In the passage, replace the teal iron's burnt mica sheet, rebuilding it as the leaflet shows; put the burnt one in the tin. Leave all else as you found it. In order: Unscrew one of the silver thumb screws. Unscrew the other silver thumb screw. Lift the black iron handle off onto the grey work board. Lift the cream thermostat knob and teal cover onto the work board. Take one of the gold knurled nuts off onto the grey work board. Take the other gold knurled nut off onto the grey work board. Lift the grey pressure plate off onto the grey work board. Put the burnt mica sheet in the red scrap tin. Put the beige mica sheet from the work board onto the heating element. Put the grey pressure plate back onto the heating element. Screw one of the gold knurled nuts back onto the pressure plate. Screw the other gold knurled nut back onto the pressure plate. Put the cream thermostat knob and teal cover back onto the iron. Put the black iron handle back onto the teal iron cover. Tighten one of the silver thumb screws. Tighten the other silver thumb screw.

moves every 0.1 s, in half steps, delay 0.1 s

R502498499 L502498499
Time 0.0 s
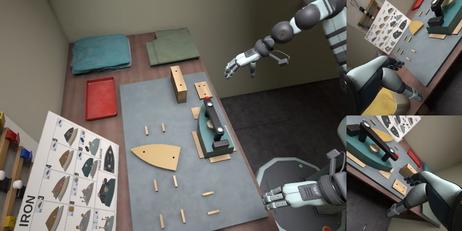C555 R565644398500600500400500497081t513490603i518589604m503590605r489590602e642595438 L575649284500600500600500503081t513510603i518411604m503411605r489410602e640583235

hold
Ri501500500r500491501
Rm501500500r500464495
Ri502500500m502500500r502447473
Rr502457456
Rr502481464
Rr501496481
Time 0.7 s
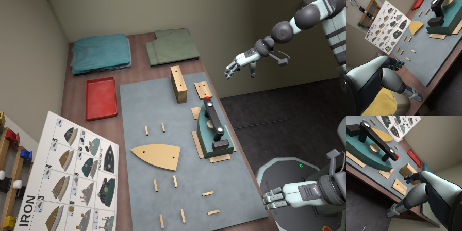C555 R565644398500600500400500497081t513490603i520589604m505590605r491537577e642595438 L575649284500600500600500503081t513510603i518411604m503411605r489410602e640583235

hold
Rr500500495
hold
Li501500500r500509501
Lm501500500r500536496
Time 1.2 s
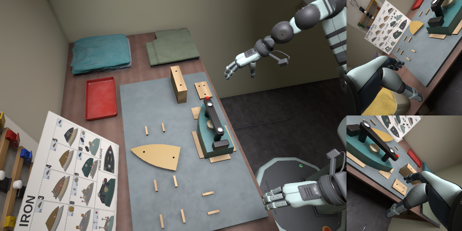C555 R565644398500600500400500497081t513489603i520589604m505590605r491534556e642595438 L575649284500600500600500503081t513510603i518411604m503411605r489410602e640583235

Li502500500m502500500r502554473
Lr502544457
Lr502520462
hold
Lr500501494
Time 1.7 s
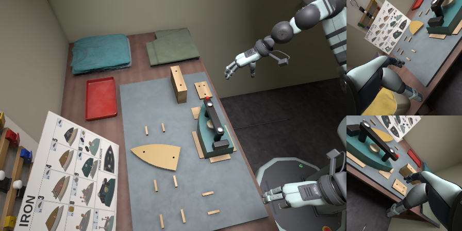C555 R565644398500600500400500497081t513489603i520589604m505590605r491534555e642595438 L575649284500600500600500503081t513510603i520411604m505411605r491467561e640583235

Lr500499496
R504488498 L503488501
R504468498 L503472501500502500500
R512458478500502500500 L507458510500516500500
R523458448500506500500 L514452524500540500500
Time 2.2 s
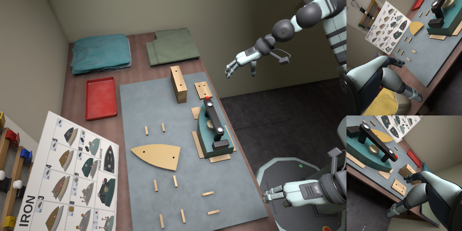C555 R565641398500600500400500497081t513489603i520589604m505590605r491534555e642594437 L575646284500600500600500502081t513511603i520411604m505411605r491466556e641582235

R532470426500508500500 L521460537500560500500
R535486415503508501500 L523472545501574502500
R536496412501508502500e495452442 L523482549501578502500
R534498413500510500500e496450435 L524486551500580500500
R536500412500510500500 L524486553500580500500
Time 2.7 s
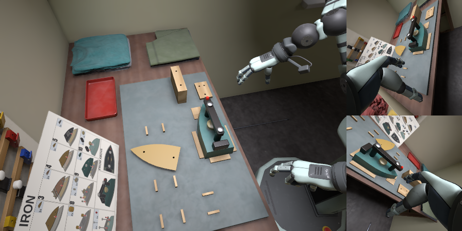C555 R572635379499600501400499503081t513489603i520589604m505590605r491534555e641583426 L579637294500600500586500450081t513511603i520411604m505411605r491466556e644585230

R537500414500508500500 L524486551500576500500
R537498414500508500500 L519488542500564500500
R535498415500510500500 L515492530501546502500
R531498428497508499500 L511496517501526502500
R524498445497506499500 L505498506
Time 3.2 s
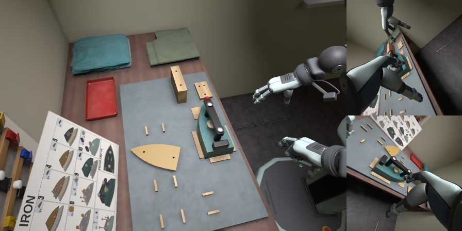C555 R581634355500600501401500512081t513489603i520589604m505590605r491534555e639572405 L584634306499600500540501408081t513511603i520411604m505411605r491466556e639586231

R514498470
R508498489
R503498501500500500500
hold
hold
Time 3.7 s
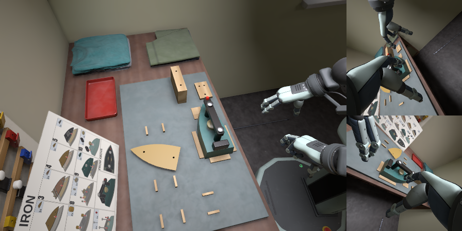C555 R584634347500600500401500515081t513489603i520589604m505590605r491534555e639570398 L585634307499600501536501407081t513511603i520411604m505411605r491466556e639586232

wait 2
R504498503 L504498503
hold
R503498501
L503498501
hold
B501499500
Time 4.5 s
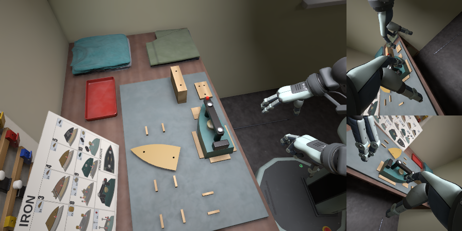C555 R584634347500600500401500515081t513489603i520589604m505590605r491534555e640569398 L585634307499600501536501407081t513511603i520411604m505411605r491466556e639586232

B505494503
B512486508
L498500505499500498500 B521477513
B529468517
L496502506 B535461521
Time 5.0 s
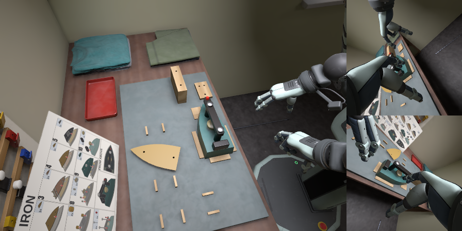C555 R578634351500600501401500512081t513489603i520589604m505590605r491534555e633570403 L579633311499600501539501408081t513511603i520411604m505411605r491466556e636586236

B539456524
B542454525
B543453526
B543453526
B540456524
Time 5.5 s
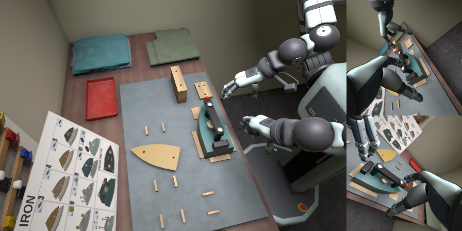C555 R553634364500600500400500503081t513489603i520589604m505590605r491534555e604570420 L558634324500600500547500412081t513511603i520411604m505411605r491466556e622586254

B536460522
B529467518
B522476513
B514484509
B506493504
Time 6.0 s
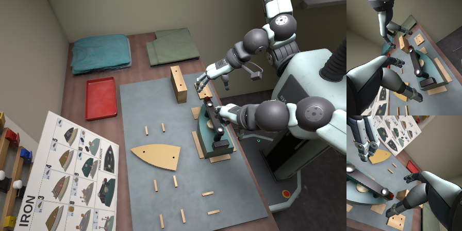C555 R533634373500600500400500496081t513489603i520589604m505590605r491534555e579569433 L541634334500600500553500415081t513511603i520411604m505411605r491466556e610586269

hold
hold
hold
hold
hold
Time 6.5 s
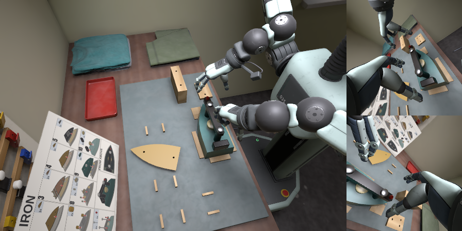C555 R533634373500600501400500496081t513489603i520589604m505590605r491534555e577569434 L541634333500600500554501416081t513511603i520411604m505411605r491466556e609586270

hold
hold
hold
R502508495500506500500t500503501i500494501m500497500 L501504511500514500500t500497501i500506501m500503500
R504518489500514500500t500506501i500491501m500493500e506494468 L497512521500530500500t500494501i500509501m500507500
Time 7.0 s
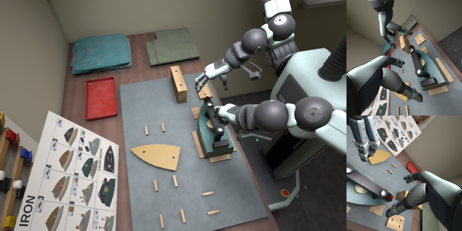C555 R533634373500600500400500496081t513489603i520589604m505590605r491534555e577569433 L541634334500600500553501415081t513511603i520411604m505411605r491466556e608586270

R504532485500518500500t500509501i500489501m500491500e510492457 L493526530500546500500t500491501i500511501m500509500
R504540487498516501500t500511500i500490500m500490500 L494536537500552500500t500489500i500510500m500510500
R504538491498512501500t500511500i500489500m500489500 L497540529500538500500t500489500i500511500m500511500
R502528499t500511500i500489500m500489500 L500536513500516500500t500489500i500511500m500511500
R503514501t500511500i500491500m500489500 L503520505500504500500t500489500i500509500m500511500
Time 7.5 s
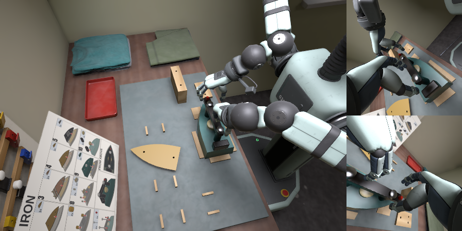C555 R533644369500600500400500509053t513505604i520569606m505573605r491534555e576569424 L539643341500600500519500402053t513495604i520431606m505427605r491466556e598588274

Rt500506500i500496500m500495500 L504506503t500494500i500504500m500505500
Rt500504500i500497500m500495500 Lt500496500i500503500m500505500
Rt500503500m500496500 Lt500497500m500504500
Rt500510499i500494499m500495499r500500499 Lt500490499i500506499m500505499r500500499
R501504502t500501500i500500499m500498500r500501500 L500504500t500499500i500500499m500501500
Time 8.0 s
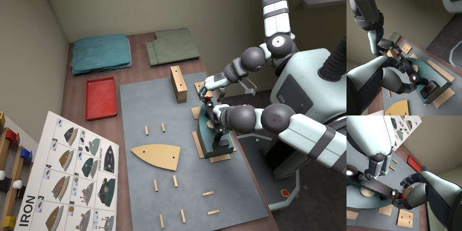C555 R533644369500600500400500509039t513513605i520564606m505565605r491534555e576569424 L539644341500600500519500402038t513487605i520436606m505435605r491466556e598588274

R501516502t499500500i500501500r500500501 L500514500t499500500i500499500
R501524502t500497500r500500501 L501522502t500503500
R501524502t500499500 L501522502t500501500r500500501
R501516502 L503516501
R503508501 L503508501
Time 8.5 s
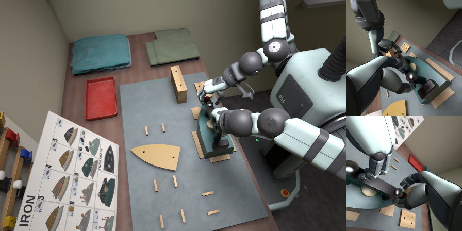C555 R533649369500600500400500509036t512515604i520564605m505564605r491534556e574570422 L539649341500600500519500402037t513485604i520436605m505436605r491466555e597590274

hold
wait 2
Rt500503500i500497500m500497500 Lt500497500i500503500m500503500
Rt500507500i500493500m500493500 Lt500493500i500507500m500507500
Rt500510500i500490500m500490500 Lt500490500i500510500m500510500
Rt500511500i500492500 Lt500489500i500511500m500511500
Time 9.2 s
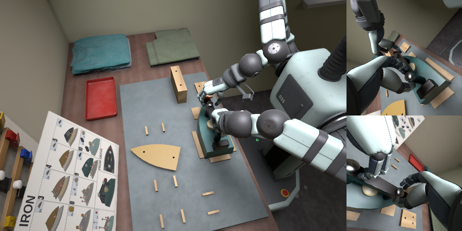C555 R533650369500600500400500509028t513519604i520559605m505559605r491534556e574571422 L539649341500600500519500402028t513481604i520440605m505440605r491466556e596590273

Rt501508498i500496499m500496498r500500499 Lt501492499i500505499m500504499r500500499
Rt502520493i499492497m500489495r500500497 Lt502479492i499510496m500508495r500500497
Rt504533483i498485493m499482490 Lt504466482i497516492m499515491
Rt505536481i497483493m499480490 Lt505463479i497519492m499517491
Rt505537480i497481493m498477489r500500498 Lt506463480i497521492m499519491r500500498
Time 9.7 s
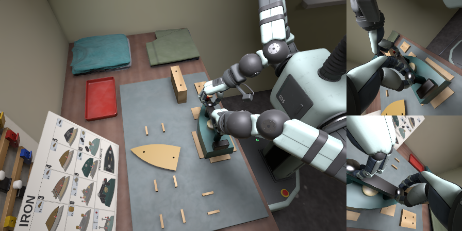C555 R533650369500600500400500509018t513525604i520553604m506557605r491534553e574571422 L539649341500600500519500402016t512475604i520446605m505446604r491466553e596590273

Rr500500498 Lr500500498
Ri498481492r500500498 Lr500500498
Ri497482492m494480490r500500498 Li495519492r500500498
Rt506536481i497484493m494481491r500500498 Lt505465482i495517493m502515493r500500498
Rt506534482i497485494m494482491r500501498 Lt505467483r500499498
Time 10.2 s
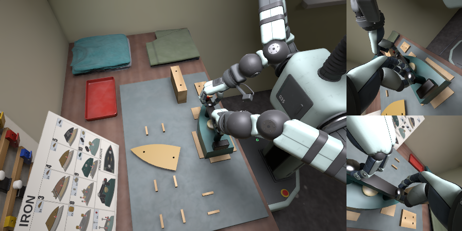C555 R533650369500600500400500509016t512525604i520552605m509555605r492534550e574571422 L539649341500600501519501402015t512475604i522447605m503447604r491466550e596590273

R501498506500494500500t507533483m496482491r500501498 L504498503500494500500t505468484i495516493m501514493r500499498
R501498506500480500500t507532484i498485494m500484492r500501498 L504500503500480500500t505470486i495516494r500499498
R501498506501468502500t505532484m502486493 L504500503498466501500t505471487i496515494m499514494
R500498504500460500500 L502500504498460501500t505472487m500513494r500499499
R501498502500458500500 L501500502500458500500t505471487r500499499
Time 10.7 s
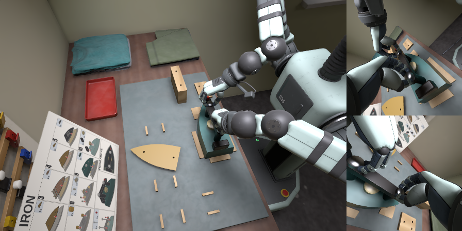C555 R533650369500600500400500492016t517525604i520553605m505554605r491535548e572572430 L539649341500600500536500407016t512475604i520446605m504447605r491465548e599590272

R501498502500456500500t500532484r500501499 L501500502500458500500
R501498502500456500500 L501500502500456500500t505470486i497516494m501514494e505494502
R501498502500456500500 L501500502499456498500
R501498502500458500500t499532484 L501500502500458500500
R501498502500458500500 L502500504500458500500
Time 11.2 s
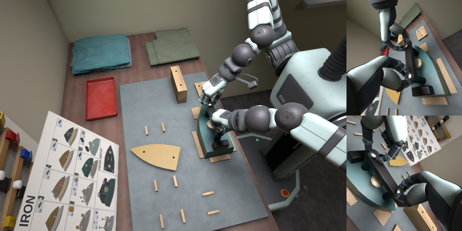C555 R533650369500600500412500453016t517525604i520553605m506554605r491536547e569577444 L539649341500600500570500428016t512475604i521446605m506446605r491464547e602587272

R501498502500458500500 L502500504500458500500
R501498502500462500500e481532539 L501500502500462500500
R501498502500470500500t499532484 L501500502500472500500t506471487i497515494m499514494
L501500502499486498500
hold
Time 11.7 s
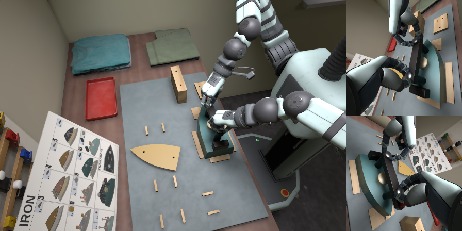C555 R533650369499600499431499427016t515525604i520553605m506554605r491536547e566583452 L539649341500600501589501454016t512475604i521446605m506446605r491464547e603583277

hold
Rt499519493i499491497m499491497 Lt503483495i498509498m499508497
Rt500502500i500499500m500499500 Lt500498500i500501500m500501500
Rt500499500i500501500m500501500 Lt500501500i500499500m500499500
hold
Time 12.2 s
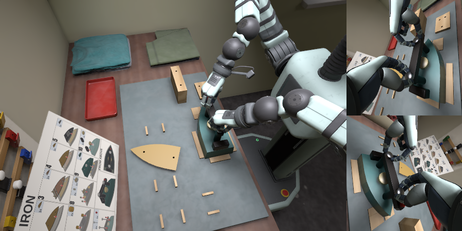C555 R533650369499600499431499427018t515524604i520554605m505555605r491536547e566583452 L539649341500600500589500454018t512476604i521446605m506446605r491464547e603582277

Rt500500499i500501499m500501499 Li500499500m500499500
Ri500501500 L503500501t500500499i500498500m500498500
Rt500497500i500504500m500504500 Lt500503499i500495500m501495500
Rt499494500i500505500m500505500r500499504 Lt500506500i499492500m500493500r500501504
Rt498495500 Lt501505500i499491500m500495500
Rt498498500i500501500m500501500r500500505 Lt501502501i499493500m499499500r500501504
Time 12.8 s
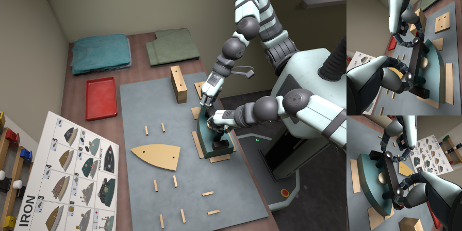C555 R533649369499600500431499427029t515518604i520560605m506560605r491535549e566583452 L539649341500600500589500454029t512482604i520440605m506439605r491465549e602582277

R502498499500508500500r500499505 Lr500501504
R502496499500526500500 Lr500501504
R503496501500540500500r500499503 Lt500499500i500500501r500501504
R503500501500544500500 Li500503500
R503502501500536500500i500501500 Li500505500
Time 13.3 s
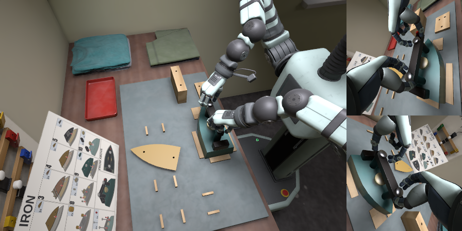C555 R533649369500600500415500447030t513518604i520560605m506560605r492534555e568578445 L539649341500600500589500454032t513482605i520436605m505439605r491466555e602582277

hold
L501498502
Li500503500
Li500503500
hold
Li501503500
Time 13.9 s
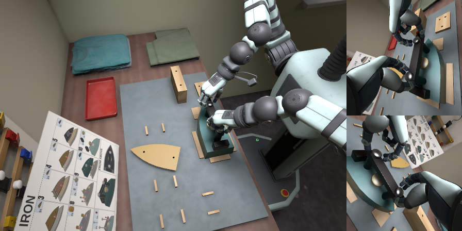C555 R533650369500600500412500453031t513518604i520561605m506560605r492534555e569576443 L539649341500600500589500454030t513482604i520438606m505439605r491466556e602582277

R504500498
hold
Li500504499
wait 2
R502496481500502500500 L526498511i500504499
R498496470 L541496515
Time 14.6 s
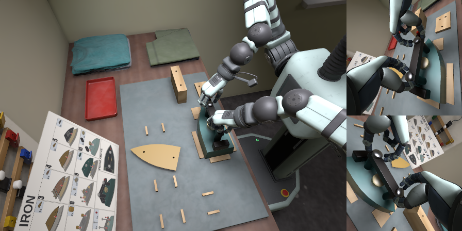C555 R533650369500600500412500453031t513518604i520561605m506560605r492534555e569576441 L539649341500600500589500455030t513482604i520438606m505439605r491466556e603582277

R487498502t500501500 L522498486i501507499
R479496542t500505500 L493500459i501512498
R499498552t498507500 L467500474i501511498m500505499
R530498532t497506500 L457500508i499511498m500504499
R544500489t499501500 L484500544m500501500e463492534
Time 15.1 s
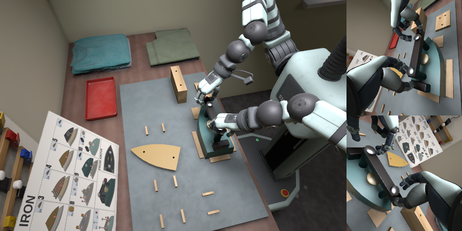C555 R531649372500600500411500454031t513517604i520561605m506560605r492534555e569577445 L539649337500600500589500454030t513482604i520439605m505439605r491466556e604583275

R538500456t500499500 L521498559i500498501e477486534
R509500451i500494500 L546498533501500502500i500496501
R478500471 L549498495t507491500i500496501
R459498512i500499500 L520498456t502497500
R464500543e486524547 L483500439
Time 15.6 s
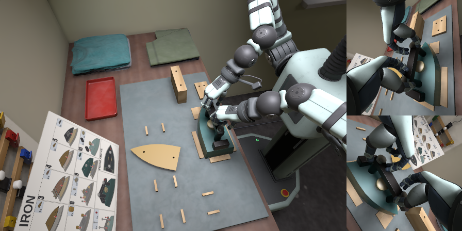C555 R534649365500600500411500454029t512518604i520560605m506561605r492534555e569575438 L543649344500600500589500454030t512483605i520441605m505440605r491466556e603581278

R495500552 L457502464
R531500529 L454504503m499506498
R546496488 L486498543i499503500m500502500
R541498457 L524498560m500501500
R511498452 L548496536m500499500
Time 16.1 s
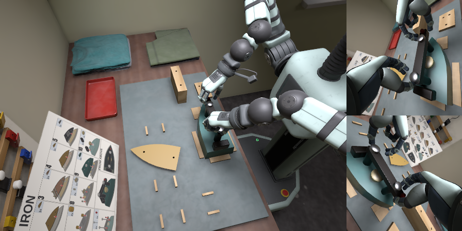C555 R536649370500600500411500454033t513518605i520564606m506562605r492534555e571575442 L537649342501600500589499455035t506487604i520440605m505440605r491466556e601581280

R477498469 L549496495t508492500
R458500510 L518498455t503497500i500499500
R464500545 L481500440t500499500
R497500551 L460502464m499507499
R530500532 L455502505i499505499m499506499e463506516
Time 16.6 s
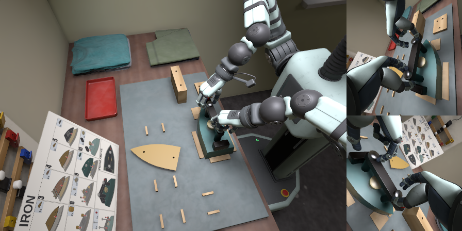C555 R530649371500600500411500454032t514516605i520560605m506561605r492534555e569577445 L540648337500600501589501454033t513482605i521435606m506437605r491466556e605584274

R546498488 L484500544m500502500
R540498455 L522498561
R512498449 L548496536m500499500
R478498471m500496500e475508472 L550498497t509492500
R458500510 L519500457t503497499
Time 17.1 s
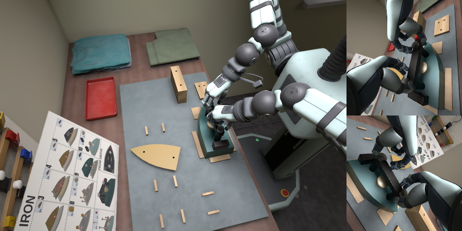C555 R536649366500600500411500454031t513518605i520561605m506561605r492534555e569575438 L542648345500600500589500454031t511483605i520440605m505440605r491466556e603581278

R464500543 L480500438t501499500
R496500549 L459502463t499500500m499506499
R531500531 L457502504i498505500m499506499
R546498490 L484498544i499503500m500502500
R539496458 L520498562
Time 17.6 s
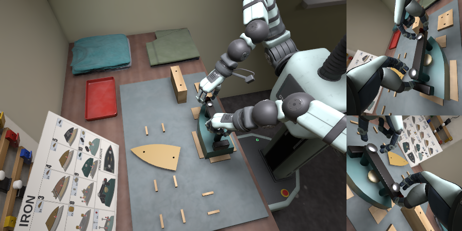C555 R533649373500600500411500454030t513518605i520561605m505560605r492534555e570577446 L536649338500600500589500454030t513482604i520439605m505440605r491466556e602584276

R509498451 L548496536m500499500
R477500469i500497500 L550496497t509491500e523504479
R461500511m500498499 L518498455t503496500
R464500540 L484500441t501499500
R493500530 L478502473m499506499
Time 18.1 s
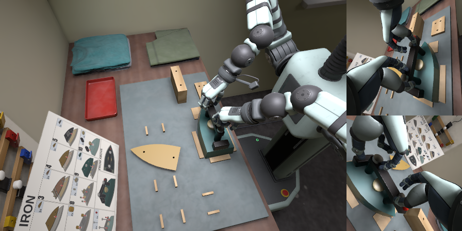C555 R531649368500600500411500454033t516515605i520560605m505560605r492534555e569576442 L542648340499600501589501454033t513481604i520438606m506433606r491466556e605584274

R522500500t497505499 L488504517m500506499
R529498490t499502500 L498502523i499505499m500502500
Ri500501500 L501498511i500501500
Lm500499500
hold
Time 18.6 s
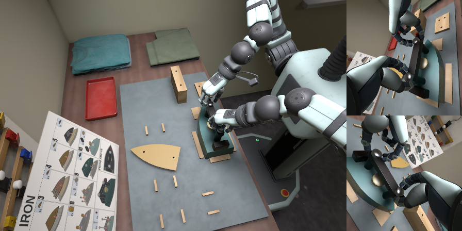C555 R534649369500600500411500454029t512519605i520560605m505560605r492534555e570575442 L540648341500600500589500454028t513481604i520440605m505440605r491466556e602583277

hold
hold
R500498478 L522498507
R494498465 L534498510
R483498497 L513498478
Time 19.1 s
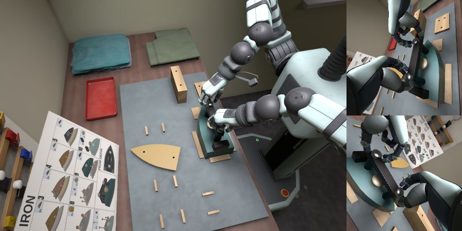C555 R533649366500600500411500454030t512518605i520561605m505560605r492534555e569575438 L542648342500600500589500454030t513481605i520440605m505438605r491466556e604582277

R477498539t501501500e489520544 L484500450m500504499
R498500550e499516552 L459502467m499508499
R528500533t496505499 L454502506i498507499
R543498492 L484498544m500501500
R539498458t500501500 L522498561
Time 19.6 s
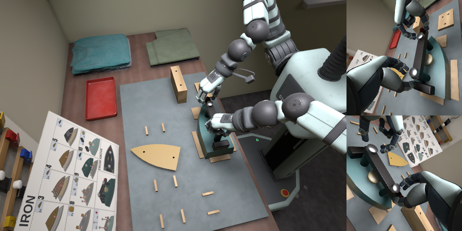C555 R534649373500600500411500454031t513518605i520563606m505560605r492534555e571576445 L535648339501600500589500454029t513482605i520440605m505440605r491466556e601583278

R510498450i500496499 L549496536m500499500
R477500469 L552496496t509492500
R458500510i500499500 L519500457t503496500e525520456
R464500545 L481502440t500499500i500499500
R494500550 L459504463m499507498
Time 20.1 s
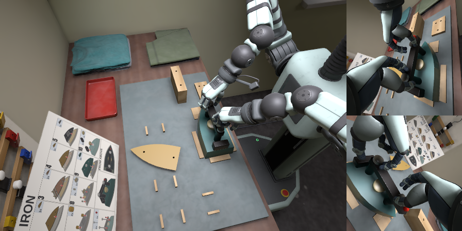C555 R531649367500600500411500453032t517515605i520560605m505561605r492534555e569576442 L542648340499600501589501454034t513481605i520437605m506433606r491466556e605584273

R530500532t494504499 L454502503i499506500m500505499
R546498490t498502499 L484500544m500501500
R539498458 L523498562i500501500
R509498451 L548496534
R477498469 L552496496t510493500
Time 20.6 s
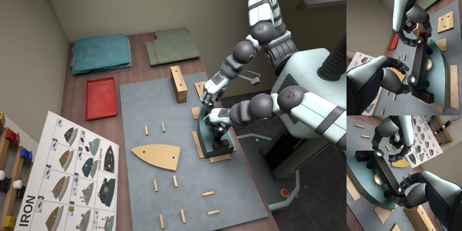C555 R537649367500600500411500454031t512519604i520561605m505563605r492534555e571574439 L539648345500600500589500454035t507487605i520440605m505440605r491466556e601581279

R459500512t500499500e478520514 L518500455t504496500
R464500545e486524547 L481500440t501499500
R495500552 L457502464m499508498
R530500532t496505500 L455502505i499506499
R546498490t499502500 L485500546m500501500
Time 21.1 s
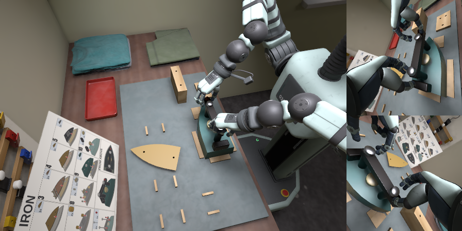C555 R531649372500600500411500454031t513517604i520560605m505560605r492534555e571577446 L537648337500600501589500454030t513481605i520438605m505440605r491466556e602584275

R540498455 L523498562e478484536
R510498450 L547496535
R477498467 L549498491t504492499
R458500510 L519498454t501497500
R464500545 L483500439t500499500
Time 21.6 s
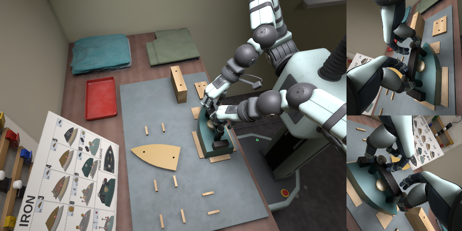C555 R534648365500600500411500454030t512518604i520560605m505561605r492534555e570574438 L543648344500600500589500454030t513482604i520440605m505439605r491466556e603582277

R497500551 L459502467
R531500529t498505500 L456502506
R546498488t500502500 L484500544
R538496456 L522498561
R508498453 L547496535
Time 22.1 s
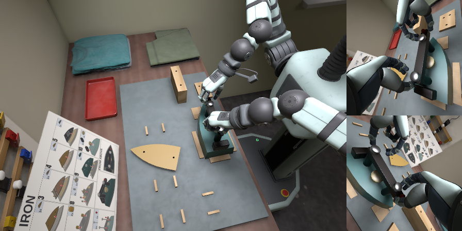C555 R536649370500600500411500454032t512518605i520563606m505563605r492534555e572574441 L536648342501600500589499454035t507487605i520440605m505440605r491466556e600582279

R475500472 L548498493t505492500
R456500511e475518513 L518500455t502497500e525522456
R464500543 L483500439
R496498549 L460502466t500501500
R531498531t498505499 L458502506
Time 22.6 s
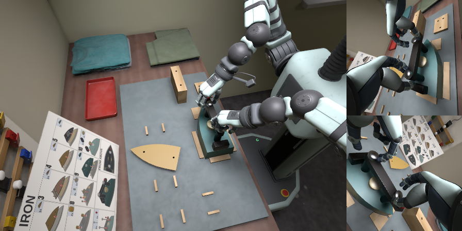C555 R530649369501600500411500454034t514514605i520560605m505560605r492534555e569576442 L541648338499600501589501454033t513481605i521434605m506437606r491466556e605585273

R546498490 L485498546
R539498458t499500500 L520498562
R509500451t500499500 L547496535t502497500
R476500470 L550498493t503492500
R458498510 L518498455t501497500
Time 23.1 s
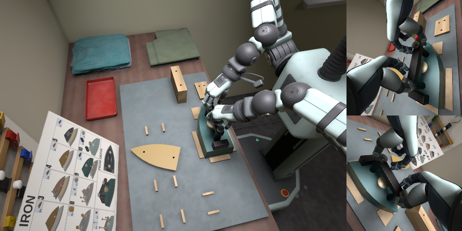C555 R535648365500600500411500454030t512518604i520561605m505561605r492534555e571574437 L542648344500600500589500454031t512483605i520440605m505440605r491466556e603582277

R464500545 L481500440
R496498549t499502500 L460502464
R532498528t499505500 L458502506t500501500
R546498490t500502500 L485500546e463492534
R539498458 L522498561
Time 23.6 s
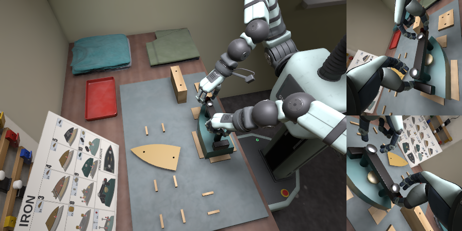C555 R534648372500600500411500454031t513518605i520563606m505560605r492534555e573575444 L535648339500600500589500454030t512482605i520439605m505440605r491466556e600584277

R507500452e485494452 L546498533
R476500470 L549498495t504492499
R458500510 L518498455t501497500
R464500545 L481500440t500499500
R497498551 L460502464
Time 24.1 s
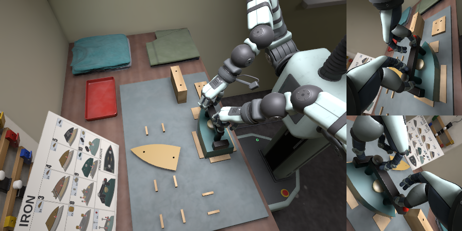C555 R532648366501600500411500454031t515517605i520560605m505561605r492534555e570575439 L543647341499600501589501454032t513481604i520440605m506433607r491466556e604583275

R531498529t497505499 L458502506
R546498490t499502500 L485498546
R540498460 L517498561
R511500470 L526498525
R482500500t500499500 L518498482t504493499
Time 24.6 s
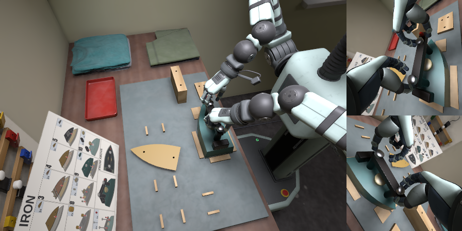C555 R536648369500600500411500454032t512519604i520562606m505565606r492534555e573574442 L537648344500600500589500454036t509488605i520440605m505440605r491466556e600582279

R477500512m500496500 L507500474
Rm500498500 Lt501499500
Rm500499500
Rm500501500 Lt500501500
R503496501t500499500i500502500m500503500 L503496501t500503500i500498500m500498500
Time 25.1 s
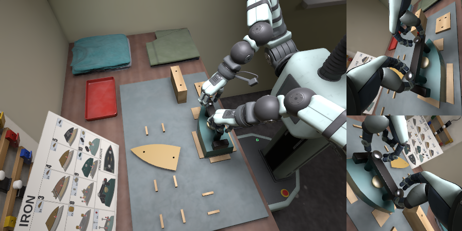C555 R533648369500600500411500454030t512518604i520560605m505560605r492534555e571574442 L539648341500600500589500454029t513481604i520440605m505440605r491466556e602583276

R503482501500498500500t500495500i500505500m500506500 L502484504500496500500t500505500i500496500m500496500
R500468504498492501500t500492500i500508500m500508500 L499472512500488500500t500504500m500496500e497486517
R492474524500466500500t501489500i500510500m500510500 L497480533500462500500e483470556
R483492547500438500500t501489500i500510500m500510500 L491496554500438500500e468454601
R476506564499420498500i500507500 L486506565498426501500e465452634
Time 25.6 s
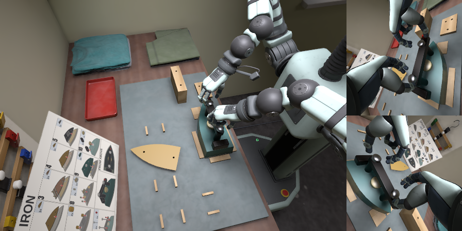C555 R533644370500600500417500444045t512511605i520568605m505568605r492534555e572576448 L539644343500600501594500467037t513486604i520436605m505436605r491466556e601580282

R474510569499412498500t500496500 L488510564498426501500e466466641
R477510561500414500500 L493520544501446502500e473488606
R481508550501420502500 L499530521501468502500
R488506533501440502500 L501532502502486499500
R493504522501462502500 L503528496
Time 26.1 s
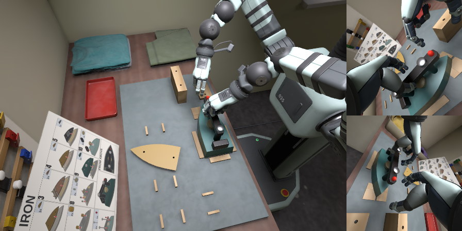C555 R526646387500600499478499403059t513503605i520575605m505575605r492534555e569592468 L536649357500600500598500519038t513486604i520436605m505435605r491466556e594573311

R498500510500482500500 L504516498
R502498504500494500500
L503500501
hold
hold
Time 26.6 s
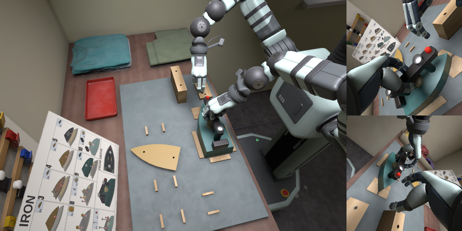C555 R525647390500600499496499400059t513503605i520575605m505575605r492534555e568594469 L536653357500600500598500521038t513486604i520436605m505435605r491466556e592574312

hold
R501498497 L503498496
L503498496
R503500496
hold
hold
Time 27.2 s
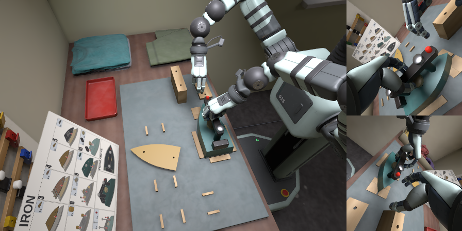C555 R525647390500600499496499400059t513503605i520575605m505575605r492534555e568593468 L536653357500600501598500521038t513486604i520436605m505435605r491466556e592574312

R502498499
Lt500496500i500503500m500504500
Lt500492500i500506500m500507500
Lt500490500i500509500m500510500
Lt500490500i500510500m500505500
Lt500496500i500504500m500501500
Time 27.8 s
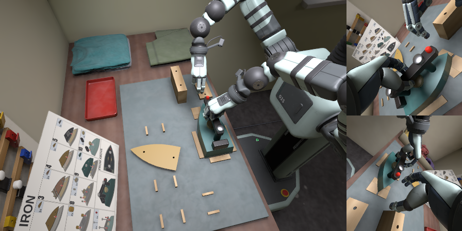C555 R525647390500600499496499400059t513503605i520575605m505575605r492534555e568593468 L536653357500600501598500521023t513478605i520443605m506443606r491466556e592574312

Lt500496499i499501500m500504499
Lt501485495i498506498m499509497r500500498
Lt502475490i498511496m499513494
Lt503474489i498513496m499514494r500500497
Lt503473489i498514496m500515494
L502494499r500500498
L502488499r500500498
L502482499r500500498
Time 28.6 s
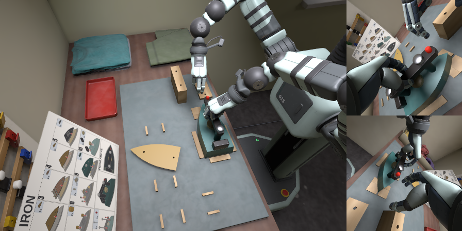C555 R525647390500600499496499400059t513503605i520575605m505575605r492534555e568593468 L536652357500600500598499521020t513476604i519444605m506444605r491466552e592574312

L504480498
L504482498r500500498
hold
L502492499
Lr500499498
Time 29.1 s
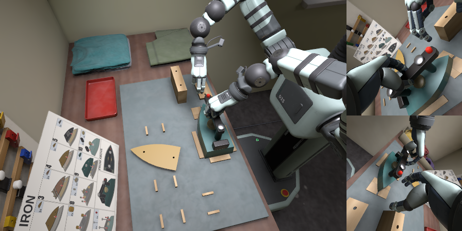C555 R525647390500600499496499400059t513503605i520575605m505575605r492534555e568593468 L536649357500600501598499521020t513476604i519444605m506444606r491466549e594573312

hold
L504494498
L504476498
L504456494i499513495r500499499
L507448470
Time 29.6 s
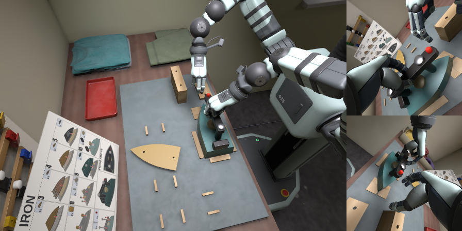C555 R525647390500600499496499400059t513503605i520575605m505575605r492534555e568593468 L536648357500600501598499521020t513476604i519444605m506444606r491465547e594572311

L510454439501500502500
L509472412
L512488400e528514414
L513496397e529520411
R504500498 L512496395499498503500e535524415
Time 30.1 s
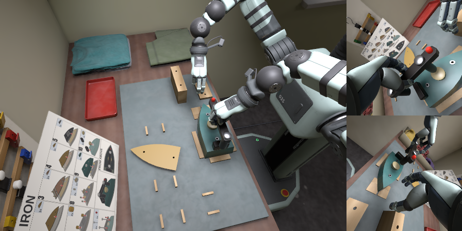C555 R525647390500600499496499400059t513503605i520575605m505575605r492534555e568593468 L538639340500600501598500521020t513477604i520444605m506444606r491464547e603572296

R510502484500496500500 L514496394
R515506463500492500500 L515496396
R523510439500488500500e470496463 L512508400
R529516420500484500500e461494450 L511524402501500502500
R533518409500480500500e459492438 L508552418
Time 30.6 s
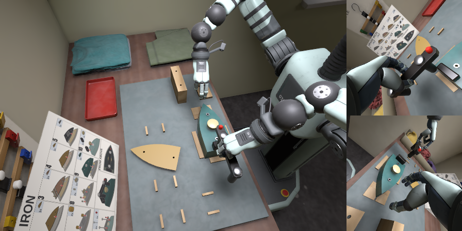C555 R527648382500600499501499400059t513503605i520575605m505575605r492534555e565593464 L540640312499600501598501522020t513477604i520444605m506444606r491464547e614580274

R533518409500480500500 L505572439
R533522414498482501500 L504578460
R533526418498482501500 L503572471
R522538446498488501500 L504552485
R510550479 L502528495
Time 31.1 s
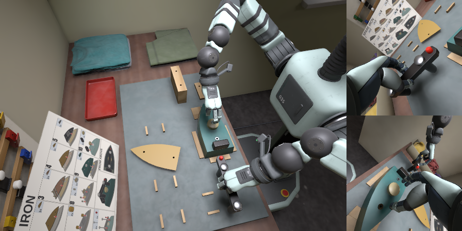C555 R536655356500600499520499402059t513503605i520575605m505575605r492534555e554591444 L541660295498600501598501522020t513477604i520444605m506444606r491464547e616595260

R504546500 L502516504
R503532505 L503514505
R502516504 L502508504
hold
hold
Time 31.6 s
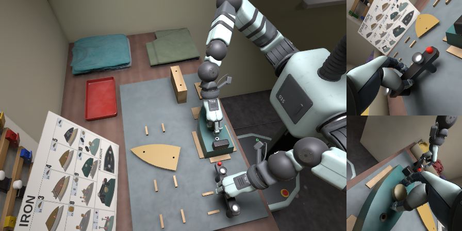C555 R537664355500600499520499402059t513503605i520575605m505575605r492534555e551594443 L541665295498600501598502522020t513477604i520444605m506444606r491464547e615596259

hold
hold
hold
R500498504 L502496504
hold
hold
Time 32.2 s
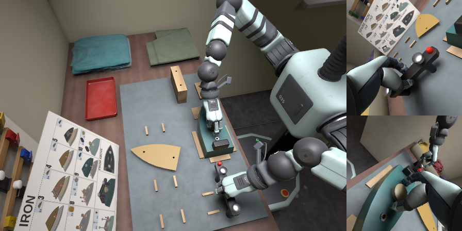C555 R536664356500600499520499402059t513503605i520575605m505575605r492534555e551594443 L541665295498600501598502522020t513477604i520444605m506444605r491464547e615596259

Lt504473489i499512496m498515493
hold
Rt500501500i500499500m500499500 L502500504t503477491i499510497m498513494
Rt500505500i500496500m500495500 Lt501490497i499504499m500506498
Rt500508500i500492500m500492500 Lt499500500i499500500m501500500
Rt500510500i500490500m500490500 Lt500501500i500499500m501499500
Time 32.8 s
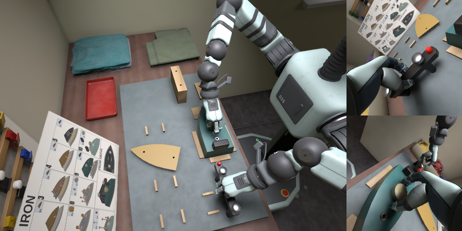C555 R536664356500600499520499402057t513504605i520574605m505574605r492534555e551594443 L541665295498600501598502522020t513477604i521444605m505444605r491464547e615596259

Rt500511500i500489500m500489500 Li500499500m501499500
Rt500510500i500495500m500495500 Li500499500m500499500
Rt500498500i500499500m500499500 Lt500502500i500498500m500498500
Rt501512498i499494499m500494498r500500499 Lt500506500i500494500m500494500r500501502
Rt502528492i498485497m499486495r500500498 Lt500509500i500492500m500493500r500501504
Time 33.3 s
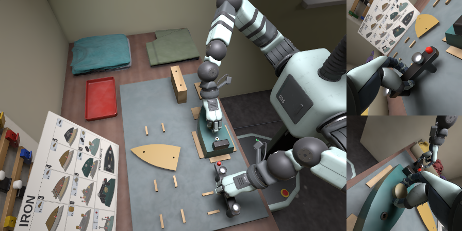C555 R536664356500600499520499402038t513513605i520564606m505564606r492534555e551594443 L541665295498600501598502522025t512479604i520442605m506442606r491464547e615596260

Rt504542483i498479494m499480492 Lt500506500i500495500r500502505
Rt504540483r500500498 Lr500501505
R501498502500498500500t503538485i498479494m500480493r500500498 Lm499500499r500501505
Rt504540482i497477493m500478491r500500498
Rt503539483i497478493m500478492r500500498 Lr500500502
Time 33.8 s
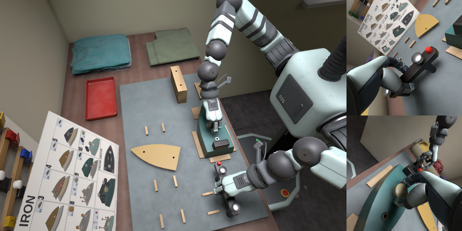C555 R536664356500600499521499402033t514516604i521561605m504562605r492534552e551594443 L541665295498600501598502522039t512487604i520435605m506435605r491467554e615596260

R503496501t502536485i497480494m501481493r500500498 Lt500499500
R503488501t502533488i497482495m501483494r500500498
R503476501t501527492i498486497m501486496r500501498
R502466504t500525493i498487497m500487496r500501498
R502460504t500516496i499491498m500491497r500501498
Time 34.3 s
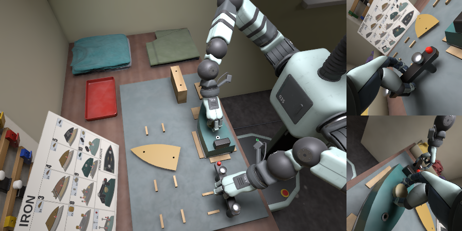C555 R536661356500600499521499402034t513516604i520562605m505562605r492535549e552593443 L541665295498600501598502522038t512486604i520435605m505435605r491466555e615596260

R503446501t500514497i499492498r500501498
R500432500t501519496i499490498m500489497e514482502 L501496502
R482436505t502528492i498486497m500486496 L503480501
R458448510t505540484i497480494m499480492 L503458501
R430470513t505542482i497479493m499479491 L500434509500508500500e518488504
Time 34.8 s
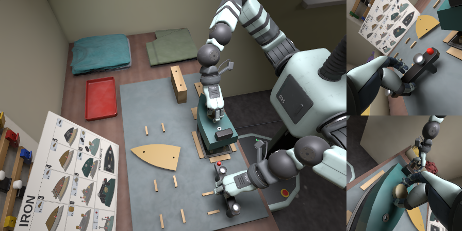C555 R532646357500600499521499402033t512515604i520560605m505562605r492536547e556588443 L542661295498600501598502522038t512486604i520435605m505435605r491466555e616594260

R410494517i497479493m499478491 L500422518500520500500e518488504
R400506519t505540483 L499442530500534500500e514494502
R398508520t505537485i497481494m500480492 L499470543499548498500e504504496
R402510527t504533488i498483495m500482493 L500490549499554498500
R405512539t504529491i498485496m500484495 L500494549500556500500
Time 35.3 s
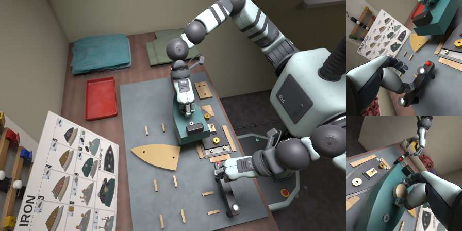C555 R505647362500600499521499402033t512516604i520560605m505562605r492536547e551592434 L541649304499600501599501488038t512486604i520435605m505435605r491466555e619594260

R416518556t503526493i498487497m500486496 L500494549500556500500
R430524569t503524494i498488497 L500494549500556500500
R446528583t502523494m501487496 L501496551500556500500
R463532591t502522494i498489497 L501496551498554501500
R471532593t502525493i498488497 L499496552498554501500
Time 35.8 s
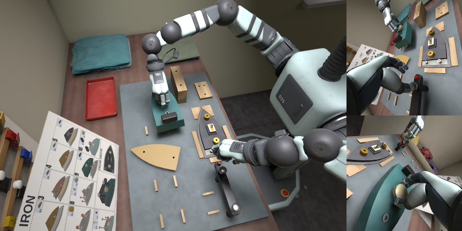C555 R488654381500600500521500402034t512515604i520561605m506562606r492536547e546598434 L541648317500600501580501440038t512486604i520435605m505435605r491466555e615594260

R474534594t503529492i498486497m499485495 L499496552500554500500
R479536573t504534489i498483496m499483494 L499502552500546500500
R487540549t504534488i498483495m499482493 L499506556500536500500
R497534524t504533489 L498508555500524500500
R502524508t503531490i497484495m500483494 L500512549500516500500e461500520
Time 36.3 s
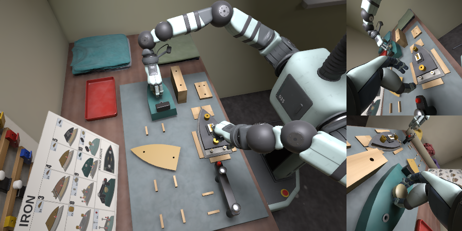C555 R483664398500600500521500402033t513515604i521560605m505561606r492536547e545603440 L540649330500600500553500415038t512486604i520435605m505435605r491466555e607592265

R504512500 L501518547500510500500
Rt503529492i498486497m500485495 L501522542502508499500
Rt503528492i498487497m500486495 L501532533
Rt503526493i498488497m500487496 L501544520501502502500
Rt502525494 L502548508501502502500
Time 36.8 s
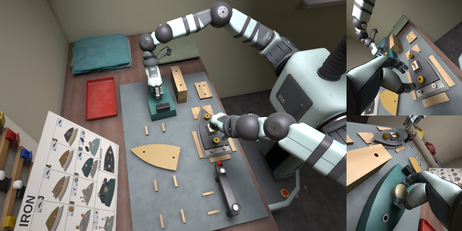C555 R483667399500600500521500402034t513514605i521560606m505561606r492536547e544604441 L539656341501600500546500411038t512486604i520435605m505435605r491466555e598592270

Rt502524494i498489497m500488496 L501542502
Rt502523494 L502526499
Rt502524494
Rt503528492i498487496m500487495 L503500501
Rt503531491i498485496m499485495
Rt503532490m499484494
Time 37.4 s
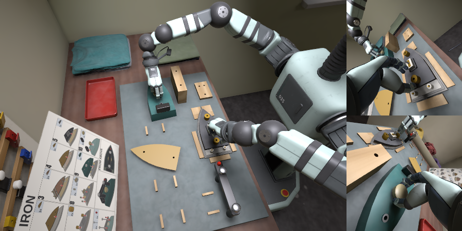C555 R483667399500600500521500402034t513514604i520560605m506561605r492536547e544604441 L539663342500600501545501411038t512486604i520435605m505435605r491466555e595596269

Rt503533489i498484496 L502498499
hold
R504498498t503532490i498485496 L503498496
Rt503531491
Rt503529491i498486496m500485495
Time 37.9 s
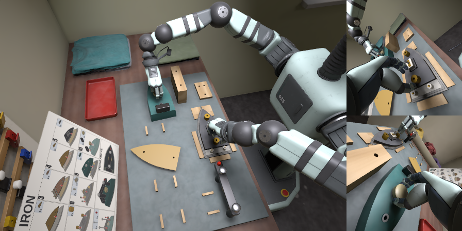C555 R483667398500600500521500402033t513515605i520560605m505561605r492536547e544604441 L539663341500600501545501411038t512486604i520435605m505435605r491466555e595596269

Rt502528492m500486495
Rt502527493i498487497m500487496
Rt501517497i498492499m500492498
Rt500503500i500499500m500498500
Rt500499500i500500499m500501500
Ri500501500
Ri500501500m500501500
Rt501500500i500501500m500501500
Rt501497500i500504500m500504500
Rt500494499i500508499m500508499r500499503
Ri499509499m501508499r500499504
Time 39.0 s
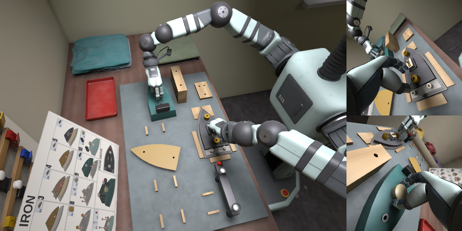C555 R483667398500600500521500402042t513510605i521565606m504565606r492536547e544604441 L539663341500600501545501411038t512486604i520435605m505435605r491466555e595596269

Rt499497500i499505500m501505500r500500505
Rr500499505
Rt500501500r500499504
R503490501t500501500r500499503
R503470501
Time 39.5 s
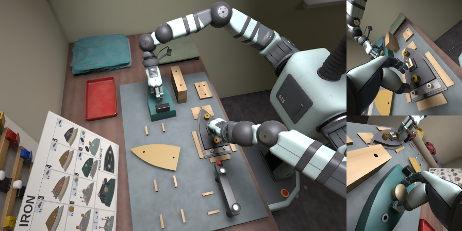C555 R483667398500600500521500402052t513507604i520571605m505572606r492534554e544604441 L539663341500600501545501411038t512486604i520435605m505435605r491466555e595596269

R511450495500508500500
R532440484500528500500
R554448473500550500500e545462562
R571472464500568500500e549480583
R582492458500578500500e548492581
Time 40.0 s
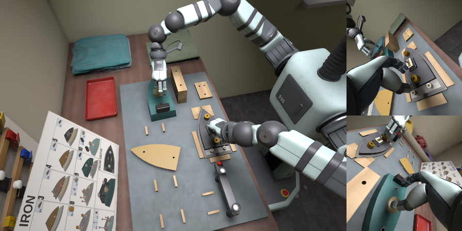C555 R490655394500600500495500400052t513507604i520571605m505572606r492534555e551597448 L539663341500600501545501411038t512486604i520435605m505435605r491466555e595596269

R587498454500586500500e542490557
R591500449500590500500e531478522
R590500448500588500500e521458480
R587500449500586500500e516440438
R584500453500584500500e517430404
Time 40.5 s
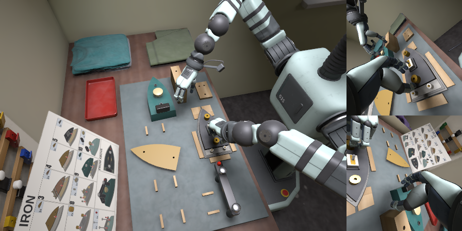C555 R516654379500600499420500440052t513507604i520571605m505572606r492534555e563587455 L539663341500600501545501411038t512486604i520435605m505435605r491466555e595596269

R582500454500584500500e522426375
R574514460500574500500
R562538467498562501500
R541554479497542499500
R519554493499520498500
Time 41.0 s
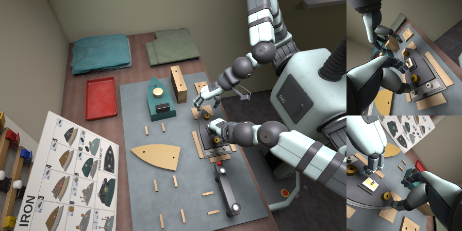C555 R533659370500600500400500493052t513507604i520571605m505572606r492534555e567575428 L539663341500600501545501411038t512486604i520435605m505435605r491466555e595596269

R505538502
R502518504
hold
hold
hold
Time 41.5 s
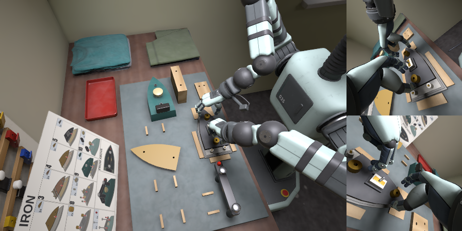C555 R534666369501600500400501498052t513507604i520571605m505572606r492534555e565576420 L539663341500600501545501411038t512486604i520435605m505435605r491466555e595596269

hold
hold
R499498503
hold
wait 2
R503512501t500504500i500497500m500496500 L501510502t500497500i500503500m500503500
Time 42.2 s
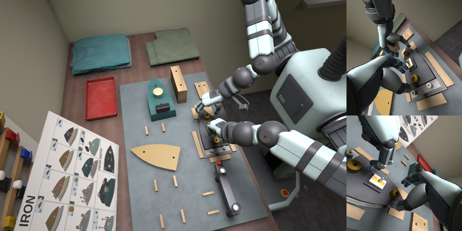C555 R534666370501600500400501498052t513507604i520571605m505572606r492534555e565576420 L539663341500600501545501411038t512486604i520435605m505435605r491466555e595596269

R503524501t500505500i500496500m500495500 L501520502t501491499i499504500
R500526500t500505500i500495500m500495500 L503526501t500499500i500501500m500500501
R500522500t500505500i500495500m500495500 L503526501t500496500i500502500m500502500
R503512501t500504500i500495500m500495500 L501522502t500502500i500501500m500501500
Rt500504500i500496500 L501516502i500501500m500501500
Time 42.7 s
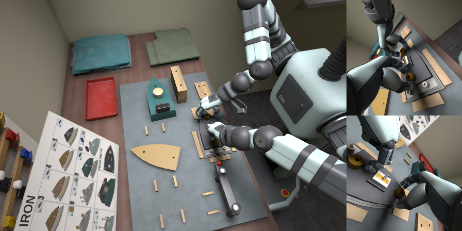C555 R534672369501600500400501498038t513514604i520564606m505564606r492534555e562579417 L539669341500600501545501411030t513481604i520439605m505438605r491466555e593598269

Rt500504499m500497499 L503510501t500502500
Rt501515497i500492498m500492497r500500498 Li500499500
Rt500501500i500499500m500499500r500500501
R501500502m500502501r500500501 L501498502
hold
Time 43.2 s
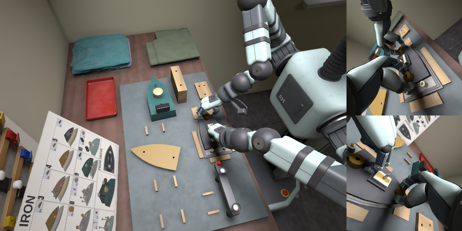C555 R534672369501600500400501498025t513522603i520559605m505559604r492534555e562579417 L539671341500600501545501411032t513483604i520438605m505438605r491466555e592599269

hold
Ri500501500
L502500504
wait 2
L501498502
hold
Rt500503500i500496500m500496500 Lt500497500i500503500m500504500
Rt500507500i500493500m500493500 Lt500494500i500507500m500507500
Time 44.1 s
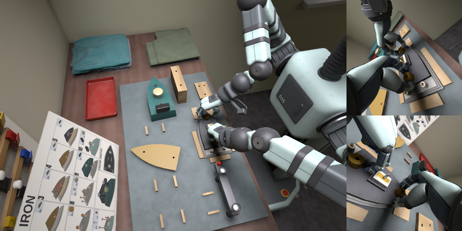C555 R534672369501600500400501498032t513517604i520562605m505562605r492534556e562579417 L539671341500600501545501411032t513483604i520438605m505438605r491466555e592599269

Rt500510500i500490500m500490500 Lt500491500i500510500m500510500
Rt500504500i500494500m500495500 Lt500496500i500505500m500505500
Ri500495500m500495500 Lt500497500i500505500m500505500
Rt501513496i499493498m499493497r500500499 Lt501487496i499506498m500506497r500500499
Rt503529488i498486494m499486493r500500497 Lt503472488i498513495m499514493r500500498
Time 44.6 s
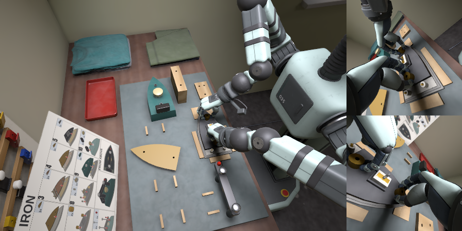C555 R534672369501600500400501498017t513523604i520553606m505553606r492534556e562579417 L539671341500600501545501411017t513477604i520447605m505447606r491466555e592599269

Rt505538479i497481491m499482489 Lt505462479i497518491m499518489r500500497
Rt505535481i497483492 Li497517492
Rt504536481i497482492m500482491r500500498 Lt505463480i496519492m500519490r500500498
Rt504534482r500500498 Lt504465480i496518492r500500498
Rt503532484i498482493m502484492r500500498 Lt504467482i499518492m500518491r500500498
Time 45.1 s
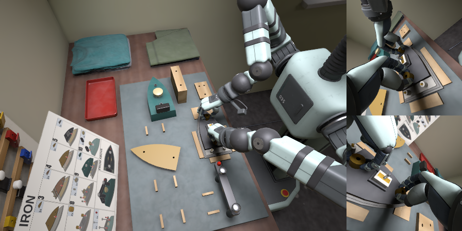C555 R534672369501600500400501498012t513527604i519552605m502551605r492534552e562579417 L539671341500600501545501411013t514473604i516447605m504448605r491466552e592599269

Rt503529486i499484494m503486493r500500498 Lt501469484i503518493m500515492r500500498
Rt502526488i499485494m502487494r500500498 Lt497476490i502515495m500512495r500499498
R501498502500492500500t501524490i499487495m500488494r500501498 L504498503500492500500t496479491i498511496m499511495r500499498
R501498502498476501500t500521492i498489496m499489495r500501498 L502498504500476500500t496484494i498508497m502508496r500499498
R501498502498464501500t500518493i499491497m500491496e481514552 L502498504497464499500t498486496i498507498m501508497e501496502
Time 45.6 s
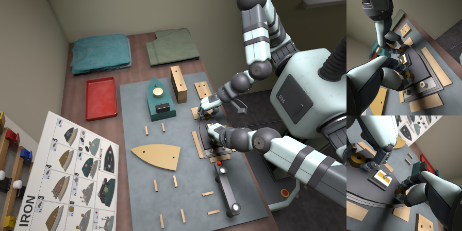C555 R534672369501600499400501490014t513526604i519551605m505552605r492535549e562579420 L539671341500600501552501415013t512474604i520448605m504448605r491465548e593598269

R501498502500456500500t499517494r500501499 L502498504497456499500t500485495i499507498r500499499
R501498502500454500500i499492497r500501499 L501500502500454500500t501484495m500509496r500499499
R503498501500454500500t500520493i499491497 L501498502500454500500t503483494r500499499
R503498501500454500500t500522492i498490496m499490495 L501498502500454500500t504481494m500510496
R503498501500454500500t501524491i498489496m499488495 L501500502500454500500t504479493i498508497m500511495
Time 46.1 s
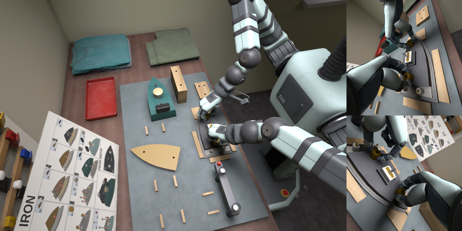C555 R534672369500600499413500451014t513525604i520551605m506553605r492536547e558584437 L539671341500600500582500443014t510475604i520449605m505448605r491464547e592594273

R501498502500454500500t501524490m499487494 L503498501500454500500t504478492
R501498502500454500500t501525490i498488496 L503498501500454500500t504476490i498510496m499513494
R501498502500454500500 L501500502500456500500t505476490
R501498502500458500500t501524490 L501498502500460500500
R501498502500470500500t501523491e493528530 L500498500500470500500
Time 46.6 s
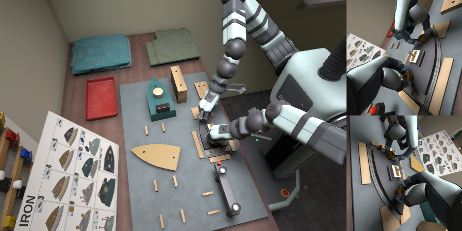C555 R534671369500600499437499422014t513526604i520551605m505553605r492536547e556591449 L539671341500600501597500477013t510474604i521449605m505448605r491464547e590587283

Rt501522492i499489496m499488495 L500498500500486500500
R502498499500496500500t501521492m499489495 Lt505477491
Rt501520492i498490496
Rt501519493i498491497 Lt505479492i498509497m500512495
Rm501490496
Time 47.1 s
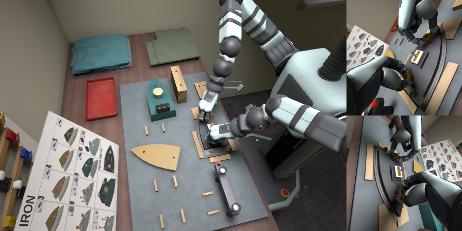C555 R534671370500600499445499416013t512526604i520551605m504552605r492536547e555595454 L539671341500600500599500487013t511474604i521449605m505448605r491464547e589584288

Rt501520493 L503498501t504480492i498508497m500511495
R504498498t501517494i498492497m500491496 Lt504481493
Rt501516494i498493497 Li498508497m499510495
Rm499491496
Rt502518494
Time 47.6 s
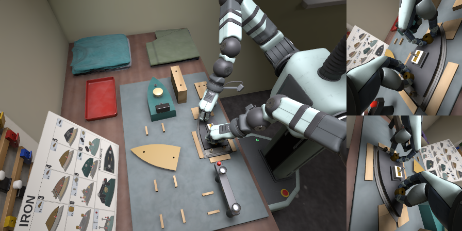C555 R534671369500600499445499417014t512525604i520551605m505553605r492536547e555595453 L539671341500600501599500487013t512475604i521449605m504448605r491464547e589584288

Rt502523491i498490497m500488495 Lt504479492i498509497m500511495
Rt502519493i499492497m500490496 Lt503483494i498507497m500509496
Rt501507498i500497499m500497499 Lt501494499i499502499m500503499
Rt500499500i500501500m499500500 Lt500501500i501500500m500499500
Rm500501500 Li501500500
Rt500499500i500501500m500501500 Lt500501500i500499500m500499500
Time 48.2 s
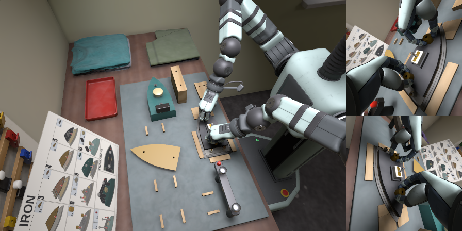C555 R534671369500600499445499416017t512523604i520552605m505554606r492536547e555595453 L539671342500600501599500487016t512476604i521448605m504447605r491464547e589584288

Ri500501500m500501500
Rt500497500i500503500m500503500 Lt500502500i500497500m500497500
Rt501495500i500506500m500506499r500499502 Lt500505500i500494500m501494500r500501502
Ri500506500r500499504 Lm501493499r500502505
Rt501498500m500503500r500499504 L502500499t501503500i499496500m501496500r500502506
Rr500499505 Lm501499500r500501505
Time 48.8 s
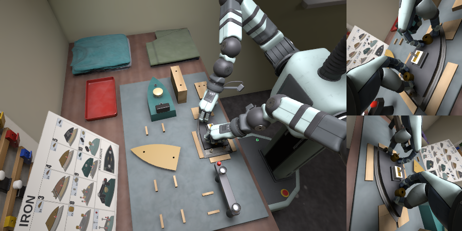C555 R534671369500600499445499416028t512518604i520558605m505560605r492535550e555595453 L539671342500600501599500487028t512481604i521442605m505440605r491466550e589584288

Ri500501500r500499504 Lr500500504
R502498499500504500500r500499503
R502496499500514500500r500500502 L502496499500496500500
R503494501500526500500 L502494499500492500500r500500501
R504496500500538500500 L503494501
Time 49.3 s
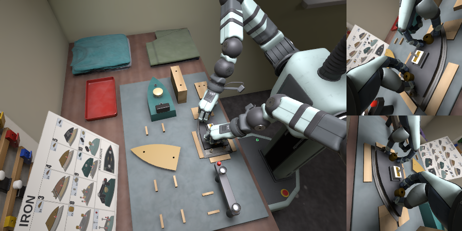C555 R534671369500600499439499421029t512518604i520560605m505560605r492534555e555594452 L539670341500600501599500489029t513482604i520441605m505440605r491466555e589584288

R502498499501544502500
R502498499501540502500
R502498499500532500500
R502498499500520500500
hold
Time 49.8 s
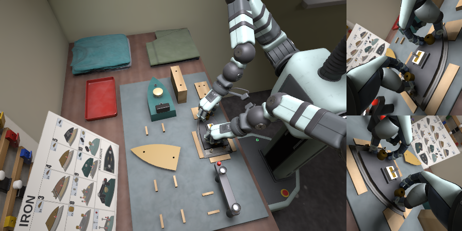C555 R534671369500600499416500445029t512518604i520560605m505560605r492534555e557586441 L539670341500600501600500490029t513482604i520441605m505440605r491466555e589583289

hold
hold
R498500483 L486500482
R493500472 L474500471e498522470
R479500499 L481500507e485510505
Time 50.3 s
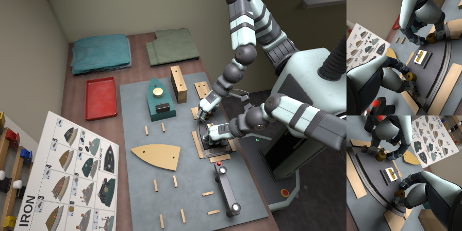C555 R533671367500600499416500446029t512518604i520560605m505560605r492534555e557585438 L537670339500600500600500490029t513482604i520441605m505440605r491466555e589584288

R472498539 L501498551e475492548
R495498556t498504500 L531498552t501498500
R526500543t495507500 L548498520t506494500
R546500494 L537498466t502497500
R544496453t500501500 L510498432
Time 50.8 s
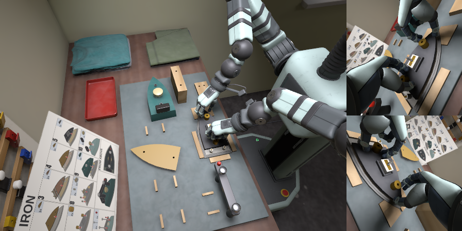C555 R534671375500600499416500446029t512519605i520561605m505560605r492534555e558586445 L542670345500600500600500490029t513482604i520441605m505439605r491466555e588583292

R511498443e487496448 L476500445
R478498462i500494500 L458500483
R458500510i500498500 L466498540
R461500547 L493498571
R493500557i500501500 L530498554e487488540
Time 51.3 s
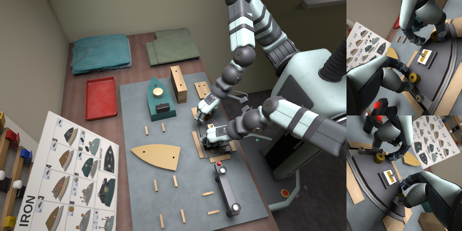C555 R531670369501600500416500446034t518514605i520559605m505560605r492534555e557586441 L536670342500600500600500490035t506487604i520440605m505440605r491466555e587584291

R525500541t493506499i500501500 L547498519t508493500e507490505
R546500493t498502500 L536500461t503497500e525502461
R544496453 L510498432e530516435
R511498443 L476500445e511524454
R478498462i500493499 L457500486t499500500e484518495
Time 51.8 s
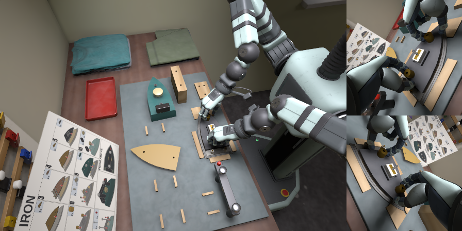C555 R536670367500600500416500446030t512519605i520561606m505561606r492534555e558584437 L540670336500600501600500490029t513481605i520439605m506439605r491466555e591586283

R457500508i500498500 L465498538i500501500e466502540
R459500548 L492498569e468488561
R493500557t498502499 L530498554t502500500e489484544
R527500540t494506499 L549498518t508494500e512486510
R548498493t498502499 L537500463e526500462
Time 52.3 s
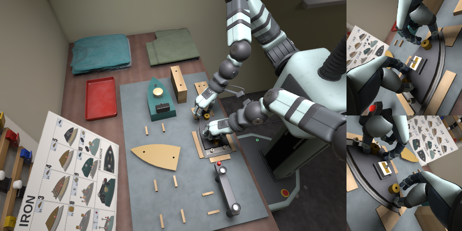C555 R531671374501600499416500446029t513518605i520559606m505560605r492534555e557587444 L540670346500600500600500490031t511483605i520440605m505440605r491466555e586584292

R544496453 L510498432t501499500e529518434
R511498443t501500500 L475500446
R479500459i501494499 L455500482t499500500
R459500507 L465498538
R459500548 L492500569
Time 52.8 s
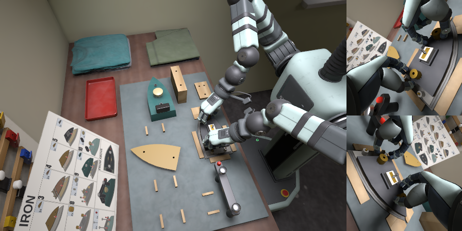C555 R532670366500600500416500446030t515517605i520559605m505560605r492534555e557585437 L536670339500600501600500490030t511482605i520440605m505440605r491466555e588586287

R493498557t497501500 L530498554
R526498538t494506499 L550496519t509494500
R546498493t498502500 L537500463
R544498453 L509498433t501499500e526520433
R513500442i500498500 L475500446e507526452
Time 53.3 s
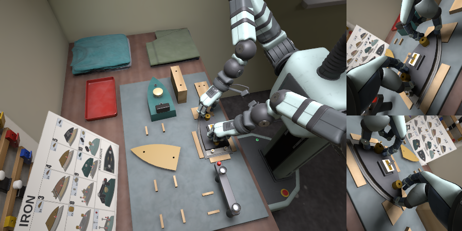C555 R535670373500600499415499447031t512519604i520565606m505560605r492534555e559584443 L542669342499600500600501490031t513481604i520440605m506436606r491466555e589583289

R478500462i500494500 L456502484e483520493
R457498508i500499500 L466498540e468502539
R459500548 L495498570e468490561
R493498557 L530496554
R529498539t495506499 L547498514t507493500
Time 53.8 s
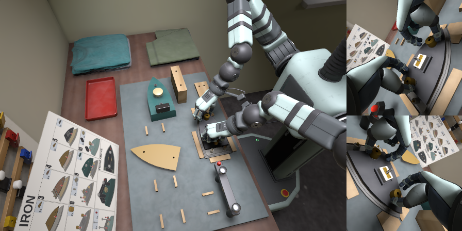C555 R530670371500600499416500446032t515515605i520560606m505560605r492534555e557586441 L537670345500600500600500490033t509486605i520440605m505440605r491466555e586585290

R547498492 L536500461t502497500
R543498451t500501500e497484445 L509498430
R511500443e486496446 L475500446
R478500462i500494499 L456500484
R457498508i500498500 L466498540
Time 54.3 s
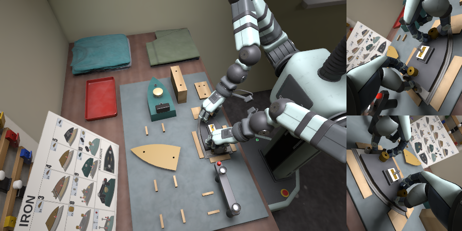C555 R535670366500600500416500446029t512519605i520561606m505561606r492534555e559583437 L538670336500600501600500490029t513481605i520440605m505440605r491466555e591586283

R461500547 L494500568
R494500555 L529498553
R528500537t495506499 L547498519t508494500e508490507
R546498493t499502500i500501500 L537498463e522504460
R542496454 L509498430t501499500e529518434
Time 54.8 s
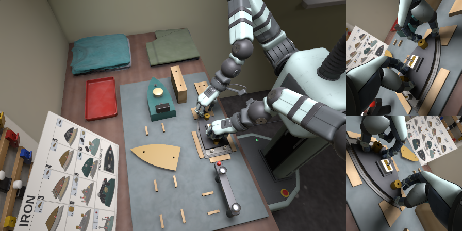C555 R534670375500600499416500446029t512519605i520561606m505560605r492534555e559586445 L542670345500600500600500490029t513482605i520440605m505440605r491466555e587584291

R511498443i500497499 L476500447e511522454
R478500462i500494499 L456500489t499500500e484518495
R458498510i500498500 L466498540e468502539
R461500547 L495500570e468488561
R492498555t497502499i500501500 L530498554e487484545
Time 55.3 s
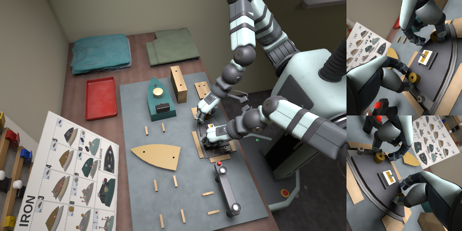C555 R531670367501600499416500446032t518515606i520559605m505560605r492534555e558584437 L536670340500600500600500490032t508484605i520440605m505440605r491466555e588587286

R527498540t494506499 L546496515t507493500
R547500492 L536498461t502497500
R544498453t500500499 L510498432t501499500
R512500444t501500500 L476500447
R477500463i500495499 L456502489
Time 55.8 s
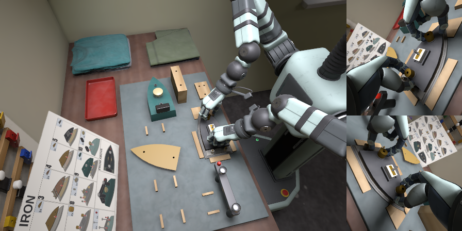C555 R537670367500600500416500446030t512519604i520561605m505562606r492534555e559582436 L540669336500600501600500490029t513481605i520439605m505439605r491466555e591586283

R455500509i500498500 L464498540
R459500548e490528559 L493498571
R495498556t497501500 L530496554
R529500539t495506499 L549498518t507493500e507490505
R547498492t499502500i500501500 L538500460t502497500
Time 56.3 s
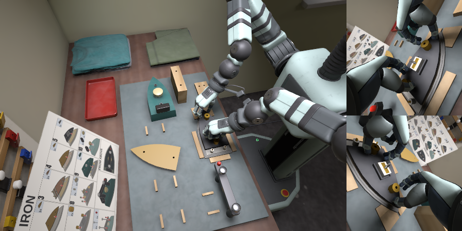C555 R532670375500600499416500446029t512518605i520559605m505560605r492534555e559586445 L541669346500600500600500490029t512482605i520440605m505440605r491466555e587584291

R544498453t500501500 L510498432t500499500
R511500443 L475500446
R477500463i500495500 L455500487
R455498509i500498500 L464498540
R460500545 L491500567
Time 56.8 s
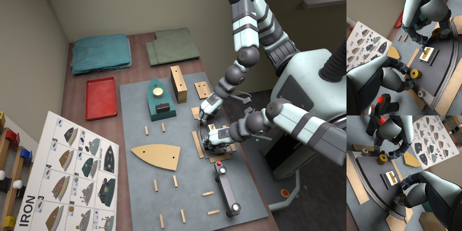C555 R533670365500600500416500446030t513518605i520560606m505560605r492534555e558583436 L536669337500600501600500491028t513481605i520440605m505440605r491466555e589587283

R493498535 L515498539
R525500505t498506499 L523498497t508493500
R528500488t500502500 L519500475t503496499
R515498490 Lt501499500
L504498498t499500500
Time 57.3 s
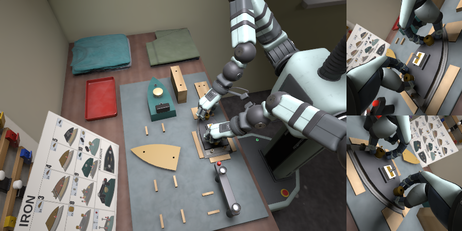C555 R534670370500600499416500446028t512519605i520560605m505560605r492534555e559584440 L539669341500600501600500490028t513481604i520440605m505440605r491466555e588585288

hold
hold
hold
L504498498
L504498498
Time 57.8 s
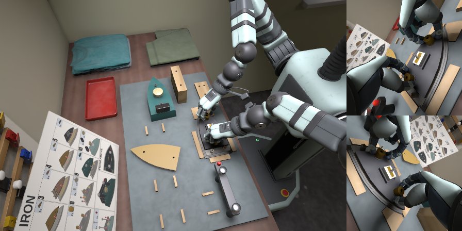C555 R534670370500600499416500446028t513519605i520560605m505560605r492534555e559584440 L539669341500600501600500490029t512481605i520440605m505440605r491466555e588585288

hold
L502500499
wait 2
R500498478
R495498464
R479500495
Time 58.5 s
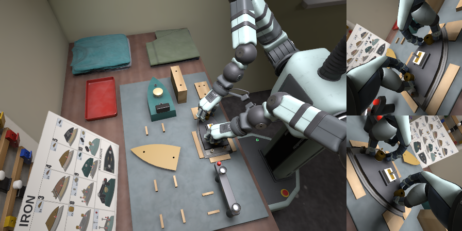C555 R533670366500600499416500446029t513519605i520560605m505560605r492534555e558583436 L539669341500600500600500490029t512481605i520440605m505440605r491466555e588585287

R472500537
R494500555t497502499e503516559
R525500545t489504499e508504538
R544500498t493503499e508488489 Le494506496
R542498459t498501500
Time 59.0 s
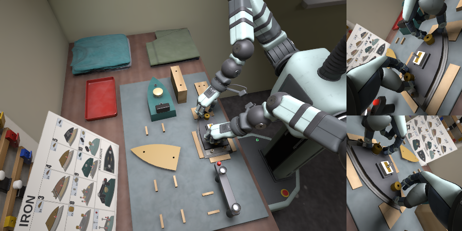C555 R534670373500600499415499447030t512519604i520562606m505560605r492534555e559584442 L539669342500600500600500490029t512481605i520440605m505440605r491466555e588586287

R511498447
R480498461t501500500m501499500
R460500505
R462500544
R492500555
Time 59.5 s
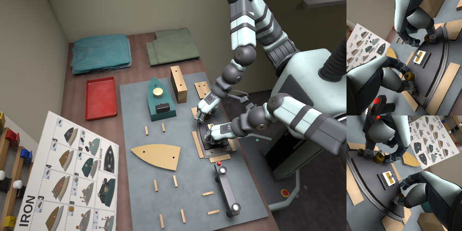C555 R531670367501600499416500446031t519516605i520560606m505560606r492534555e558584437 L539669341500600501600500490029t512481605i520440605m505440605r491466555e588586287

R524502544
R544500498t493503500
R542498459t498501500
R513498446
R479498459t501500500
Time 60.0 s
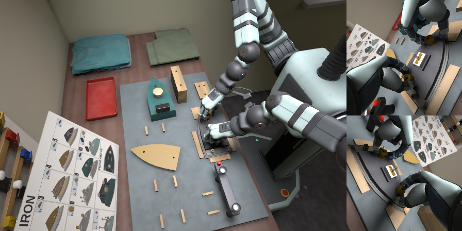C555 R536670369500600499416500447030t512519605i520561606m505562606r492534555e560582438 L539669341500600500600500490029t512481605i520440605m505440605r491466555e588586287

R459498503
R462500544e489526557
R494500555
R525502545
R544500502t488503499
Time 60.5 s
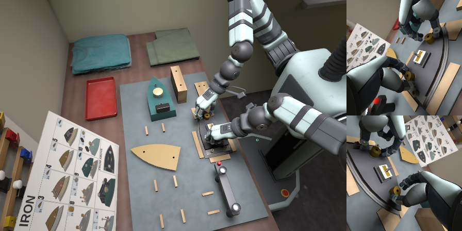C555 R533670373500600499416500446029t515518605i520560606m506560606r492534555e559585444 L539669341500600501600500490029t512481605i520440605m505440605r491466555e588586287

R541498461t497501500
R513498446
R481498458i501495499
R461498502i500499500
R462500540
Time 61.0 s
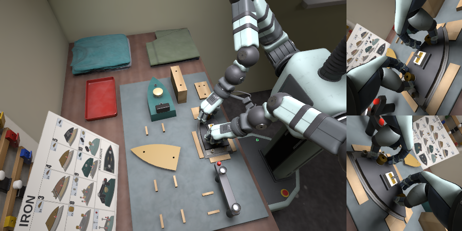C555 R533670365500600500416500446029t513518605i520559605m506560606r492534555e559582435 L539669341500600501600500490029t512481605i520440605m505440605r491466555e588586287

R492500533
R520502512t492503500
R521502501t489503499
R513498498t494502499
R506498499t497500500
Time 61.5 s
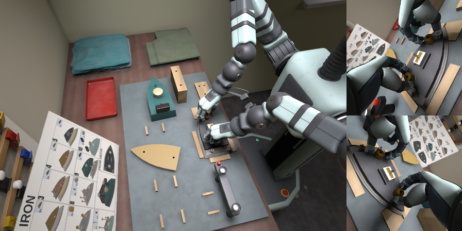C555 R533670369500600499416500446028t514519605i520560606m506560606r492534555e559583439 L539669341500600501600500490029t512481605i520440605m505440605r491466555e588586287

Rt500499500
Rt501501500i500497500m500497500 Lt500498500i500501500m500502500
Rt501505500i500494500m500494500 Lt500495500i500505500m500505500
Ri500494500 Lt500495500m500505500
Rt500505500i500494500m500494500 Lt500495500i500505500m500505500
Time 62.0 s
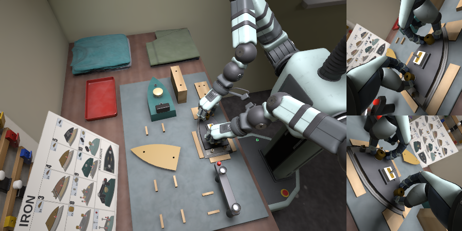C555 R533670369500600499416500446022t513522605i520556606m506556606r492534555e559583439 L539669341500600501600500490023t513478605i520443605m505443605r491466555e588586287

Rt500504500 Lt500501500i500505500m500505500
Rt500502499i500498499m500498499 Lt500499500i499500500m500501500
Rt501507498i499496499m499496498r500500499 Lt501494498i499501499m500501499r500500499
Rt501512496i499494498m499494497r500500497 Lt501490497i499502499m500502498r500500497
Rt501514496i499493498m499493497 Lt501493498i500502499m500502499
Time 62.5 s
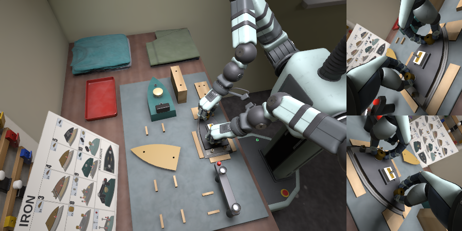C555 R534670369500600499416500446015t513525604i520552606m505553605r492534554e559583439 L539669341500600500600500490017t513476604i519446605m505447605r491466554e588586287

Rt501514496i499493498m500492497 Li500503499
R500498500500498500500r500500498 L501498502500498500500t500493498m500503499r500500498
R500496500500488500500r500500498 L501498502500488500500t500492498i500504499r500500498
R503496501500478500500r500500498 L501496502500476500500t500491498m500504498r500500498
R503496501500468500500 L501496502498468501500t501491498i499504499r500500498
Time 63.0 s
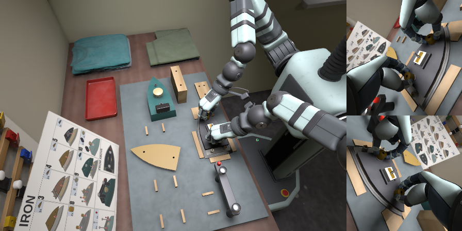C555 R533670369500600500419500441015t513525604i520551605m505552605r492534551e559584440 L539669341500600501600500496016t513475604i520447605m506447605r491466551e588585288

R502496499499462498500r500500498 L503496501498464501500r500500498
R502494499497466499500e490532543 L503496501501466502500t501489497i499505499m499504499r500499498
R502492499498472501500t497514496m500495498r500501498 L502496499501472502500t501487497m499505499r500499498
R504492498501484502500 L502496499500486500500i499506498
Rt494513496i499492497r500501499 L502496499500496500500t502487496i499507498m500506498r500499499
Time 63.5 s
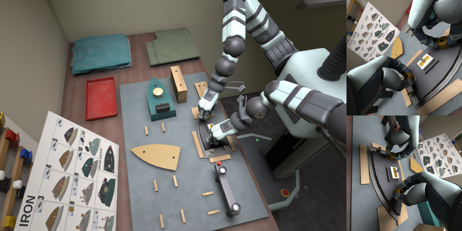C555 R533669369500600499439499421014t517525604i520552606m505552605r492535548e557590451 L539668341500600500597500525015t512475604i520447605m505447605r491465548e586581301

Lr500499499
Rm500492497r500501499
hold
Rt502513496i499495498
R503502501
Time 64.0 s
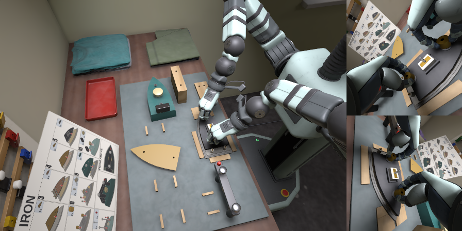C555 R533669369500600499439499421014t510525604i520551605m506553606r492536547e558590451 L539668341500600501597500525015t513475604i520447605m505448605r491464547e586581301

R503502501
hold
hold
L503486501
L500474496
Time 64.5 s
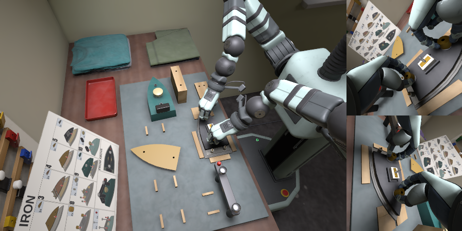C555 R533669369500600499439500421014t511525604i520551605m506553606r492536547e558590451 L539668341500600501597500525015t513475604i520447605m505448605r491464547e586581301

Rt503513496m499491496 L482478473
L464490451
L451500435
L446504429e496534444
L446508429t500488497
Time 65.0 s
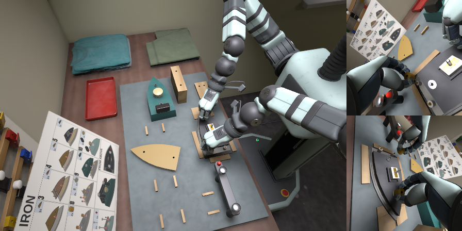C555 R533669369500600499439500421014t513525604i520551605m505553605r492536547e558590451 L529665328500600501597500525015t513475604i520447605m505448605r491464547e588584289

L449510430
R503498501 L450516433
L457524441
L476534465
L493536490
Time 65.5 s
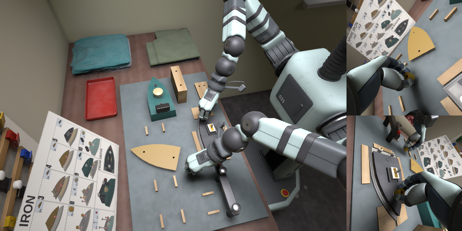C555 R533669369500600499439500421014t513525604i520551605m505553605r492536547e558590451 L517670313500600500597500525015t512475604i520447605m505448605r491464547e587591281

L501528502
L504518503
L503508501
L503502501
hold
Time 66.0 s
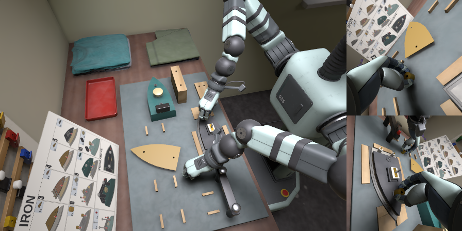C555 R533669369500600499439500421014t513525604i520551605m505553605r492536547e558590451 L517676313500600500597500525015t512475604i520447605m505448605r491464547e585594280

hold
Rt501510497i499496499m500494498
Rt500503499i500499500m500498499
Rt500499500i500501500m500501500
hold
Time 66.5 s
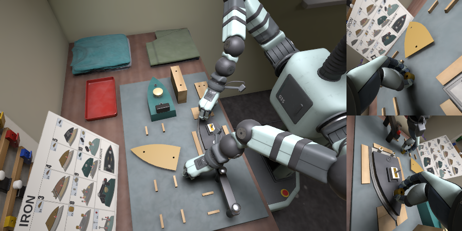C555 R533669369500600499439500421016t513524604i520552605m506553606r492536547e558590451 L517676313500600500597500525015t512475604i520447605m505448605r491464547e585594280

Ri500501500m500501500
Rt500499500i500501500m500501500
Rt500497500i500503500m500503500
Rt500495500i500506500m500506500r500499502
Rm500505500r500498505
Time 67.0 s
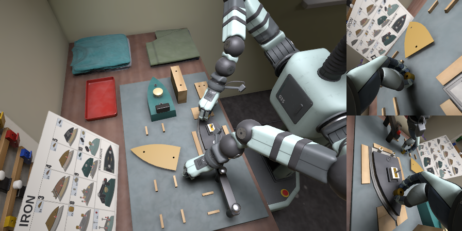C555 R533669369500600499439500421023t513521604i520556605m506557606r492536547e558590451 L517676313500600500597500525015t512475604i520447605m505448605r491464547e585594280

Rt500498500i500504500r500498505 Lt502487496
Rr500499505
Rr500500504
hold
R503502501500508500500
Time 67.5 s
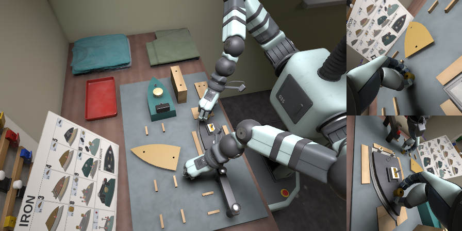C555 R533669369500600499439500421029t513518604i520560605m506560606r492534555e558590451 L517676313500600500597500525015t512475604i520447605m505448605r491464547e585594280

R503506501500520500500
R503504501500532500500 L502498499
R502500499500538500500
R502498499500536500500
R502498499500528500500
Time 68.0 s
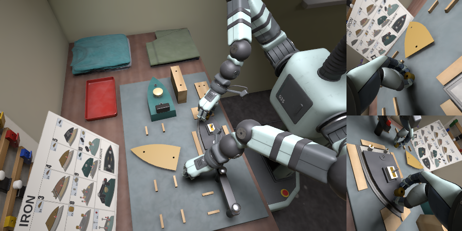C555 R533670369501600499422500438029t513518604i520560605m506560606r492534555e558586444 L517676313500600500597500525015t512475604i520447605m505448605r491464547e585594280

R503498501498516501500
hold
hold
hold
R500500482
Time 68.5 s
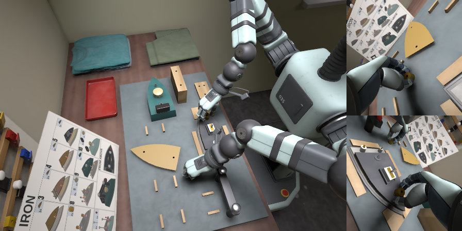C555 R534670369501600499416500446029t513518604i520560605m506560606r492534555e559583440 L517676313500600500597500525015t512475604i520447605m505448605r491464547e585594280

R495500469
R481500498
R472498539e493520548
R494498555e503516555
R524502544t492505499e512500532
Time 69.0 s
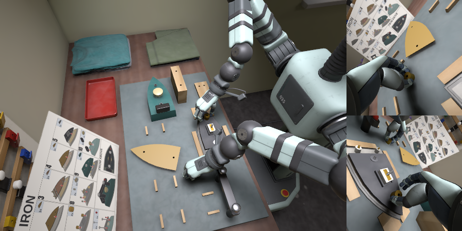C555 R531670372500600499416500446031t516516605i520560605m506560606r492534555e559585443 L517676312500600500597500525015t512475604i520447605m505448605r491464547e585594280

R546500497t496503499e509486482
R542498459t499501500e502480443
R513498446502500499500e491492442
R480498461i501495499
R461500502i500498500m500499499
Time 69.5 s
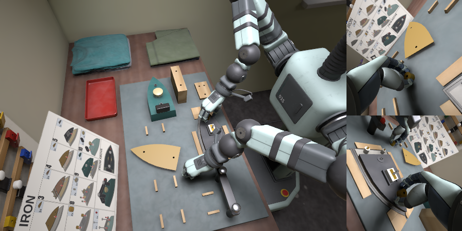C555 R535670366501600499415500447029t512519604i520560605m505561606r492534555e559582436 L517676313500600500597500525015t512475604i520447605m505448605r491464547e585594280

R461500542i500500501
R492500555i500501501
R525502545t492503500
R543500501t490502499i500500499
R542498463t497501500
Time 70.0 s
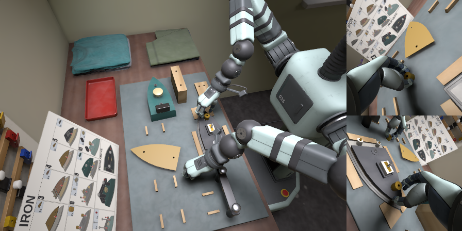C555 R535670373500600499415500447030t514519605i519562606m505560605r492534555e560583442 L516676313500600500597500525015t512475604i520447605m505448605r491464547e585594280

R514498466t499500500
R487498488i501495499
R484498499i500496500m501500501
Ri500499500 Lt501488496i499508497m500505498
hold
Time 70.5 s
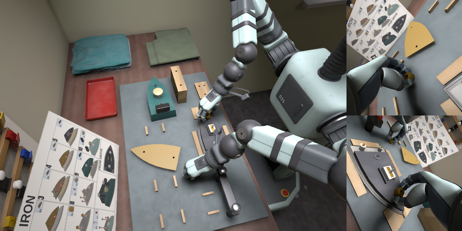C555 R534670369501600499416500446028t513519605i520559605m505560605r492534555e559583439 L517676313500600500597500525015t512475604i520447605m505448605r491464547e585594280

hold
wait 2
R502498499
R502496499
hold
hold
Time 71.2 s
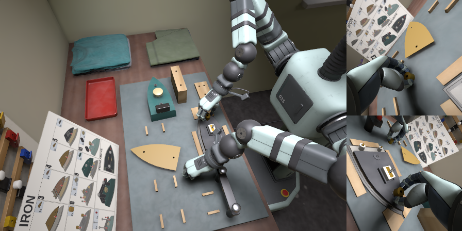C555 R534670369501600499416500446028t513519605i520559605m505560606r492534555e559583439 L517676313500600500597500525015t512475604i520448605m505448605r491464547e585594280

hold
Rt500504500i500498501m500496500
Rt500505500i500494501m500494500
Rt500505500i500495500m500494500
Rt500505500i500494500m500494500
Rt500502499i500497499m500499499
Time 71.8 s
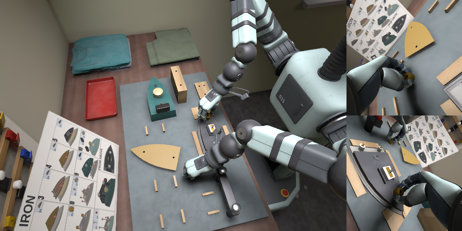C555 R534670369501600499416500446019t513523605i520555606m505554606r492534555e560583439 L517676313500600500597500525015t512475604i520448605m505448605r491464547e585594280

Rt501507498i499496499m500498498r500500499
Rt501512496i499494497m500496497r500500497
Rt501514496i499493498m500495498
Ri499492498
Rr500500498 Lt503487497
R500498500500494500500r500500498
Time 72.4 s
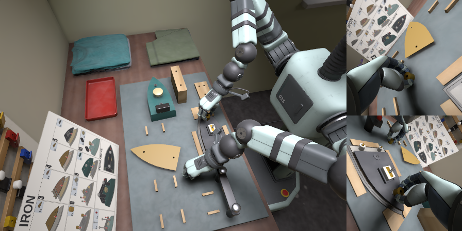C555 R534670369501600499416500446015t513525604i520553605m505551604r492534552e559583439 L517676313500600500597500525015t512475604i520448605m505448605r491464547e585594280

R500498500500482500500r500500498
R502498499500472500500
R502496499500464500500r500500498
R502496499500462500500
R502494499498468501500
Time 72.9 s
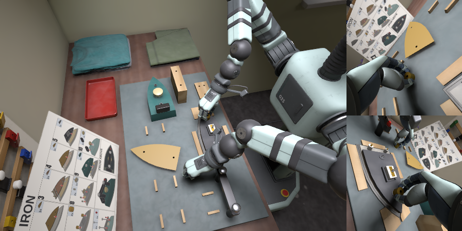C555 R533670369501600500429500429015t515524604i520553606m505550604r492534549e558588448 L517676313500600500597500525015t513475605i520447605m505448605r491464547e585594280

R502494499498478501500t497513496r500501498
R504494498 Lt501487496
R504494498e496508504
Rt494513496r500501499
Rt499512496
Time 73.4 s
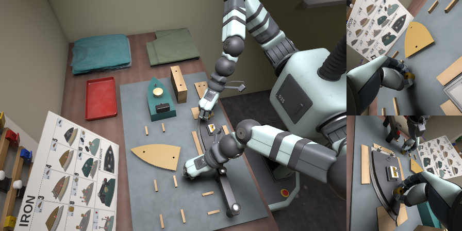C555 R533669369500600499439499421014t512525604i520553606m505551604r492535547e558590451 L517676313500600500597500525015t513475605i520447605m505448605r491464547e585594280

hold
Rt503507498i499495498m500497499
hold
R504500503
hold
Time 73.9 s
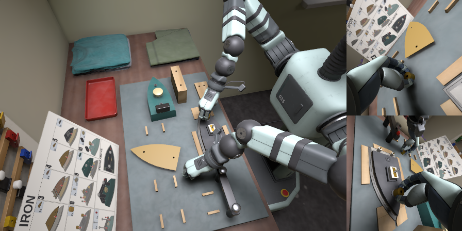C555 R533669369500600499439499421015t511525604i520553605m505551604r492536546e558590451 L517676313500600500597500525015t513475605i520447605m505448605r491464547e585594280

R501500502
hold
hold
Rt502506499i499496499
Rt501502500i500499500m500499500
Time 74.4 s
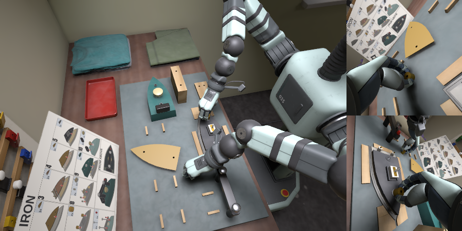C555 R533669369500600499439499421015t511525604i520553605m505551604r492536546e558590451 L517676313500600500597500525015t513475605i520447605m505448605r491464547e585594280

Rt499500500i500501500m500501500
Rt499500500
Rt499499500i500501500m500501500
Rm500501500 Lt500487496
Rt500497500i500503500m500503500
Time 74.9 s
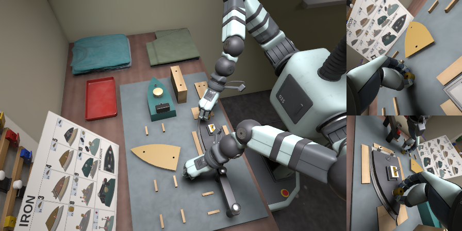C555 R533669369500600499439499421018t511523604i520555605m505553605r492536546e558590451 L517676313500600500597500525015t513475605i520447605m505448605r491464547e585594280

Rt500496500i500504500m500504500
Rt501497500i500504500m500505500r500499503
Rt501498500m500504500r500498505
Rt501499500r500498506
Rr500499505
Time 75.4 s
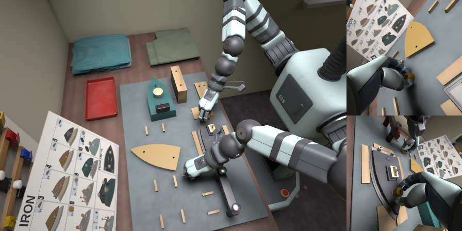C555 R533669369500600499439499421027t512520604i520559606m505558605r492535549e558590451 L517676313500600500597500525015t512475605i520448605m505448605r491464547e585594280

R502500499500502500500r500500504
R504502498500508500500
R506504499500518500500m500501500
R504502500500530500500
R504500500500538500500
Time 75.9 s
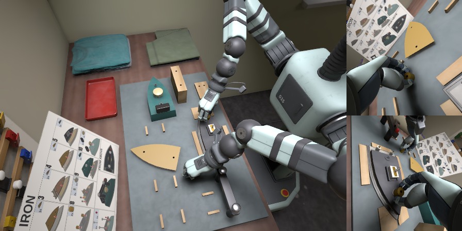C555 R534670369500600499434499425028t512519604i520560606m505559605r492534555e558589449 L517676313500600500597500525015t512475605i520448605m505448605r491464547e585594280

R503498501500538500500
R502498499501530502500
R502500499501516502500
hold
hold
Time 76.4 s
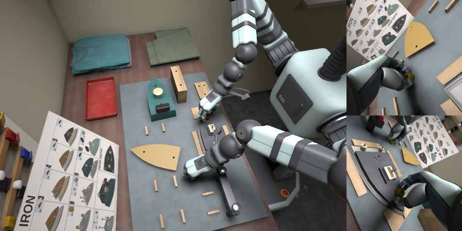C555 R534670369500600499416500446028t512519604i520560606m505560605r492534555e559583439 L517676312500600500597500525015t512475605i520448605m505448605r491464547e585594280

R500498482
R494498471
R479498499
R472498539 Lt502487496
R495500552t499503500
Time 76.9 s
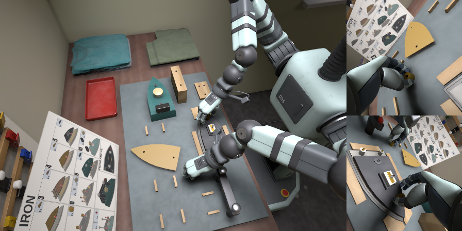C555 R532670366500600500416500446031t514516605i520560606m505560605r492534555e559583437 L517676312500600500597500525015t512475605i520448605m505448605r491464547e585594280

R528500537t499505500
R547498496500500500500t500501500
R544498458e499484445
R512500449e486498446
R477502464
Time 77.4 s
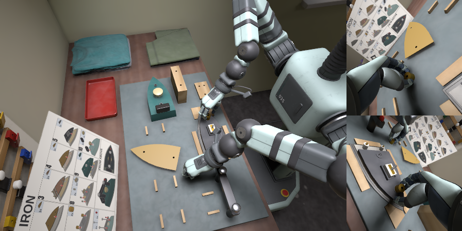C555 R537670368500600499416499446031t512519605i520561606m505563605r492534555e560582436 L517676313500600500597500525015t512475605i520447605m505448605r491464547e585594280

R457500508m500498500
R460500545
R495498552
R531498534t499504499
R548498493
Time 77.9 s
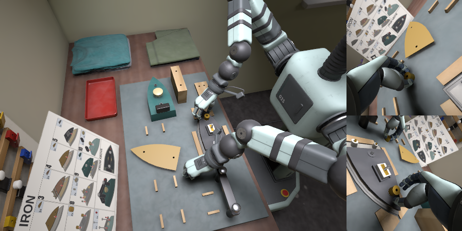C555 R531670372501600499416500446030t513517605i520560606m505560605r492534555e559585443 L517676313500600500597500525015t512475605i520447605m505448605r491464547e585594280

R545500460
R515500468
R484500495i500496499
R479500508m500496499
Ri499500500m500499500
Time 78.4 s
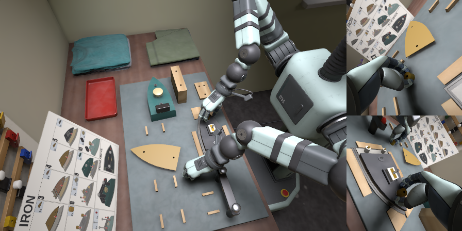C555 R535670369500600499416500446028t512519604i520559605m505560605r492534555e560582439 L517676312500600500597500525015t512475605i520447605m505448605r491464547e585594280

Ri500501500
hold
hold
hold
R500498500
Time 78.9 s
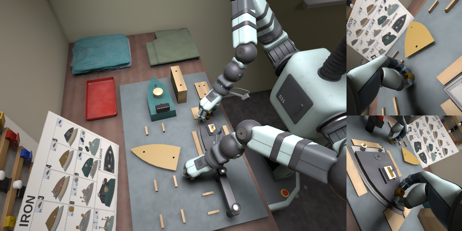C555 R534670369500600499416500446028t512519604i520560605m505560605r492534555e560583439 L517676312500600500597500525015t512475605i520447605m505448605r491464547e585594280

hold
R502498499
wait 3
Rt500502500i500497500m500497500
Rt500505500i500494500m500495500
Rt500503500i500496500m500495500
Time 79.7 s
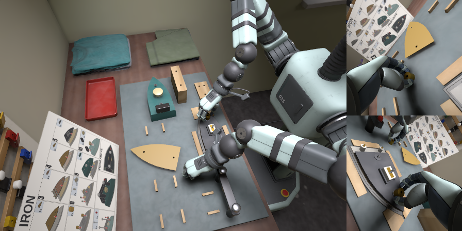C555 R534670369500600499416500446026t513520604i520559605m505558605r492534555e560582439 L517676313500600500597500525015t512475605i520447605m505448605r491464547e585594280

Rt500503500i500496500m500495500 Lt503487496
Rt500503500i500496500m500495500
Ri500496500
Rt500502500i499500500m500499499
Rt501507498i499498499m500498498r500500499
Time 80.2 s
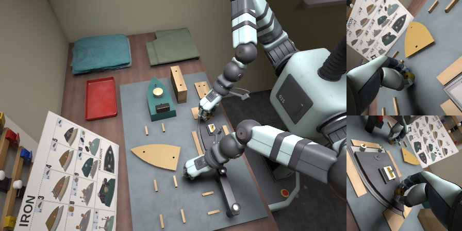C555 R534670369500600499416500446017t513523604i520553605m505552606r492534555e560582439 L517676313500600500597500525015t513475605i520447605m505448605r491464547e585594280

Rt501512496i499496498m500496497r500500497
Rm500495498
Rt501512497i499494498m500494498
Rr500500498
R502498499500494500500i499493498r500500498
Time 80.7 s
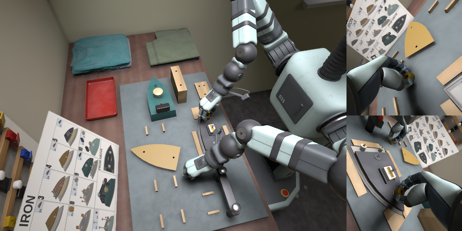C555 R534670369500600499416500446015t513525604i520553605m505552605r492534552e560582439 L517676313500600500597500525015t514475605i520447605m505448605r491464547e585594280

R502498499500484500500r500500498
R503498501500472500500t501513496r500500498
R503496501500464500500r500500498 Lt500487496m500504499
R501494502500464500500r500501498e489532544
R502494499500470500500
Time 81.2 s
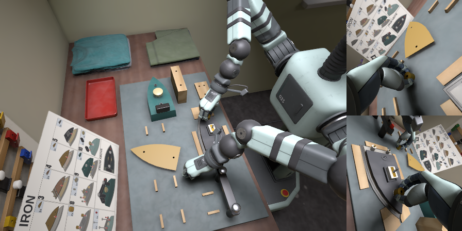C555 R534669369500600499430500429015t513525604i520553605m505552605r492534549e559586445 L517676313500600500597500525015t513475604i520447605m505448605r491464547e585594280

R502496499500480500500
hold
R503498501500498500500r500501499
hold
hold
R503484501
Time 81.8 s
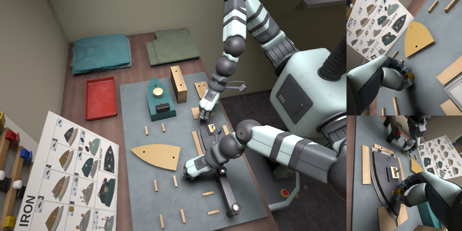C555 R534669369500600499439500421015t513525604i520553605m505552605r492536547e558590450 L517676313500600500597500525015t512475604i520447605m506447605r491464547e585594280

R496472500
R467478492
R435494486
R415506483
R412512482
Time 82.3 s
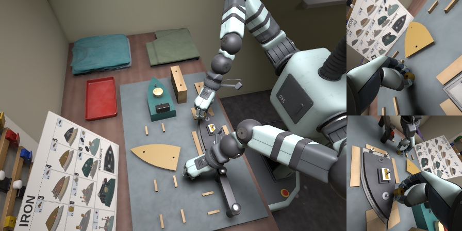C555 R527665367500600499439500421015t513525604i520553605m505552605r492536547e557589449 L517676313500600500597500525015t512475604i520447605m506447605r491464547e585594280

R415518483
R426522486
R455532491 Lt503487496m500505498
R485540496e478532493
R500532500e484526499
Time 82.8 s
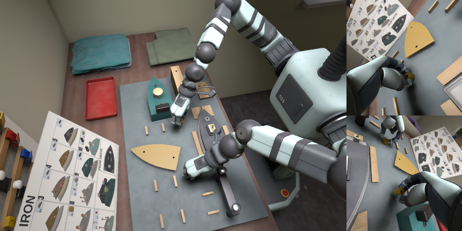C555 R506673364500600500439500421015t513525604i520553605m505552605r492536547e549597441 L517677313500600500597500525015t513475604i520447605m506447605r491464547e585594280

R501520502498500501500e491516500
R503508501
hold
hold
hold
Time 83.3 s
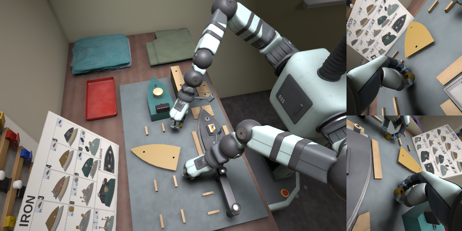C555 R506677364500600499439499421015t513525604i520553605m505552605r492536547e548599441 L517676313500600500597500525015t513475604i520447605m506448605r491464547e585594280

Rt500506498i500497499m500497499 Lt500493498i499504499m500502499
Rt499500500i500499500m500499500 Lt499500500i500501500m500501500
Rt500499500i500501500m500501500 Lt500501500i500499500m500499500
hold
Rt501500500i500501500m500501500 Lt501500500i500499500m500499500
Rt500499500i500502500m500501500 Lt500501500i500499500m500498500
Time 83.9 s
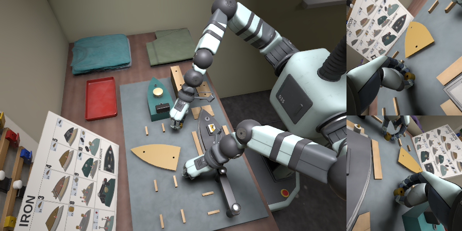C555 R506677364500600499439499421018t512523604i520554605m505553605r492536547e548599441 L517676313500600500597500525018t513477605i520446605m506446605r491464547e585594280

Rt500495500i500505500m500506500 Lt500505500i500495500m500494500
Rt500491500i500509500m500510500r500499504 Lt500508500i500491500m500491500r500501504
Rt500489500i500511500m500513500r500498505 Lt500510500i500488501m500489500r500502505
Ri500509500m500510500r500498506 Lt500508500m500491500r500502506
Rt500495500r500499505 Lr500501505
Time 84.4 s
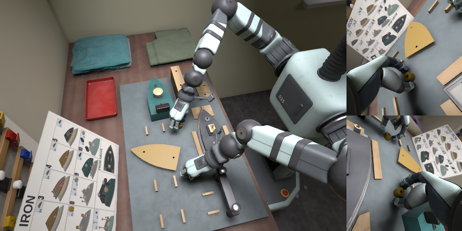C555 R506677364500600499439499421039t513513604i520565605m505565605r492534551e548599441 L517676313500600500597500525038t513486605i520435606m506436605r491466551e585594280

hold
Lm499500500
hold
R502486499 L503488501
R502464499 L503470501
R516446496500510500500 L506448504500506500500
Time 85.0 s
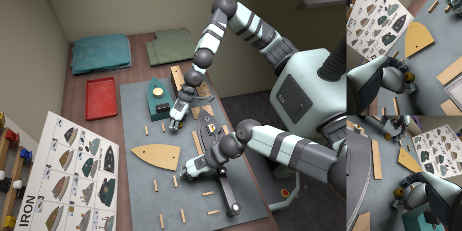C555 R506675364500600499439499421045t513510604i520568605m505568605r492534555e549597441 L517675313500600500597500525044t513489605i520432606m505432605r491466555e586593280

R542438490500526500500 L515426508500518500500e535478485
R571446480500542500500 L530422516500540500500e550484466
R590462475502556499500 L546434524500564500500e561496451
R600476472502562499500 L553448529500576500500e559508448
R599480470500564500500 L552454532500578500500e549514455
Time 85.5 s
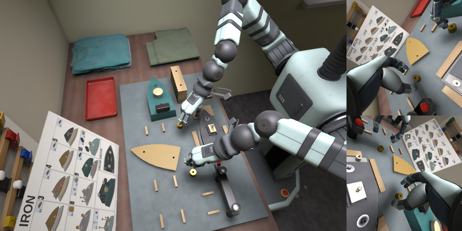C555 R519663360501600499419500441046t513510604i520568605m505568605r492534555e556586435 L522659316500600500600500496044t513489605i520432606m505433605r491466555e597589274

R581496479500556500500 L544462529500566500500
R553524489500536500500 L531474520500546500500
R527542495498518501500 L516484514500528500500
R509548500498508501500
R503536501 L502498504
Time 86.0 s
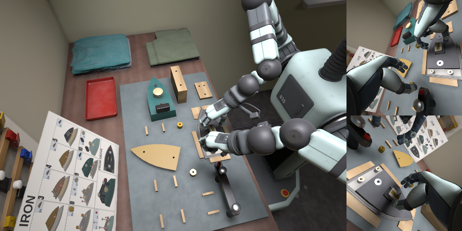C555 R537665354500600499403500477046t513510604i520568605m505568605r492534555e564578413 L532650322500600501585501447044t513489605i520432606m505433605r491466555e606591266

R503516501
R504502503
hold
hold
hold
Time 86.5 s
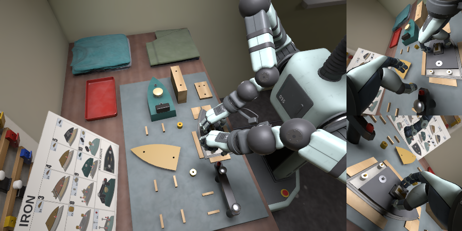C555 R537670354500600499402500478046t513510604i520568605m505568605r492534555e562580410 L532650322500600501585501447044t513489605i520432606m505433605r491466555e606591266

hold
R499498503 L500500504
hold
hold
hold
R502506504
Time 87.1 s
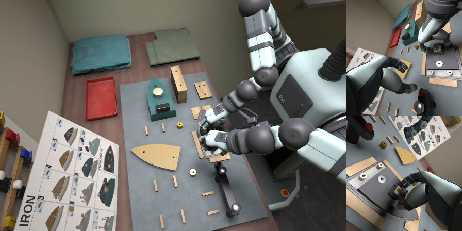C555 R537670354500600499402500478046t513510604i520568605m505568605r492534555e562580410 L532650322500600501585501447044t513489605i520432606m505433605r491466555e606591266

R502512504
R504514503
R504510503
R502506504
hold
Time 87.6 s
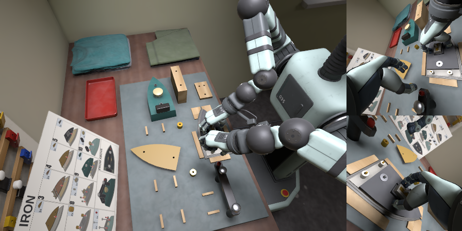C555 R537673355500600499402500478046t513510604i520568605m505568605r492534555e561581409 L532650322500600501585501447044t513489605i520432606m505433605r491466555e606591266

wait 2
Rt500504500i500496500m500497500
Rt500508500i500493500m500493500
Rt500511500i500490500m500490500
Rt500512500i500490500m500489500
R501502502500500500500t500511500i500499500m500496500
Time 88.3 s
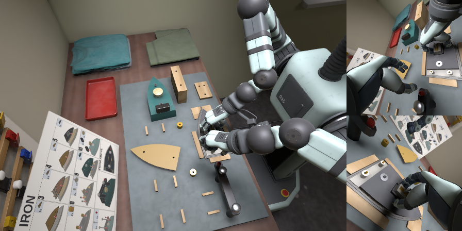C555 R537673355500600499402500478033t513515604i520561605m505561605r492534555e561581409 L532650322500600501585501447044t513489605i520432606m505433605r491466555e606591266

R502504504t501506499i499497499m500498499
Rt502521493i498489497m499490496r500501498
Rt504535485i498481494m499483492r500500497
Rt504537483i498479493m499481492
Rt504538482i497477492m499479491r500500498
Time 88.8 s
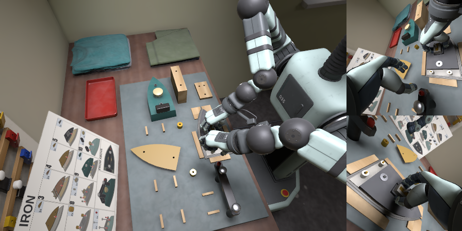C555 R537673355501600499402500478027t513520604i520559605m505559605r492534553e561581410 L532650322500600501585501447044t513489605i520432606m505433605r491466555e606591266

Rr500500498
Rm500479491r500500498
R502500504t505538481r500500498
R502494504
R502488504r500501498
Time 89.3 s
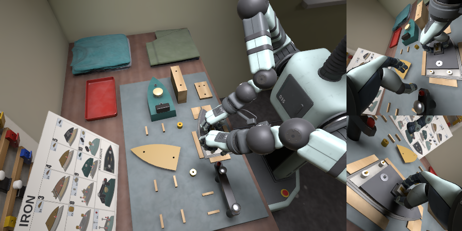C555 R537673355501600499402501478026t512520604i518559605m505559605r492534550e561581410 L532650322500600501585500447044t513489605i520432606m505433605r491466555e606591266

R501484502
R501480502t505537482r500501498
R503478501t505536483i499479493m499480492
R503476501
R501478502t504534485i499480493m499481492r500501499
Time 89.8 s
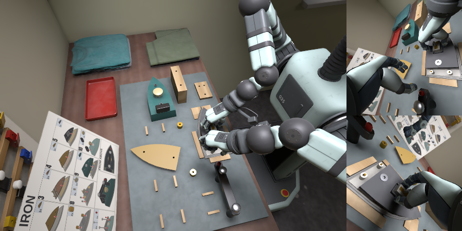C555 R537669355501600499402500478026t512520604i519559605m505559605r492535547e563579411 L532650322500600501585500447044t513489605i520432606m505433605r491466555e606591266

R501484502t504533486i499481494m499482492
Rt503532487
Rt503531488i499482495m500483493
Rt503530488
Ri499483494m501484493
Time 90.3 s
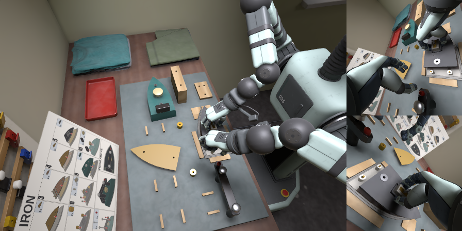C555 R537668355501600499402500478026t512519604i520558606m504559605r492536547e564578412 L532650322500600501585500447044t513489605i520432606m505433605r491466555e606591266

R504494503t502529489i498484495m500485494
R504492503t502527490i498485495m500486494 Lt500501500i500499500m500498500
R501476502 Lt500505500i500495500m500495500
R494460501e504494521 Lt500508500i500492500m500492500
R471454501 Lt500510500i500490500m500490500
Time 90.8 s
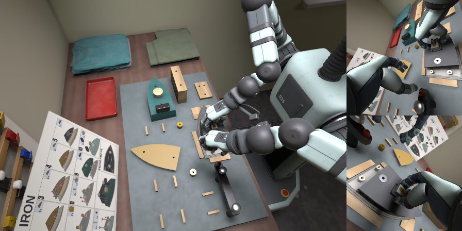C555 R536664355500600499402500478027t512519604i520558605m505559605r492536547e565577414 L532650322500600501585500447053t513493605i520428606m505428605r491466555e606591266

R447458498 Lt500511500i500489500m500489500
R426468495 Lt500511499i500491500m500489500
R419478494 Lt500510499i500492499m500490500
R415480496 Li500495499
R414480499t504528490m499485494
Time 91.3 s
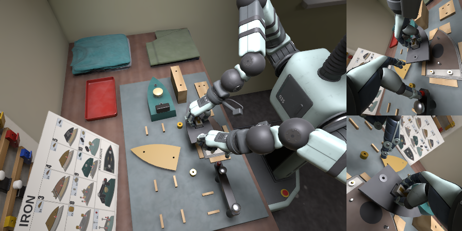C555 R519657353501600500402500478027t511519604i520558605m505558605r492536547e562579417 L532650322500600501585500447081t513507604i520414605m505413606r491466555e606591266

R416482507
R416486516498500501500
R417486526
R420488536
R427490546
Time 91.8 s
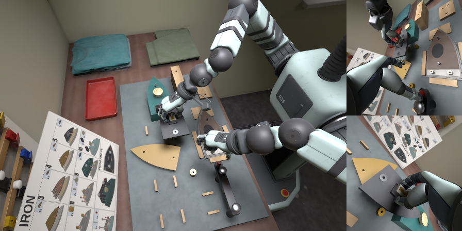C555 R493655359500600499402500479027t512519604i520558605m504558605r492536547e556585418 L532650322500600501585500447081t513510603i520413605m505411606r491466555e606591266

R430492553
R433494558e475526526
R436494559e477528525 L503498505
R436494559e481524516 L503504519500492500500
R436494559499500503500e484524508 L505512536500480500500
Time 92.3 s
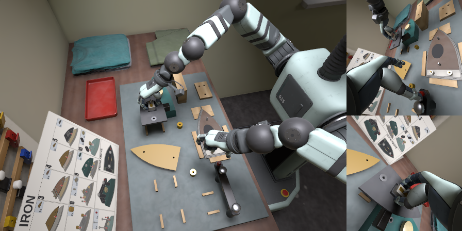C555 R474655374500600499402500479027t512519604i520558605m504558605r492536547e550591424 L532651324500600501586500449081t513510603i520413605m505411606r491466555e605591267

R436494559e481528503 L506520560500468500500
R436496559e479530495 L508526581500458500500
R440508555 L506528591500452500500
R450524548 L507530593501450502500
R468542530 L507532593501450502500
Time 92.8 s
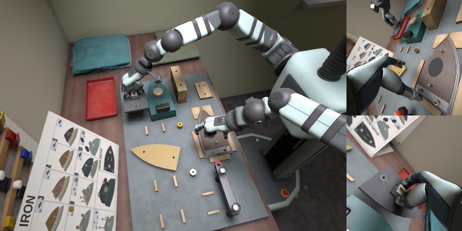C555 R457658389499600500402499479027t512519604i520558605m504558605r492536547e545599424 L533658345500600500599501485081t513510603i520413605m505411606r491466555e592581290

R487556513 L508532590501450502500
R497560504 L508536583501454502500
R503554501 L507542568500462500500
R505540497 L506546542500476500500
R505524497 L504540516e472528534
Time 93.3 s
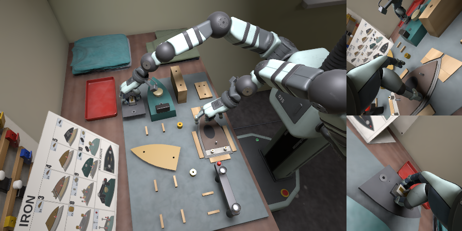C555 R454673391499600499402499479027t512519604i520558605m504558605r492536547e542606426 L534667364499600500598501520081t513510603i520413605m505411606r491466555e584579320

R505512497 L504522500
R504508496 L504506498
hold
hold
R503494501 L504498498500498500500
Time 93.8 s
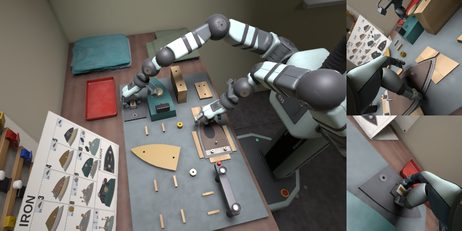C555 R455677391499600499402499479027t512519604i520558605m504558605r492536547e541608426 L534672365499600500598501522081t513510603i520413605m505411606r491466555e580583324

hold
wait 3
R505494497
R507492496 L504498496
hold
hold
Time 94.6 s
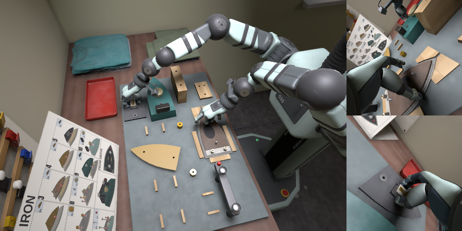C555 R455677391499600499402499479027t512519604i520558605m504558605r492536547e541608426 L534672365499600500597501523081t513510603i520413605m505411606r491466555e580583324

hold
Rt501523493i498488497m500488496 L504508500500502500500
R504498500t500509498i499495499m500495499 L507520501
Rt501500500i500501500m500501500 L506522499
Rt500499500 L506516499
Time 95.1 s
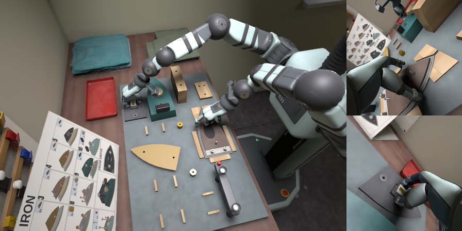C555 R455677391499600499402499479028t512518604i520558606m505559606r492536547e541608426 L534674365499600500598501522081t513510603i520413605m505411606r491466555e580584325

Ri500501500 L504508498
Rt500500499m500500499
Rt500498500i500502500m500502500 L502500499
Rt500494500i500506500m500506500r500499502
Rt500492500i500509500m500509500r500498505
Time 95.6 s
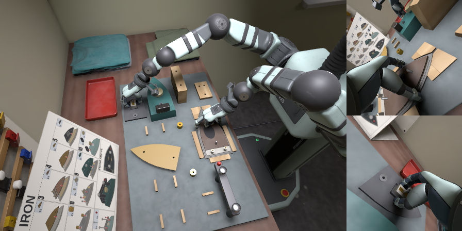C555 R455677391499600499402499479035t512515604i520562606m505562606r492536547e541608426 L535676365499600500598501522081t513510603i520413605m505411606r491466555e578585326

Rt500494500i500507500r500498506
Rt500498500i500503500m501503500r500499505 Lt500495501i500501500
Rr500500504 Lt500491501i500504500m500504499
Lt500489501i500507500m500507500
Lt499494500i500508499m500510500
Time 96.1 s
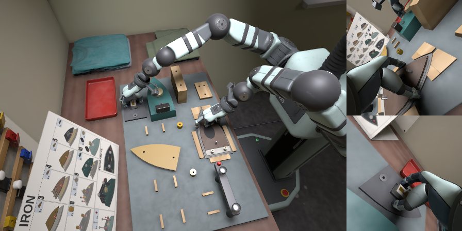C555 R455677391499600499402499479047t512509604i520569606m505569606r492534554e541608426 L535676365499600500598501522075t513503604i520418606m505414605r491466555e578585326

Rr500500501 Lt499500500m500511500
Lt500495501i500498500m500502500
Lt500488501i500499501m500504500r500500499
Lt500487500m500504500r500500498
Lt500488500i500504501m500507500
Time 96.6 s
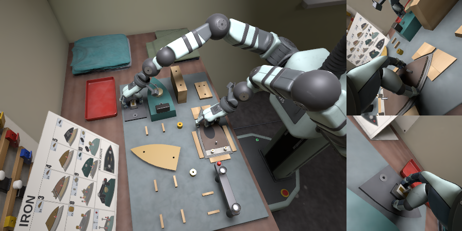C555 R455677391499600499402499479047t512510604i520569606m506569606r492534555e541608426 L535676365499600500598501522068t513499605i520420606m505417605r491466555e579585326

Lt500489500i499505501m500509500r500500498
Lt500488500i499506500m500510500r500500498
Lt500487500i499506500m500511500r500500498
R502496499 L504500498503500501500t500485500i500506500m500511500r500500498
R502480499 L503494496505500502500t500483500i500507501m500512500r500500498
R504460498 L503486496510500502500
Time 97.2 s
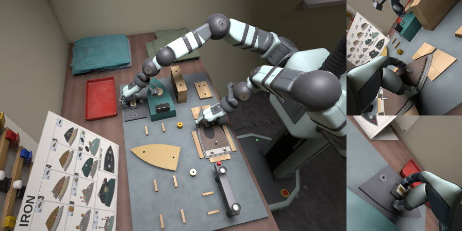C555 R455677391499600499402499479047t512510604i520569606m506569606r492534555e541608426 L535676365499600501598501522065t513497605i520422606m505418605r491466551e579585325

R505436497 L504482494513500504500t500483499r500499498
R510420497 L505480493513500504500
R529420496 L504482494513500503500
R554430495502498499500 L504482494513500503500t498483499r500499498
R571446493 L504482494513500504500
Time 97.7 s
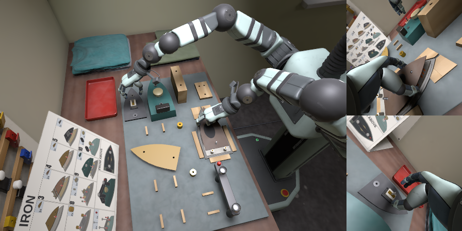C555 R459659390499600499402499479047t512510604i520569606m506569606r492534555e545599426 L535672364496599513598501522063t514497605i520423606m506419605r491465549e580583317

R580462493502500499500e532458540 L504482494513500504500
R568474493 L496488493510494502500
R547482496 L493496495504488500500
R525492496 L491502496497488499500
L496506497495492498500
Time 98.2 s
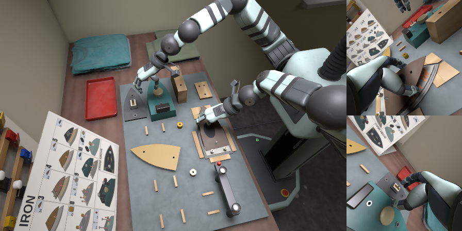C555 R475651389499600500402499478047t512510604i520569606m506569606r492534555e553588435 L534669364494598520596501527063t514496605i520423606m506418605r491465547e581583312

R504498498 L499510498495496498500
L502510499493500499500
L502506499
L504502498
hold
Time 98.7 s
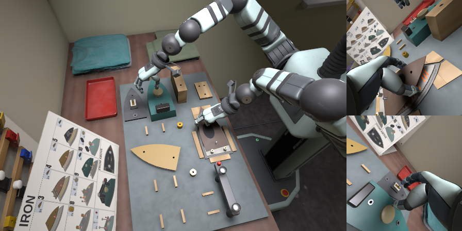C555 R475651389500600500402500478047t512510604i520569606m506569606r492534555e554588435 L533671364494599515596501529063t514496605i520423606m506418605r491465547e580583317

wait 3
Lt499507499i500500501m500492499r500499500
Lt499508500i501492499
Li502493498m501492499
L502498499t499506500i501493498m500492499
Lt499500500i500492498m499492498
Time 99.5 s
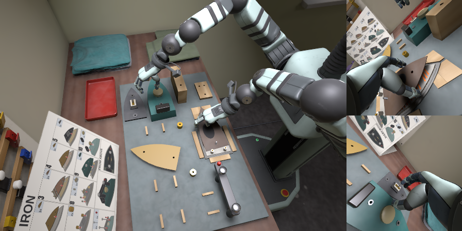C555 R475651389500600500402500478047t512510604i520569606m506569606r492534555e554588435 L533672363494599515596501529077t513504605i521417606m506411605r491464547e580583317

Lt500498500i499492498m498492498
Li498493497m498494498
Lt500498500i498497499m499496499
Li499497499m499497500
hold
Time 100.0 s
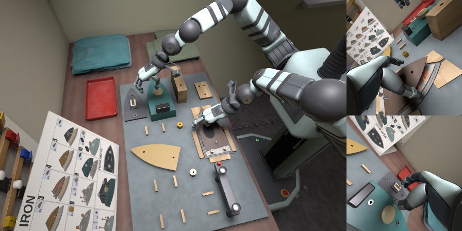C555 R475651389500600500402500478047t512510604i520569606m506569606r492534555e554588435 L533671364494599515596501529081t512502605i520407603m504400602r491464547e580583317

Li500497499m499498500
Li500497499m500497500
L504500498i500497498m500497499
L510502493500502500500i500497498m500497499
L515504486501504497500m500497499
L516504478501506497500
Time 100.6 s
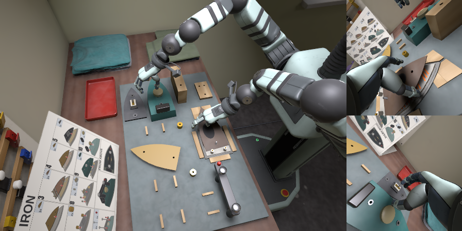C555 R475651389500600500402500478047t512510604i520569606m506569606r492534555e554588435 L534672363495599515596501528081t512502605i519405602m503395601r491464547e580583315

L517506476502508499500
L514508475500508500500
L512508476499508498500
L512506478501508497500
L512506480501506497500i500497498
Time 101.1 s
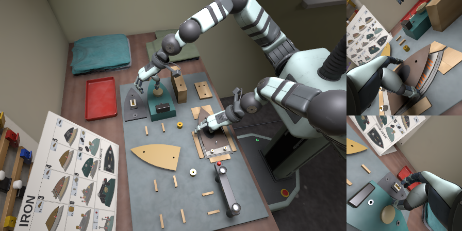C555 R475651389500600500402500478047t512510604i520569606m506569606r492534555e554588435 L537674357497599516598500522081t512502605i520404601m503393601r491464547e581583309

L508504485i499497498
Li497497498
L505502497500500500500t500502500i495497498
Lt499503499i495497498
L503500496t500501500i496497498
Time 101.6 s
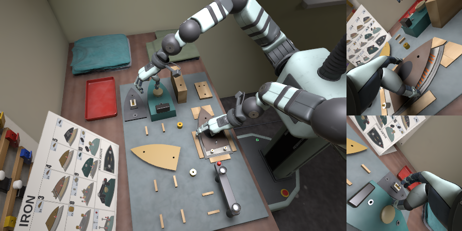C555 R475651389500600500402500478047t512510604i520569606m506569606r492534555e554588435 L538675355498599516598499519081t513503605i520400599m503393601r491464547e581584305

Lt500499500i498497498
Li500497498
Lt500498500i503497498
Lt500499500
Li502497498
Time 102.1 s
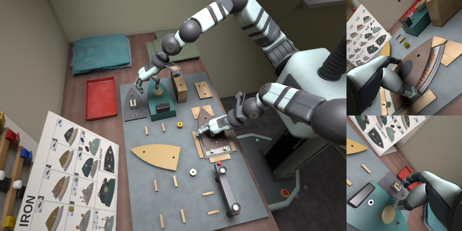C555 R475651389500600500402500478047t512510604i520569606m506569606r492534555e554588435 L538675354498599516598499519081t513503605i518398598m503393601r491464547e581584304

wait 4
Li501497498
hold
hold
Lt500495500i500497498m500508503
Li500497498
Li500497498m500508503
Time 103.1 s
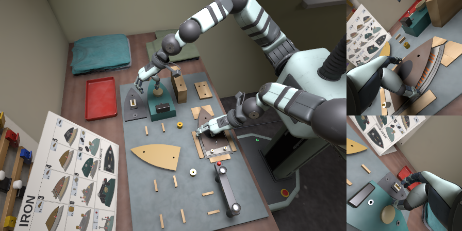C555 R475651389500600500402500478047t512510604i520569606m506569606r492534555e554588435 L538675354498599516598499519081t513501605i520397597m503395602r491464547e581584305

Lt500497500i500497498m500508503
Lt499498501i500497498m499508503
Lt498496501i500497498
Lt498494502i500497498
Lt499494501i500497498
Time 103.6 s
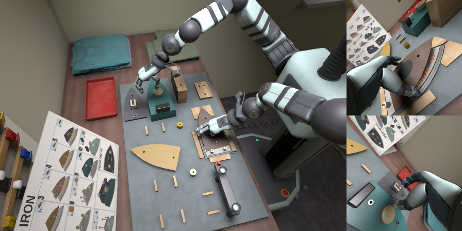C555 R475651389500600500402500478047t512510604i520569606m506569606r492534555e554588435 L538675355498599516598499519081t512500605i520392594m503402605r491464547e581584305

Li501497498
hold
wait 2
L502498499500504500500
L502496499500508500500
Le496510484
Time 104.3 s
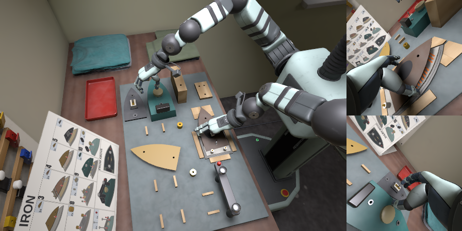C555 R475651389500600500402500478047t512510604i520569606m506569606r492534555e554588435 L538675355499599516599498517081t512500605i521390592m502402605r491464547e581584304

hold
L502498499500502500500
hold
hold
L503496501496498500500
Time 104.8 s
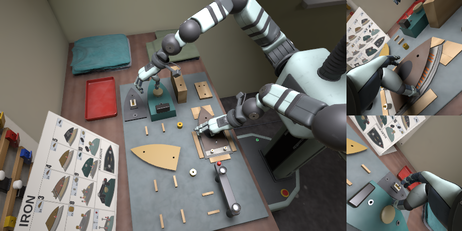C555 R475651389500600500402500478047t512510604i520569606m506569606r492534555e554588435 L538674355499599516599498515081t512500605i521390592m502402605r491464547e581585302

L501492502490498498500
L502490504489498496500
L502490504489498496500
L503492501
hold
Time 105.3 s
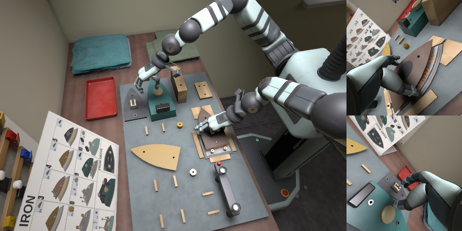C555 R475651389500600500402500478047t512510604i520569606m506569606r492534555e554588435 L538672355501600508599497517081t512500605i521390592m502402605r491464547e582582308

hold
hold
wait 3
L500500500
hold
hold
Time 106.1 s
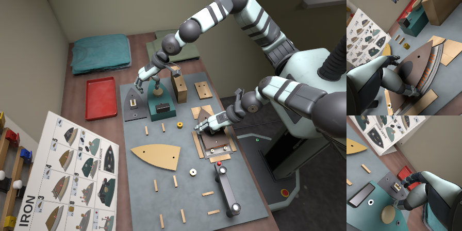C555 R475651389500600500402500478047t512510604i520569606m506569606r492534555e554588435 L538672355501600508599497516081t512500605i521390592m502402605r491464547e582582308

hold
L503496501498500501500
L503492501497498499500
L503488501497498499500
L502490499497498499500
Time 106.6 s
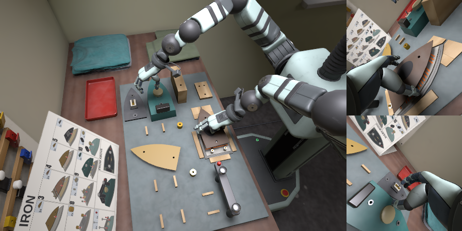C555 R475651389500600500402500478047t512510604i520569606m506569606r492534555e554588435 L538672355502600507598497517081t512500605i521390592m502402605r491464547e582582309

L502494499
hold
hold
L502494499
L502490499
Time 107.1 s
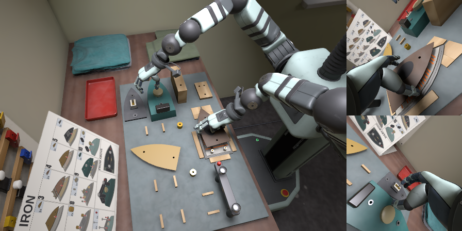C555 R475651389500600500402500478047t512510604i520569606m506569606r492534555e554588435 L538671355502600506598497518081t512500605i521390592m502402605r491464547e583581309

L502484499
L504478498
L504472498
L503472501
L503484501
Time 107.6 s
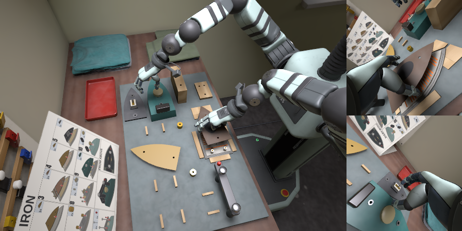C555 R475651389500600500402500478047t512510604i520569606m506569606r492534555e554588435 L538665355502600506598497518081t512500605i521390592m502402605r491464547e585579308

L502494499
hold
hold
L501478497
R506498499 L498456492
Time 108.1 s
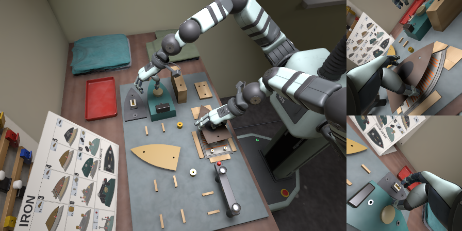C555 R475651389500600500402500478047t512510604i520569606m506569606r492534555e554588435 L538664355502600506598497518081t512500605i521390592m502402605r491464547e586578308

R524496495 L487446471500498500500
R545492491 L474448444500496500500
R570488487 L463466422500496500500
R588486484 L456484413501496502500
R597486483 L455494411501494502500e501526439
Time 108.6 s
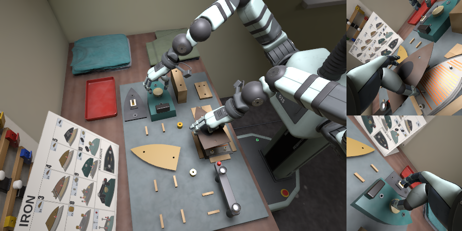C555 R486649386499600500402499478047t512510604i520569606m506569606r492534555e557585438 L531653342502600506598497520081t512500605i521390592m502402605r491464547e593576298

R598486482 L455494411
R598486482 L455496411500496500500
R599486483 L458496416500494500500
R597486484 L467496434
R593486484e530482503 L477496454501498502500
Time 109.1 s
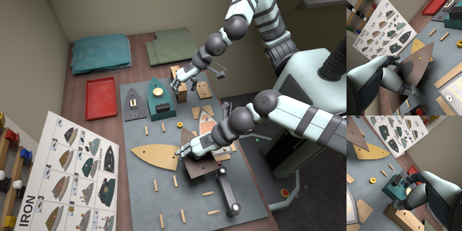C555 R513646381499600500402499478047t512510604i520569606m506569606r492534555e568577443 L519652318502600507597496525081t512500605i521390592m502402605r491464547e594583284

R575490489e522486500 L488496477501498502500
R552494492
R527496495
hold
hold
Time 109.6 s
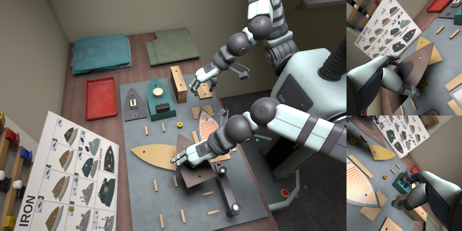C555 R527644378500600500403500478047t512510604i520569606m506569606r492534555e574573443 L516652314501600507596497526081t512500605i521390592m502402605r491464547e594584282

hold
hold
L503498501
hold
R501500502 L502498504
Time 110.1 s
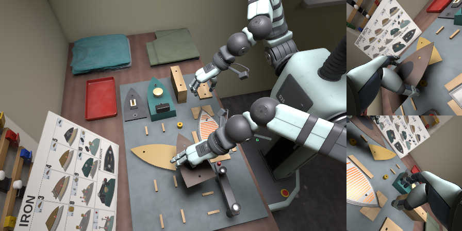C555 R527644378500600500403500478047t512510604i520569606m506569606r492534555e574573443 L516652314501600507596497526081t512500605i521390592m502402605r491464547e594584282

hold
L503498501
hold
hold
B502499496
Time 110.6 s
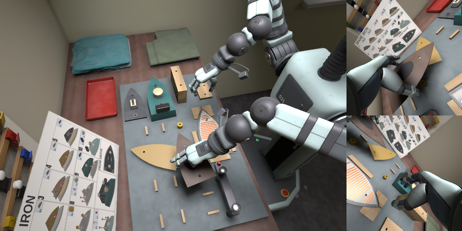C555 R527644378500600500403500478047t512510604i520569606m506569606r492534555e574573443 L516652314501600507596497526081t512500605i521390592m502402605r491464547e594584282

B507495485
B513490470
B520485455
B525481443
B529477435
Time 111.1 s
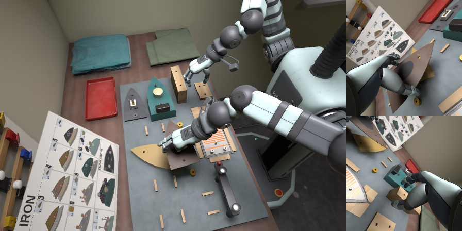C555 R520644393500600500401500488047t512510604i520569606m506569606r492534555e574573451 L503652330502600507599497516081t512500605i521390592m502402605r491464547e581584289

B531475430
R505498502500498500500 B530475430
R505498502 B528477434
B525480442
B520485454
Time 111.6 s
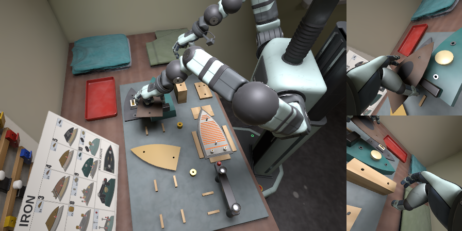C555 R511644433500600499401500512047t512510604i520569606m506569606r492534555e578573475 L478652377504600506600497491081t512500605i521390592m502402605r491464547e543584316

B514489467
B507495483
hold
hold
hold
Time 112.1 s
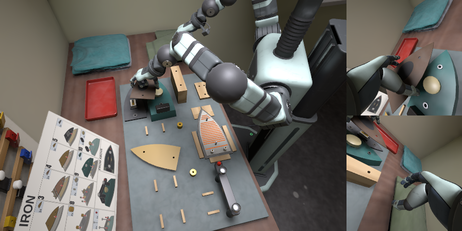C555 R511644446500600499402500521047t512510604i520569606m506569606r492534555e582573485 L474652392504600506598497482081t512500605i521390592m502402605r491464547e530584330

hold
hold
hold
hold
hold
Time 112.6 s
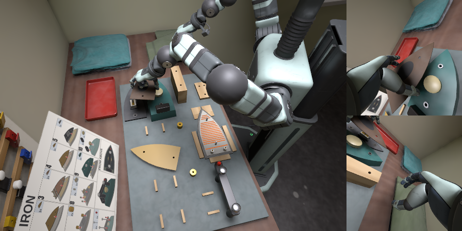C555 R511644446500600500402500520047t512510604i520569606m506569606r492534555e581573484 L473652392504600506598497482081t512500605i521390592m502402605r491464547e530584330

L488498506500496504500
L469498518502490508500
L447500529503482514500
L431500537503476519500
L424500541502474521500
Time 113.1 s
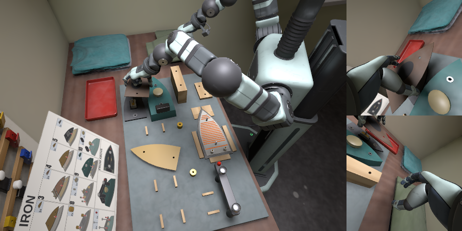C555 R511644446500600500402500520047t512510604i520569606m506569606r492534555e581573484 L464652396496600507600505492081t512500605i521390592m502402605r491464547e528584336

L423500539502474521500
L425504529501480520500
L425510516500486513500
L428514500500492509500
L436516488
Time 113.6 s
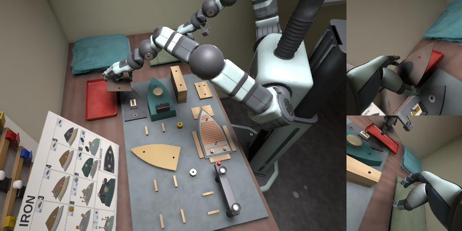C555 R511644446500600500402500520047t512510604i520569606m506569606r492534555e581573484 L441654404479598505597520511081t512500605i521390592m502402605r491464547e521593358

L437518482
L437520482
L439520486
L441518485
L449514488
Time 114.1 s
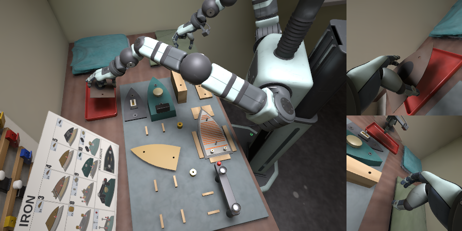C555 R511644446500600500402500520047t512510604i520569606m506569606r492534555e581573484 L423660400479598505597520511081t512500605i521390592m502402605r491464547e516604364

L461510489
L481504494
hold
hold
L504498498500498500500
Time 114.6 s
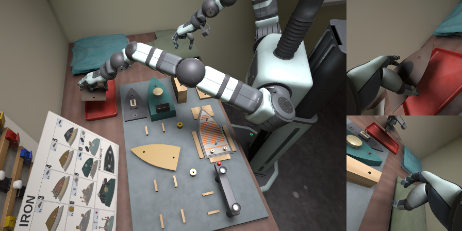C555 R511644446500600500402500520047t512510604i520569606m506569606r492534555e581573484 L418662399479598505597521511081t512500605i521390592m502402605r491464547e514610367

hold
hold
hold
hold
L504498496
hold
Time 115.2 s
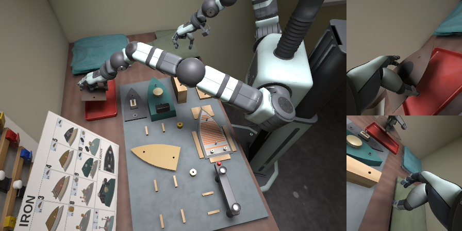C555 R511644446500600500402500520047t512510604i520569606m506569606r492534555e581573484 L418662398479598505597520512081t512500605i521390592m502402605r491464547e514610368

hold
hold
L505518502
L506538504500502500500
L505552502
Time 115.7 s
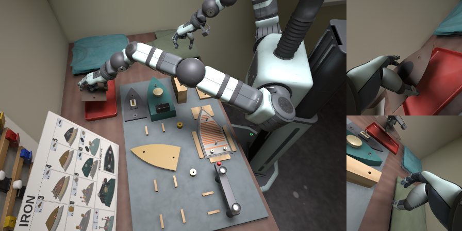C555 R511644446500600500402500520047t512510604i520569606m506569606r492534555e581573484 L418663398479598505597520512081t512500605i521390592m502402605r491464547e514611367

L505554502
L503548501498500501500
L502538499
L504526498
L504518498
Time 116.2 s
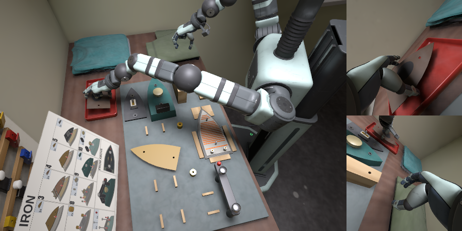C555 R511644446500600500402500520047t512510604i520569606m506569606r492534555e581573484 L418677399479598504597521511081t512500605i521390592m502402605r491464547e512616367

L504510498
hold
hold
hold
Lt502502500i500497497m500495498
Lt504500501m500494498
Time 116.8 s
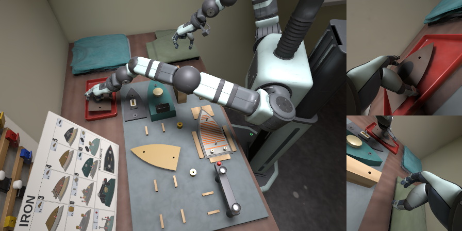C555 R511644446500600500402500520047t512510604i520569606m506569606r492534555e581573484 L418680399479598504597521511081t512500605i521389592m502401604r491464547e512618367

Lt505498501m500494498
Lt502502500m500498499
Lt498506499m501501500
hold
Lt497504499
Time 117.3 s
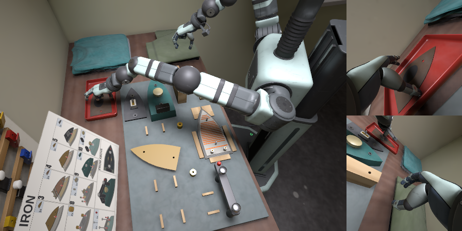C555 R511644446500600500402500520047t512510604i520569606m506569606r492534555e581573484 L418679399479598504597521511081t515504605i521389592m503397603r491464547e512618367

hold
hold
L504478498i500496497
L504456498
L505430497i500498498
L513416495501504497500
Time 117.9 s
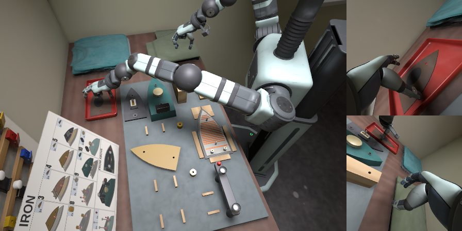C555 R511644446500600500402500520047t512510604i520569606m506569606r492534555e581573484 L418674399479598504597521511081t513507604i521386589m503397603r491464547e512615367

L537422484500516496500e511436447
L560442472499526494500e515428410
L577458461497532490500
L586474461495538489500
L589482464495540489500
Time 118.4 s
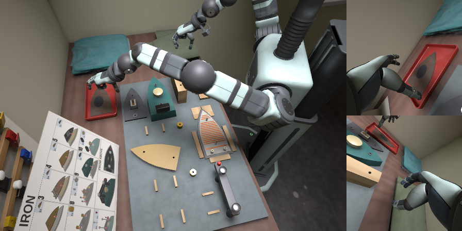C555 R511644446500600500402500520047t512510604i520569606m506569606r492534555e581573484 L432657393485599506598515491081t513507604i521387589m503397603r491464547e517598350

L589484464495538489500
L588482462495538489500
L588482462493538490500
L587484463493538490500e539490426
L579484467494536492500e536496435
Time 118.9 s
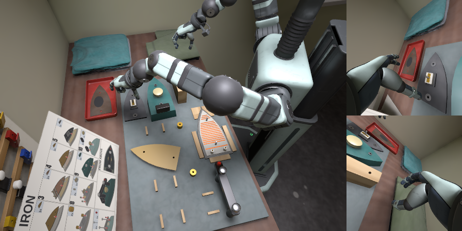C555 R511644446500600500402500520047t512510604i520569606m506569606r492534555e581573484 L458652382497600504588505452081t513507604i521387589m503397603r491464547e530588321

L562486473495528494500e530498453
L545490482496518496500
L523494493496510497500
hold
hold
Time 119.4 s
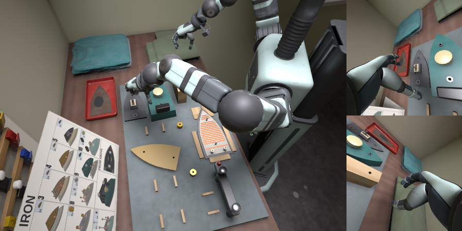C555 R511644446500600500402500520047t512510604i520569606m506569606r492534555e581573484 L468650378500600501579500439081t513507604i521387589m503397603r491464547e535587314

hold
hold
hold
L501498502
hold
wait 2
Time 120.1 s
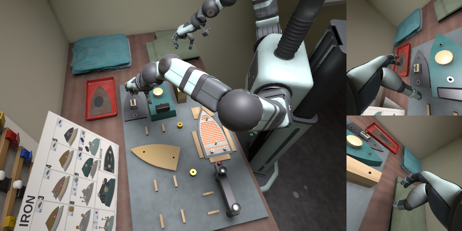C555 R511644446500600500402500520047t512510604i520569606m506569606r492534555e581573484 L468650378500600501579500439081t513507604i521387589m503397603r491464547e535587314

B499500501
B496502508
L503498501 B490507522
B482511538
B475515552
B470517562
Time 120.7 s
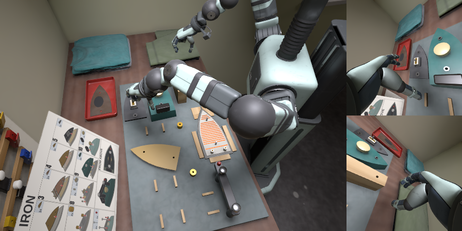C555 R511644437500600499401501515047t512510604i520569606m506569606r492534555e579573479 L472650367501600500583500444081t513507604i521387589m503397603r491464547e544587306

B467519568
B466519570
B468518568
B470517563
B474515554
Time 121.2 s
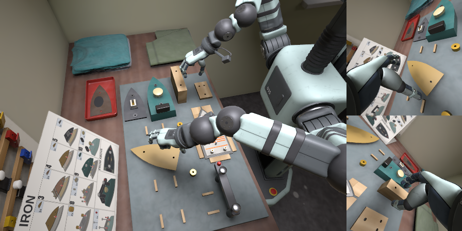C555 R520644398500600500401500490047t512510604i520569606m506569606r492534555e575573456 L500650320500600501594500466081t513507604i521387589m503397603r491464547e583587280

B481511541
B488507526
B495503511
hold
hold
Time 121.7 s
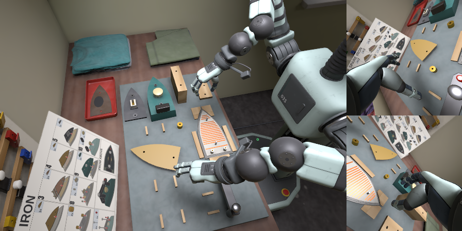C555 R528644379500600500403500476047t512510604i520569606m506569606r492534555e575573444 L519650299500600501598500479081t513507604i521387589m503397603r491464547e606587271

hold
hold
R494500488500490500500
R478506473500480500500
R462512456500468500500
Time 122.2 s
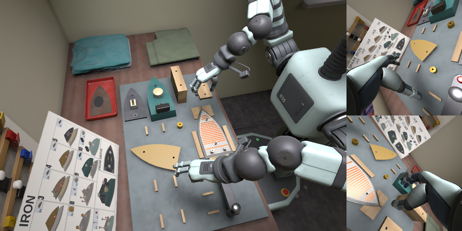C555 R526644377500600500404500472047t512510604i520569606m506569606r492534555e573574444 L518650300500600501598500479081t513507604i521387589m503397603r491464547e606587271

R451514439500456500500
R445514431498450501500
R444512430498448501500
R444512430498446501500
R444514430500446500500
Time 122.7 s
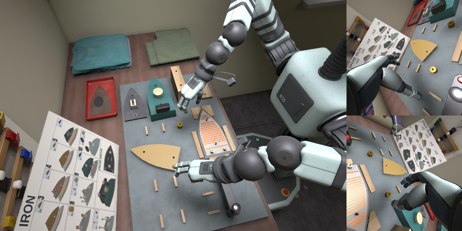C555 R513647362500600500421500439047t512510604i520569606m506569606r492534555e562580438 L518650300500600501598500479081t513507604i521387589m503397603r491464547e606587271

R443514428499446503500
R443516428499446503500
R444518430498448501500
R446522433498450501500
R453534443498458501500
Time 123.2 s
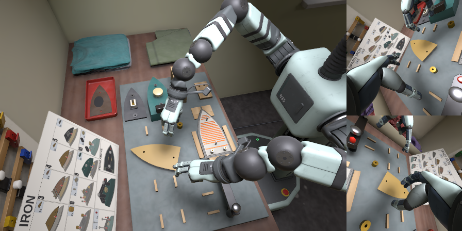C555 R496653341500600500464500407047t512510604i520569606m506569606r492534555e549595415 L518650300500600501598500479081t513507604i521387589m503397603r491464547e607587271

R464550455498468501500
R478562473499478503500
R489564488499488503500 L502498504
R496556497
R500542500
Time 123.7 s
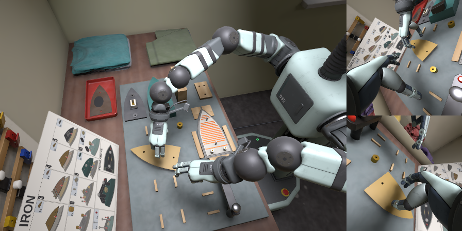C555 R488667332499600500486500401047t512510604i520569606m506569606r492534555e545608404 L518650300500600501598500479081t513507604i521387589m503397603r491464547e607587271

R502522504500500500500
R502508504
hold
hold
hold
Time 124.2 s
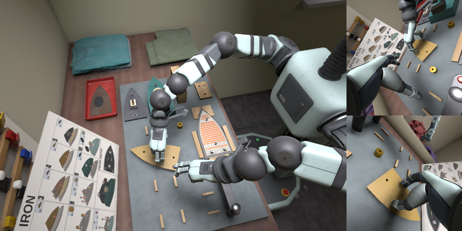C555 R488673332499600500487500401047t512510604i520569606m506569606r492534555e544611403 L518650300500600501598500479081t513507604i521387589m503397603r491464547e607587271

hold
R503496505
R501496506
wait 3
Rt501492501i497507500m498508501
Rt502495502i497508500
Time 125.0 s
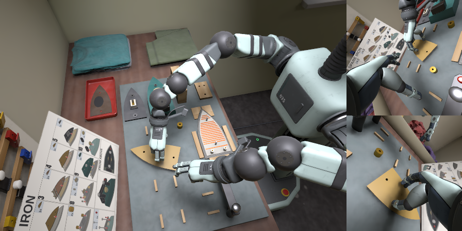C555 R488673332499600500487500401047t512509604i520569606m506569606r492534555e544611404 L518650300500600501598500479081t513507604i521387589m503397603r491464547e607587271

Rt501494501i499508499m498508500
Rt500493500i501508499m499508500
Rt499491499i501508499m500508500
Rt499492499i501507499m500508500
Ri500507498m500508499
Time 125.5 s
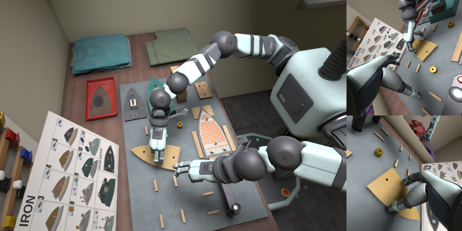C555 R488673332499600500487500401071t513498605i519581605m503582607r492534555e544611404 L518650300500600501598500479081t513507604i521387589m503397603r491464547e607587271

Ri500507498m500508499
Ri500507498m500508499
Ri501507497m500508498
Ri501507497m500508498
Ri501507497m500508498
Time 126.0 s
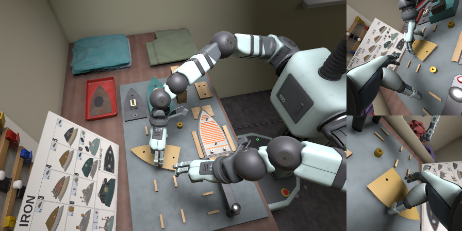C555 R488673332499600500487500401081t512494604i519593601m503595605r492534555e544611404 L518650300500600501598500479081t513507604i521387589m503397603r491464547e607587271

Ri499497502m500506498
Ri500507497m500504499
hold
Ri501506497
Ri501503498
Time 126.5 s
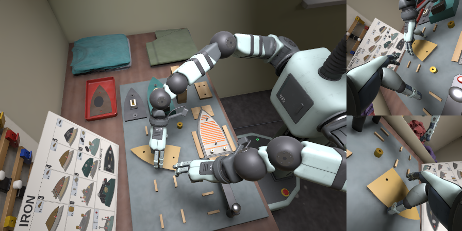C555 R488673332499600500487500401081t512494604i520603598m503603603r492534555e544611404 L518650300500600501598500479081t513507604i521387589m503397603r491464547e607587271

Ri501503498
Ri500503498
hold
Ri500503498
Ri500503498
hold
Ri500503498
hold
R502500504i500503498
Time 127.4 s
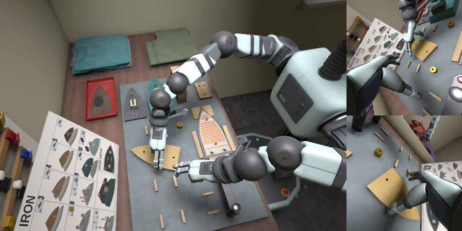C555 R488673332499600500487500401081t512494604i520609593m503603603r492534555e544611404 L518650300500600501598500479081t513507604i521387589m503397603r491464547e607587271

R498510505i501503498
R496520506i501503498
R496522504i500503498
R499518503i500503498
R502514504i500503498
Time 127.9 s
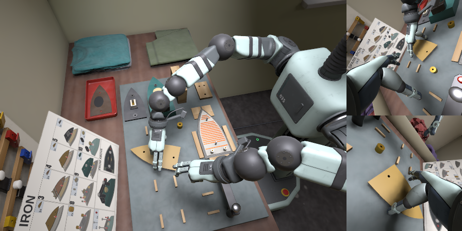C555 R487677333499600500487500401081t512494604i521613590m503603603r492534555e543614403 L518650300500600501598500479081t513507604i521387589m503397603r491464547e607587271

R502512504
hold
Ri500502498
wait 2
Rt499503500m500492503
hold
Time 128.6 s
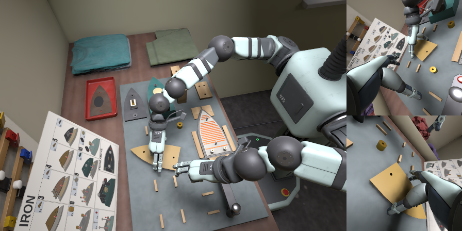C555 R487679333499600500487500401081t512494604i521615588m503603603r492534555e542615403 L518650300500600501598500479081t513507604i521387589m503397603r491464547e607587271

Rt500503500m500493502
Rt501506500m500496500
Rt501507500m500496501
Rt501508500m500494501
Rt500512500m500492502
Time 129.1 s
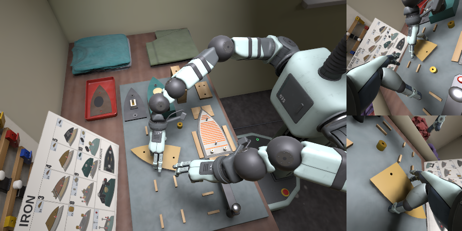C555 R487679333499600500487500401081t513499604i521615588m503596605r492534555e542615403 L518650300500600501598500479081t513507604i521387589m503397603r491464547e607587271

Rt500512500
hold
Rt499509501
hold
hold
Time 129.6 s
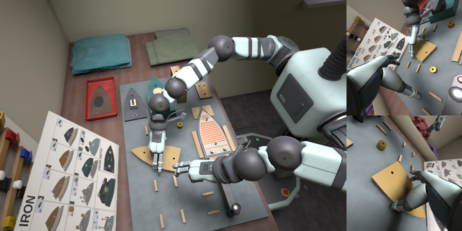C555 R487679333499600500487500401081t513502605i521615588m503598604r492534555e542615403 L518650300500600501598500479081t513507604i521387589m503397603r491464547e607587271

R504490503
R504482503
R502470504
R501460502
R503458501
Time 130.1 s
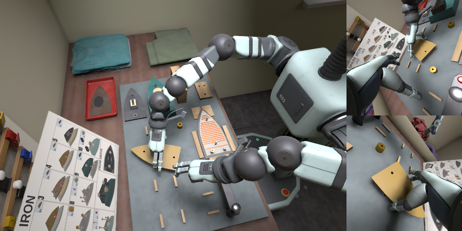C555 R487676333499600500487500401081t513502605i521615588m503598604r492534555e543613403 L518650300500600501598500479081t513507604i521387589m503397603r491464547e607587271

R504462503
R504476503
hold
R502498504
hold
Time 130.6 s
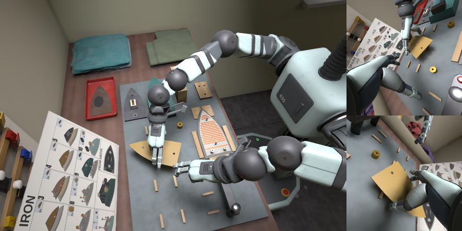C555 R487668333499600500487500401081t513502605i521615588m503598604r492534555e544610403 L518650300500600501598500479081t513507604i521387589m503397603r491464547e607587271

R504498504500502500500 L502500504t500498500i500515510m502515502r500503509
R518498509500510500500 L501502515t500495500i499535516m502518502
R533498517500520500500e499472543 L498506528t500492500i499535514m502518502
R556498527500534500500e501462564 L498508532t500490500i499526506m501513501
R574498535501544502500e510454573 L499508530t500490500i500516501m500512500
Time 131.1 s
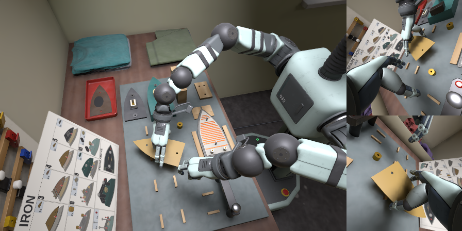C555 R492668335499600500476500403081t513502605i521615588m503598604r492534555e544606408 L517651303500600501598500479069t513500605i520420605m505416605r491467556e605587272

R584498538503550501500e516456562 L500504518t500490500i500505500m500511500
R591498537502552499500e520458544 L501500506t500495500i500504500m500510500
R591502539502554499500 Lt500496500i500503500m500505500
R591504539502556499500 Lt500497500i500502500m500501500
R591504539502554499500 Lt501487499i499505500m500504499r500499498
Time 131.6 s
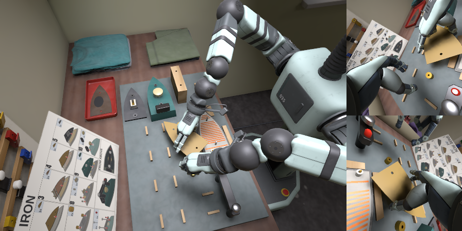C555 R515668344500600501434501425081t513502605i521615588m503598604r492534555e549593423 L517652306500600501598500479046t513490605i520431605m505431605r491467556e603587273

R591504539502554499500 Lt500499500i500501500m500501500r500499500
R586504537501554497500 Lt500503500m500501500
R581504535499552498500 Lr500500501
R558512527500538500500
R535518516500522500500
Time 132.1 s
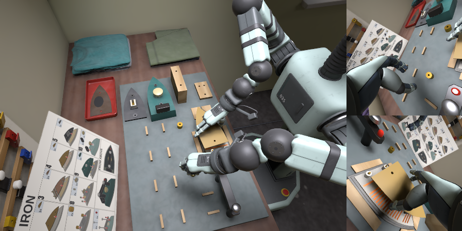C555 R538670354502600501407502464081t513502605i521615588m503598604r492534555e559582417 L517652306500600501598500479043t513488605i520433605m505432605r491466556e603587273

R515514508
R504506504
R502500504
hold
hold
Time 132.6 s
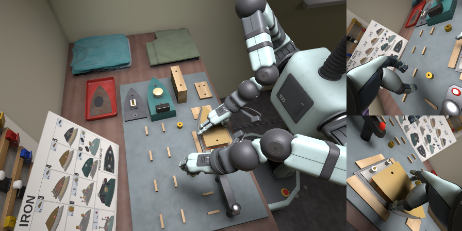C555 R540672355502600501405502470081t513502605i521615588m503598604r492534555e561581412 L517652306500600501598500479044t513489605i520433605m505432605r491466556e603587273

hold
R500500500500502500500
R502500499e494508496
hold
hold
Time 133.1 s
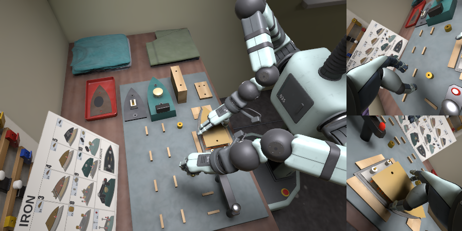C555 R541672355502600501404503471081t513502605i521615588m503598604r492534555e560582412 L517652306500600501598500479044t513489605i520433605m505432605r491466556e603587273

hold
R498500501501498502500
hold
R498500501500498500500
hold
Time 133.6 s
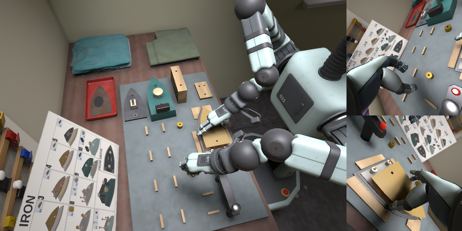C555 R540672354502600502405502469081t513502605i521615588m503598604r492534555e560582412 L517652306500600501598500479044t513489605i520433605m505432605r491466556e603587273

hold
hold
R503502501
R503504501
R503506501
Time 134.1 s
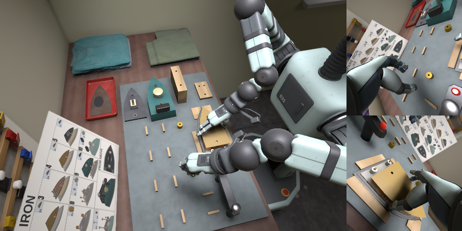C555 R540673354502600502405502469081t513502605i521615588m503598604r492534555e560582412 L517652306500600501598500479044t513489605i520433605m505432605r491466556e603587273

R503504501
R502502504
R500502504
hold
R500500500
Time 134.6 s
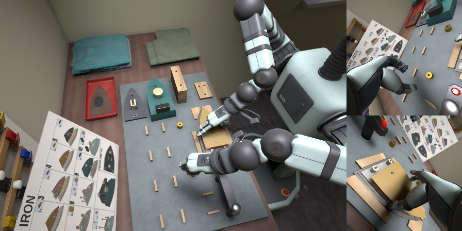C555 R540674355502600502405502469081t513502605i521615588m503598604r492534555e559583411 L517652306500600501598500479044t513489605i520433605m505432605r491466556e603587273

R501498497
R504500498
R505500502
hold
R502500504
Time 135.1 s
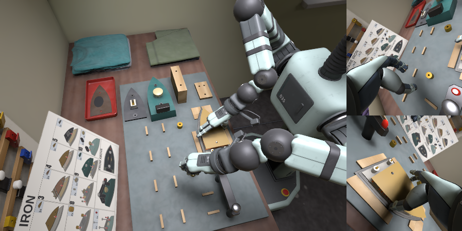C555 R540674354502600502405502469081t513502605i521615588m502598604r492534555e559583411 L517652306500600501598500479044t513489605i520433605m505432605r491466556e603587273

R501502502
R501504502
R501506502
hold
hold
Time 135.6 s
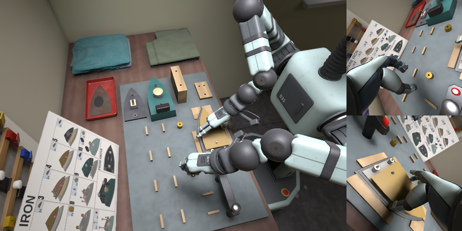C555 R540676354502600502405502469081t513502605i521615588m502598604r492534555e559584410 L517652306500600501598500479044t513489605i520433605m505432605r491466556e603587273

hold
R501502502
R501506502
hold
hold
hold
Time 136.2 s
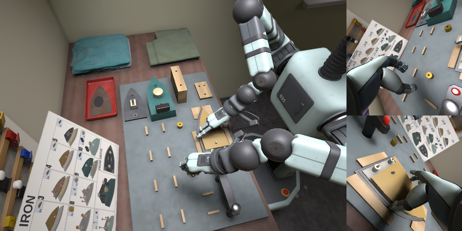C555 R540676354501600501405502469081t513502605i521615588m502598604r492534555e559584410 L517652306500600501598500479044t513489605i520433605m505432605r491466556e603587273

Rt498493499m500507497
Rt499497501m500508497
Rt499500501m500508497
Rt500496500
Rt500493498m501500500
Rt501494498m501498501
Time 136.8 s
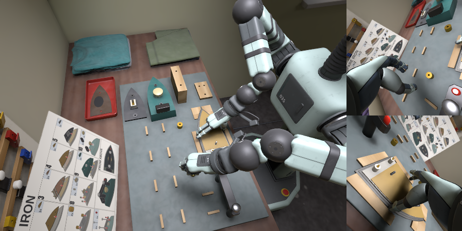C555 R540677354502600502405502469081t511498605i521615588m502606601r492534555e559584410 L517652306500600501598500479044t513489605i520433605m505432605r491466556e603587273

Rt501497499
R501500502t501500500m500498501
hold
hold
hold
R502486504
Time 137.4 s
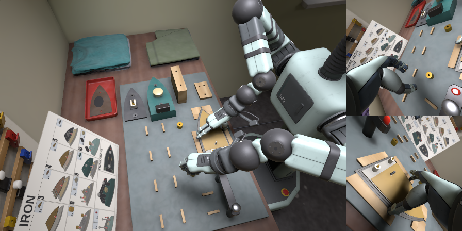C555 R540677354502600502405502469081t512493604i521615588m503604602r492534555e559584410 L517652306500600501598500479044t513489605i520433605m505432605r491466556e603587273

R502474504
R501470502
R503474501
R503484501
hold
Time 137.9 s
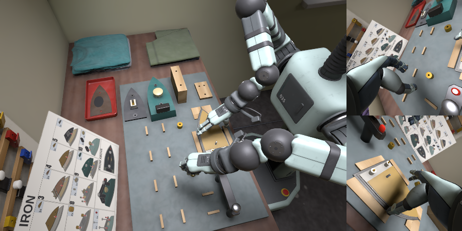C555 R540671354502600502405502469081t512493604i521615588m503604602r492534555e561582412 L517652306500600501598500479044t513489605i520433605m505432605r491466556e603587273

R501498502
hold
R501496502t500503501i500489509m502484503
R501478502t500507501i499469518m502481503
R499454503t500510500i499468515m502481502
R485432510t500511500i499474508m501487500
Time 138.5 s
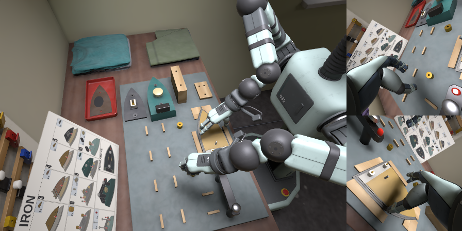C555 R539666354502600502405502469075t513500605i520589604m505586605r492534555e563579415 L517652306500600501598500479044t513489605i520433605m505432605r491466556e603587273

R466426517500502500500t500509499i500485501m500489500
R438450529t500503500i500489500m500489500e491502549
R416478538500502500500t500504500i500494500m500495500e474520547
R405496543498504501500i500494500m500495500
R405500542t500506500i500498500m500499500
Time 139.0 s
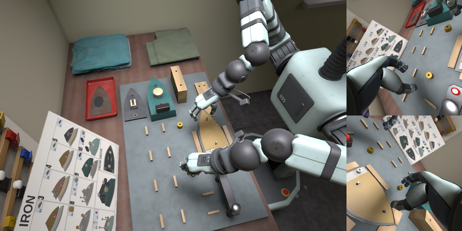C555 R524655361502600502404502471052t513508605i520572605m505573605r492534555e562579425 L517652306500600501598500479044t513489605i520433605m505432605r491466556e603587273

R409500542t501514498i500494500m500495499r500500499
R409498542498502501500t500500499i500499500m500498500r500499500
R406498541498504501500t500496500m500498500r500500501
R406500541501504502500r500500501
R406500541499504503500
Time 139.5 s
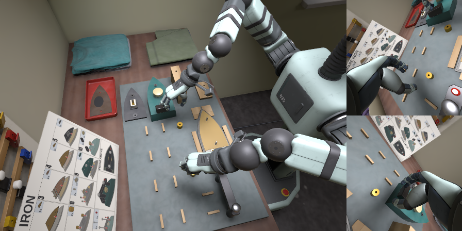C555 R495656373501600501403501474045t513511604i520569605m505569605r492534556e555586433 L517652306500600501598500479044t513489605i520433605m505432605r491466556e603587273

R408500540
R407498543499502503500
R407498543
R408500540498504501500
R410502539498504501500
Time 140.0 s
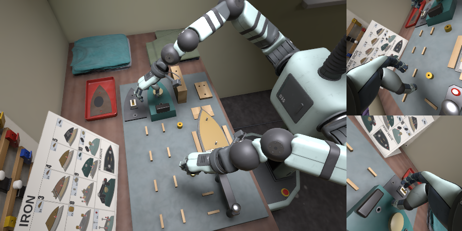C555 R472656384500600501403500476046t513510604i520569605m505569605r492534556e551592432 L517652306500600501598500479044t513489605i520433605m505432605r491466556e603587273

R415516536
R429532532499502503500
R458542519
R487540509
R501524502
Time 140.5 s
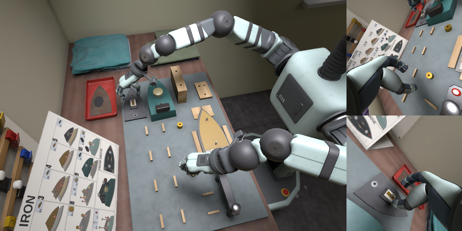C555 R454664391500600500402500478046t513510604i520569605m505569605r492534556e543604424 L517653306500600501598500479044t513489605i520433605m505432605r491466556e604587273

R504508500
hold
hold
R504512503 L499500503
R505526502 L499500503
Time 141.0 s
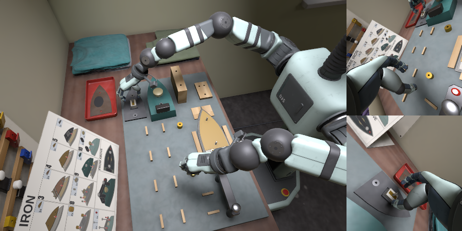C555 R455667391499600500402499478046t513510604i520569605m505569605r492534556e542605425 L517652306500600501598500479044t513489605i520433605m505432605r491466556e603587273

R505534502 L499500503
R504536500
R503530501
R503522501
R503516501e494518501
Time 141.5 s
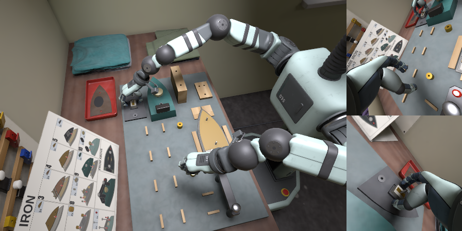C555 R455675391499600500402499478046t513510604i520569605m505569605r492534556e541608426 L517653307500600501598500479044t513489605i520433605m505432605r491466556e603587274

R503512501e494518501
R504506503
hold
R503502501
hold
Rt500502500i500498500m500499500
Rt500506500i500495500m500495500
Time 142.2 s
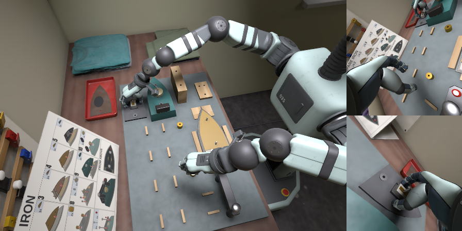C555 R455677391499600500402499478046t513510604i520569605m505569605r492534556e541610427 L517653306500600501598500479044t513489605i520433605m505432605r491466556e603587274

Rt500509500i500491500m500492500
Rt500512500i500490500m500490500
Rt500511500i500490500m500490500
Rt501514497i499494499m500494498r500500498
Rt503528490i498488496m499489495
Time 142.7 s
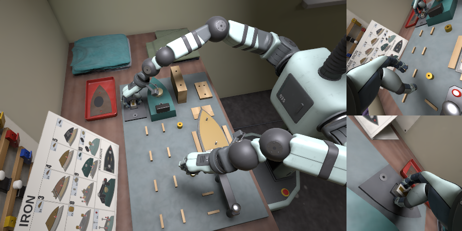C555 R455677391499600500402499478029t513518605i520559606m505559606r492534556e541611427 L517653306500600501598500479044t513489605i520433605m505432605r491466556e603587274

Rt505539481i498482493m499483491r500500497
Rt505537482m499483492
Rt505539481i498478492m500479491r500500498
Rr500500498
Rr500500498
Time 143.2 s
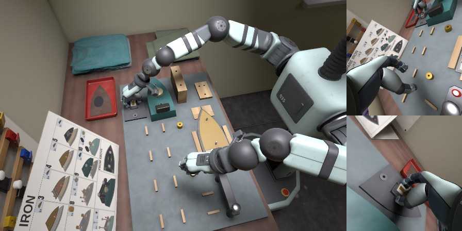C555 R455677391499600500402499478026t513520604i521559605m507559604r492534552e541611427 L517653307500600501598500479044t513489605i520433605m505432605r491466556e603587274

R502500499
R504494498t504538481i496479493m496481492r500500498
R504486498
R502472499
R503456501t504537482m500481492r500501498
R504438503
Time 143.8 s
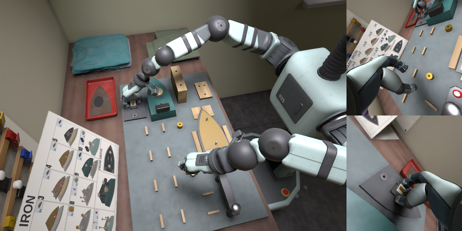C555 R455675391500600500402500478026t513520604i521559605m504559605r492534549e541608426 L516653307500600501598500479044t513489605i520433605m505432605r491466556e603587274

R506424499
R513420491t504536483i497480493m500482492r500501499
R528430479t504535484
R545450464i497481494m499482493
R559470452t504534485r500501499
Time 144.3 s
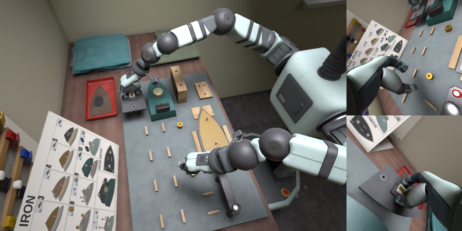C555 R457659389499600500402499478026t513520604i520559605m506559605r492535547e545601425 L516653307500600501598500479044t513489605i520433605m505432605r491466556e603587273

R568486448
R569492445 L503498501
R569494445
R569494445t504533486i498481494m500483493
R569494445e506490481
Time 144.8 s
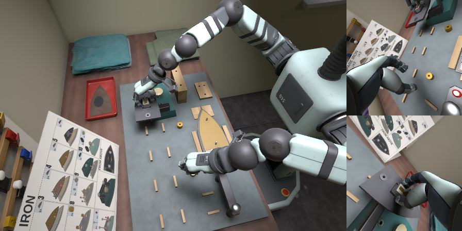C555 R475656373499600500402499478026t513520604i520559605m505559605r492536546e550592424 L517653306500600501598500479044t513489605i520433605m505432605r491466556e603587274

R570494444t503532486i498482494
R570494449t503532487m498484493
R572494452
R576496459
R580500468
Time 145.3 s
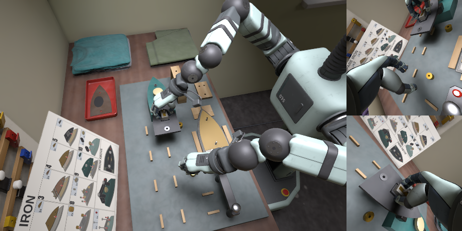C555 R494655358499600500402499478026t513520604i519559605m504559605r492536546e554588419 L517653306500600501598500479044t513489605i520433605m505432605r491466556e603587274

R584502480
R588504489
R589504498t503533486m500483493
R588506505
R587506508
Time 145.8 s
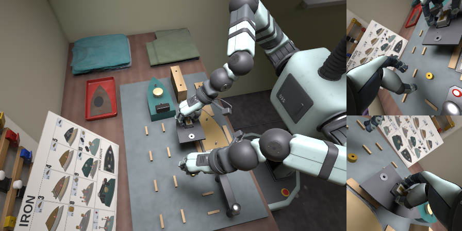C555 R517657353499600499403499478026t513520604i519559605m504559605r492536546e559582418 L517653306500600501598500479044t513489605i520433605m505432605r491466556e603587274

R585508509e512490494
R573518508
R559528506
R534530505
R513528503
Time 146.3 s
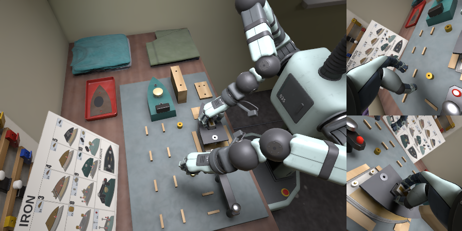C555 R535662354500600499403499478026t513520604i519559605m505559605r492536546e561580416 L517653306500600501598500479044t513489605i520433605m505432605r491466556e603587274

R504516503
hold
hold
hold
hold
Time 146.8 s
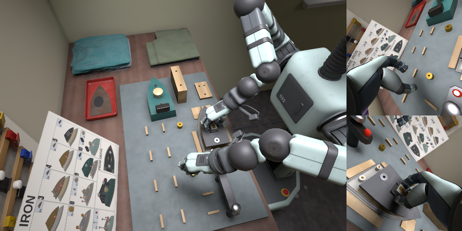C555 R537667355500600499403500478026t513520604i519559605m505559605r492536546e560582414 L517653306500600501598500479044t513489605i520433605m505432605r491466556e603587274

R501498502
R501502502499498498500
hold
R501496502498498501500
hold
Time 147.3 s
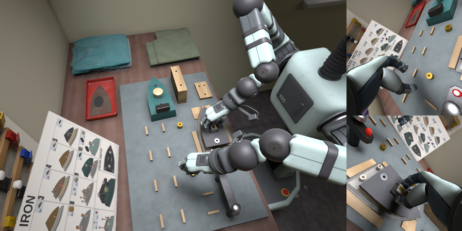C555 R537667355501600499403501477026t513520604i519559605m505559605r492536546e559582414 L517653306500600501598500479044t513489605i520433605m505432605r491466556e603587274

Rt502533486i498481494
hold
R502498504
R502500504
R502500504
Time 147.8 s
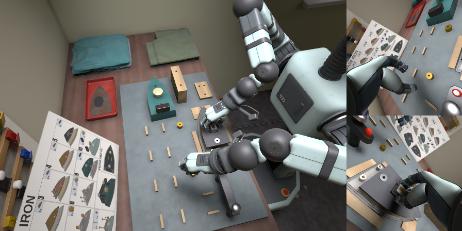C555 R537668355500600498403500476026t512520604i519559605m505559605r492536546e559582415 L517653306500600501598500479044t513489605i520433605m505432605r491466556e603587274

R501500502
hold
R501498502
R504498503
hold
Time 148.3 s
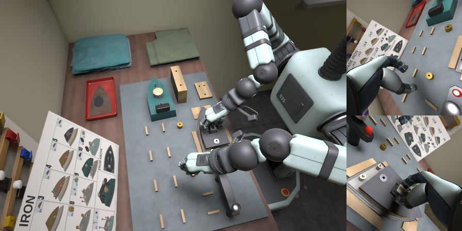C555 R537669355501600498403500476026t512520604i519559605m505559605r492536546e559583414 L517653306500600501598500479044t513489605i520433605m505432605r491466556e603587274

R504498503
hold
R501498502
hold
hold
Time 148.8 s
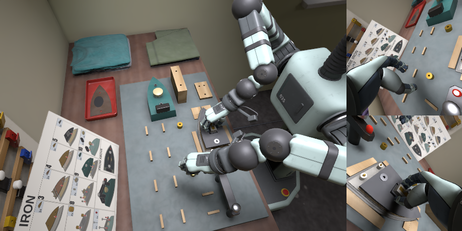C555 R537669355501600498403500476026t512520604i519559605m504559605r492536546e559583414 L517653306500600501598500479044t513489605i520433605m505432605r491466556e603587274

hold
R503498501498502501500
R503502501
R503506501
R503506501498500501500
R501506502
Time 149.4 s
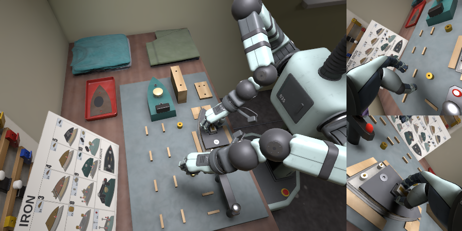C555 R537671354500600498403500477026t512520604i519559605m504559605r492536546e558584413 L517653306500600501598500479044t513489605i520433605m505432605r491466556e603587274

R502504504
R504502503
hold
hold
R501500502t502525491i499486496m500487495 Lt500498500i500502500m500502500
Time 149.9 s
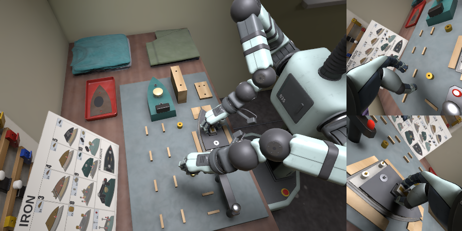C555 R537673354500600497403499477027t512520604i519559605m504559605r492536546e558584412 L517653306500600501598500479043t513489605i520433605m505432605r491466556e603587274

Rt500509498i500495499m500495499 Lt500496500
Rt500499500i500501500m500501500 Lt501485498i499507500m500507499r500500498
Lt500498500i500501500m500502500r500501500
Ri500501500m500501500
Rt500500499i500501500m500501500 Lr500500501
Rt500498500i500503500m500503500 Lt500503500
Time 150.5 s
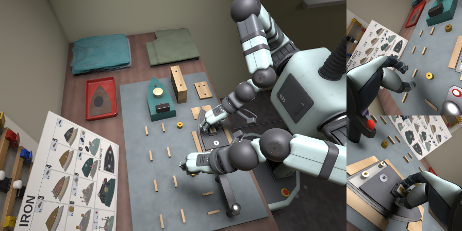C555 R537673354500600497403499477031t511517604i519561606m505561605r492536546e558585412 L517653306500600501598500479036t513484605i520435605m505436605r491467556e603587274

Rt501493500i500506500m500507500r500499503
Rt501493500i500506500m500508500r500498505
Rt501495500m501507500r500498506
R501496502t500499500i501501500r500499505
R501478502m501503500r500499504
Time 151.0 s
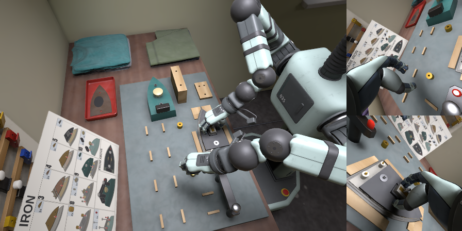C555 R537673354500600497403499477045t512511604i519567606m505569605r492534552e558585412 L517653306500600501598500479038t513486604i520435605m505436605r491466556e603587274

R499458503t500501500m500499500
R488442506500494500500m500497500
R471440510500488500500m500496500r500500501e498494555
R443466520502478499500
R420496527502470499500 L500502504
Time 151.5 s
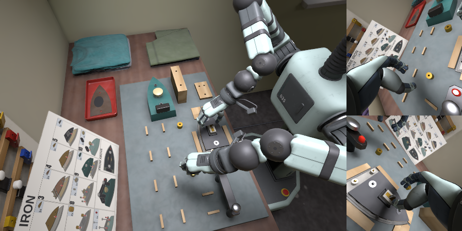C555 R532661356500600497404499471043t512511604i520567606m505567605r492533555e560581420 L517652306500600501598500479038t513486604i520435605m505436605r491466556e603587274

R407510529502466499500 L500518513500498500500
R409514528501466502500 L501536524500494500500
R421522525501468502500 L503556528500494500500
R437534521501474502500 L504570529500494500500
R463540512501484502500 L503564519
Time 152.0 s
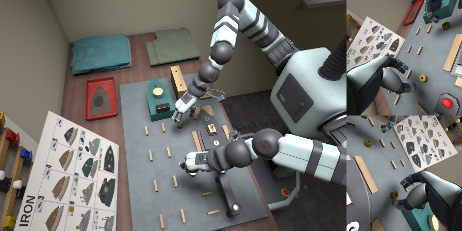C555 R509665363500600499417500445043t512511604i520567606m505567605r492534555e552592437 L517662311500600501598500482038t513486604i520435605m505436605r491466556e599588275

R487538505 L502550508
R500522500 L503526501
hold
hold
hold
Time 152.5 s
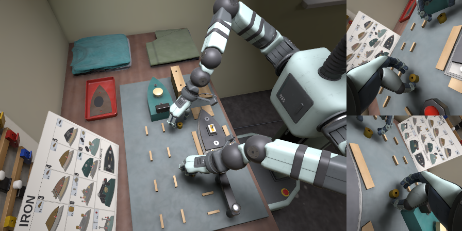C555 R505672364500600499419499441043t512511604i520567606m505567605r492534555e549597438 L517671313500600501599500484038t513486604i520435605m505436605r491466556e595591275

hold
hold
R503498501
L501500502
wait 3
R503510501t500503500i500496500m500496500 L503510501t500497500i500503500m500503500
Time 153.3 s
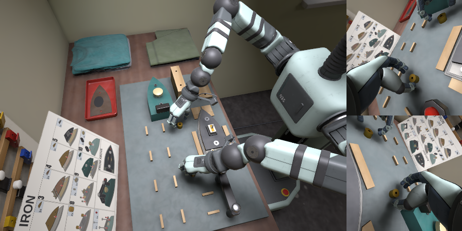C555 R505672364500600499419499441043t512511604i520567606m505567605r492534555e549597438 L517671313500600501599500484038t513486604i520435605m505436605r491466556e594592275

R504522498t500505500i500495500m500495500 L504522500t500491499i500504500m500504499r500500499
R502526499 L502526499t500499500i500501500m500501500r500500499
R502524499t500504500i500497500 L502522499t500496500i500502500m500502500
R503512501t501515497i499492498m500493498r500500498 L503512501t500502500i500501500m500500501r500500501
Rt500501500i500499500m500499500r500501500 Li500501500r500500501
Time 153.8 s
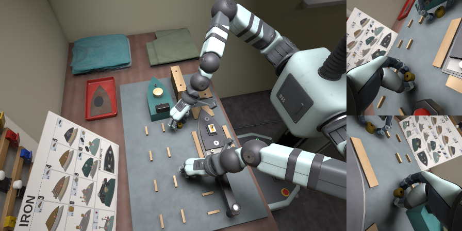C555 R506678364500600499419499441028t513519604i520560605m505560605r492534555e547599437 L517677313500600501599500484030t513481604i520439605m505439605r491466555e593594274

Ri500502500m500501500r500500501 Lt500502500
Rr500500501
R501500502t500499501i500498500m500499500 L500500500t500499500i500502500m500502499
Rt500504500i500494500m500494500 Lt500495500i500505500m500506499
Rt500508500i500490500m500491500 Lt500492500i500508500m500509500
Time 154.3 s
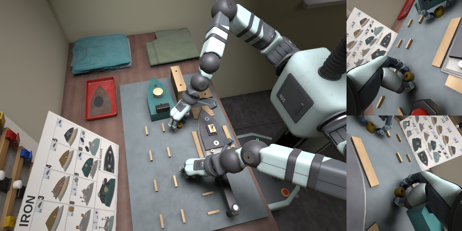C555 R506678364500600499419499441029t512518604i520560605m505560605r492534556e547599438 L517677313500600501599500484030t513482604i520440605m505440605r491466556e592594274

Rt500505500i500495500m500496500 Lt500491500i500505500m500504500
Rt500504500i500495500m500495500 Lt500497500i500505500m500504500
Ri500498499m500498499 Lt500499499i500502499m500502499
Rt501511497i499494498m500495498r500500498 Lt501490497i499507498m500507498r500500498
Rt502518494i498492497m499493497 Lt502479493i498510497m499510496
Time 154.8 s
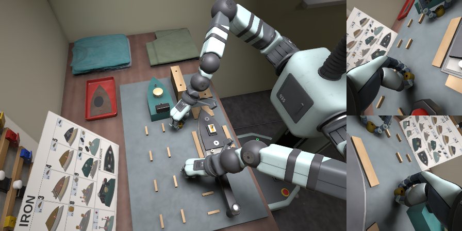C555 R506678364500600499419499441017t512523605i520553605m506553605r492534556e547599438 L517677313500600501599500484017t513477604i520447605m505446605r491466556e592594274

R503496501t502518494r500500497 L503494501t503477491i498510496m499511495r500500497
R503478501t502518494i499490497m499491497 L503480501t502477491i498511496m499512495
R505458502i499490497r500500498e509488504 L504462504i499512496r500500498
R523442506500502500500r500500498e517476512 L515444517498498501500r500500498
R547440510r500500498e525466514 L528440533500496500500r500500498
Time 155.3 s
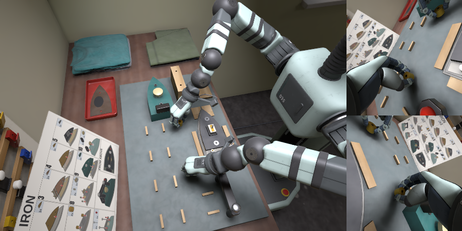C555 R507671364500600499419500441014t513525604i520552605m505552605r492534552e549596439 L518670314500600501599500484013t513474604i521448605m504448605r491466552e595590276

R573452515500504500500t502519493i498490497m500491496r500500498e529464517 L544454552500496500500
R588474518500506500500t502522492i498489496m500490495r500500498e528470515 L556476566500496500500r500500498
R592484518500508500500t502523491i498488496m500489495r500500498e527472513 L558486571500494500500
R586488519500506500500r500501498 L558488569500494500500t501485495i498508497m501509496r500499498
R563504513502504499500 L558490569500496500500r500499498e498472541
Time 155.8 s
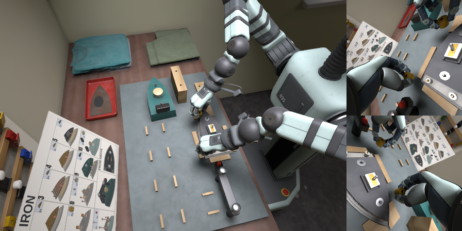C555 R527663368500600499416499445014t513525604i520551605m505552605r492534549e556588443 L530663329500600501599500488013t512474604i521448605m504448605r491466549e598583281

R535518507 L555492564500496500500
R514516502 L538506544t502484495m500508497r500499499
Rr500501499 L519518524i498507498r500499499
L509516509
hold
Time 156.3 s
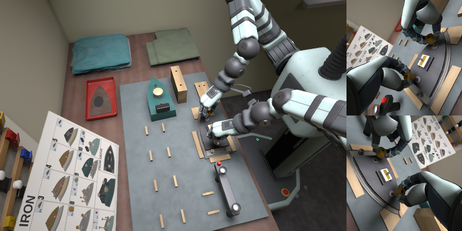C555 R534665369500600500416500446014t513525604i520551605m505552605r492535547e558586442 L540664341500600501600501490014t512475604i520448605m505447605r491464547e598577291

Lm500509496
R503498501 L503498501
R503500501 L503500501
R503506501498500501500 L503506501
R504514500 L503514501498498501500
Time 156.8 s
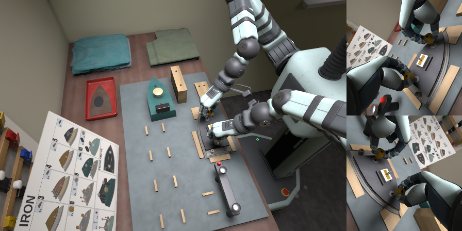C555 R534666369500600499416500446014t513525604i520551605m505552605r492536547e558586442 L540665341499600501600501490014t513475604i520448605m506447605r491464547e597577291

R504516500498500501500 L503516501
R504514500 L501514502
R504512500 L502512499
R503508501 L502508499t502482494i498508497
R503506501 L503506501
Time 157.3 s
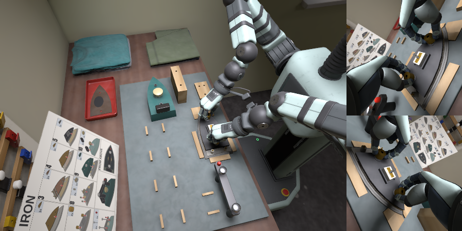C555 R534670369500600498416499446014t513525604i520551605m505552605r492536547e556588441 L540669341499600500600501491014t513475604i520448605m506447605r491464547e594578293

R503508501 L503506501
Lt502481493i499509497m499510495
Lt502480492i499511496m499512494
L503500501t503478491i498512496m499513494
hold
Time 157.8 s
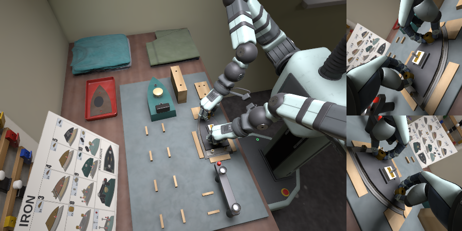C555 R534670369500600498416499446014t513525604i520551605m505552605r492536547e556588441 L540670341499600500600501491014t513473604i520448605m505447605r491464547e593579293

R501504502
R501496502
R503488501
R502480499
R502476499
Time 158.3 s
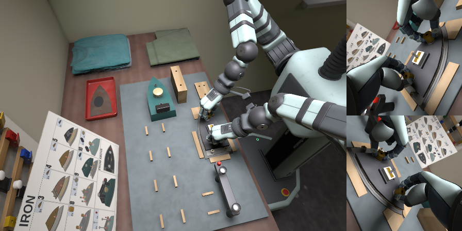C555 R534668369500600498416499446014t513525604i520551605m505552605r492536547e556587442 L540670341499600500600501491014t513474604i520448605m505447605r491464547e594579293

R503482501
hold
hold
hold
R502508499
R500516500t501523491
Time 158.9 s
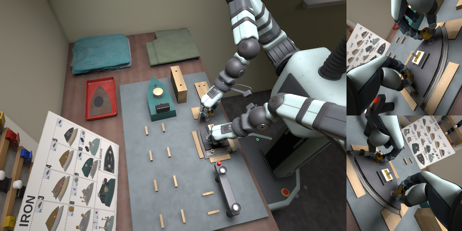C555 R534666369500600498416499446014t513525604i520551605m505552605r492536547e557586442 L540670341499600500600501491014t513473604i520448605m504447605r491464547e594579293

R500516500
R502514499
R502510499
R503508501
R503506501
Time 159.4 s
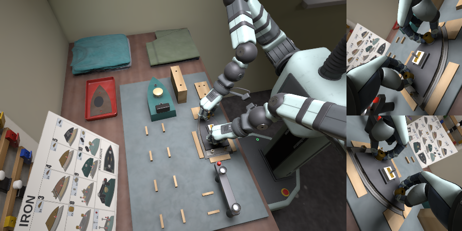C555 R534670369500600498416499446014t511525604i520551605m505553605r492536547e556588441 L540670341499600500600501491014t513473604i520448605m504447605r491464547e594579293

R503506501t503521492 Lt501478491
hold
R503502501499500498500
hold
hold
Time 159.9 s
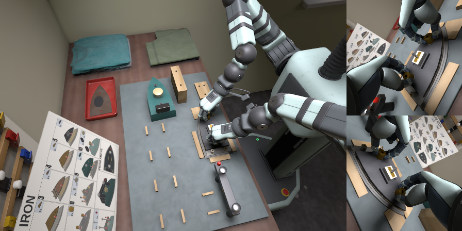C555 R534671369500600498416499446014t511525604i520551605m505553605r492536547e555588441 L540670341499600500600501491014t512473604i520448605m504447605r491464547e594579293

Rt502511497i499494498m500494498 Lt501489496i499506498m500507497
Rt499500500i500499500m500499500 Lt501500500i501500500m500501500
Rt500499500i500501500m500501500 Lt500501500i500499500m500499500
R503502501
Rt501500500i500501500m500501500 Li499499500m500499500
Rt500499500i500501500m500501500 Lt500501500i500499500m500499500
Rt500496500i500506500m500505500 Lt500505500i500495500m500495500
Rt501494500i499509500m500507500r500499504 Lt500507500i500494500m500494500r500501504
Rt502496500i500506500m500505500r500498505 Lt500505500m501496500
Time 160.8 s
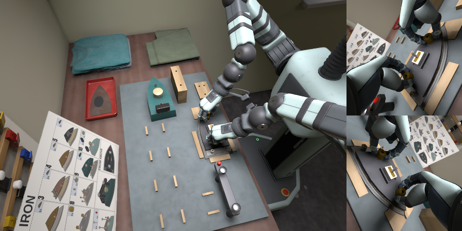C555 R534671369501600498416499446021t510522604i520554605m505556605r492536547e555588441 L540670341499600500600501491020t512477604i520444605m504443605r491464547e594579293

Rt502499500i500502500m500502500r500498506 Lt500502500i500498500m501499500r500501504
R501496502r500499505 L500496500r500501505
R501492502503500501500m500499500 L500494500
R500490500 L500492500
hold
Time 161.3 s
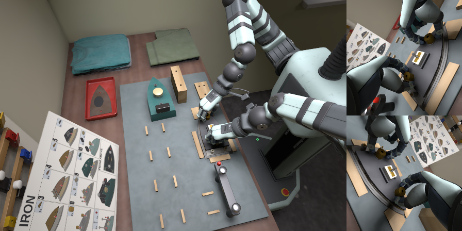C555 R534671369501600498416500446029t512519604i520560605m505560605r492533554e556588441 L540669341499600500600501491029t512481604i520440605m505440605r492466554e594579293

Lr500500501
hold
hold
R480498510 L492500515
R466500513 L482500522
R490500485e489508483 L483502493
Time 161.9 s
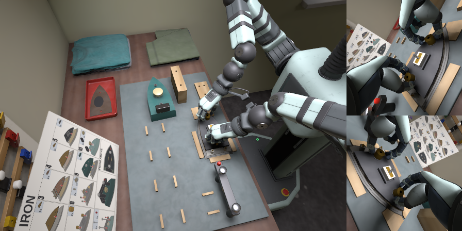C555 R531670370500600499416500446029t512519604i520560605m505560605r492534555e555589443 L538669343499600500600501491029t512482604i520440605m505440605r492466555e592579296

R527500455e493492445 L491500455
R551498468 L519500450t501495500
R551498503t506504500 L543500474t498492500
R517498547 L539500525500502500500t499497500
R480498566 L517498561t499500500
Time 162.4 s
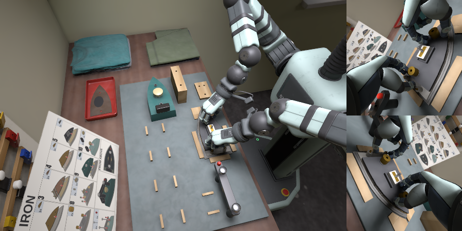C555 R537670366500600499416500446029t512518604i520560605m505560605r492534555e556587438 L541669336499600501600501491029t513481604i520440605m505440605r492466555e596579289

R453502540 L484500557i501504500
R453504497 L464500527t500501500i501508499
R486500451e481502449 L467500474i500502500e489522470
R525498434e489488429 L486500437
R549498464t501500500e503482458 L519500445
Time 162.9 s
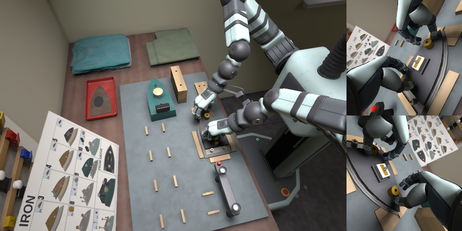C555 R531670368501600499416500446030t509517604i520560605m505560605r492534555e554589438 L536669342500600500600500490031t516484605i520441605m505440605r492466555e593580291

R551498508e512486501 L543500478t496495500
R517498552e509506549 L540498529t499498500
R478498567 L517498561
R453502540 L485500555
R453502497m500495498 L464500527i500507499
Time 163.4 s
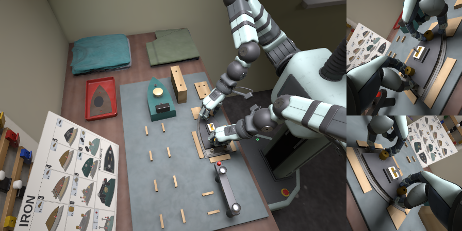C555 R534670373500600499416499446032t513518604i521564606m505562606r492534555e556590447 L542669343499600500600501491031t513481605i520437606m505437606r492466555e593578296

R486498451m500499499 L467500474
R525498434 L485500440i500500499
R551498463m500501501 L519498445i500499500
R551498508 L543498478t496495499i500499500
R517498552e506508551 L540500529
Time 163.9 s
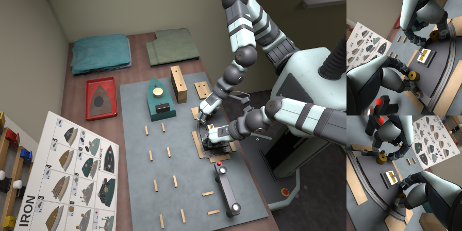C555 R536670365501600499416500446030t512518604i520560605m505560605r492534555e556587437 L539670336500600501600501490030t513482605i520440605m505440605r492466555e596579289

R478498567e500528576 L517498561t499500500
R453502540m499496499 L484500557t500501500
R453502497m499495498 L464500527i501508499
R486500451m500498499 L467500474i500503500
R525500434 L486500437i500501500
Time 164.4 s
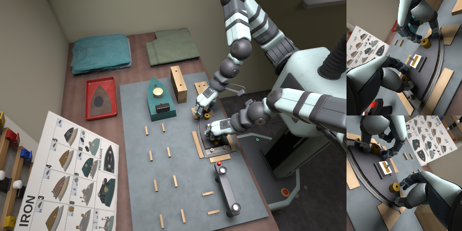C555 R529670372501600499416500446029t513519604i520560605m505560605r492534555e554590442 L537669345500600500600500490029t513481604i520441605m505439605r492466555e592579295

R550498466 L519500445i500499500
R550498510 L543500478t496495500
R515498553 L539498532t499498500
R477498565e501526573 L518498563e481488550
R452502538e489532546 L486500556t500503500
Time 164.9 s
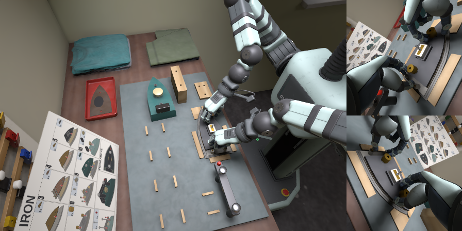C555 R537670370500600499416499446032t513518604i520560605m507566606r492534555e556589445 L542669339499600501600501491030t512479604i520434606m505440605r492466555e595577294

R455502496m499495499 L463500525i500507499
R489500452m500499500 L466500472t500501500i500502500m500503499
R526498435 L486500437m500501500
R550498466 L520500447
R550498510t505504500 L544500480t496495499
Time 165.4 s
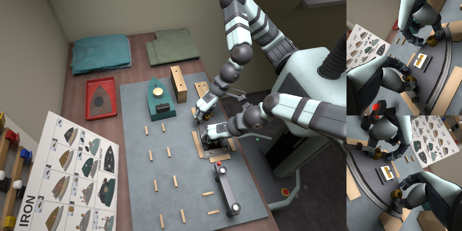C555 R533670365501600499416500446031t510516604i520560605m505559605r492534555e555588437 L537670337500600500600500490031t514484605i520440605m505440605r492466555e595580290

R515498553t501502500 L540498529t499498500
R477498565e501526573 L518498563
R452502538e489532546 L486500556
R453502497m499494499 L463500525i500507499
R489500452m499499500 L467500474
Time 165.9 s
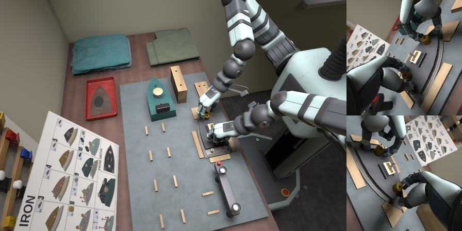C555 R532670374500600499416500446030t513519604i521562606m506561605r492534555e555591447 L541670344499600500600501490030t512481605i520439605m505438606r492466555e594577297

R526500435 L487500439
R549498464m500501500 L519500445i500500501
R551496508t505504500 L542500477i500499500
R517498552 L540498529e501490520
R479500565 L518498563
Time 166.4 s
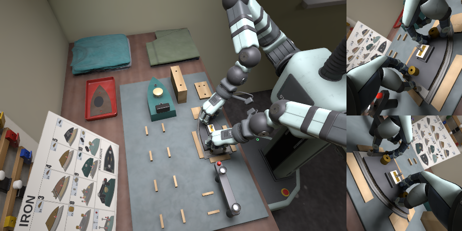C555 R538670367500600499416500446030t512519604i520560605m505562606r492534555e556588441 L542670336499600501600501490027t513480604i520439605m505440606r492466555e596578291

R452502538m499496499e489530546 L486502556t500503500
R453502497m499494499e480522497 L463500525i500507499
R487500453m500498500e484502450 L465500475i500502500
R526500435e493484429 L487500439
R549496464m500501500e504480455 L521500444t498498500
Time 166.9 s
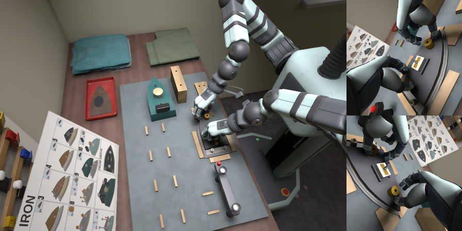C555 R530671370501600499416500446028t512519604i520560605m505559605r492534555e553591442 L537670343500600500600500490030t514483605i520440605m505440606r492466555e592579295

R551496508e511486499 L542500477t495495500
R517500552e509506549 L538498530
R477500565e506524573 L518498563t500501500
R452500538m499496499e496526545 L486500556
R450502498m499494499e485518496 L463500530i501507500
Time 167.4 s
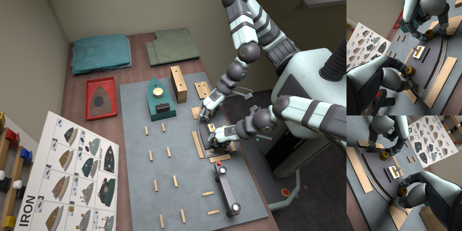C555 R535670372500600498416500445031t513519604i522563606m506563606r492534555e555592447 L542670341499600500600501491030t512480605i519435606m504440606r492466555e594577296

R485500456500502500500m500498500e484498450 L467498488i500504500
R526500440e491484428 L485500445i500501500
R550496466 L520500447
R554496504 L544500471t492496500i500499500
R519498546 L540498522t493497500
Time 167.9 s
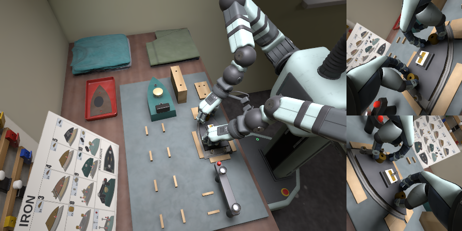C555 R536671366501600499416500446029t512518604i520560605m505559605r492534555e554588438 L539670337500600501600500490029t515483605i520441605m505440605r492466555e596579290

R478500563 L518498558500500500500t498500500
R451502540 L486502556
R449502501m498494498 L463500537i503507499
R485500458 L466498495m501497501
R522500442m500501500e488490432 L484500450t501500500i500501500m501499500
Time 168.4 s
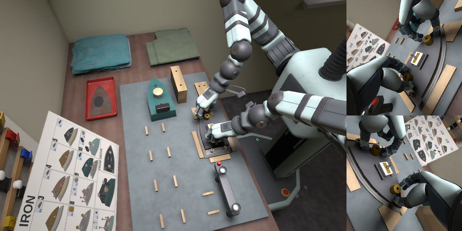C555 R530671372501600499416500446029t513519604i520560606m505560605r492534555e554592446 L539670344499600501600501491028t512481605i520439605m505441605r492466555e593578297

R532498470t501500500m500501500 L509498464
R524498508t509501501 L524500499t495495499
R508498525t507503500 L520500517t495496499
Rt502501500 Lt498499500
hold
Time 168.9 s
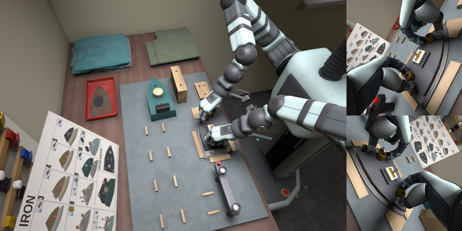C555 R534671369500600499416500446029t513518605i520560605m505560605r492534555e554590441 L540670340499600501600501490028t513481604i520440605m506440605r492466555e594578294

Rt499500500 Lt500501500
hold
L503498501
L504498503
L504498503
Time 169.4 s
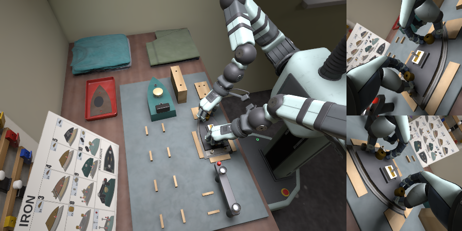C555 R534671369501600499415500447029t513519604i520560605m505560605r492534555e554590441 L540670341499600501600501490029t512482604i520440605m506440605r492466555e594578294

hold
L503498501
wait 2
R478498509 L489498514
R461498511 L477498521
R485500483 L478500491
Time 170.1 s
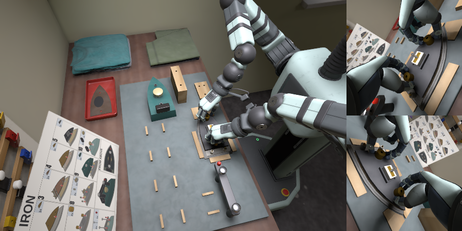C555 R531671370500600499415500447029t513519604i520560605m505560605r492534555e553592444 L538670343499600501600501490029t512482604i520440605m506440605r492466555e593578297

R526498453 L492500453t501499500
R551496468 L521498449
R556498501t510501501 L544500471t493493500
R527496536t515502502e506506544 L542498521e500490518
R482498561t504501500 L520498557t499499500
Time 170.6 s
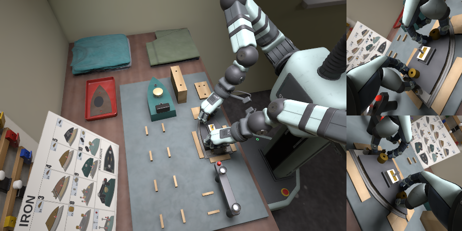C555 R537671367500600499416500446030t511518605i520560605m505561605r492534555e554589441 L541670337499600501600501491028t513481605i520439606m506440605r492466555e596578292

R454502537m500497500 L483500556
R452500498t499500500m500496500 L461500533i501507499
R486500455m500499500 L465496493i501503499m501496501
R526498440 L487500444m500499500
R550498466 L519500445i500499500
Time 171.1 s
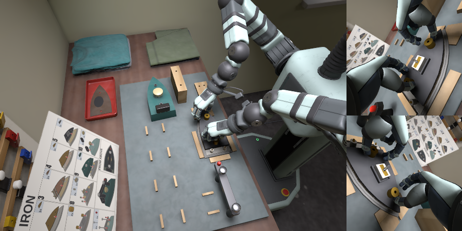C555 R529671370501600499415500447029t511518605i520560605m505560605r492534555e553592442 L536670343500600500600500490031t514485605i520441605m505440605r492466555e592579296

R555498503t511501501 L542500472t493494499
R528496537t516501501e507506546 L540498522
R485498559t505501500 L521498554t499499500
R474502529t500501500 L495500538i501503500
R485502488t499500500m499495499 L482498509i501507499
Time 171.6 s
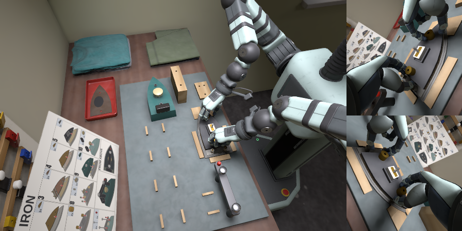C555 R536670371500600499416500446031t514519604i521561606m506564606r492534555e554591445 L542670340499600501600501492031t512481604i518435606m505440605r492466555e596577295

R495500473 L484498495i501506500
Li500502500
Rm500501500 Li500499500
Rm500501500
Rt499501500i500498500m500498500 Lt501498500i500502500m500501500
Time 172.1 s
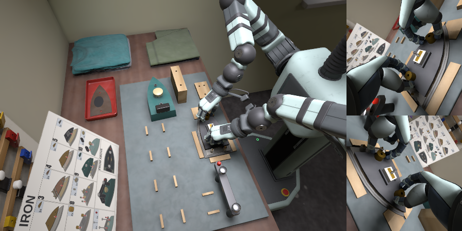C555 R533671369501600499415500447028t513519604i520560605m505560605r492534555e554591441 L539670341499600501600501490028t512481605i520441605m505440605r492466555e594578294

R501500502t499504500i500494500m500495500 L501500502t501494500i500504500m500504500
R502500504 L502502504i500505500
R503502505t500504500i500494500m500495500 L503502505t500495500i500505500m500504500
Rt500499500i500495500m500495500 L503502505t500501500i500505500m500504500
R502502504t500502499i499498499m500499499 Lt500501500m500504500
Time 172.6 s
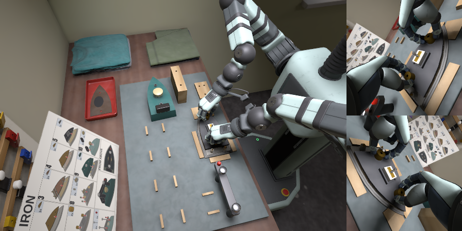C555 R533671370500600499415500447019t513523604i520553606m505554605r492534555e553591442 L539670341499600501600501490019t512477605i520446605m505445605r492466555e594578295

R503500501500502500500t501514496i498493497m500495497r500500499 L502500504500502500500t501493498m500501499
R504500503500516500500t503526490i498488495m500490495r500500497 L504500503500516500500t502482495i499506498m500505498r500500498
R503498501501532502500t503527489i498486495m500488495 L503500501500534500500t503477492i499508497m500507497
R500498500501542502500t503523491 L502498499500544500500t503476491i498510496m500509496r500500497
R500498500500544500500t505525489i497485494m499486494r500500498 L500498500500548500500t502474489i498512495m500510495
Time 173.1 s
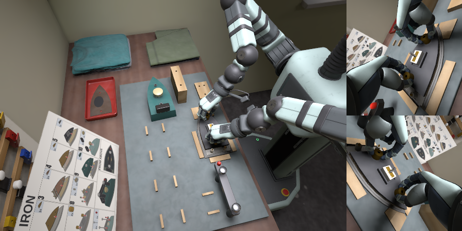C555 R534671370500600499410500456014t512526603i521552605m505553604r492534553e554589437 L540671342500600501598500479015t513475604i520447605m505447604r492466554e594580291

R501498502500546500500t507529487i497485494m499485493r500500498 L501498502500548500500t502472487i498515494m499512494r500500498e505536444
R502498504500546500500r500500498e526472431 L502498504500548500500t501474489m499510496r500500498
R502498504500542500500t510529487r500500498e535468435 L502498504501544502500t500473488i498516494m500510495r500500498
R502498504500536500500t512528488i497487495r500500498e533474445 L503498505501538502500t499470486i498518493m501510495r500500498
R502498504500524500500t513526489i497489496m498487494r500501498 L503498505500524500500t497471486r500500498
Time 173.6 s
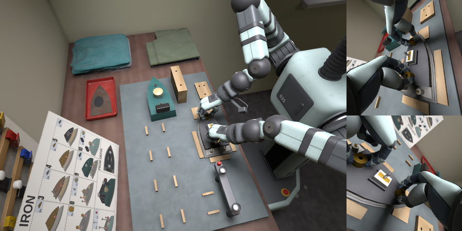C555 R533671369501600500400501499012t506526603i521549604m507553605r492534549e562580417 L539671341500600501578501437013t518473604i520446605m504450604r492466550e596589276

Rt515523490i497491496 Li497518493r500499498
Rt515521492i497492497m498488495 Lt494473487i496517493r500499498
Rt516520493i498492497m498489495r500501499 Lt493474488i496516494m500508496
Rt515520493i498492497m498490496 L505498506500502500500t492475489m500507497r500499499
Rt508511497i499495498m499494498 Lt495486495i499509497m500504498
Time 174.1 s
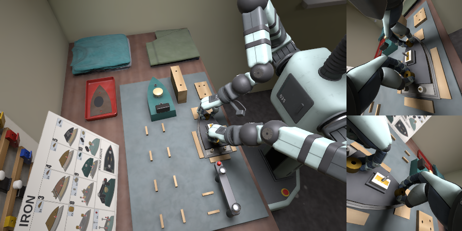C555 R533671369501600500400501506013t508526603i520550605m506553605r492535548e562579415 L539671341500600501574501432012t519473604i520446605m504450604r492465548e596589276

Rt500501500i500499500m500499500r500499501 Lt500499500i501501500m501500500r500500501
Rt499500500i499500500m501500500 Lt501501500i501500500r500501501
Rt500499500i500501500m501500500 Lm501499500
Rm500501500 Lt499500500i500499500m500498500
Rt501499500i500501500 Lt499501500
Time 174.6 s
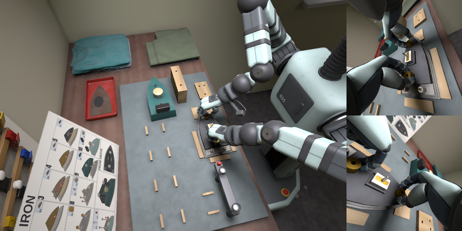C555 R533671369501600500400501506017t506523604i521552605m507555605r492534548e562579415 L539671341499600501573501432016t520475604i520444606m504449604r492465548e596589276

Rt501496499i500505499m500505499 Lt499504500i500496500m500494500
Rt504492500i500510500m500508500r500500503 Lt496508500i500494500m501489501r500501503
Rt505490501i499514500m499510500r500499505 L503498505t495507500i500496500m501488501r500501505
Rt504490501i499513500m499511500r500499505 Lt495504500m501493501
Rt503490500i500511500m499511500r500500504 Lm500499501r500500504
Rt502489500i500510500m500511500 Lt498500500m500502500
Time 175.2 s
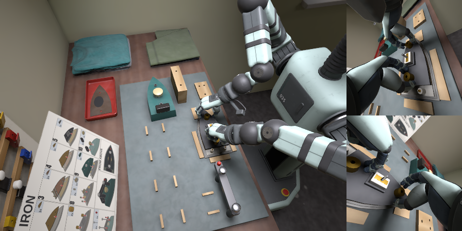C555 R533671370501600500400501506042t511512604i520567605m506567605r492533553e562579415 L539671342500600501573501432032t514482604i520439606m505437605r492466553e596589276

Rm500507500 Lm500502500
Rm500503500r500500501 Lr500500501
hold
hold
R501490502 L503488501
R501470502 L503468501
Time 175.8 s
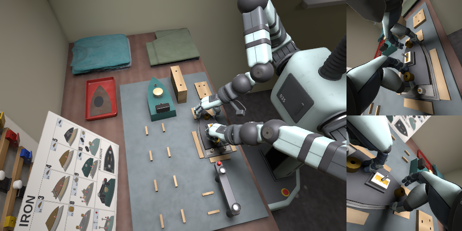C555 R533671370501600500400501506060t513503604i520575605m506575605r492534555e562579415 L539671342500600501573501432031t513482604i520439606m505439605r492466555e596589276

R499444503500496500500 L502444499
R496420506500490500500 L503418496498496501500
R485420514500472500500 L503418476498484501500
R464444527500442500500 L504442442500462500500
R447474536500420500500 L504472415501446497500
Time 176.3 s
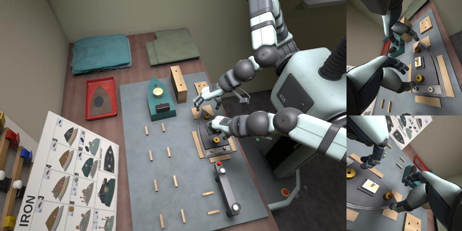C555 R531655371500600500401500490060t513503604i520575605m506575605r492534555e568575434 L540654337499600501579501438031t513482604i520439606m505439605r492466555e609583274

R441490539500412500500 L505488403499440498500
R438492538500410500500 L506494401498438501500e542508477
R436494541500410500500 L507496398498436501500e530518471
R428496543500410500500 L508498397500438500500e517526471
R420498545499414503500 L508500400500440500500e510524475
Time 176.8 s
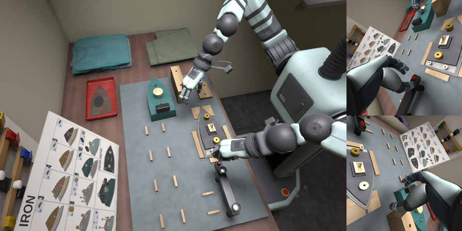C555 R515652381501600499432500427060t513503604i520576605m506575605r492534555e563589459 L541651314500600501599501485031t513482604i520439606m505439605r492466555e618584269

R415502545499420503500 L505508417500450500500e502516486
R414504543501426502500 L502522452497470499500e493510495
R418504542500432500500 L503528480497486499500e487508497
R423508539498438501500 L504518494e491504500
R434512533499446503500 L502504499e496500500
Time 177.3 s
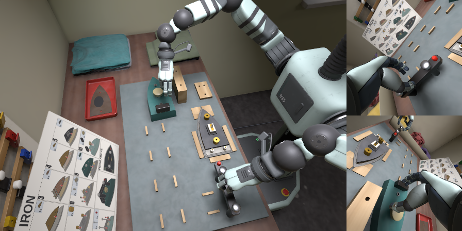C555 R490654395501600500503500400060t513503604i520576605m506575605r492534555e550598445 L542656296500600500597500522031t513482604i520439606m505439605r492466555e619589264

R460522523501464502500 Le498498501
R485530510501484502500
R498522505
R502508504500500500500
R503498501
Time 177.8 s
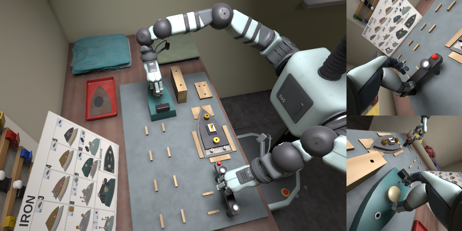C555 R482660399500600500525500403060t513503604i520576605m506575605r492534555e544604437 L542656296500600500598500522031t513482604i520439606m505439605r492466555e619589264

hold
hold
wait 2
R504498500 L502500499
hold
hold
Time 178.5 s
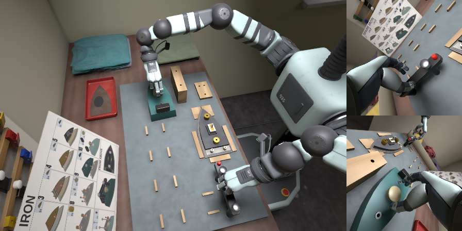C555 R482660399500600500525500403060t513503604i520576605m506575605r492534555e544604437 L542656296500600500598500522031t513482604i520439606m505439605r492466555e619589264

hold
R501512502
R502526504
R502532504
R503528501 L501498502
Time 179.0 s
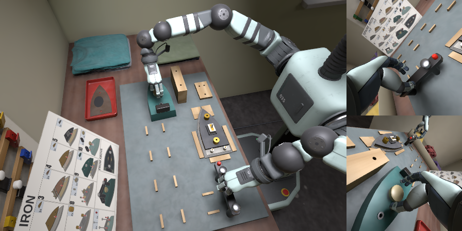C555 R482664399500600500525500403060t513503604i520576605m506575605r492534555e544605437 L542656296500600500598500522031t513482604i520439606m505439605r492466555e619589264

R502516499
hold
R503498501
hold
Rt500504500i500497500m500498500
Rt500507500i500493500m500495500
Rt500510500i500490500m500492500
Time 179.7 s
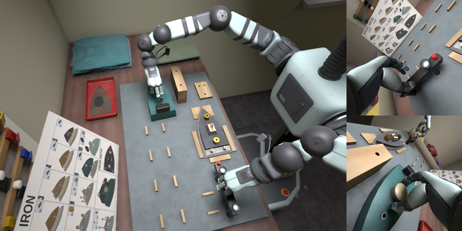C555 R482667399500600500525500403057t513505604i520574605m506574605r492534555e543607438 L542656296500600500598500522031t513482604i520439606m505439605r492466555e619589264

Rt500511500i500489500m500490500
Rt500511500i500489500m500489500
Rt500505500i500495500m500495500
Rt500499500i499500500m499500500
Rt501516497i499493499m499494498r500500499
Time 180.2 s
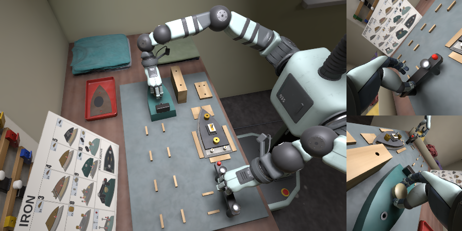C555 R482667399500600500525500403039t513513605i520564605m505564605r492534555e543607438 L542656296500600500598500522031t513482604i520439606m505439605r492466555e619589264

Rt503532490i498485496m499486495r500500498
Rt504542483i498478494m500480493r500500497
Rt504539484m500481493
Rt505540482i498476493m500479492r500500498
R504496500t504534487i498480495m500483494r500500498
R503488501t503529491i498483496m500486496r500500498
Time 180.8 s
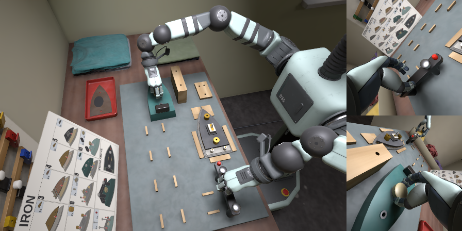C555 R482667399500600500525500403033t512517604i521563605m506562605r492534551e543606438 L541656296500600500598500522031t513482604i520439606m505439605r492466555e619589264

R503476501t503528491r500500498
R504460496t503525492i498485496m499488496r500500498
R508446485t503523494i498486497m499489497r500500498
R518450455t503524493m499488496r500501498
R526462427500502500500t504531490i497482496m500485495
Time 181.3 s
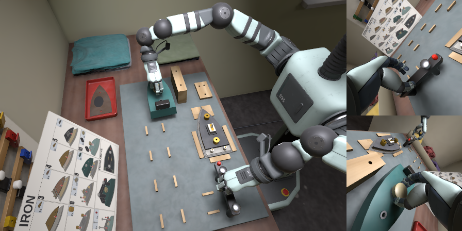C555 R483658396500600500525500403034t512516604i521563605m505562605r492534549e545603437 L541656296500600500598500522031t513482604i520439606m505439605r492466555e619589264

R532470412500504500500t504535487i497480495m500483494
R534472409t504536486i498479494r500501499
R542474414498504501500
R553474419i498480494
R569478432500502500500t504535487r499501500
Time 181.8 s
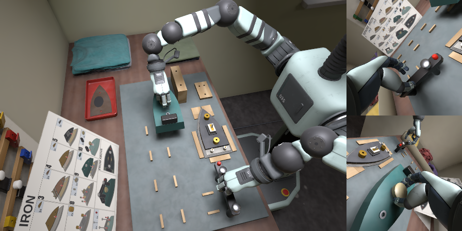C555 R492650373499600500522500402033t513516604i521562605m505562605r492535547e547597431 L541656295500600500598500522031t513482604i520439606m505439605r492466555e619589264

R581482443500502500500t503534488i497481495m500485495
R590488461t503533488i497482495
R597490475t503532489m499486495
R599492483t503531490i498483496
R600494485t503530490
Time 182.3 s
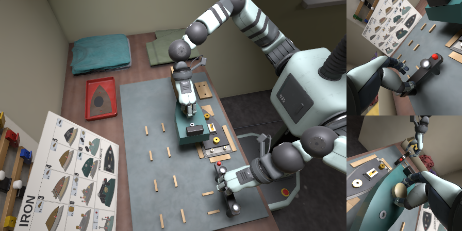C555 R517646359499600499521500402034t513516604i520562605m504561605r491536547e554590439 L542656296500600500598500522031t513482604i520439606m505439605r492466555e619589264

R598498486m500487496
R588504487e505502522
R559524493
R526542498
R507546501
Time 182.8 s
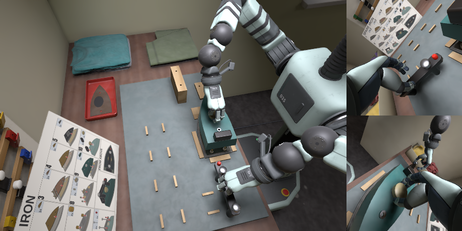C555 R536651356500600499521499402034t513516604i521563605m504562605r491536547e555591444 L542656296500600500598500522031t513482604i520439606m505439605r492466555e619589264

R503538501
R503520501
hold
R501498502
hold
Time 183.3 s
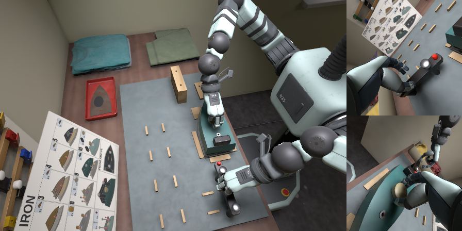C555 R536657356500600499521499402034t513516604i521563605m504562605r491536547e553592444 L542656296500600500598500522031t513482604i520439606m505439605r492466555e619589264

hold
hold
R501498502
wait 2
R501502502499496503500
R501506502497492504500
R502510504497492504500
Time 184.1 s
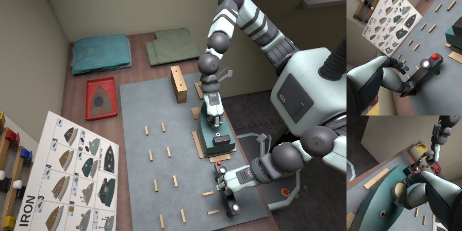C555 R536657356499600499522499402034t513516604i521563605m504562605r491536547e553593444 L542656296500600500598500522031t513482604i520439606m505439605r492466555e619589264

R502510504
R503508501498498501500
R503508501
R503510501
R503510501
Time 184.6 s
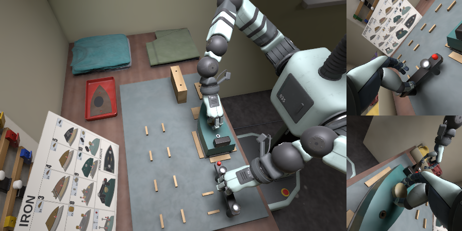C555 R536660356498600497526498403034t513516604i521563605m504562605r491536547e552594444 L542656296500600500598500522031t513482604i520439606m505439605r492466555e619589264

R503510501
R501508502
R500504500
hold
R503498501
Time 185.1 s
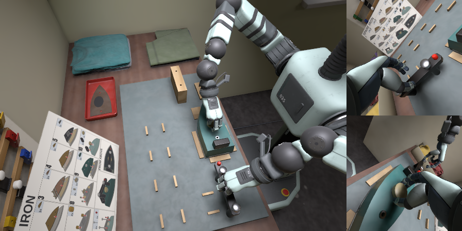C555 R536663356498600497526498403034t513516604i521563605m504562605r491536547e551595444 L542656296500600500598500522031t513482604i520439606m505439605r492466555e619589264

Ri497482495m501487495
hold
hold
hold
R501500502502502499500
R501500502503504496500
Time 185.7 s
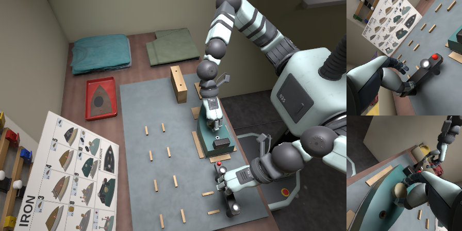C555 R536663356498600497526498403034t513516604i520562605m506562605r491536547e551595444 L542656296500600500598500522031t513482604i520439606m505439605r492466555e619589264

R503502501
R503502501
R501502502
R501502502
R501502502
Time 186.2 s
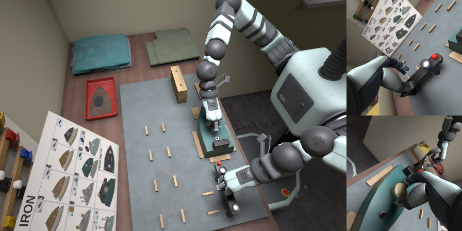C555 R536664356499600499524499403034t513516604i520562605m506562605r491536547e551595443 L542656296500600500598500522031t513482604i520439606m505439605r492466555e619589264

R503502501
hold
R503500501t503531490
hold
hold
Rt502526493i498485497m500489497 L501514502t499501500i500499499m500499500
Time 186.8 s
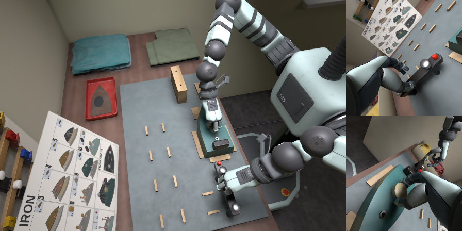C555 R536664356499600499524499403034t513516604i520562605m506562605r491536547e551595443 L542656296500600500598500522031t513482604i520439606m505439605r492466555e619589264

R501502502t501510498i499494499m500496499 L501526502500502500500t499505500i500496499m500495500
Rt500500499i500501500m500501500 L501530502i500495500
Rt500499500 L501530502t500504500
Ri500501500m500501500 L501528502
Ri500501500m500501500 L503522501
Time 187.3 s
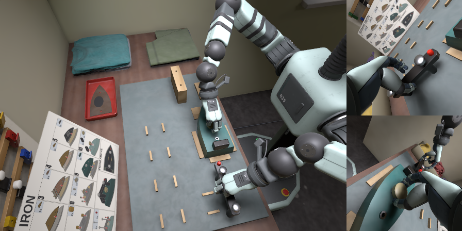C555 R536665356499600499524499403038t513513604i520564605m506563605r491536547e551596443 L541664296500600500598500521041t512487604i520434605m505434605r492466555e616591263

Rt500499500i500503500m500503500 L503512501
Rt500494500i500506500m500507500r500499502
Rt500491500i499509500m500509500r500498505
Rt500492500i499508500m500509500r501498506
Rt500496500i500504500m500504500r501499505
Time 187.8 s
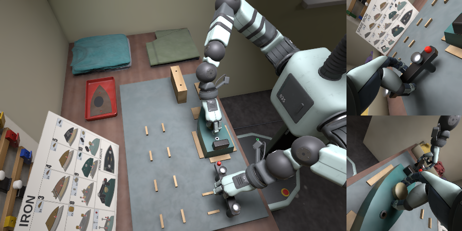C555 R536665356500600499524499403052t513507604i520572606m506571605r491535550e550596443 L541666296500600500598500521041t512487604i520434605m505434605r492466555e616592263

Ri500501500r500500503 Lt500497500i500503500m500502500
Rr500500502 Lt500493500i500506500m500506500
Lt500490500i500509500m500509500
Lt500489500i500510500m500511500
Lt500499500i500502500m500501500
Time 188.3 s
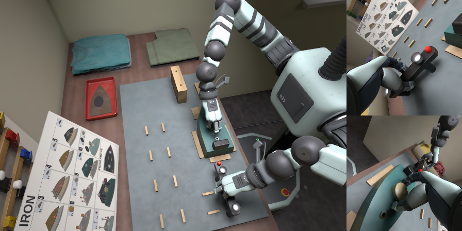C555 R536665356499600499524499403057t513504604i520574605m506574605r492534555e550596443 L542666296500600500598500521026t513480604i520441606m505441605r492466555e616592263

Lt501492498i499504499m500503499r500500499
Lt502481494i499509497m500508496r500500497
Lt503474490i498514496m499513495
hold
Lt503475490i498515495m499514495r500500498
R503494501 L501494502r500500498
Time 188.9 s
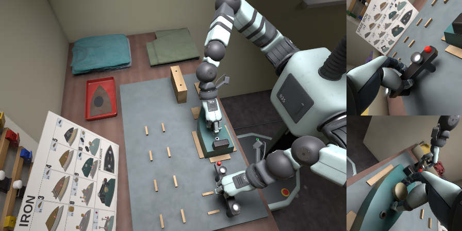C555 R536665356499600499524499403057t513504604i520574605m506574605r492534555e550596443 L542666296500600500598500521020t513476604i519444605m505443605r492466553e616592263

R503478501 L501484502t503475490r500500498
R501458506500502500500 L501472502r500500498
R497442521500510500500 L503456501
R493436539500520500500 L504438503r500499498
R487452563500532500500 L500414504e519482511
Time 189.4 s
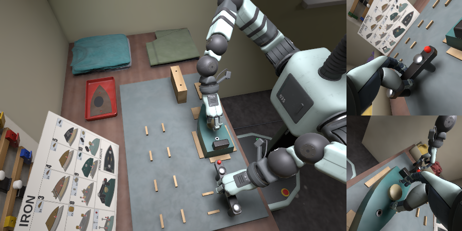C555 R535657357500600499521499402057t513504604i520574605m506574605r492534555e554592445 L541661295500600500598500521020t513476604i519444605m504444605r492466550e618590264

R483470581500542500500 L499404516e506484512
R479476587500546500500 L498416544t502474490r500499499
R479476587500546500500e538512570 L495440574
R482478583500544500500 L493468593
R483482573500540500500 L492488603
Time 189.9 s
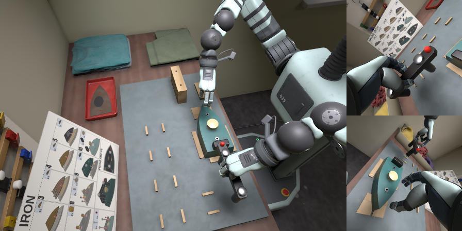C555 R530647379499600499480499402057t513504604i520574605m506574605r492534555e567593467 L540640306500600500598500521020t513476604i519444605m504444605r492465548e616580274

R489486553502528499500 L492498605
R494490532502518499500 L494498604
R498494514 L493496602
L492496605501498502500e457482583
L494496604
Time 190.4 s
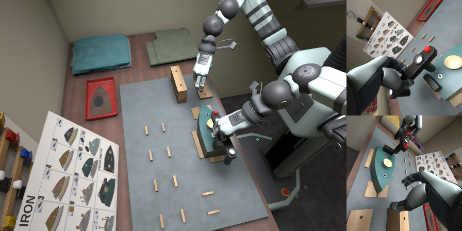C555 R527645390500600499462499408057t513504604i520574605m506574605r492534555e571594472 L538639335500600500598500522020t513476604i519444605m504444605r492465548e605571296

L493500598
L495510583
L498524562
L499534530
L503532505t501474490r500499499
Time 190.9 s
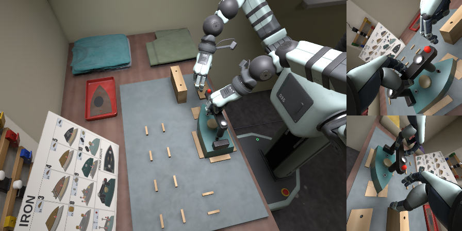C555 R527645390500600499462499408057t513504604i520574605m506574605r492534555e571594472 L536642356499600500598501522020t513476604i519444605m504444605r492465548e598570312

L503516496
L503502496
hold
hold
hold
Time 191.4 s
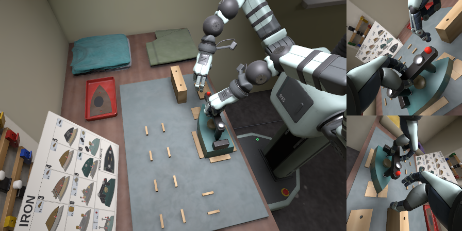C555 R527645390500600499462499408057t513504604i520574605m506574605r492534555e571594472 L536647357499600500598501522020t512476604i519444605m504444605r491464547e596572314

hold
R503498496 L503496496
L504496496
hold
R504498498
hold
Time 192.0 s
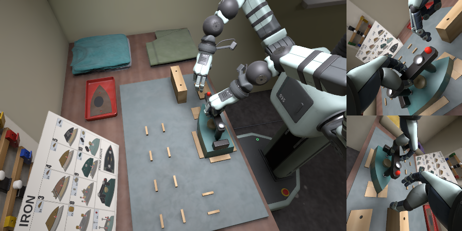C555 R527645390500600499462499408057t513504604i520574605m506574605r492534555e571594472 L536647357499600500598501522020t512476604i519444605m504444605r491464547e596572313

hold
L502500499500498500500
L501504497501498497500
L501508497501498497500
L502508499
L504508500
L504506498
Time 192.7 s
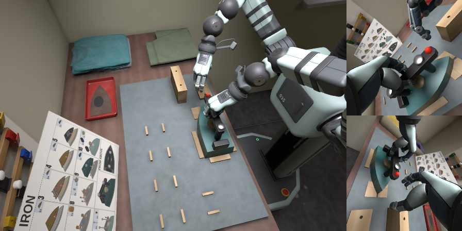C555 R527645390500600499462499408057t513504604i520574605m506574605r492534555e571594472 L536650357501600501597499523020t512476604i519444605m504444605r491464547e595572314

L504504498
hold
hold
hold
L502500499499500503500
L502504499
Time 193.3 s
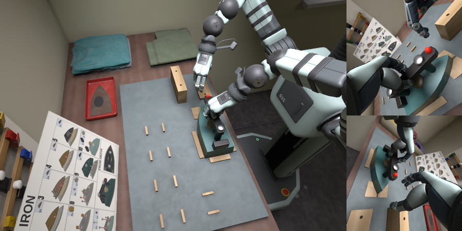C555 R527645390500600499462499408057t513504604i520574605m506574605r492534555e571594472 L536651357500600501597499523020t512476604i519444605m504444605r491464547e594573314

L504506498
L504504498
hold
hold
hold
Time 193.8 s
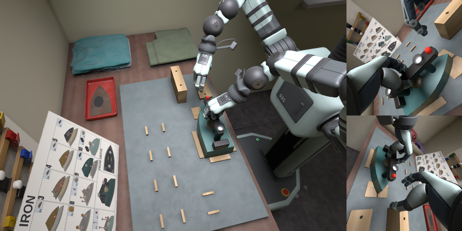C555 R527645390500600499462499408057t513504604i520574605m506574605r492534555e571594472 L536653357500600500597500523020t511476604i519444605m504444605r491464547e594573314

Rt500504500i500497500m500496500 L502500499t501486496i500507498m500507497
Rt500507500i500494500m500493500 Lt499500500i500501500m500501500
Rt500510500i500491500m500490500 Lt500501500i500499500m500499500
Rt500511500i500490500
Rt500504500i500495500m500495500 L504500498t500500499i500499500m500499500
Rt500503500i500495500m500496500 Li500499500m500499500
Ri500498500m500499500 Lt500505500i500495500m500495500
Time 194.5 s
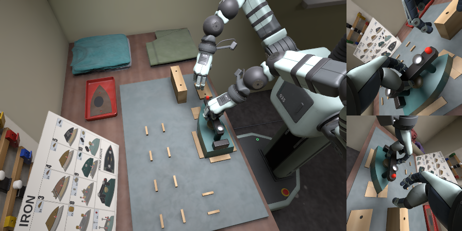C555 R527645390500600499462499408035t513516605i520563606m506563605r492534555e571594472 L536653357500600500597500523024t511479604i520442605m504442605r491464547e593573315

Rt500510498i500494499m499495499r500500499 Lt501506501i500494500m500494500r500501504
Rt500502500i500499500m500499500r500500501 Li500496500m501497500
Rt500505499i500497499m500497499r500500501 Lt501501500i500499500r500501504
Rt500497501i500502501m500501501 L502488499i500501500r500501504
Ri500501500 L502472499r500501504
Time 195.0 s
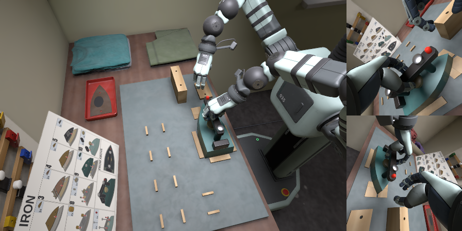C555 R527645390500600499462499408026t513520604i520559605m505559605r492534555e571594472 L536653357500600500597500523034t512484605i520437605m505437606r492465551e593573314

L504460491500508500500r500501504
L508456480500522500500
R506498490500508500500 L511466468500538500500e523504421
R508498476500522500500 L511482461500550500500e517518402
R511496461501536502500 L511494456500556500500
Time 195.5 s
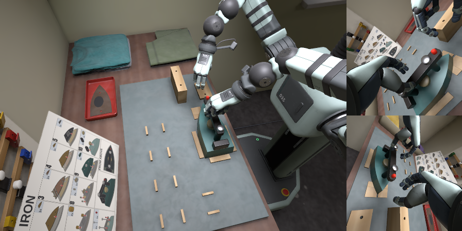C555 R528645389500600499458499409029t513518605i520560605m505560606r492534556e571593470 L537644352500600500600500503033t512483604i520438605m505438605r492466556e600573299

R517496449501550502500 L511498456500556500500
R520494443500558500500 L513502460500552500500
R521494440500560500500 L511506465502546499500
R518500446500554500500 L508514476500532500500
R514510457498542501500 L504522489500514500500
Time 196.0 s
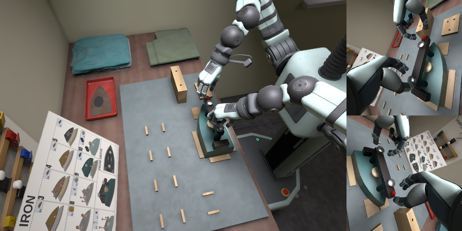C555 R531644376500600500424500435029t513518605i520560605m505560606r492534556e571581456 L539644343500600501592501460033t512483604i520438605m505438605r492466556e604581280

R510518475498528501500 L502518499500504500500
R505524493e485500470 L502508504
R503520501
R501510502
hold
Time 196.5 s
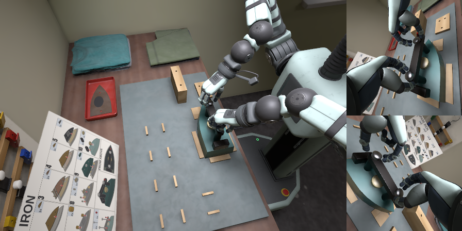C555 R533649369500600500412500453029t513518605i520560605m505560606r492534556e569577443 L540648341500600501589501454033t512483604i520438605m505438605r492466556e604583277

hold
hold
hold
L499500503
R502500504
hold
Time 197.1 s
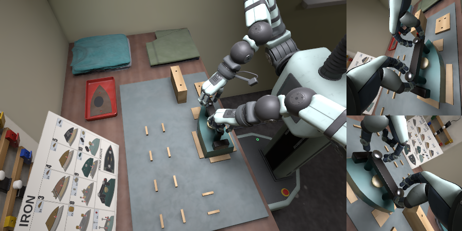C555 R533649369500600499412500453029t513518605i520560605m505560606r492534556e569577443 L539648341500600501589501454033t512483604i520438605m505438605r492466556e604583277

R501498502
hold
hold
R483500511 L505498484t500498500i500501500m500501500
R470498515 L511498472t501491499i500505500m500505499r500500499
R492498484 L521498503t500498500i500501500m500502500r500501500
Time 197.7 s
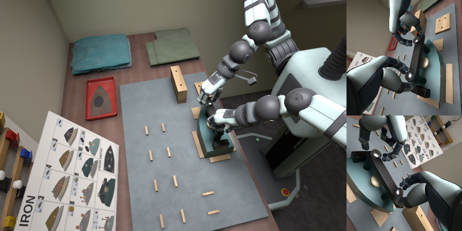C555 R531649371500600499412500453030t513517605i520560605m505560606r492534556e568578445 L540648339500600501589501454032t512482604i520437606m505438605r492466556e605584275

R524500450 L528500537t501492499i499508499m500504499r500500499
R547498465t502503499 L507500546t500504500i500505499m500499500r500500501
R552498505t507508499 L477500530m500503499
R521500546t502504499 L460498491m500501500
R482500563t501501500 L466500459i500499500e495522476
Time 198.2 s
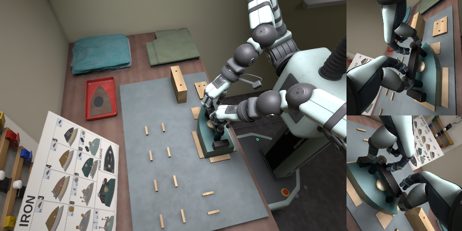C555 R537648366500600500412500453030t512518604i520560605m505561606r492534556e570575440 L540648345500600501589501454027t513480604i520441605m505439605r492466556e602581281

R457502540m499493498 L497500454e515522463
R454504498502502499500m499494498 L529500469t496496500r500500499
R486500455 L546498511
R523498439m500501500e489488438 L540498545
R547496465m500501500 L510500551
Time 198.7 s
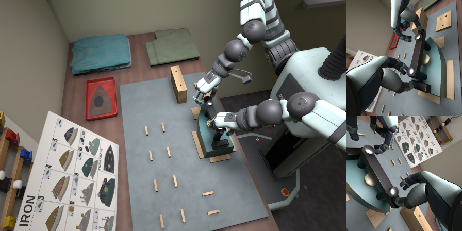C555 R529649370500600500411500454031t510517604i520560605m505560605r492534556e568577443 L541648339499600501589501455032t512482604i520436606m505440605r492466555e606584275

R550498506t507507500 L476500532
R519500546 L457500490
R482500563t500501500 L463500458
R460502536m499492499 L499498453t498500500
R454502498 L529500469t495494499
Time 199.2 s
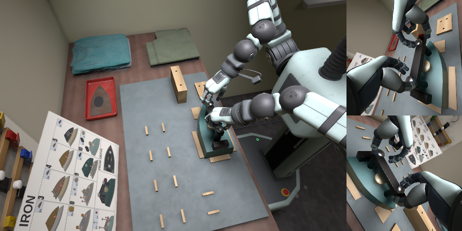C555 R535648372500600499412499453034t513519604i521567606m505564605r492534556e570577447 L537648341500600501589500454034t517487605i520440605m505440605r492466555e602583278

R485500456m500499500 L543500510t498497500
R521500440 L538498544t500499500
R545498466 L509498549
R550498506t508507500 L476500532
R519500546t504504500e506510546 L458500492
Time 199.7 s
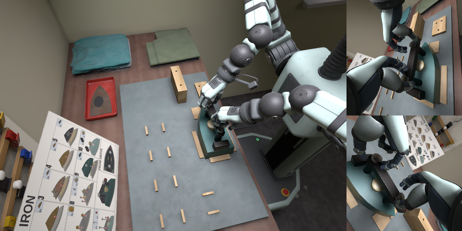C555 R536649366500600500412500453031t511517604i520560605m505560605r492534556e570575440 L541648345500600501589501454029t513481604i520440605m505439605r492466555e602581281

R482500563t501501500 L465500457
R459502539m499493499 L498500452e517522462
R456502498 L529500469t493495499
R485500454m500499500 L543500510t497497500
R522498437 L538498544t499499500
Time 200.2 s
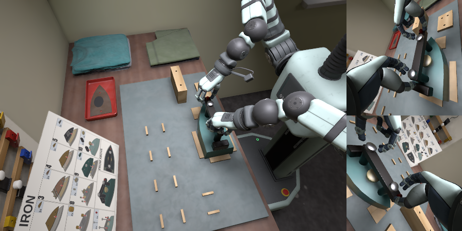C555 R530649373500600499412500453029t513518604i520561605m505560605r492534556e568579447 L539648338500600501589500454030t513483605i520439605m505440605r492466555e605584275

R545498466 L510498551
R550498506t508507500 L476498532t501500500
R519500546t503504500 L458500492
R482500563t501501500 L465500457
R459502539 L498500452
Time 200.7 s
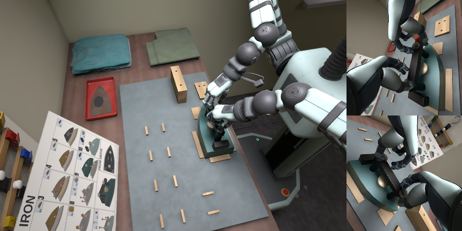C555 R537649369500600499412499453033t513518604i520560605m506567607r492534556e570576443 L538648344500600501589501454030t515483605i520440605m505440605r492466555e601582280

R454502498e474516493 L529500469t493495499
R485500456 L545500509
R521498440t499500500 L537498542t499499500
R548496467t502502500 L509500549
R550498506t507507500 L476500532
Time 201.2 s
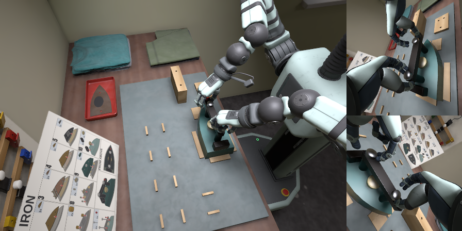C555 R533649366500600500412500453035t508513604i520560605m505560605r492534556e568576439 L543648343500600501589501454031t512482604i520439605m505438606r492466555e604581279

R519500546 L460500491e474514502
R481500564t501501500 L465500457
R459502539 L498500452
R456504498m500496499 L530500471
R484500454m500499500 L546498511
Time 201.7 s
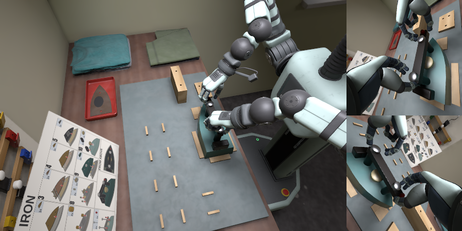C555 R531649374500600499411500453030t513518604i520561605m505561605r492534556e568579446 L538649338500600501589500454031t513483605i520440605m505440605r492466555e605584275

R520498438e489488438 L538498544
R546498468 L507498550
R550498506t508508500 L476500532
R517498547t503504500 L459500489
R482500563t500501500 L465500457
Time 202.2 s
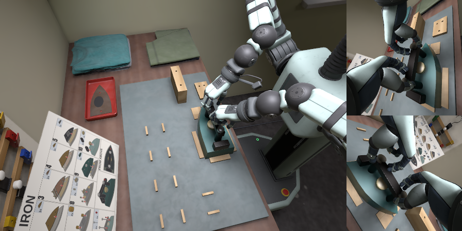C555 R537649367500600499412500453031t512517605i520560605m505561606r492534556e568576440 L540648345500600501589501454030t512482605i520440605m505439605r492466555e602581281

R459502539m499493498 L498500452
R456502498 L529500469
R484500454m500499500 L544498511
R522500437m500501500 L538498544
R546498468 L508500547e474488533
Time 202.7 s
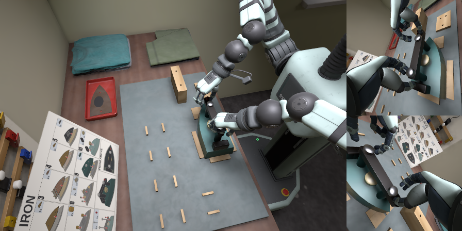C555 R530650368500600500411500454034t506514604i520560605m505560605r492534556e567577440 L542648340499600501589501455032t512482605i520438605m505438606r492466555e606582277

R550496506t509508500 L476500532e463498528
R517498547t504504500e507510548 L457500490e475512504
R481500564t501501500m500499500e495526565 L465500457
R459504539m499493499 L498500452
R456504498 L529498469
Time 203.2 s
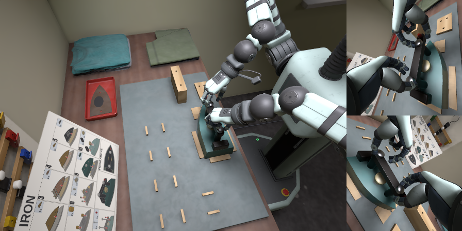C555 R535649372500600499412499453033t513519605i521566606m506564606r492534556e569578447 L537649341500600501589500454034t517487605i520440605m505440605r492466555e602583278

R485500456m500499500 L544498511
R521498440 L540498543
R546498468 L509500549
R553496502 L476500532
R522498543t508504500 L459500489
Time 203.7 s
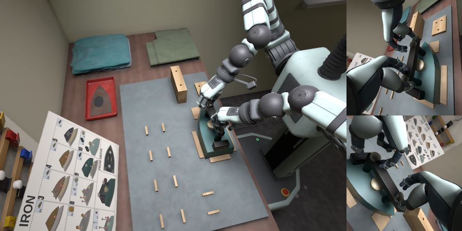C555 R534649366500600499412500453033t506515604i520560605m505560605r492534556e567577439 L542649345500600500589501454030t512482605i520439605m505439606r492466555e604581279

R483500560t502501500 L466500455
R457504540m498492498 L499500453
R450504507m498491498e474518493 L529500474
R478504466m500497499 L542498517
R517500444m501500500 L538498544
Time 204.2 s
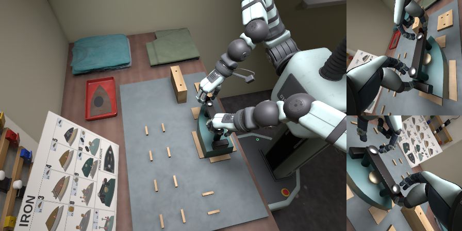C555 R530649372500600499412500453030t513518605i520561605m505560605r492534556e567580447 L539649337500600501589501454030t513482605i520439605m505440605r492466555e605584275

R529498474m500501500 L515498530
R524496512t511505500 L488500504
R514498520t513505500 L479500490
Rt504502500
Rt500500501
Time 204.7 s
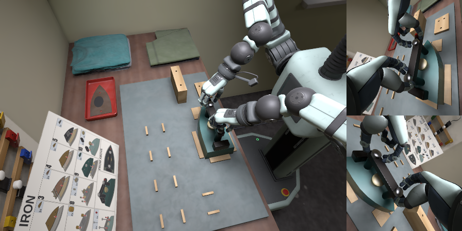C555 R534649369500600499412500453029t513519604i520560605m505560605r492534556e567578443 L540649342500600501589501454030t512482605i520440605m505440605r492466555e604582278

L503498501
Rt499499500
hold
L504498503
hold
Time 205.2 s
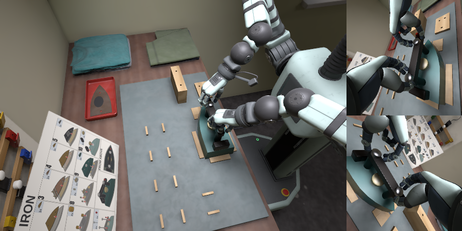C555 R534650370500600499411500454030t513518604i520560605m505560605r492534556e567578443 L540649342500600501589501454030t512482605i520440605m505440605r492466555e604582278

hold
hold
R482498509 L504498478e505514479
R470498511 L511500463
R489500479 L522500495
R524500450 L529500535
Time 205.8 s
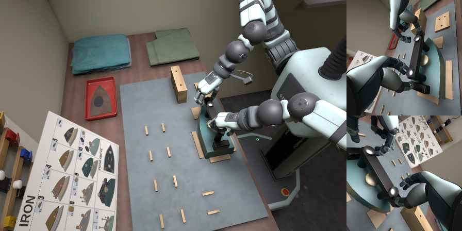C555 R530650370500600500411500454032t510516604i520560605m505560605r492534556e566579443 L541649339499600501589501455032t512482605i521435606m505439605r492466555e606584275

R547498465 L506500544i499505500
R555496499t512506501 L481500537
R525498541t512505501 L462498492
R484500562t503502500 L467500456
R455502540e483526538 L496502453
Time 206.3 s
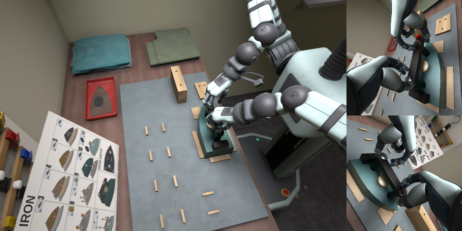C555 R537649369500600499412499453033t514519604i520560605m507568606r492534556e569577442 L538649342500600501589501454030t516483605i520440606m505440605r492466555e602582280

R449504506t499499500m499490499 L529500474
R478504466t499499500m500496500 L544498516
R520498443m500499500 L540498547
R549496464t504505500m500501500 L514498554i501504499
R556496501t512509501 L481498539i502506499
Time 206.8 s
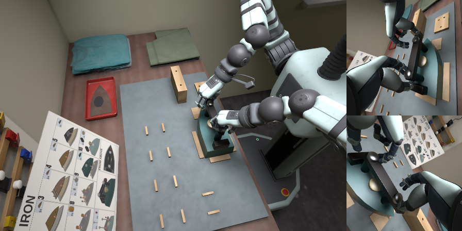C555 R534649365500600500412500453034t506513604i520560605m505559605r492534556e567577439 L542649343500600501589501455031t512482605i519439606m504437606r492466555e605581279

R523498545t509507500m500501500 L464498496i501501500
R485500559t502502500 L465500462
R474504529 L493502472
R479504495t499499500m497490498 L522502504e508504489
R488504490m498492498 L524498517
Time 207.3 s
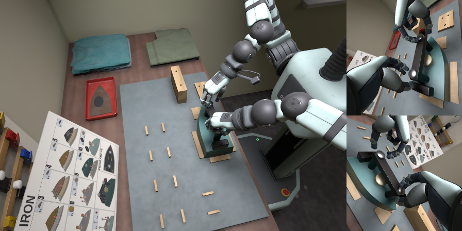C555 R535649370500600499412500452030t513519604i521559605m506563606r492534556e568578446 L538649339500600501589501454030t512482605i520440606m505440605r492466555e603583277

R497500495i499501500m500498499
Rm500501500 L504498500
hold
hold
hold
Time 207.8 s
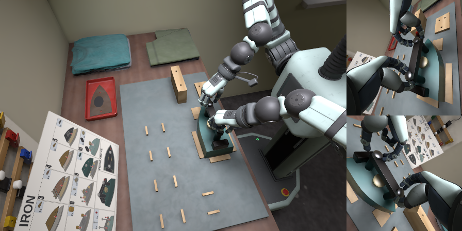C555 R534649369500600499411500454029t513518604i520560605m505560605r492534556e567578443 L540649341500600501589501454030t512482605i520440606m505440605r492466555e604583277

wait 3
R501500502t500503500i500498500m500498500 L499500503t500496500i500504500m500504500
R498500505t500505500i500494500m500494500 L496502506t500495500i500506500m500505500
Ri500491500m500493500 Lt500495500i500506500m500505500
R502498504500502500500t500504500i500496500m500496500 L501500502500502500500t500495500i500506500m500505500
R503498501500516500500t500499500i500498500m500496500 L503498501500516500500t500499500i500503500m500503500
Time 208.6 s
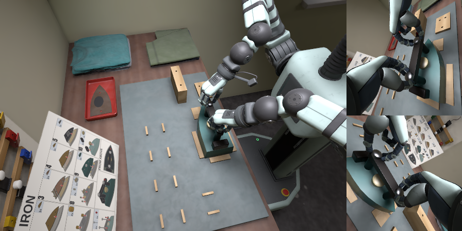C555 R533650370500600499411500453021t513521605i520555605m505555605r492534556e567578443 L539649341500600501589501454021t512478605i520444606m505444605r492466555e603583278

R503498501500530500500t500507498i500497499m500498499r500500499e503490465 L503500501500532500500t501487497i499507498m500505498r500500499
R503498501500538500500t502519494i499490497m500492496r500500498 L502500499500542500500t503475490i498512495m499511494r500500498
R503500501500542500500t504530487i498485494m499486493r500500497 L503500501500544500500t504467484i497516493m499515492r500500497
R501498502500544500500t505531486i497484494m499485493 L503498501500546500500t502469485
R501498502500544500500t506531486m499484492r500500498 L503498501500546500500t500469485i497518493m500515493r500500498
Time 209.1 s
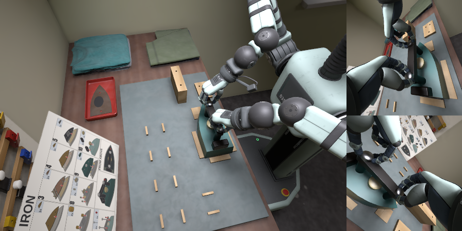C555 R533650369501600500402501482016t510525604i521553605m505554605r492534553e570574432 L539649341500600501570501429016t516475604i520446605m504447604r492466553e603587273

R500498504500540500500t508530487r500500498e518484446 L502498504500542500500t498470486i498520493r500500498
R501498506501534502500t511530486r500500498e526484453 L503498505498536501500t496470486r500500498
R501498506501522502500t512531486m501484493r500500498 L504498504498524501500
R502496508500510500500 Lt493470486m501512494r500500498
Rt515531486r500500498 Lt491472487i496518493m501511495r500499498
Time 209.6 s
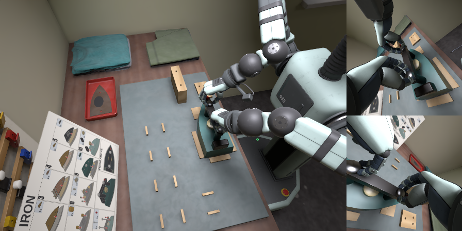C555 R533650369500600500401500510015t505525603i520551604m505554605r492534550e574571422 L539649341499600501546501411014t520474604i522445606m503449604r492466550e601589273

Lt490473488i496516494m501510495
R503498505t512524491i498490496m499487494 Lt496481493i497513496m501507496
Rt504509498i499496499m499495498r500500501 Lt497493498i500505499m501503499r500501500
Rt499500500i500501500m499500500 Lt500501500i501500500m500499500r500501501
Rt500499500 Li501500500
Ri500501500m500501500 Lt499500500i501500500m500499500
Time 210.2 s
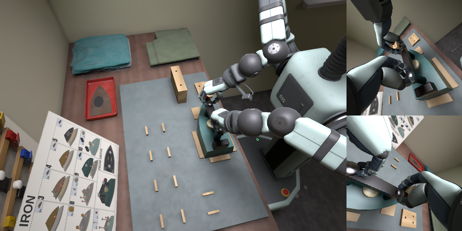C555 R533650369500600499401500511019t504523604i520552605m505556605r492534550e574571422 L539649341500600501545501411017t521476604i521444606m503448605r492466549e601589273

Rt501499500i500501500 Lt499500500i501499500m500499500
Rt501497500i499503500m501503500 Lt499503500i501497500m500496500
Rt503493500i499508500m500506500r500500502 Lt496507500i500494499m500491500r500500502
Rt505491501i500513500m500509500r500500503 Lt494510500i500490499m501486500r500500504
Rt505491501i500513500m499510500r500500504 Lt494510500i498489499m502487500r500500504
Rt504494500i500507500m500506500r500500503 Li498494500m502493500r500500504
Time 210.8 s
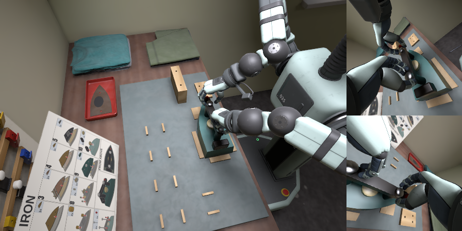C555 R533649370500600500401501511032t507517604i520561605m506562605r492534552e574571422 L539649341500600501545501411031t518482604i522438605m503439605r492466551e601589273

Rt503497500r500500502 Lt497504500
hold
Rr500500501 Li500501500
R501496502 L501496502
R501480502 L501480502
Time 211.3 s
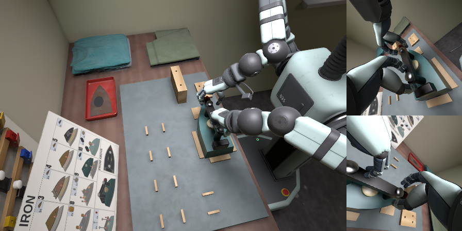C555 R533649370501600500401501511044t512511604i520568605m506568605r492534555e574571422 L539649341500600501545501411044t513489604i520432605m505432605r492466555e601589273

R501462506500496500500 L503462496500498500500
R499450525500474500500 L511450474500486500500
R495446547500450500500 L518446451500472500500
R492456564500432500500e494532649 L522456433500460500500e560502468
R490468573500420500500e481566662 L525466420500456500500e562510464
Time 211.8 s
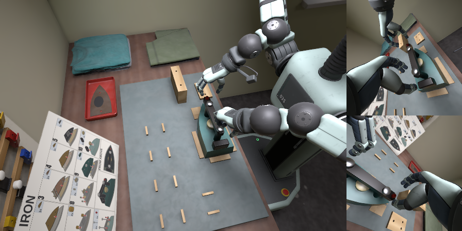C555 R532638378501600500402500479044t512511604i520568605m506568605r492534555e577572444 L542638331500600501561501421044t513489604i520432605m505432605r492466555e611587269

R488476573500418500500e486582649 L524472414499454498500e562512468
R489478566500426500500 L521476422499458498500e550514475
R492480551500442500500 L518480439498466501500e532518479
R497486533500462500500 L515488459498478501500e518514486
R499494516501480502500e496520518 L509494478500490500500
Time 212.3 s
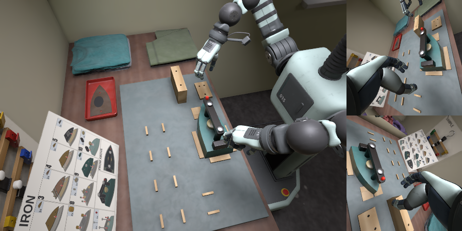C555 R529633393500600499429499430044t512511604i520568605m506568605r492534555e576588470 L547632314499600501583501444044t513489604i520432605m505432605r492466555e622591262

Re494510505
hold
L501498502
hold
hold
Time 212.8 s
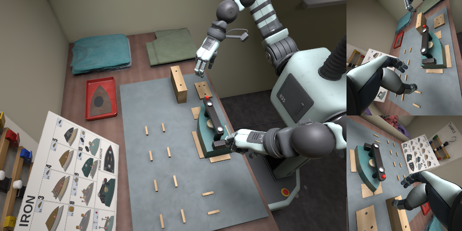C555 R529632394499600499433499426044t512511604i520568605m506568605r492534555e576590472 L547632312500600501584501446044t513489604i520432605m505432605r492466555e624592261

hold
hold
hold
hold
hold
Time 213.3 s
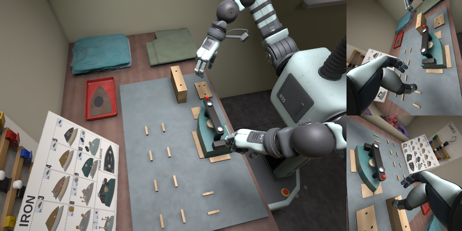C555 R529632394499600500433499426044t512511604i520568605m506568605r492534555e576590472 L547632312500600501584501446044t513489604i520432605m505432605r492466555e624592261

hold
hold
hold
hold
hold
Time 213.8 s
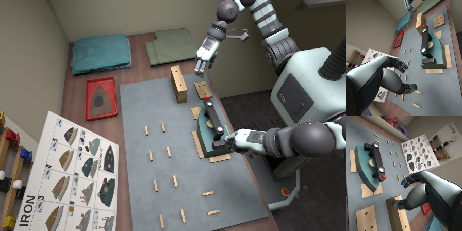C555 R529632394499600500433499426044t512511604i520568605m506568605r492534555e576590472 L547632312500600501584501446044t513489604i520432605m505432605r492466555e624592261

done
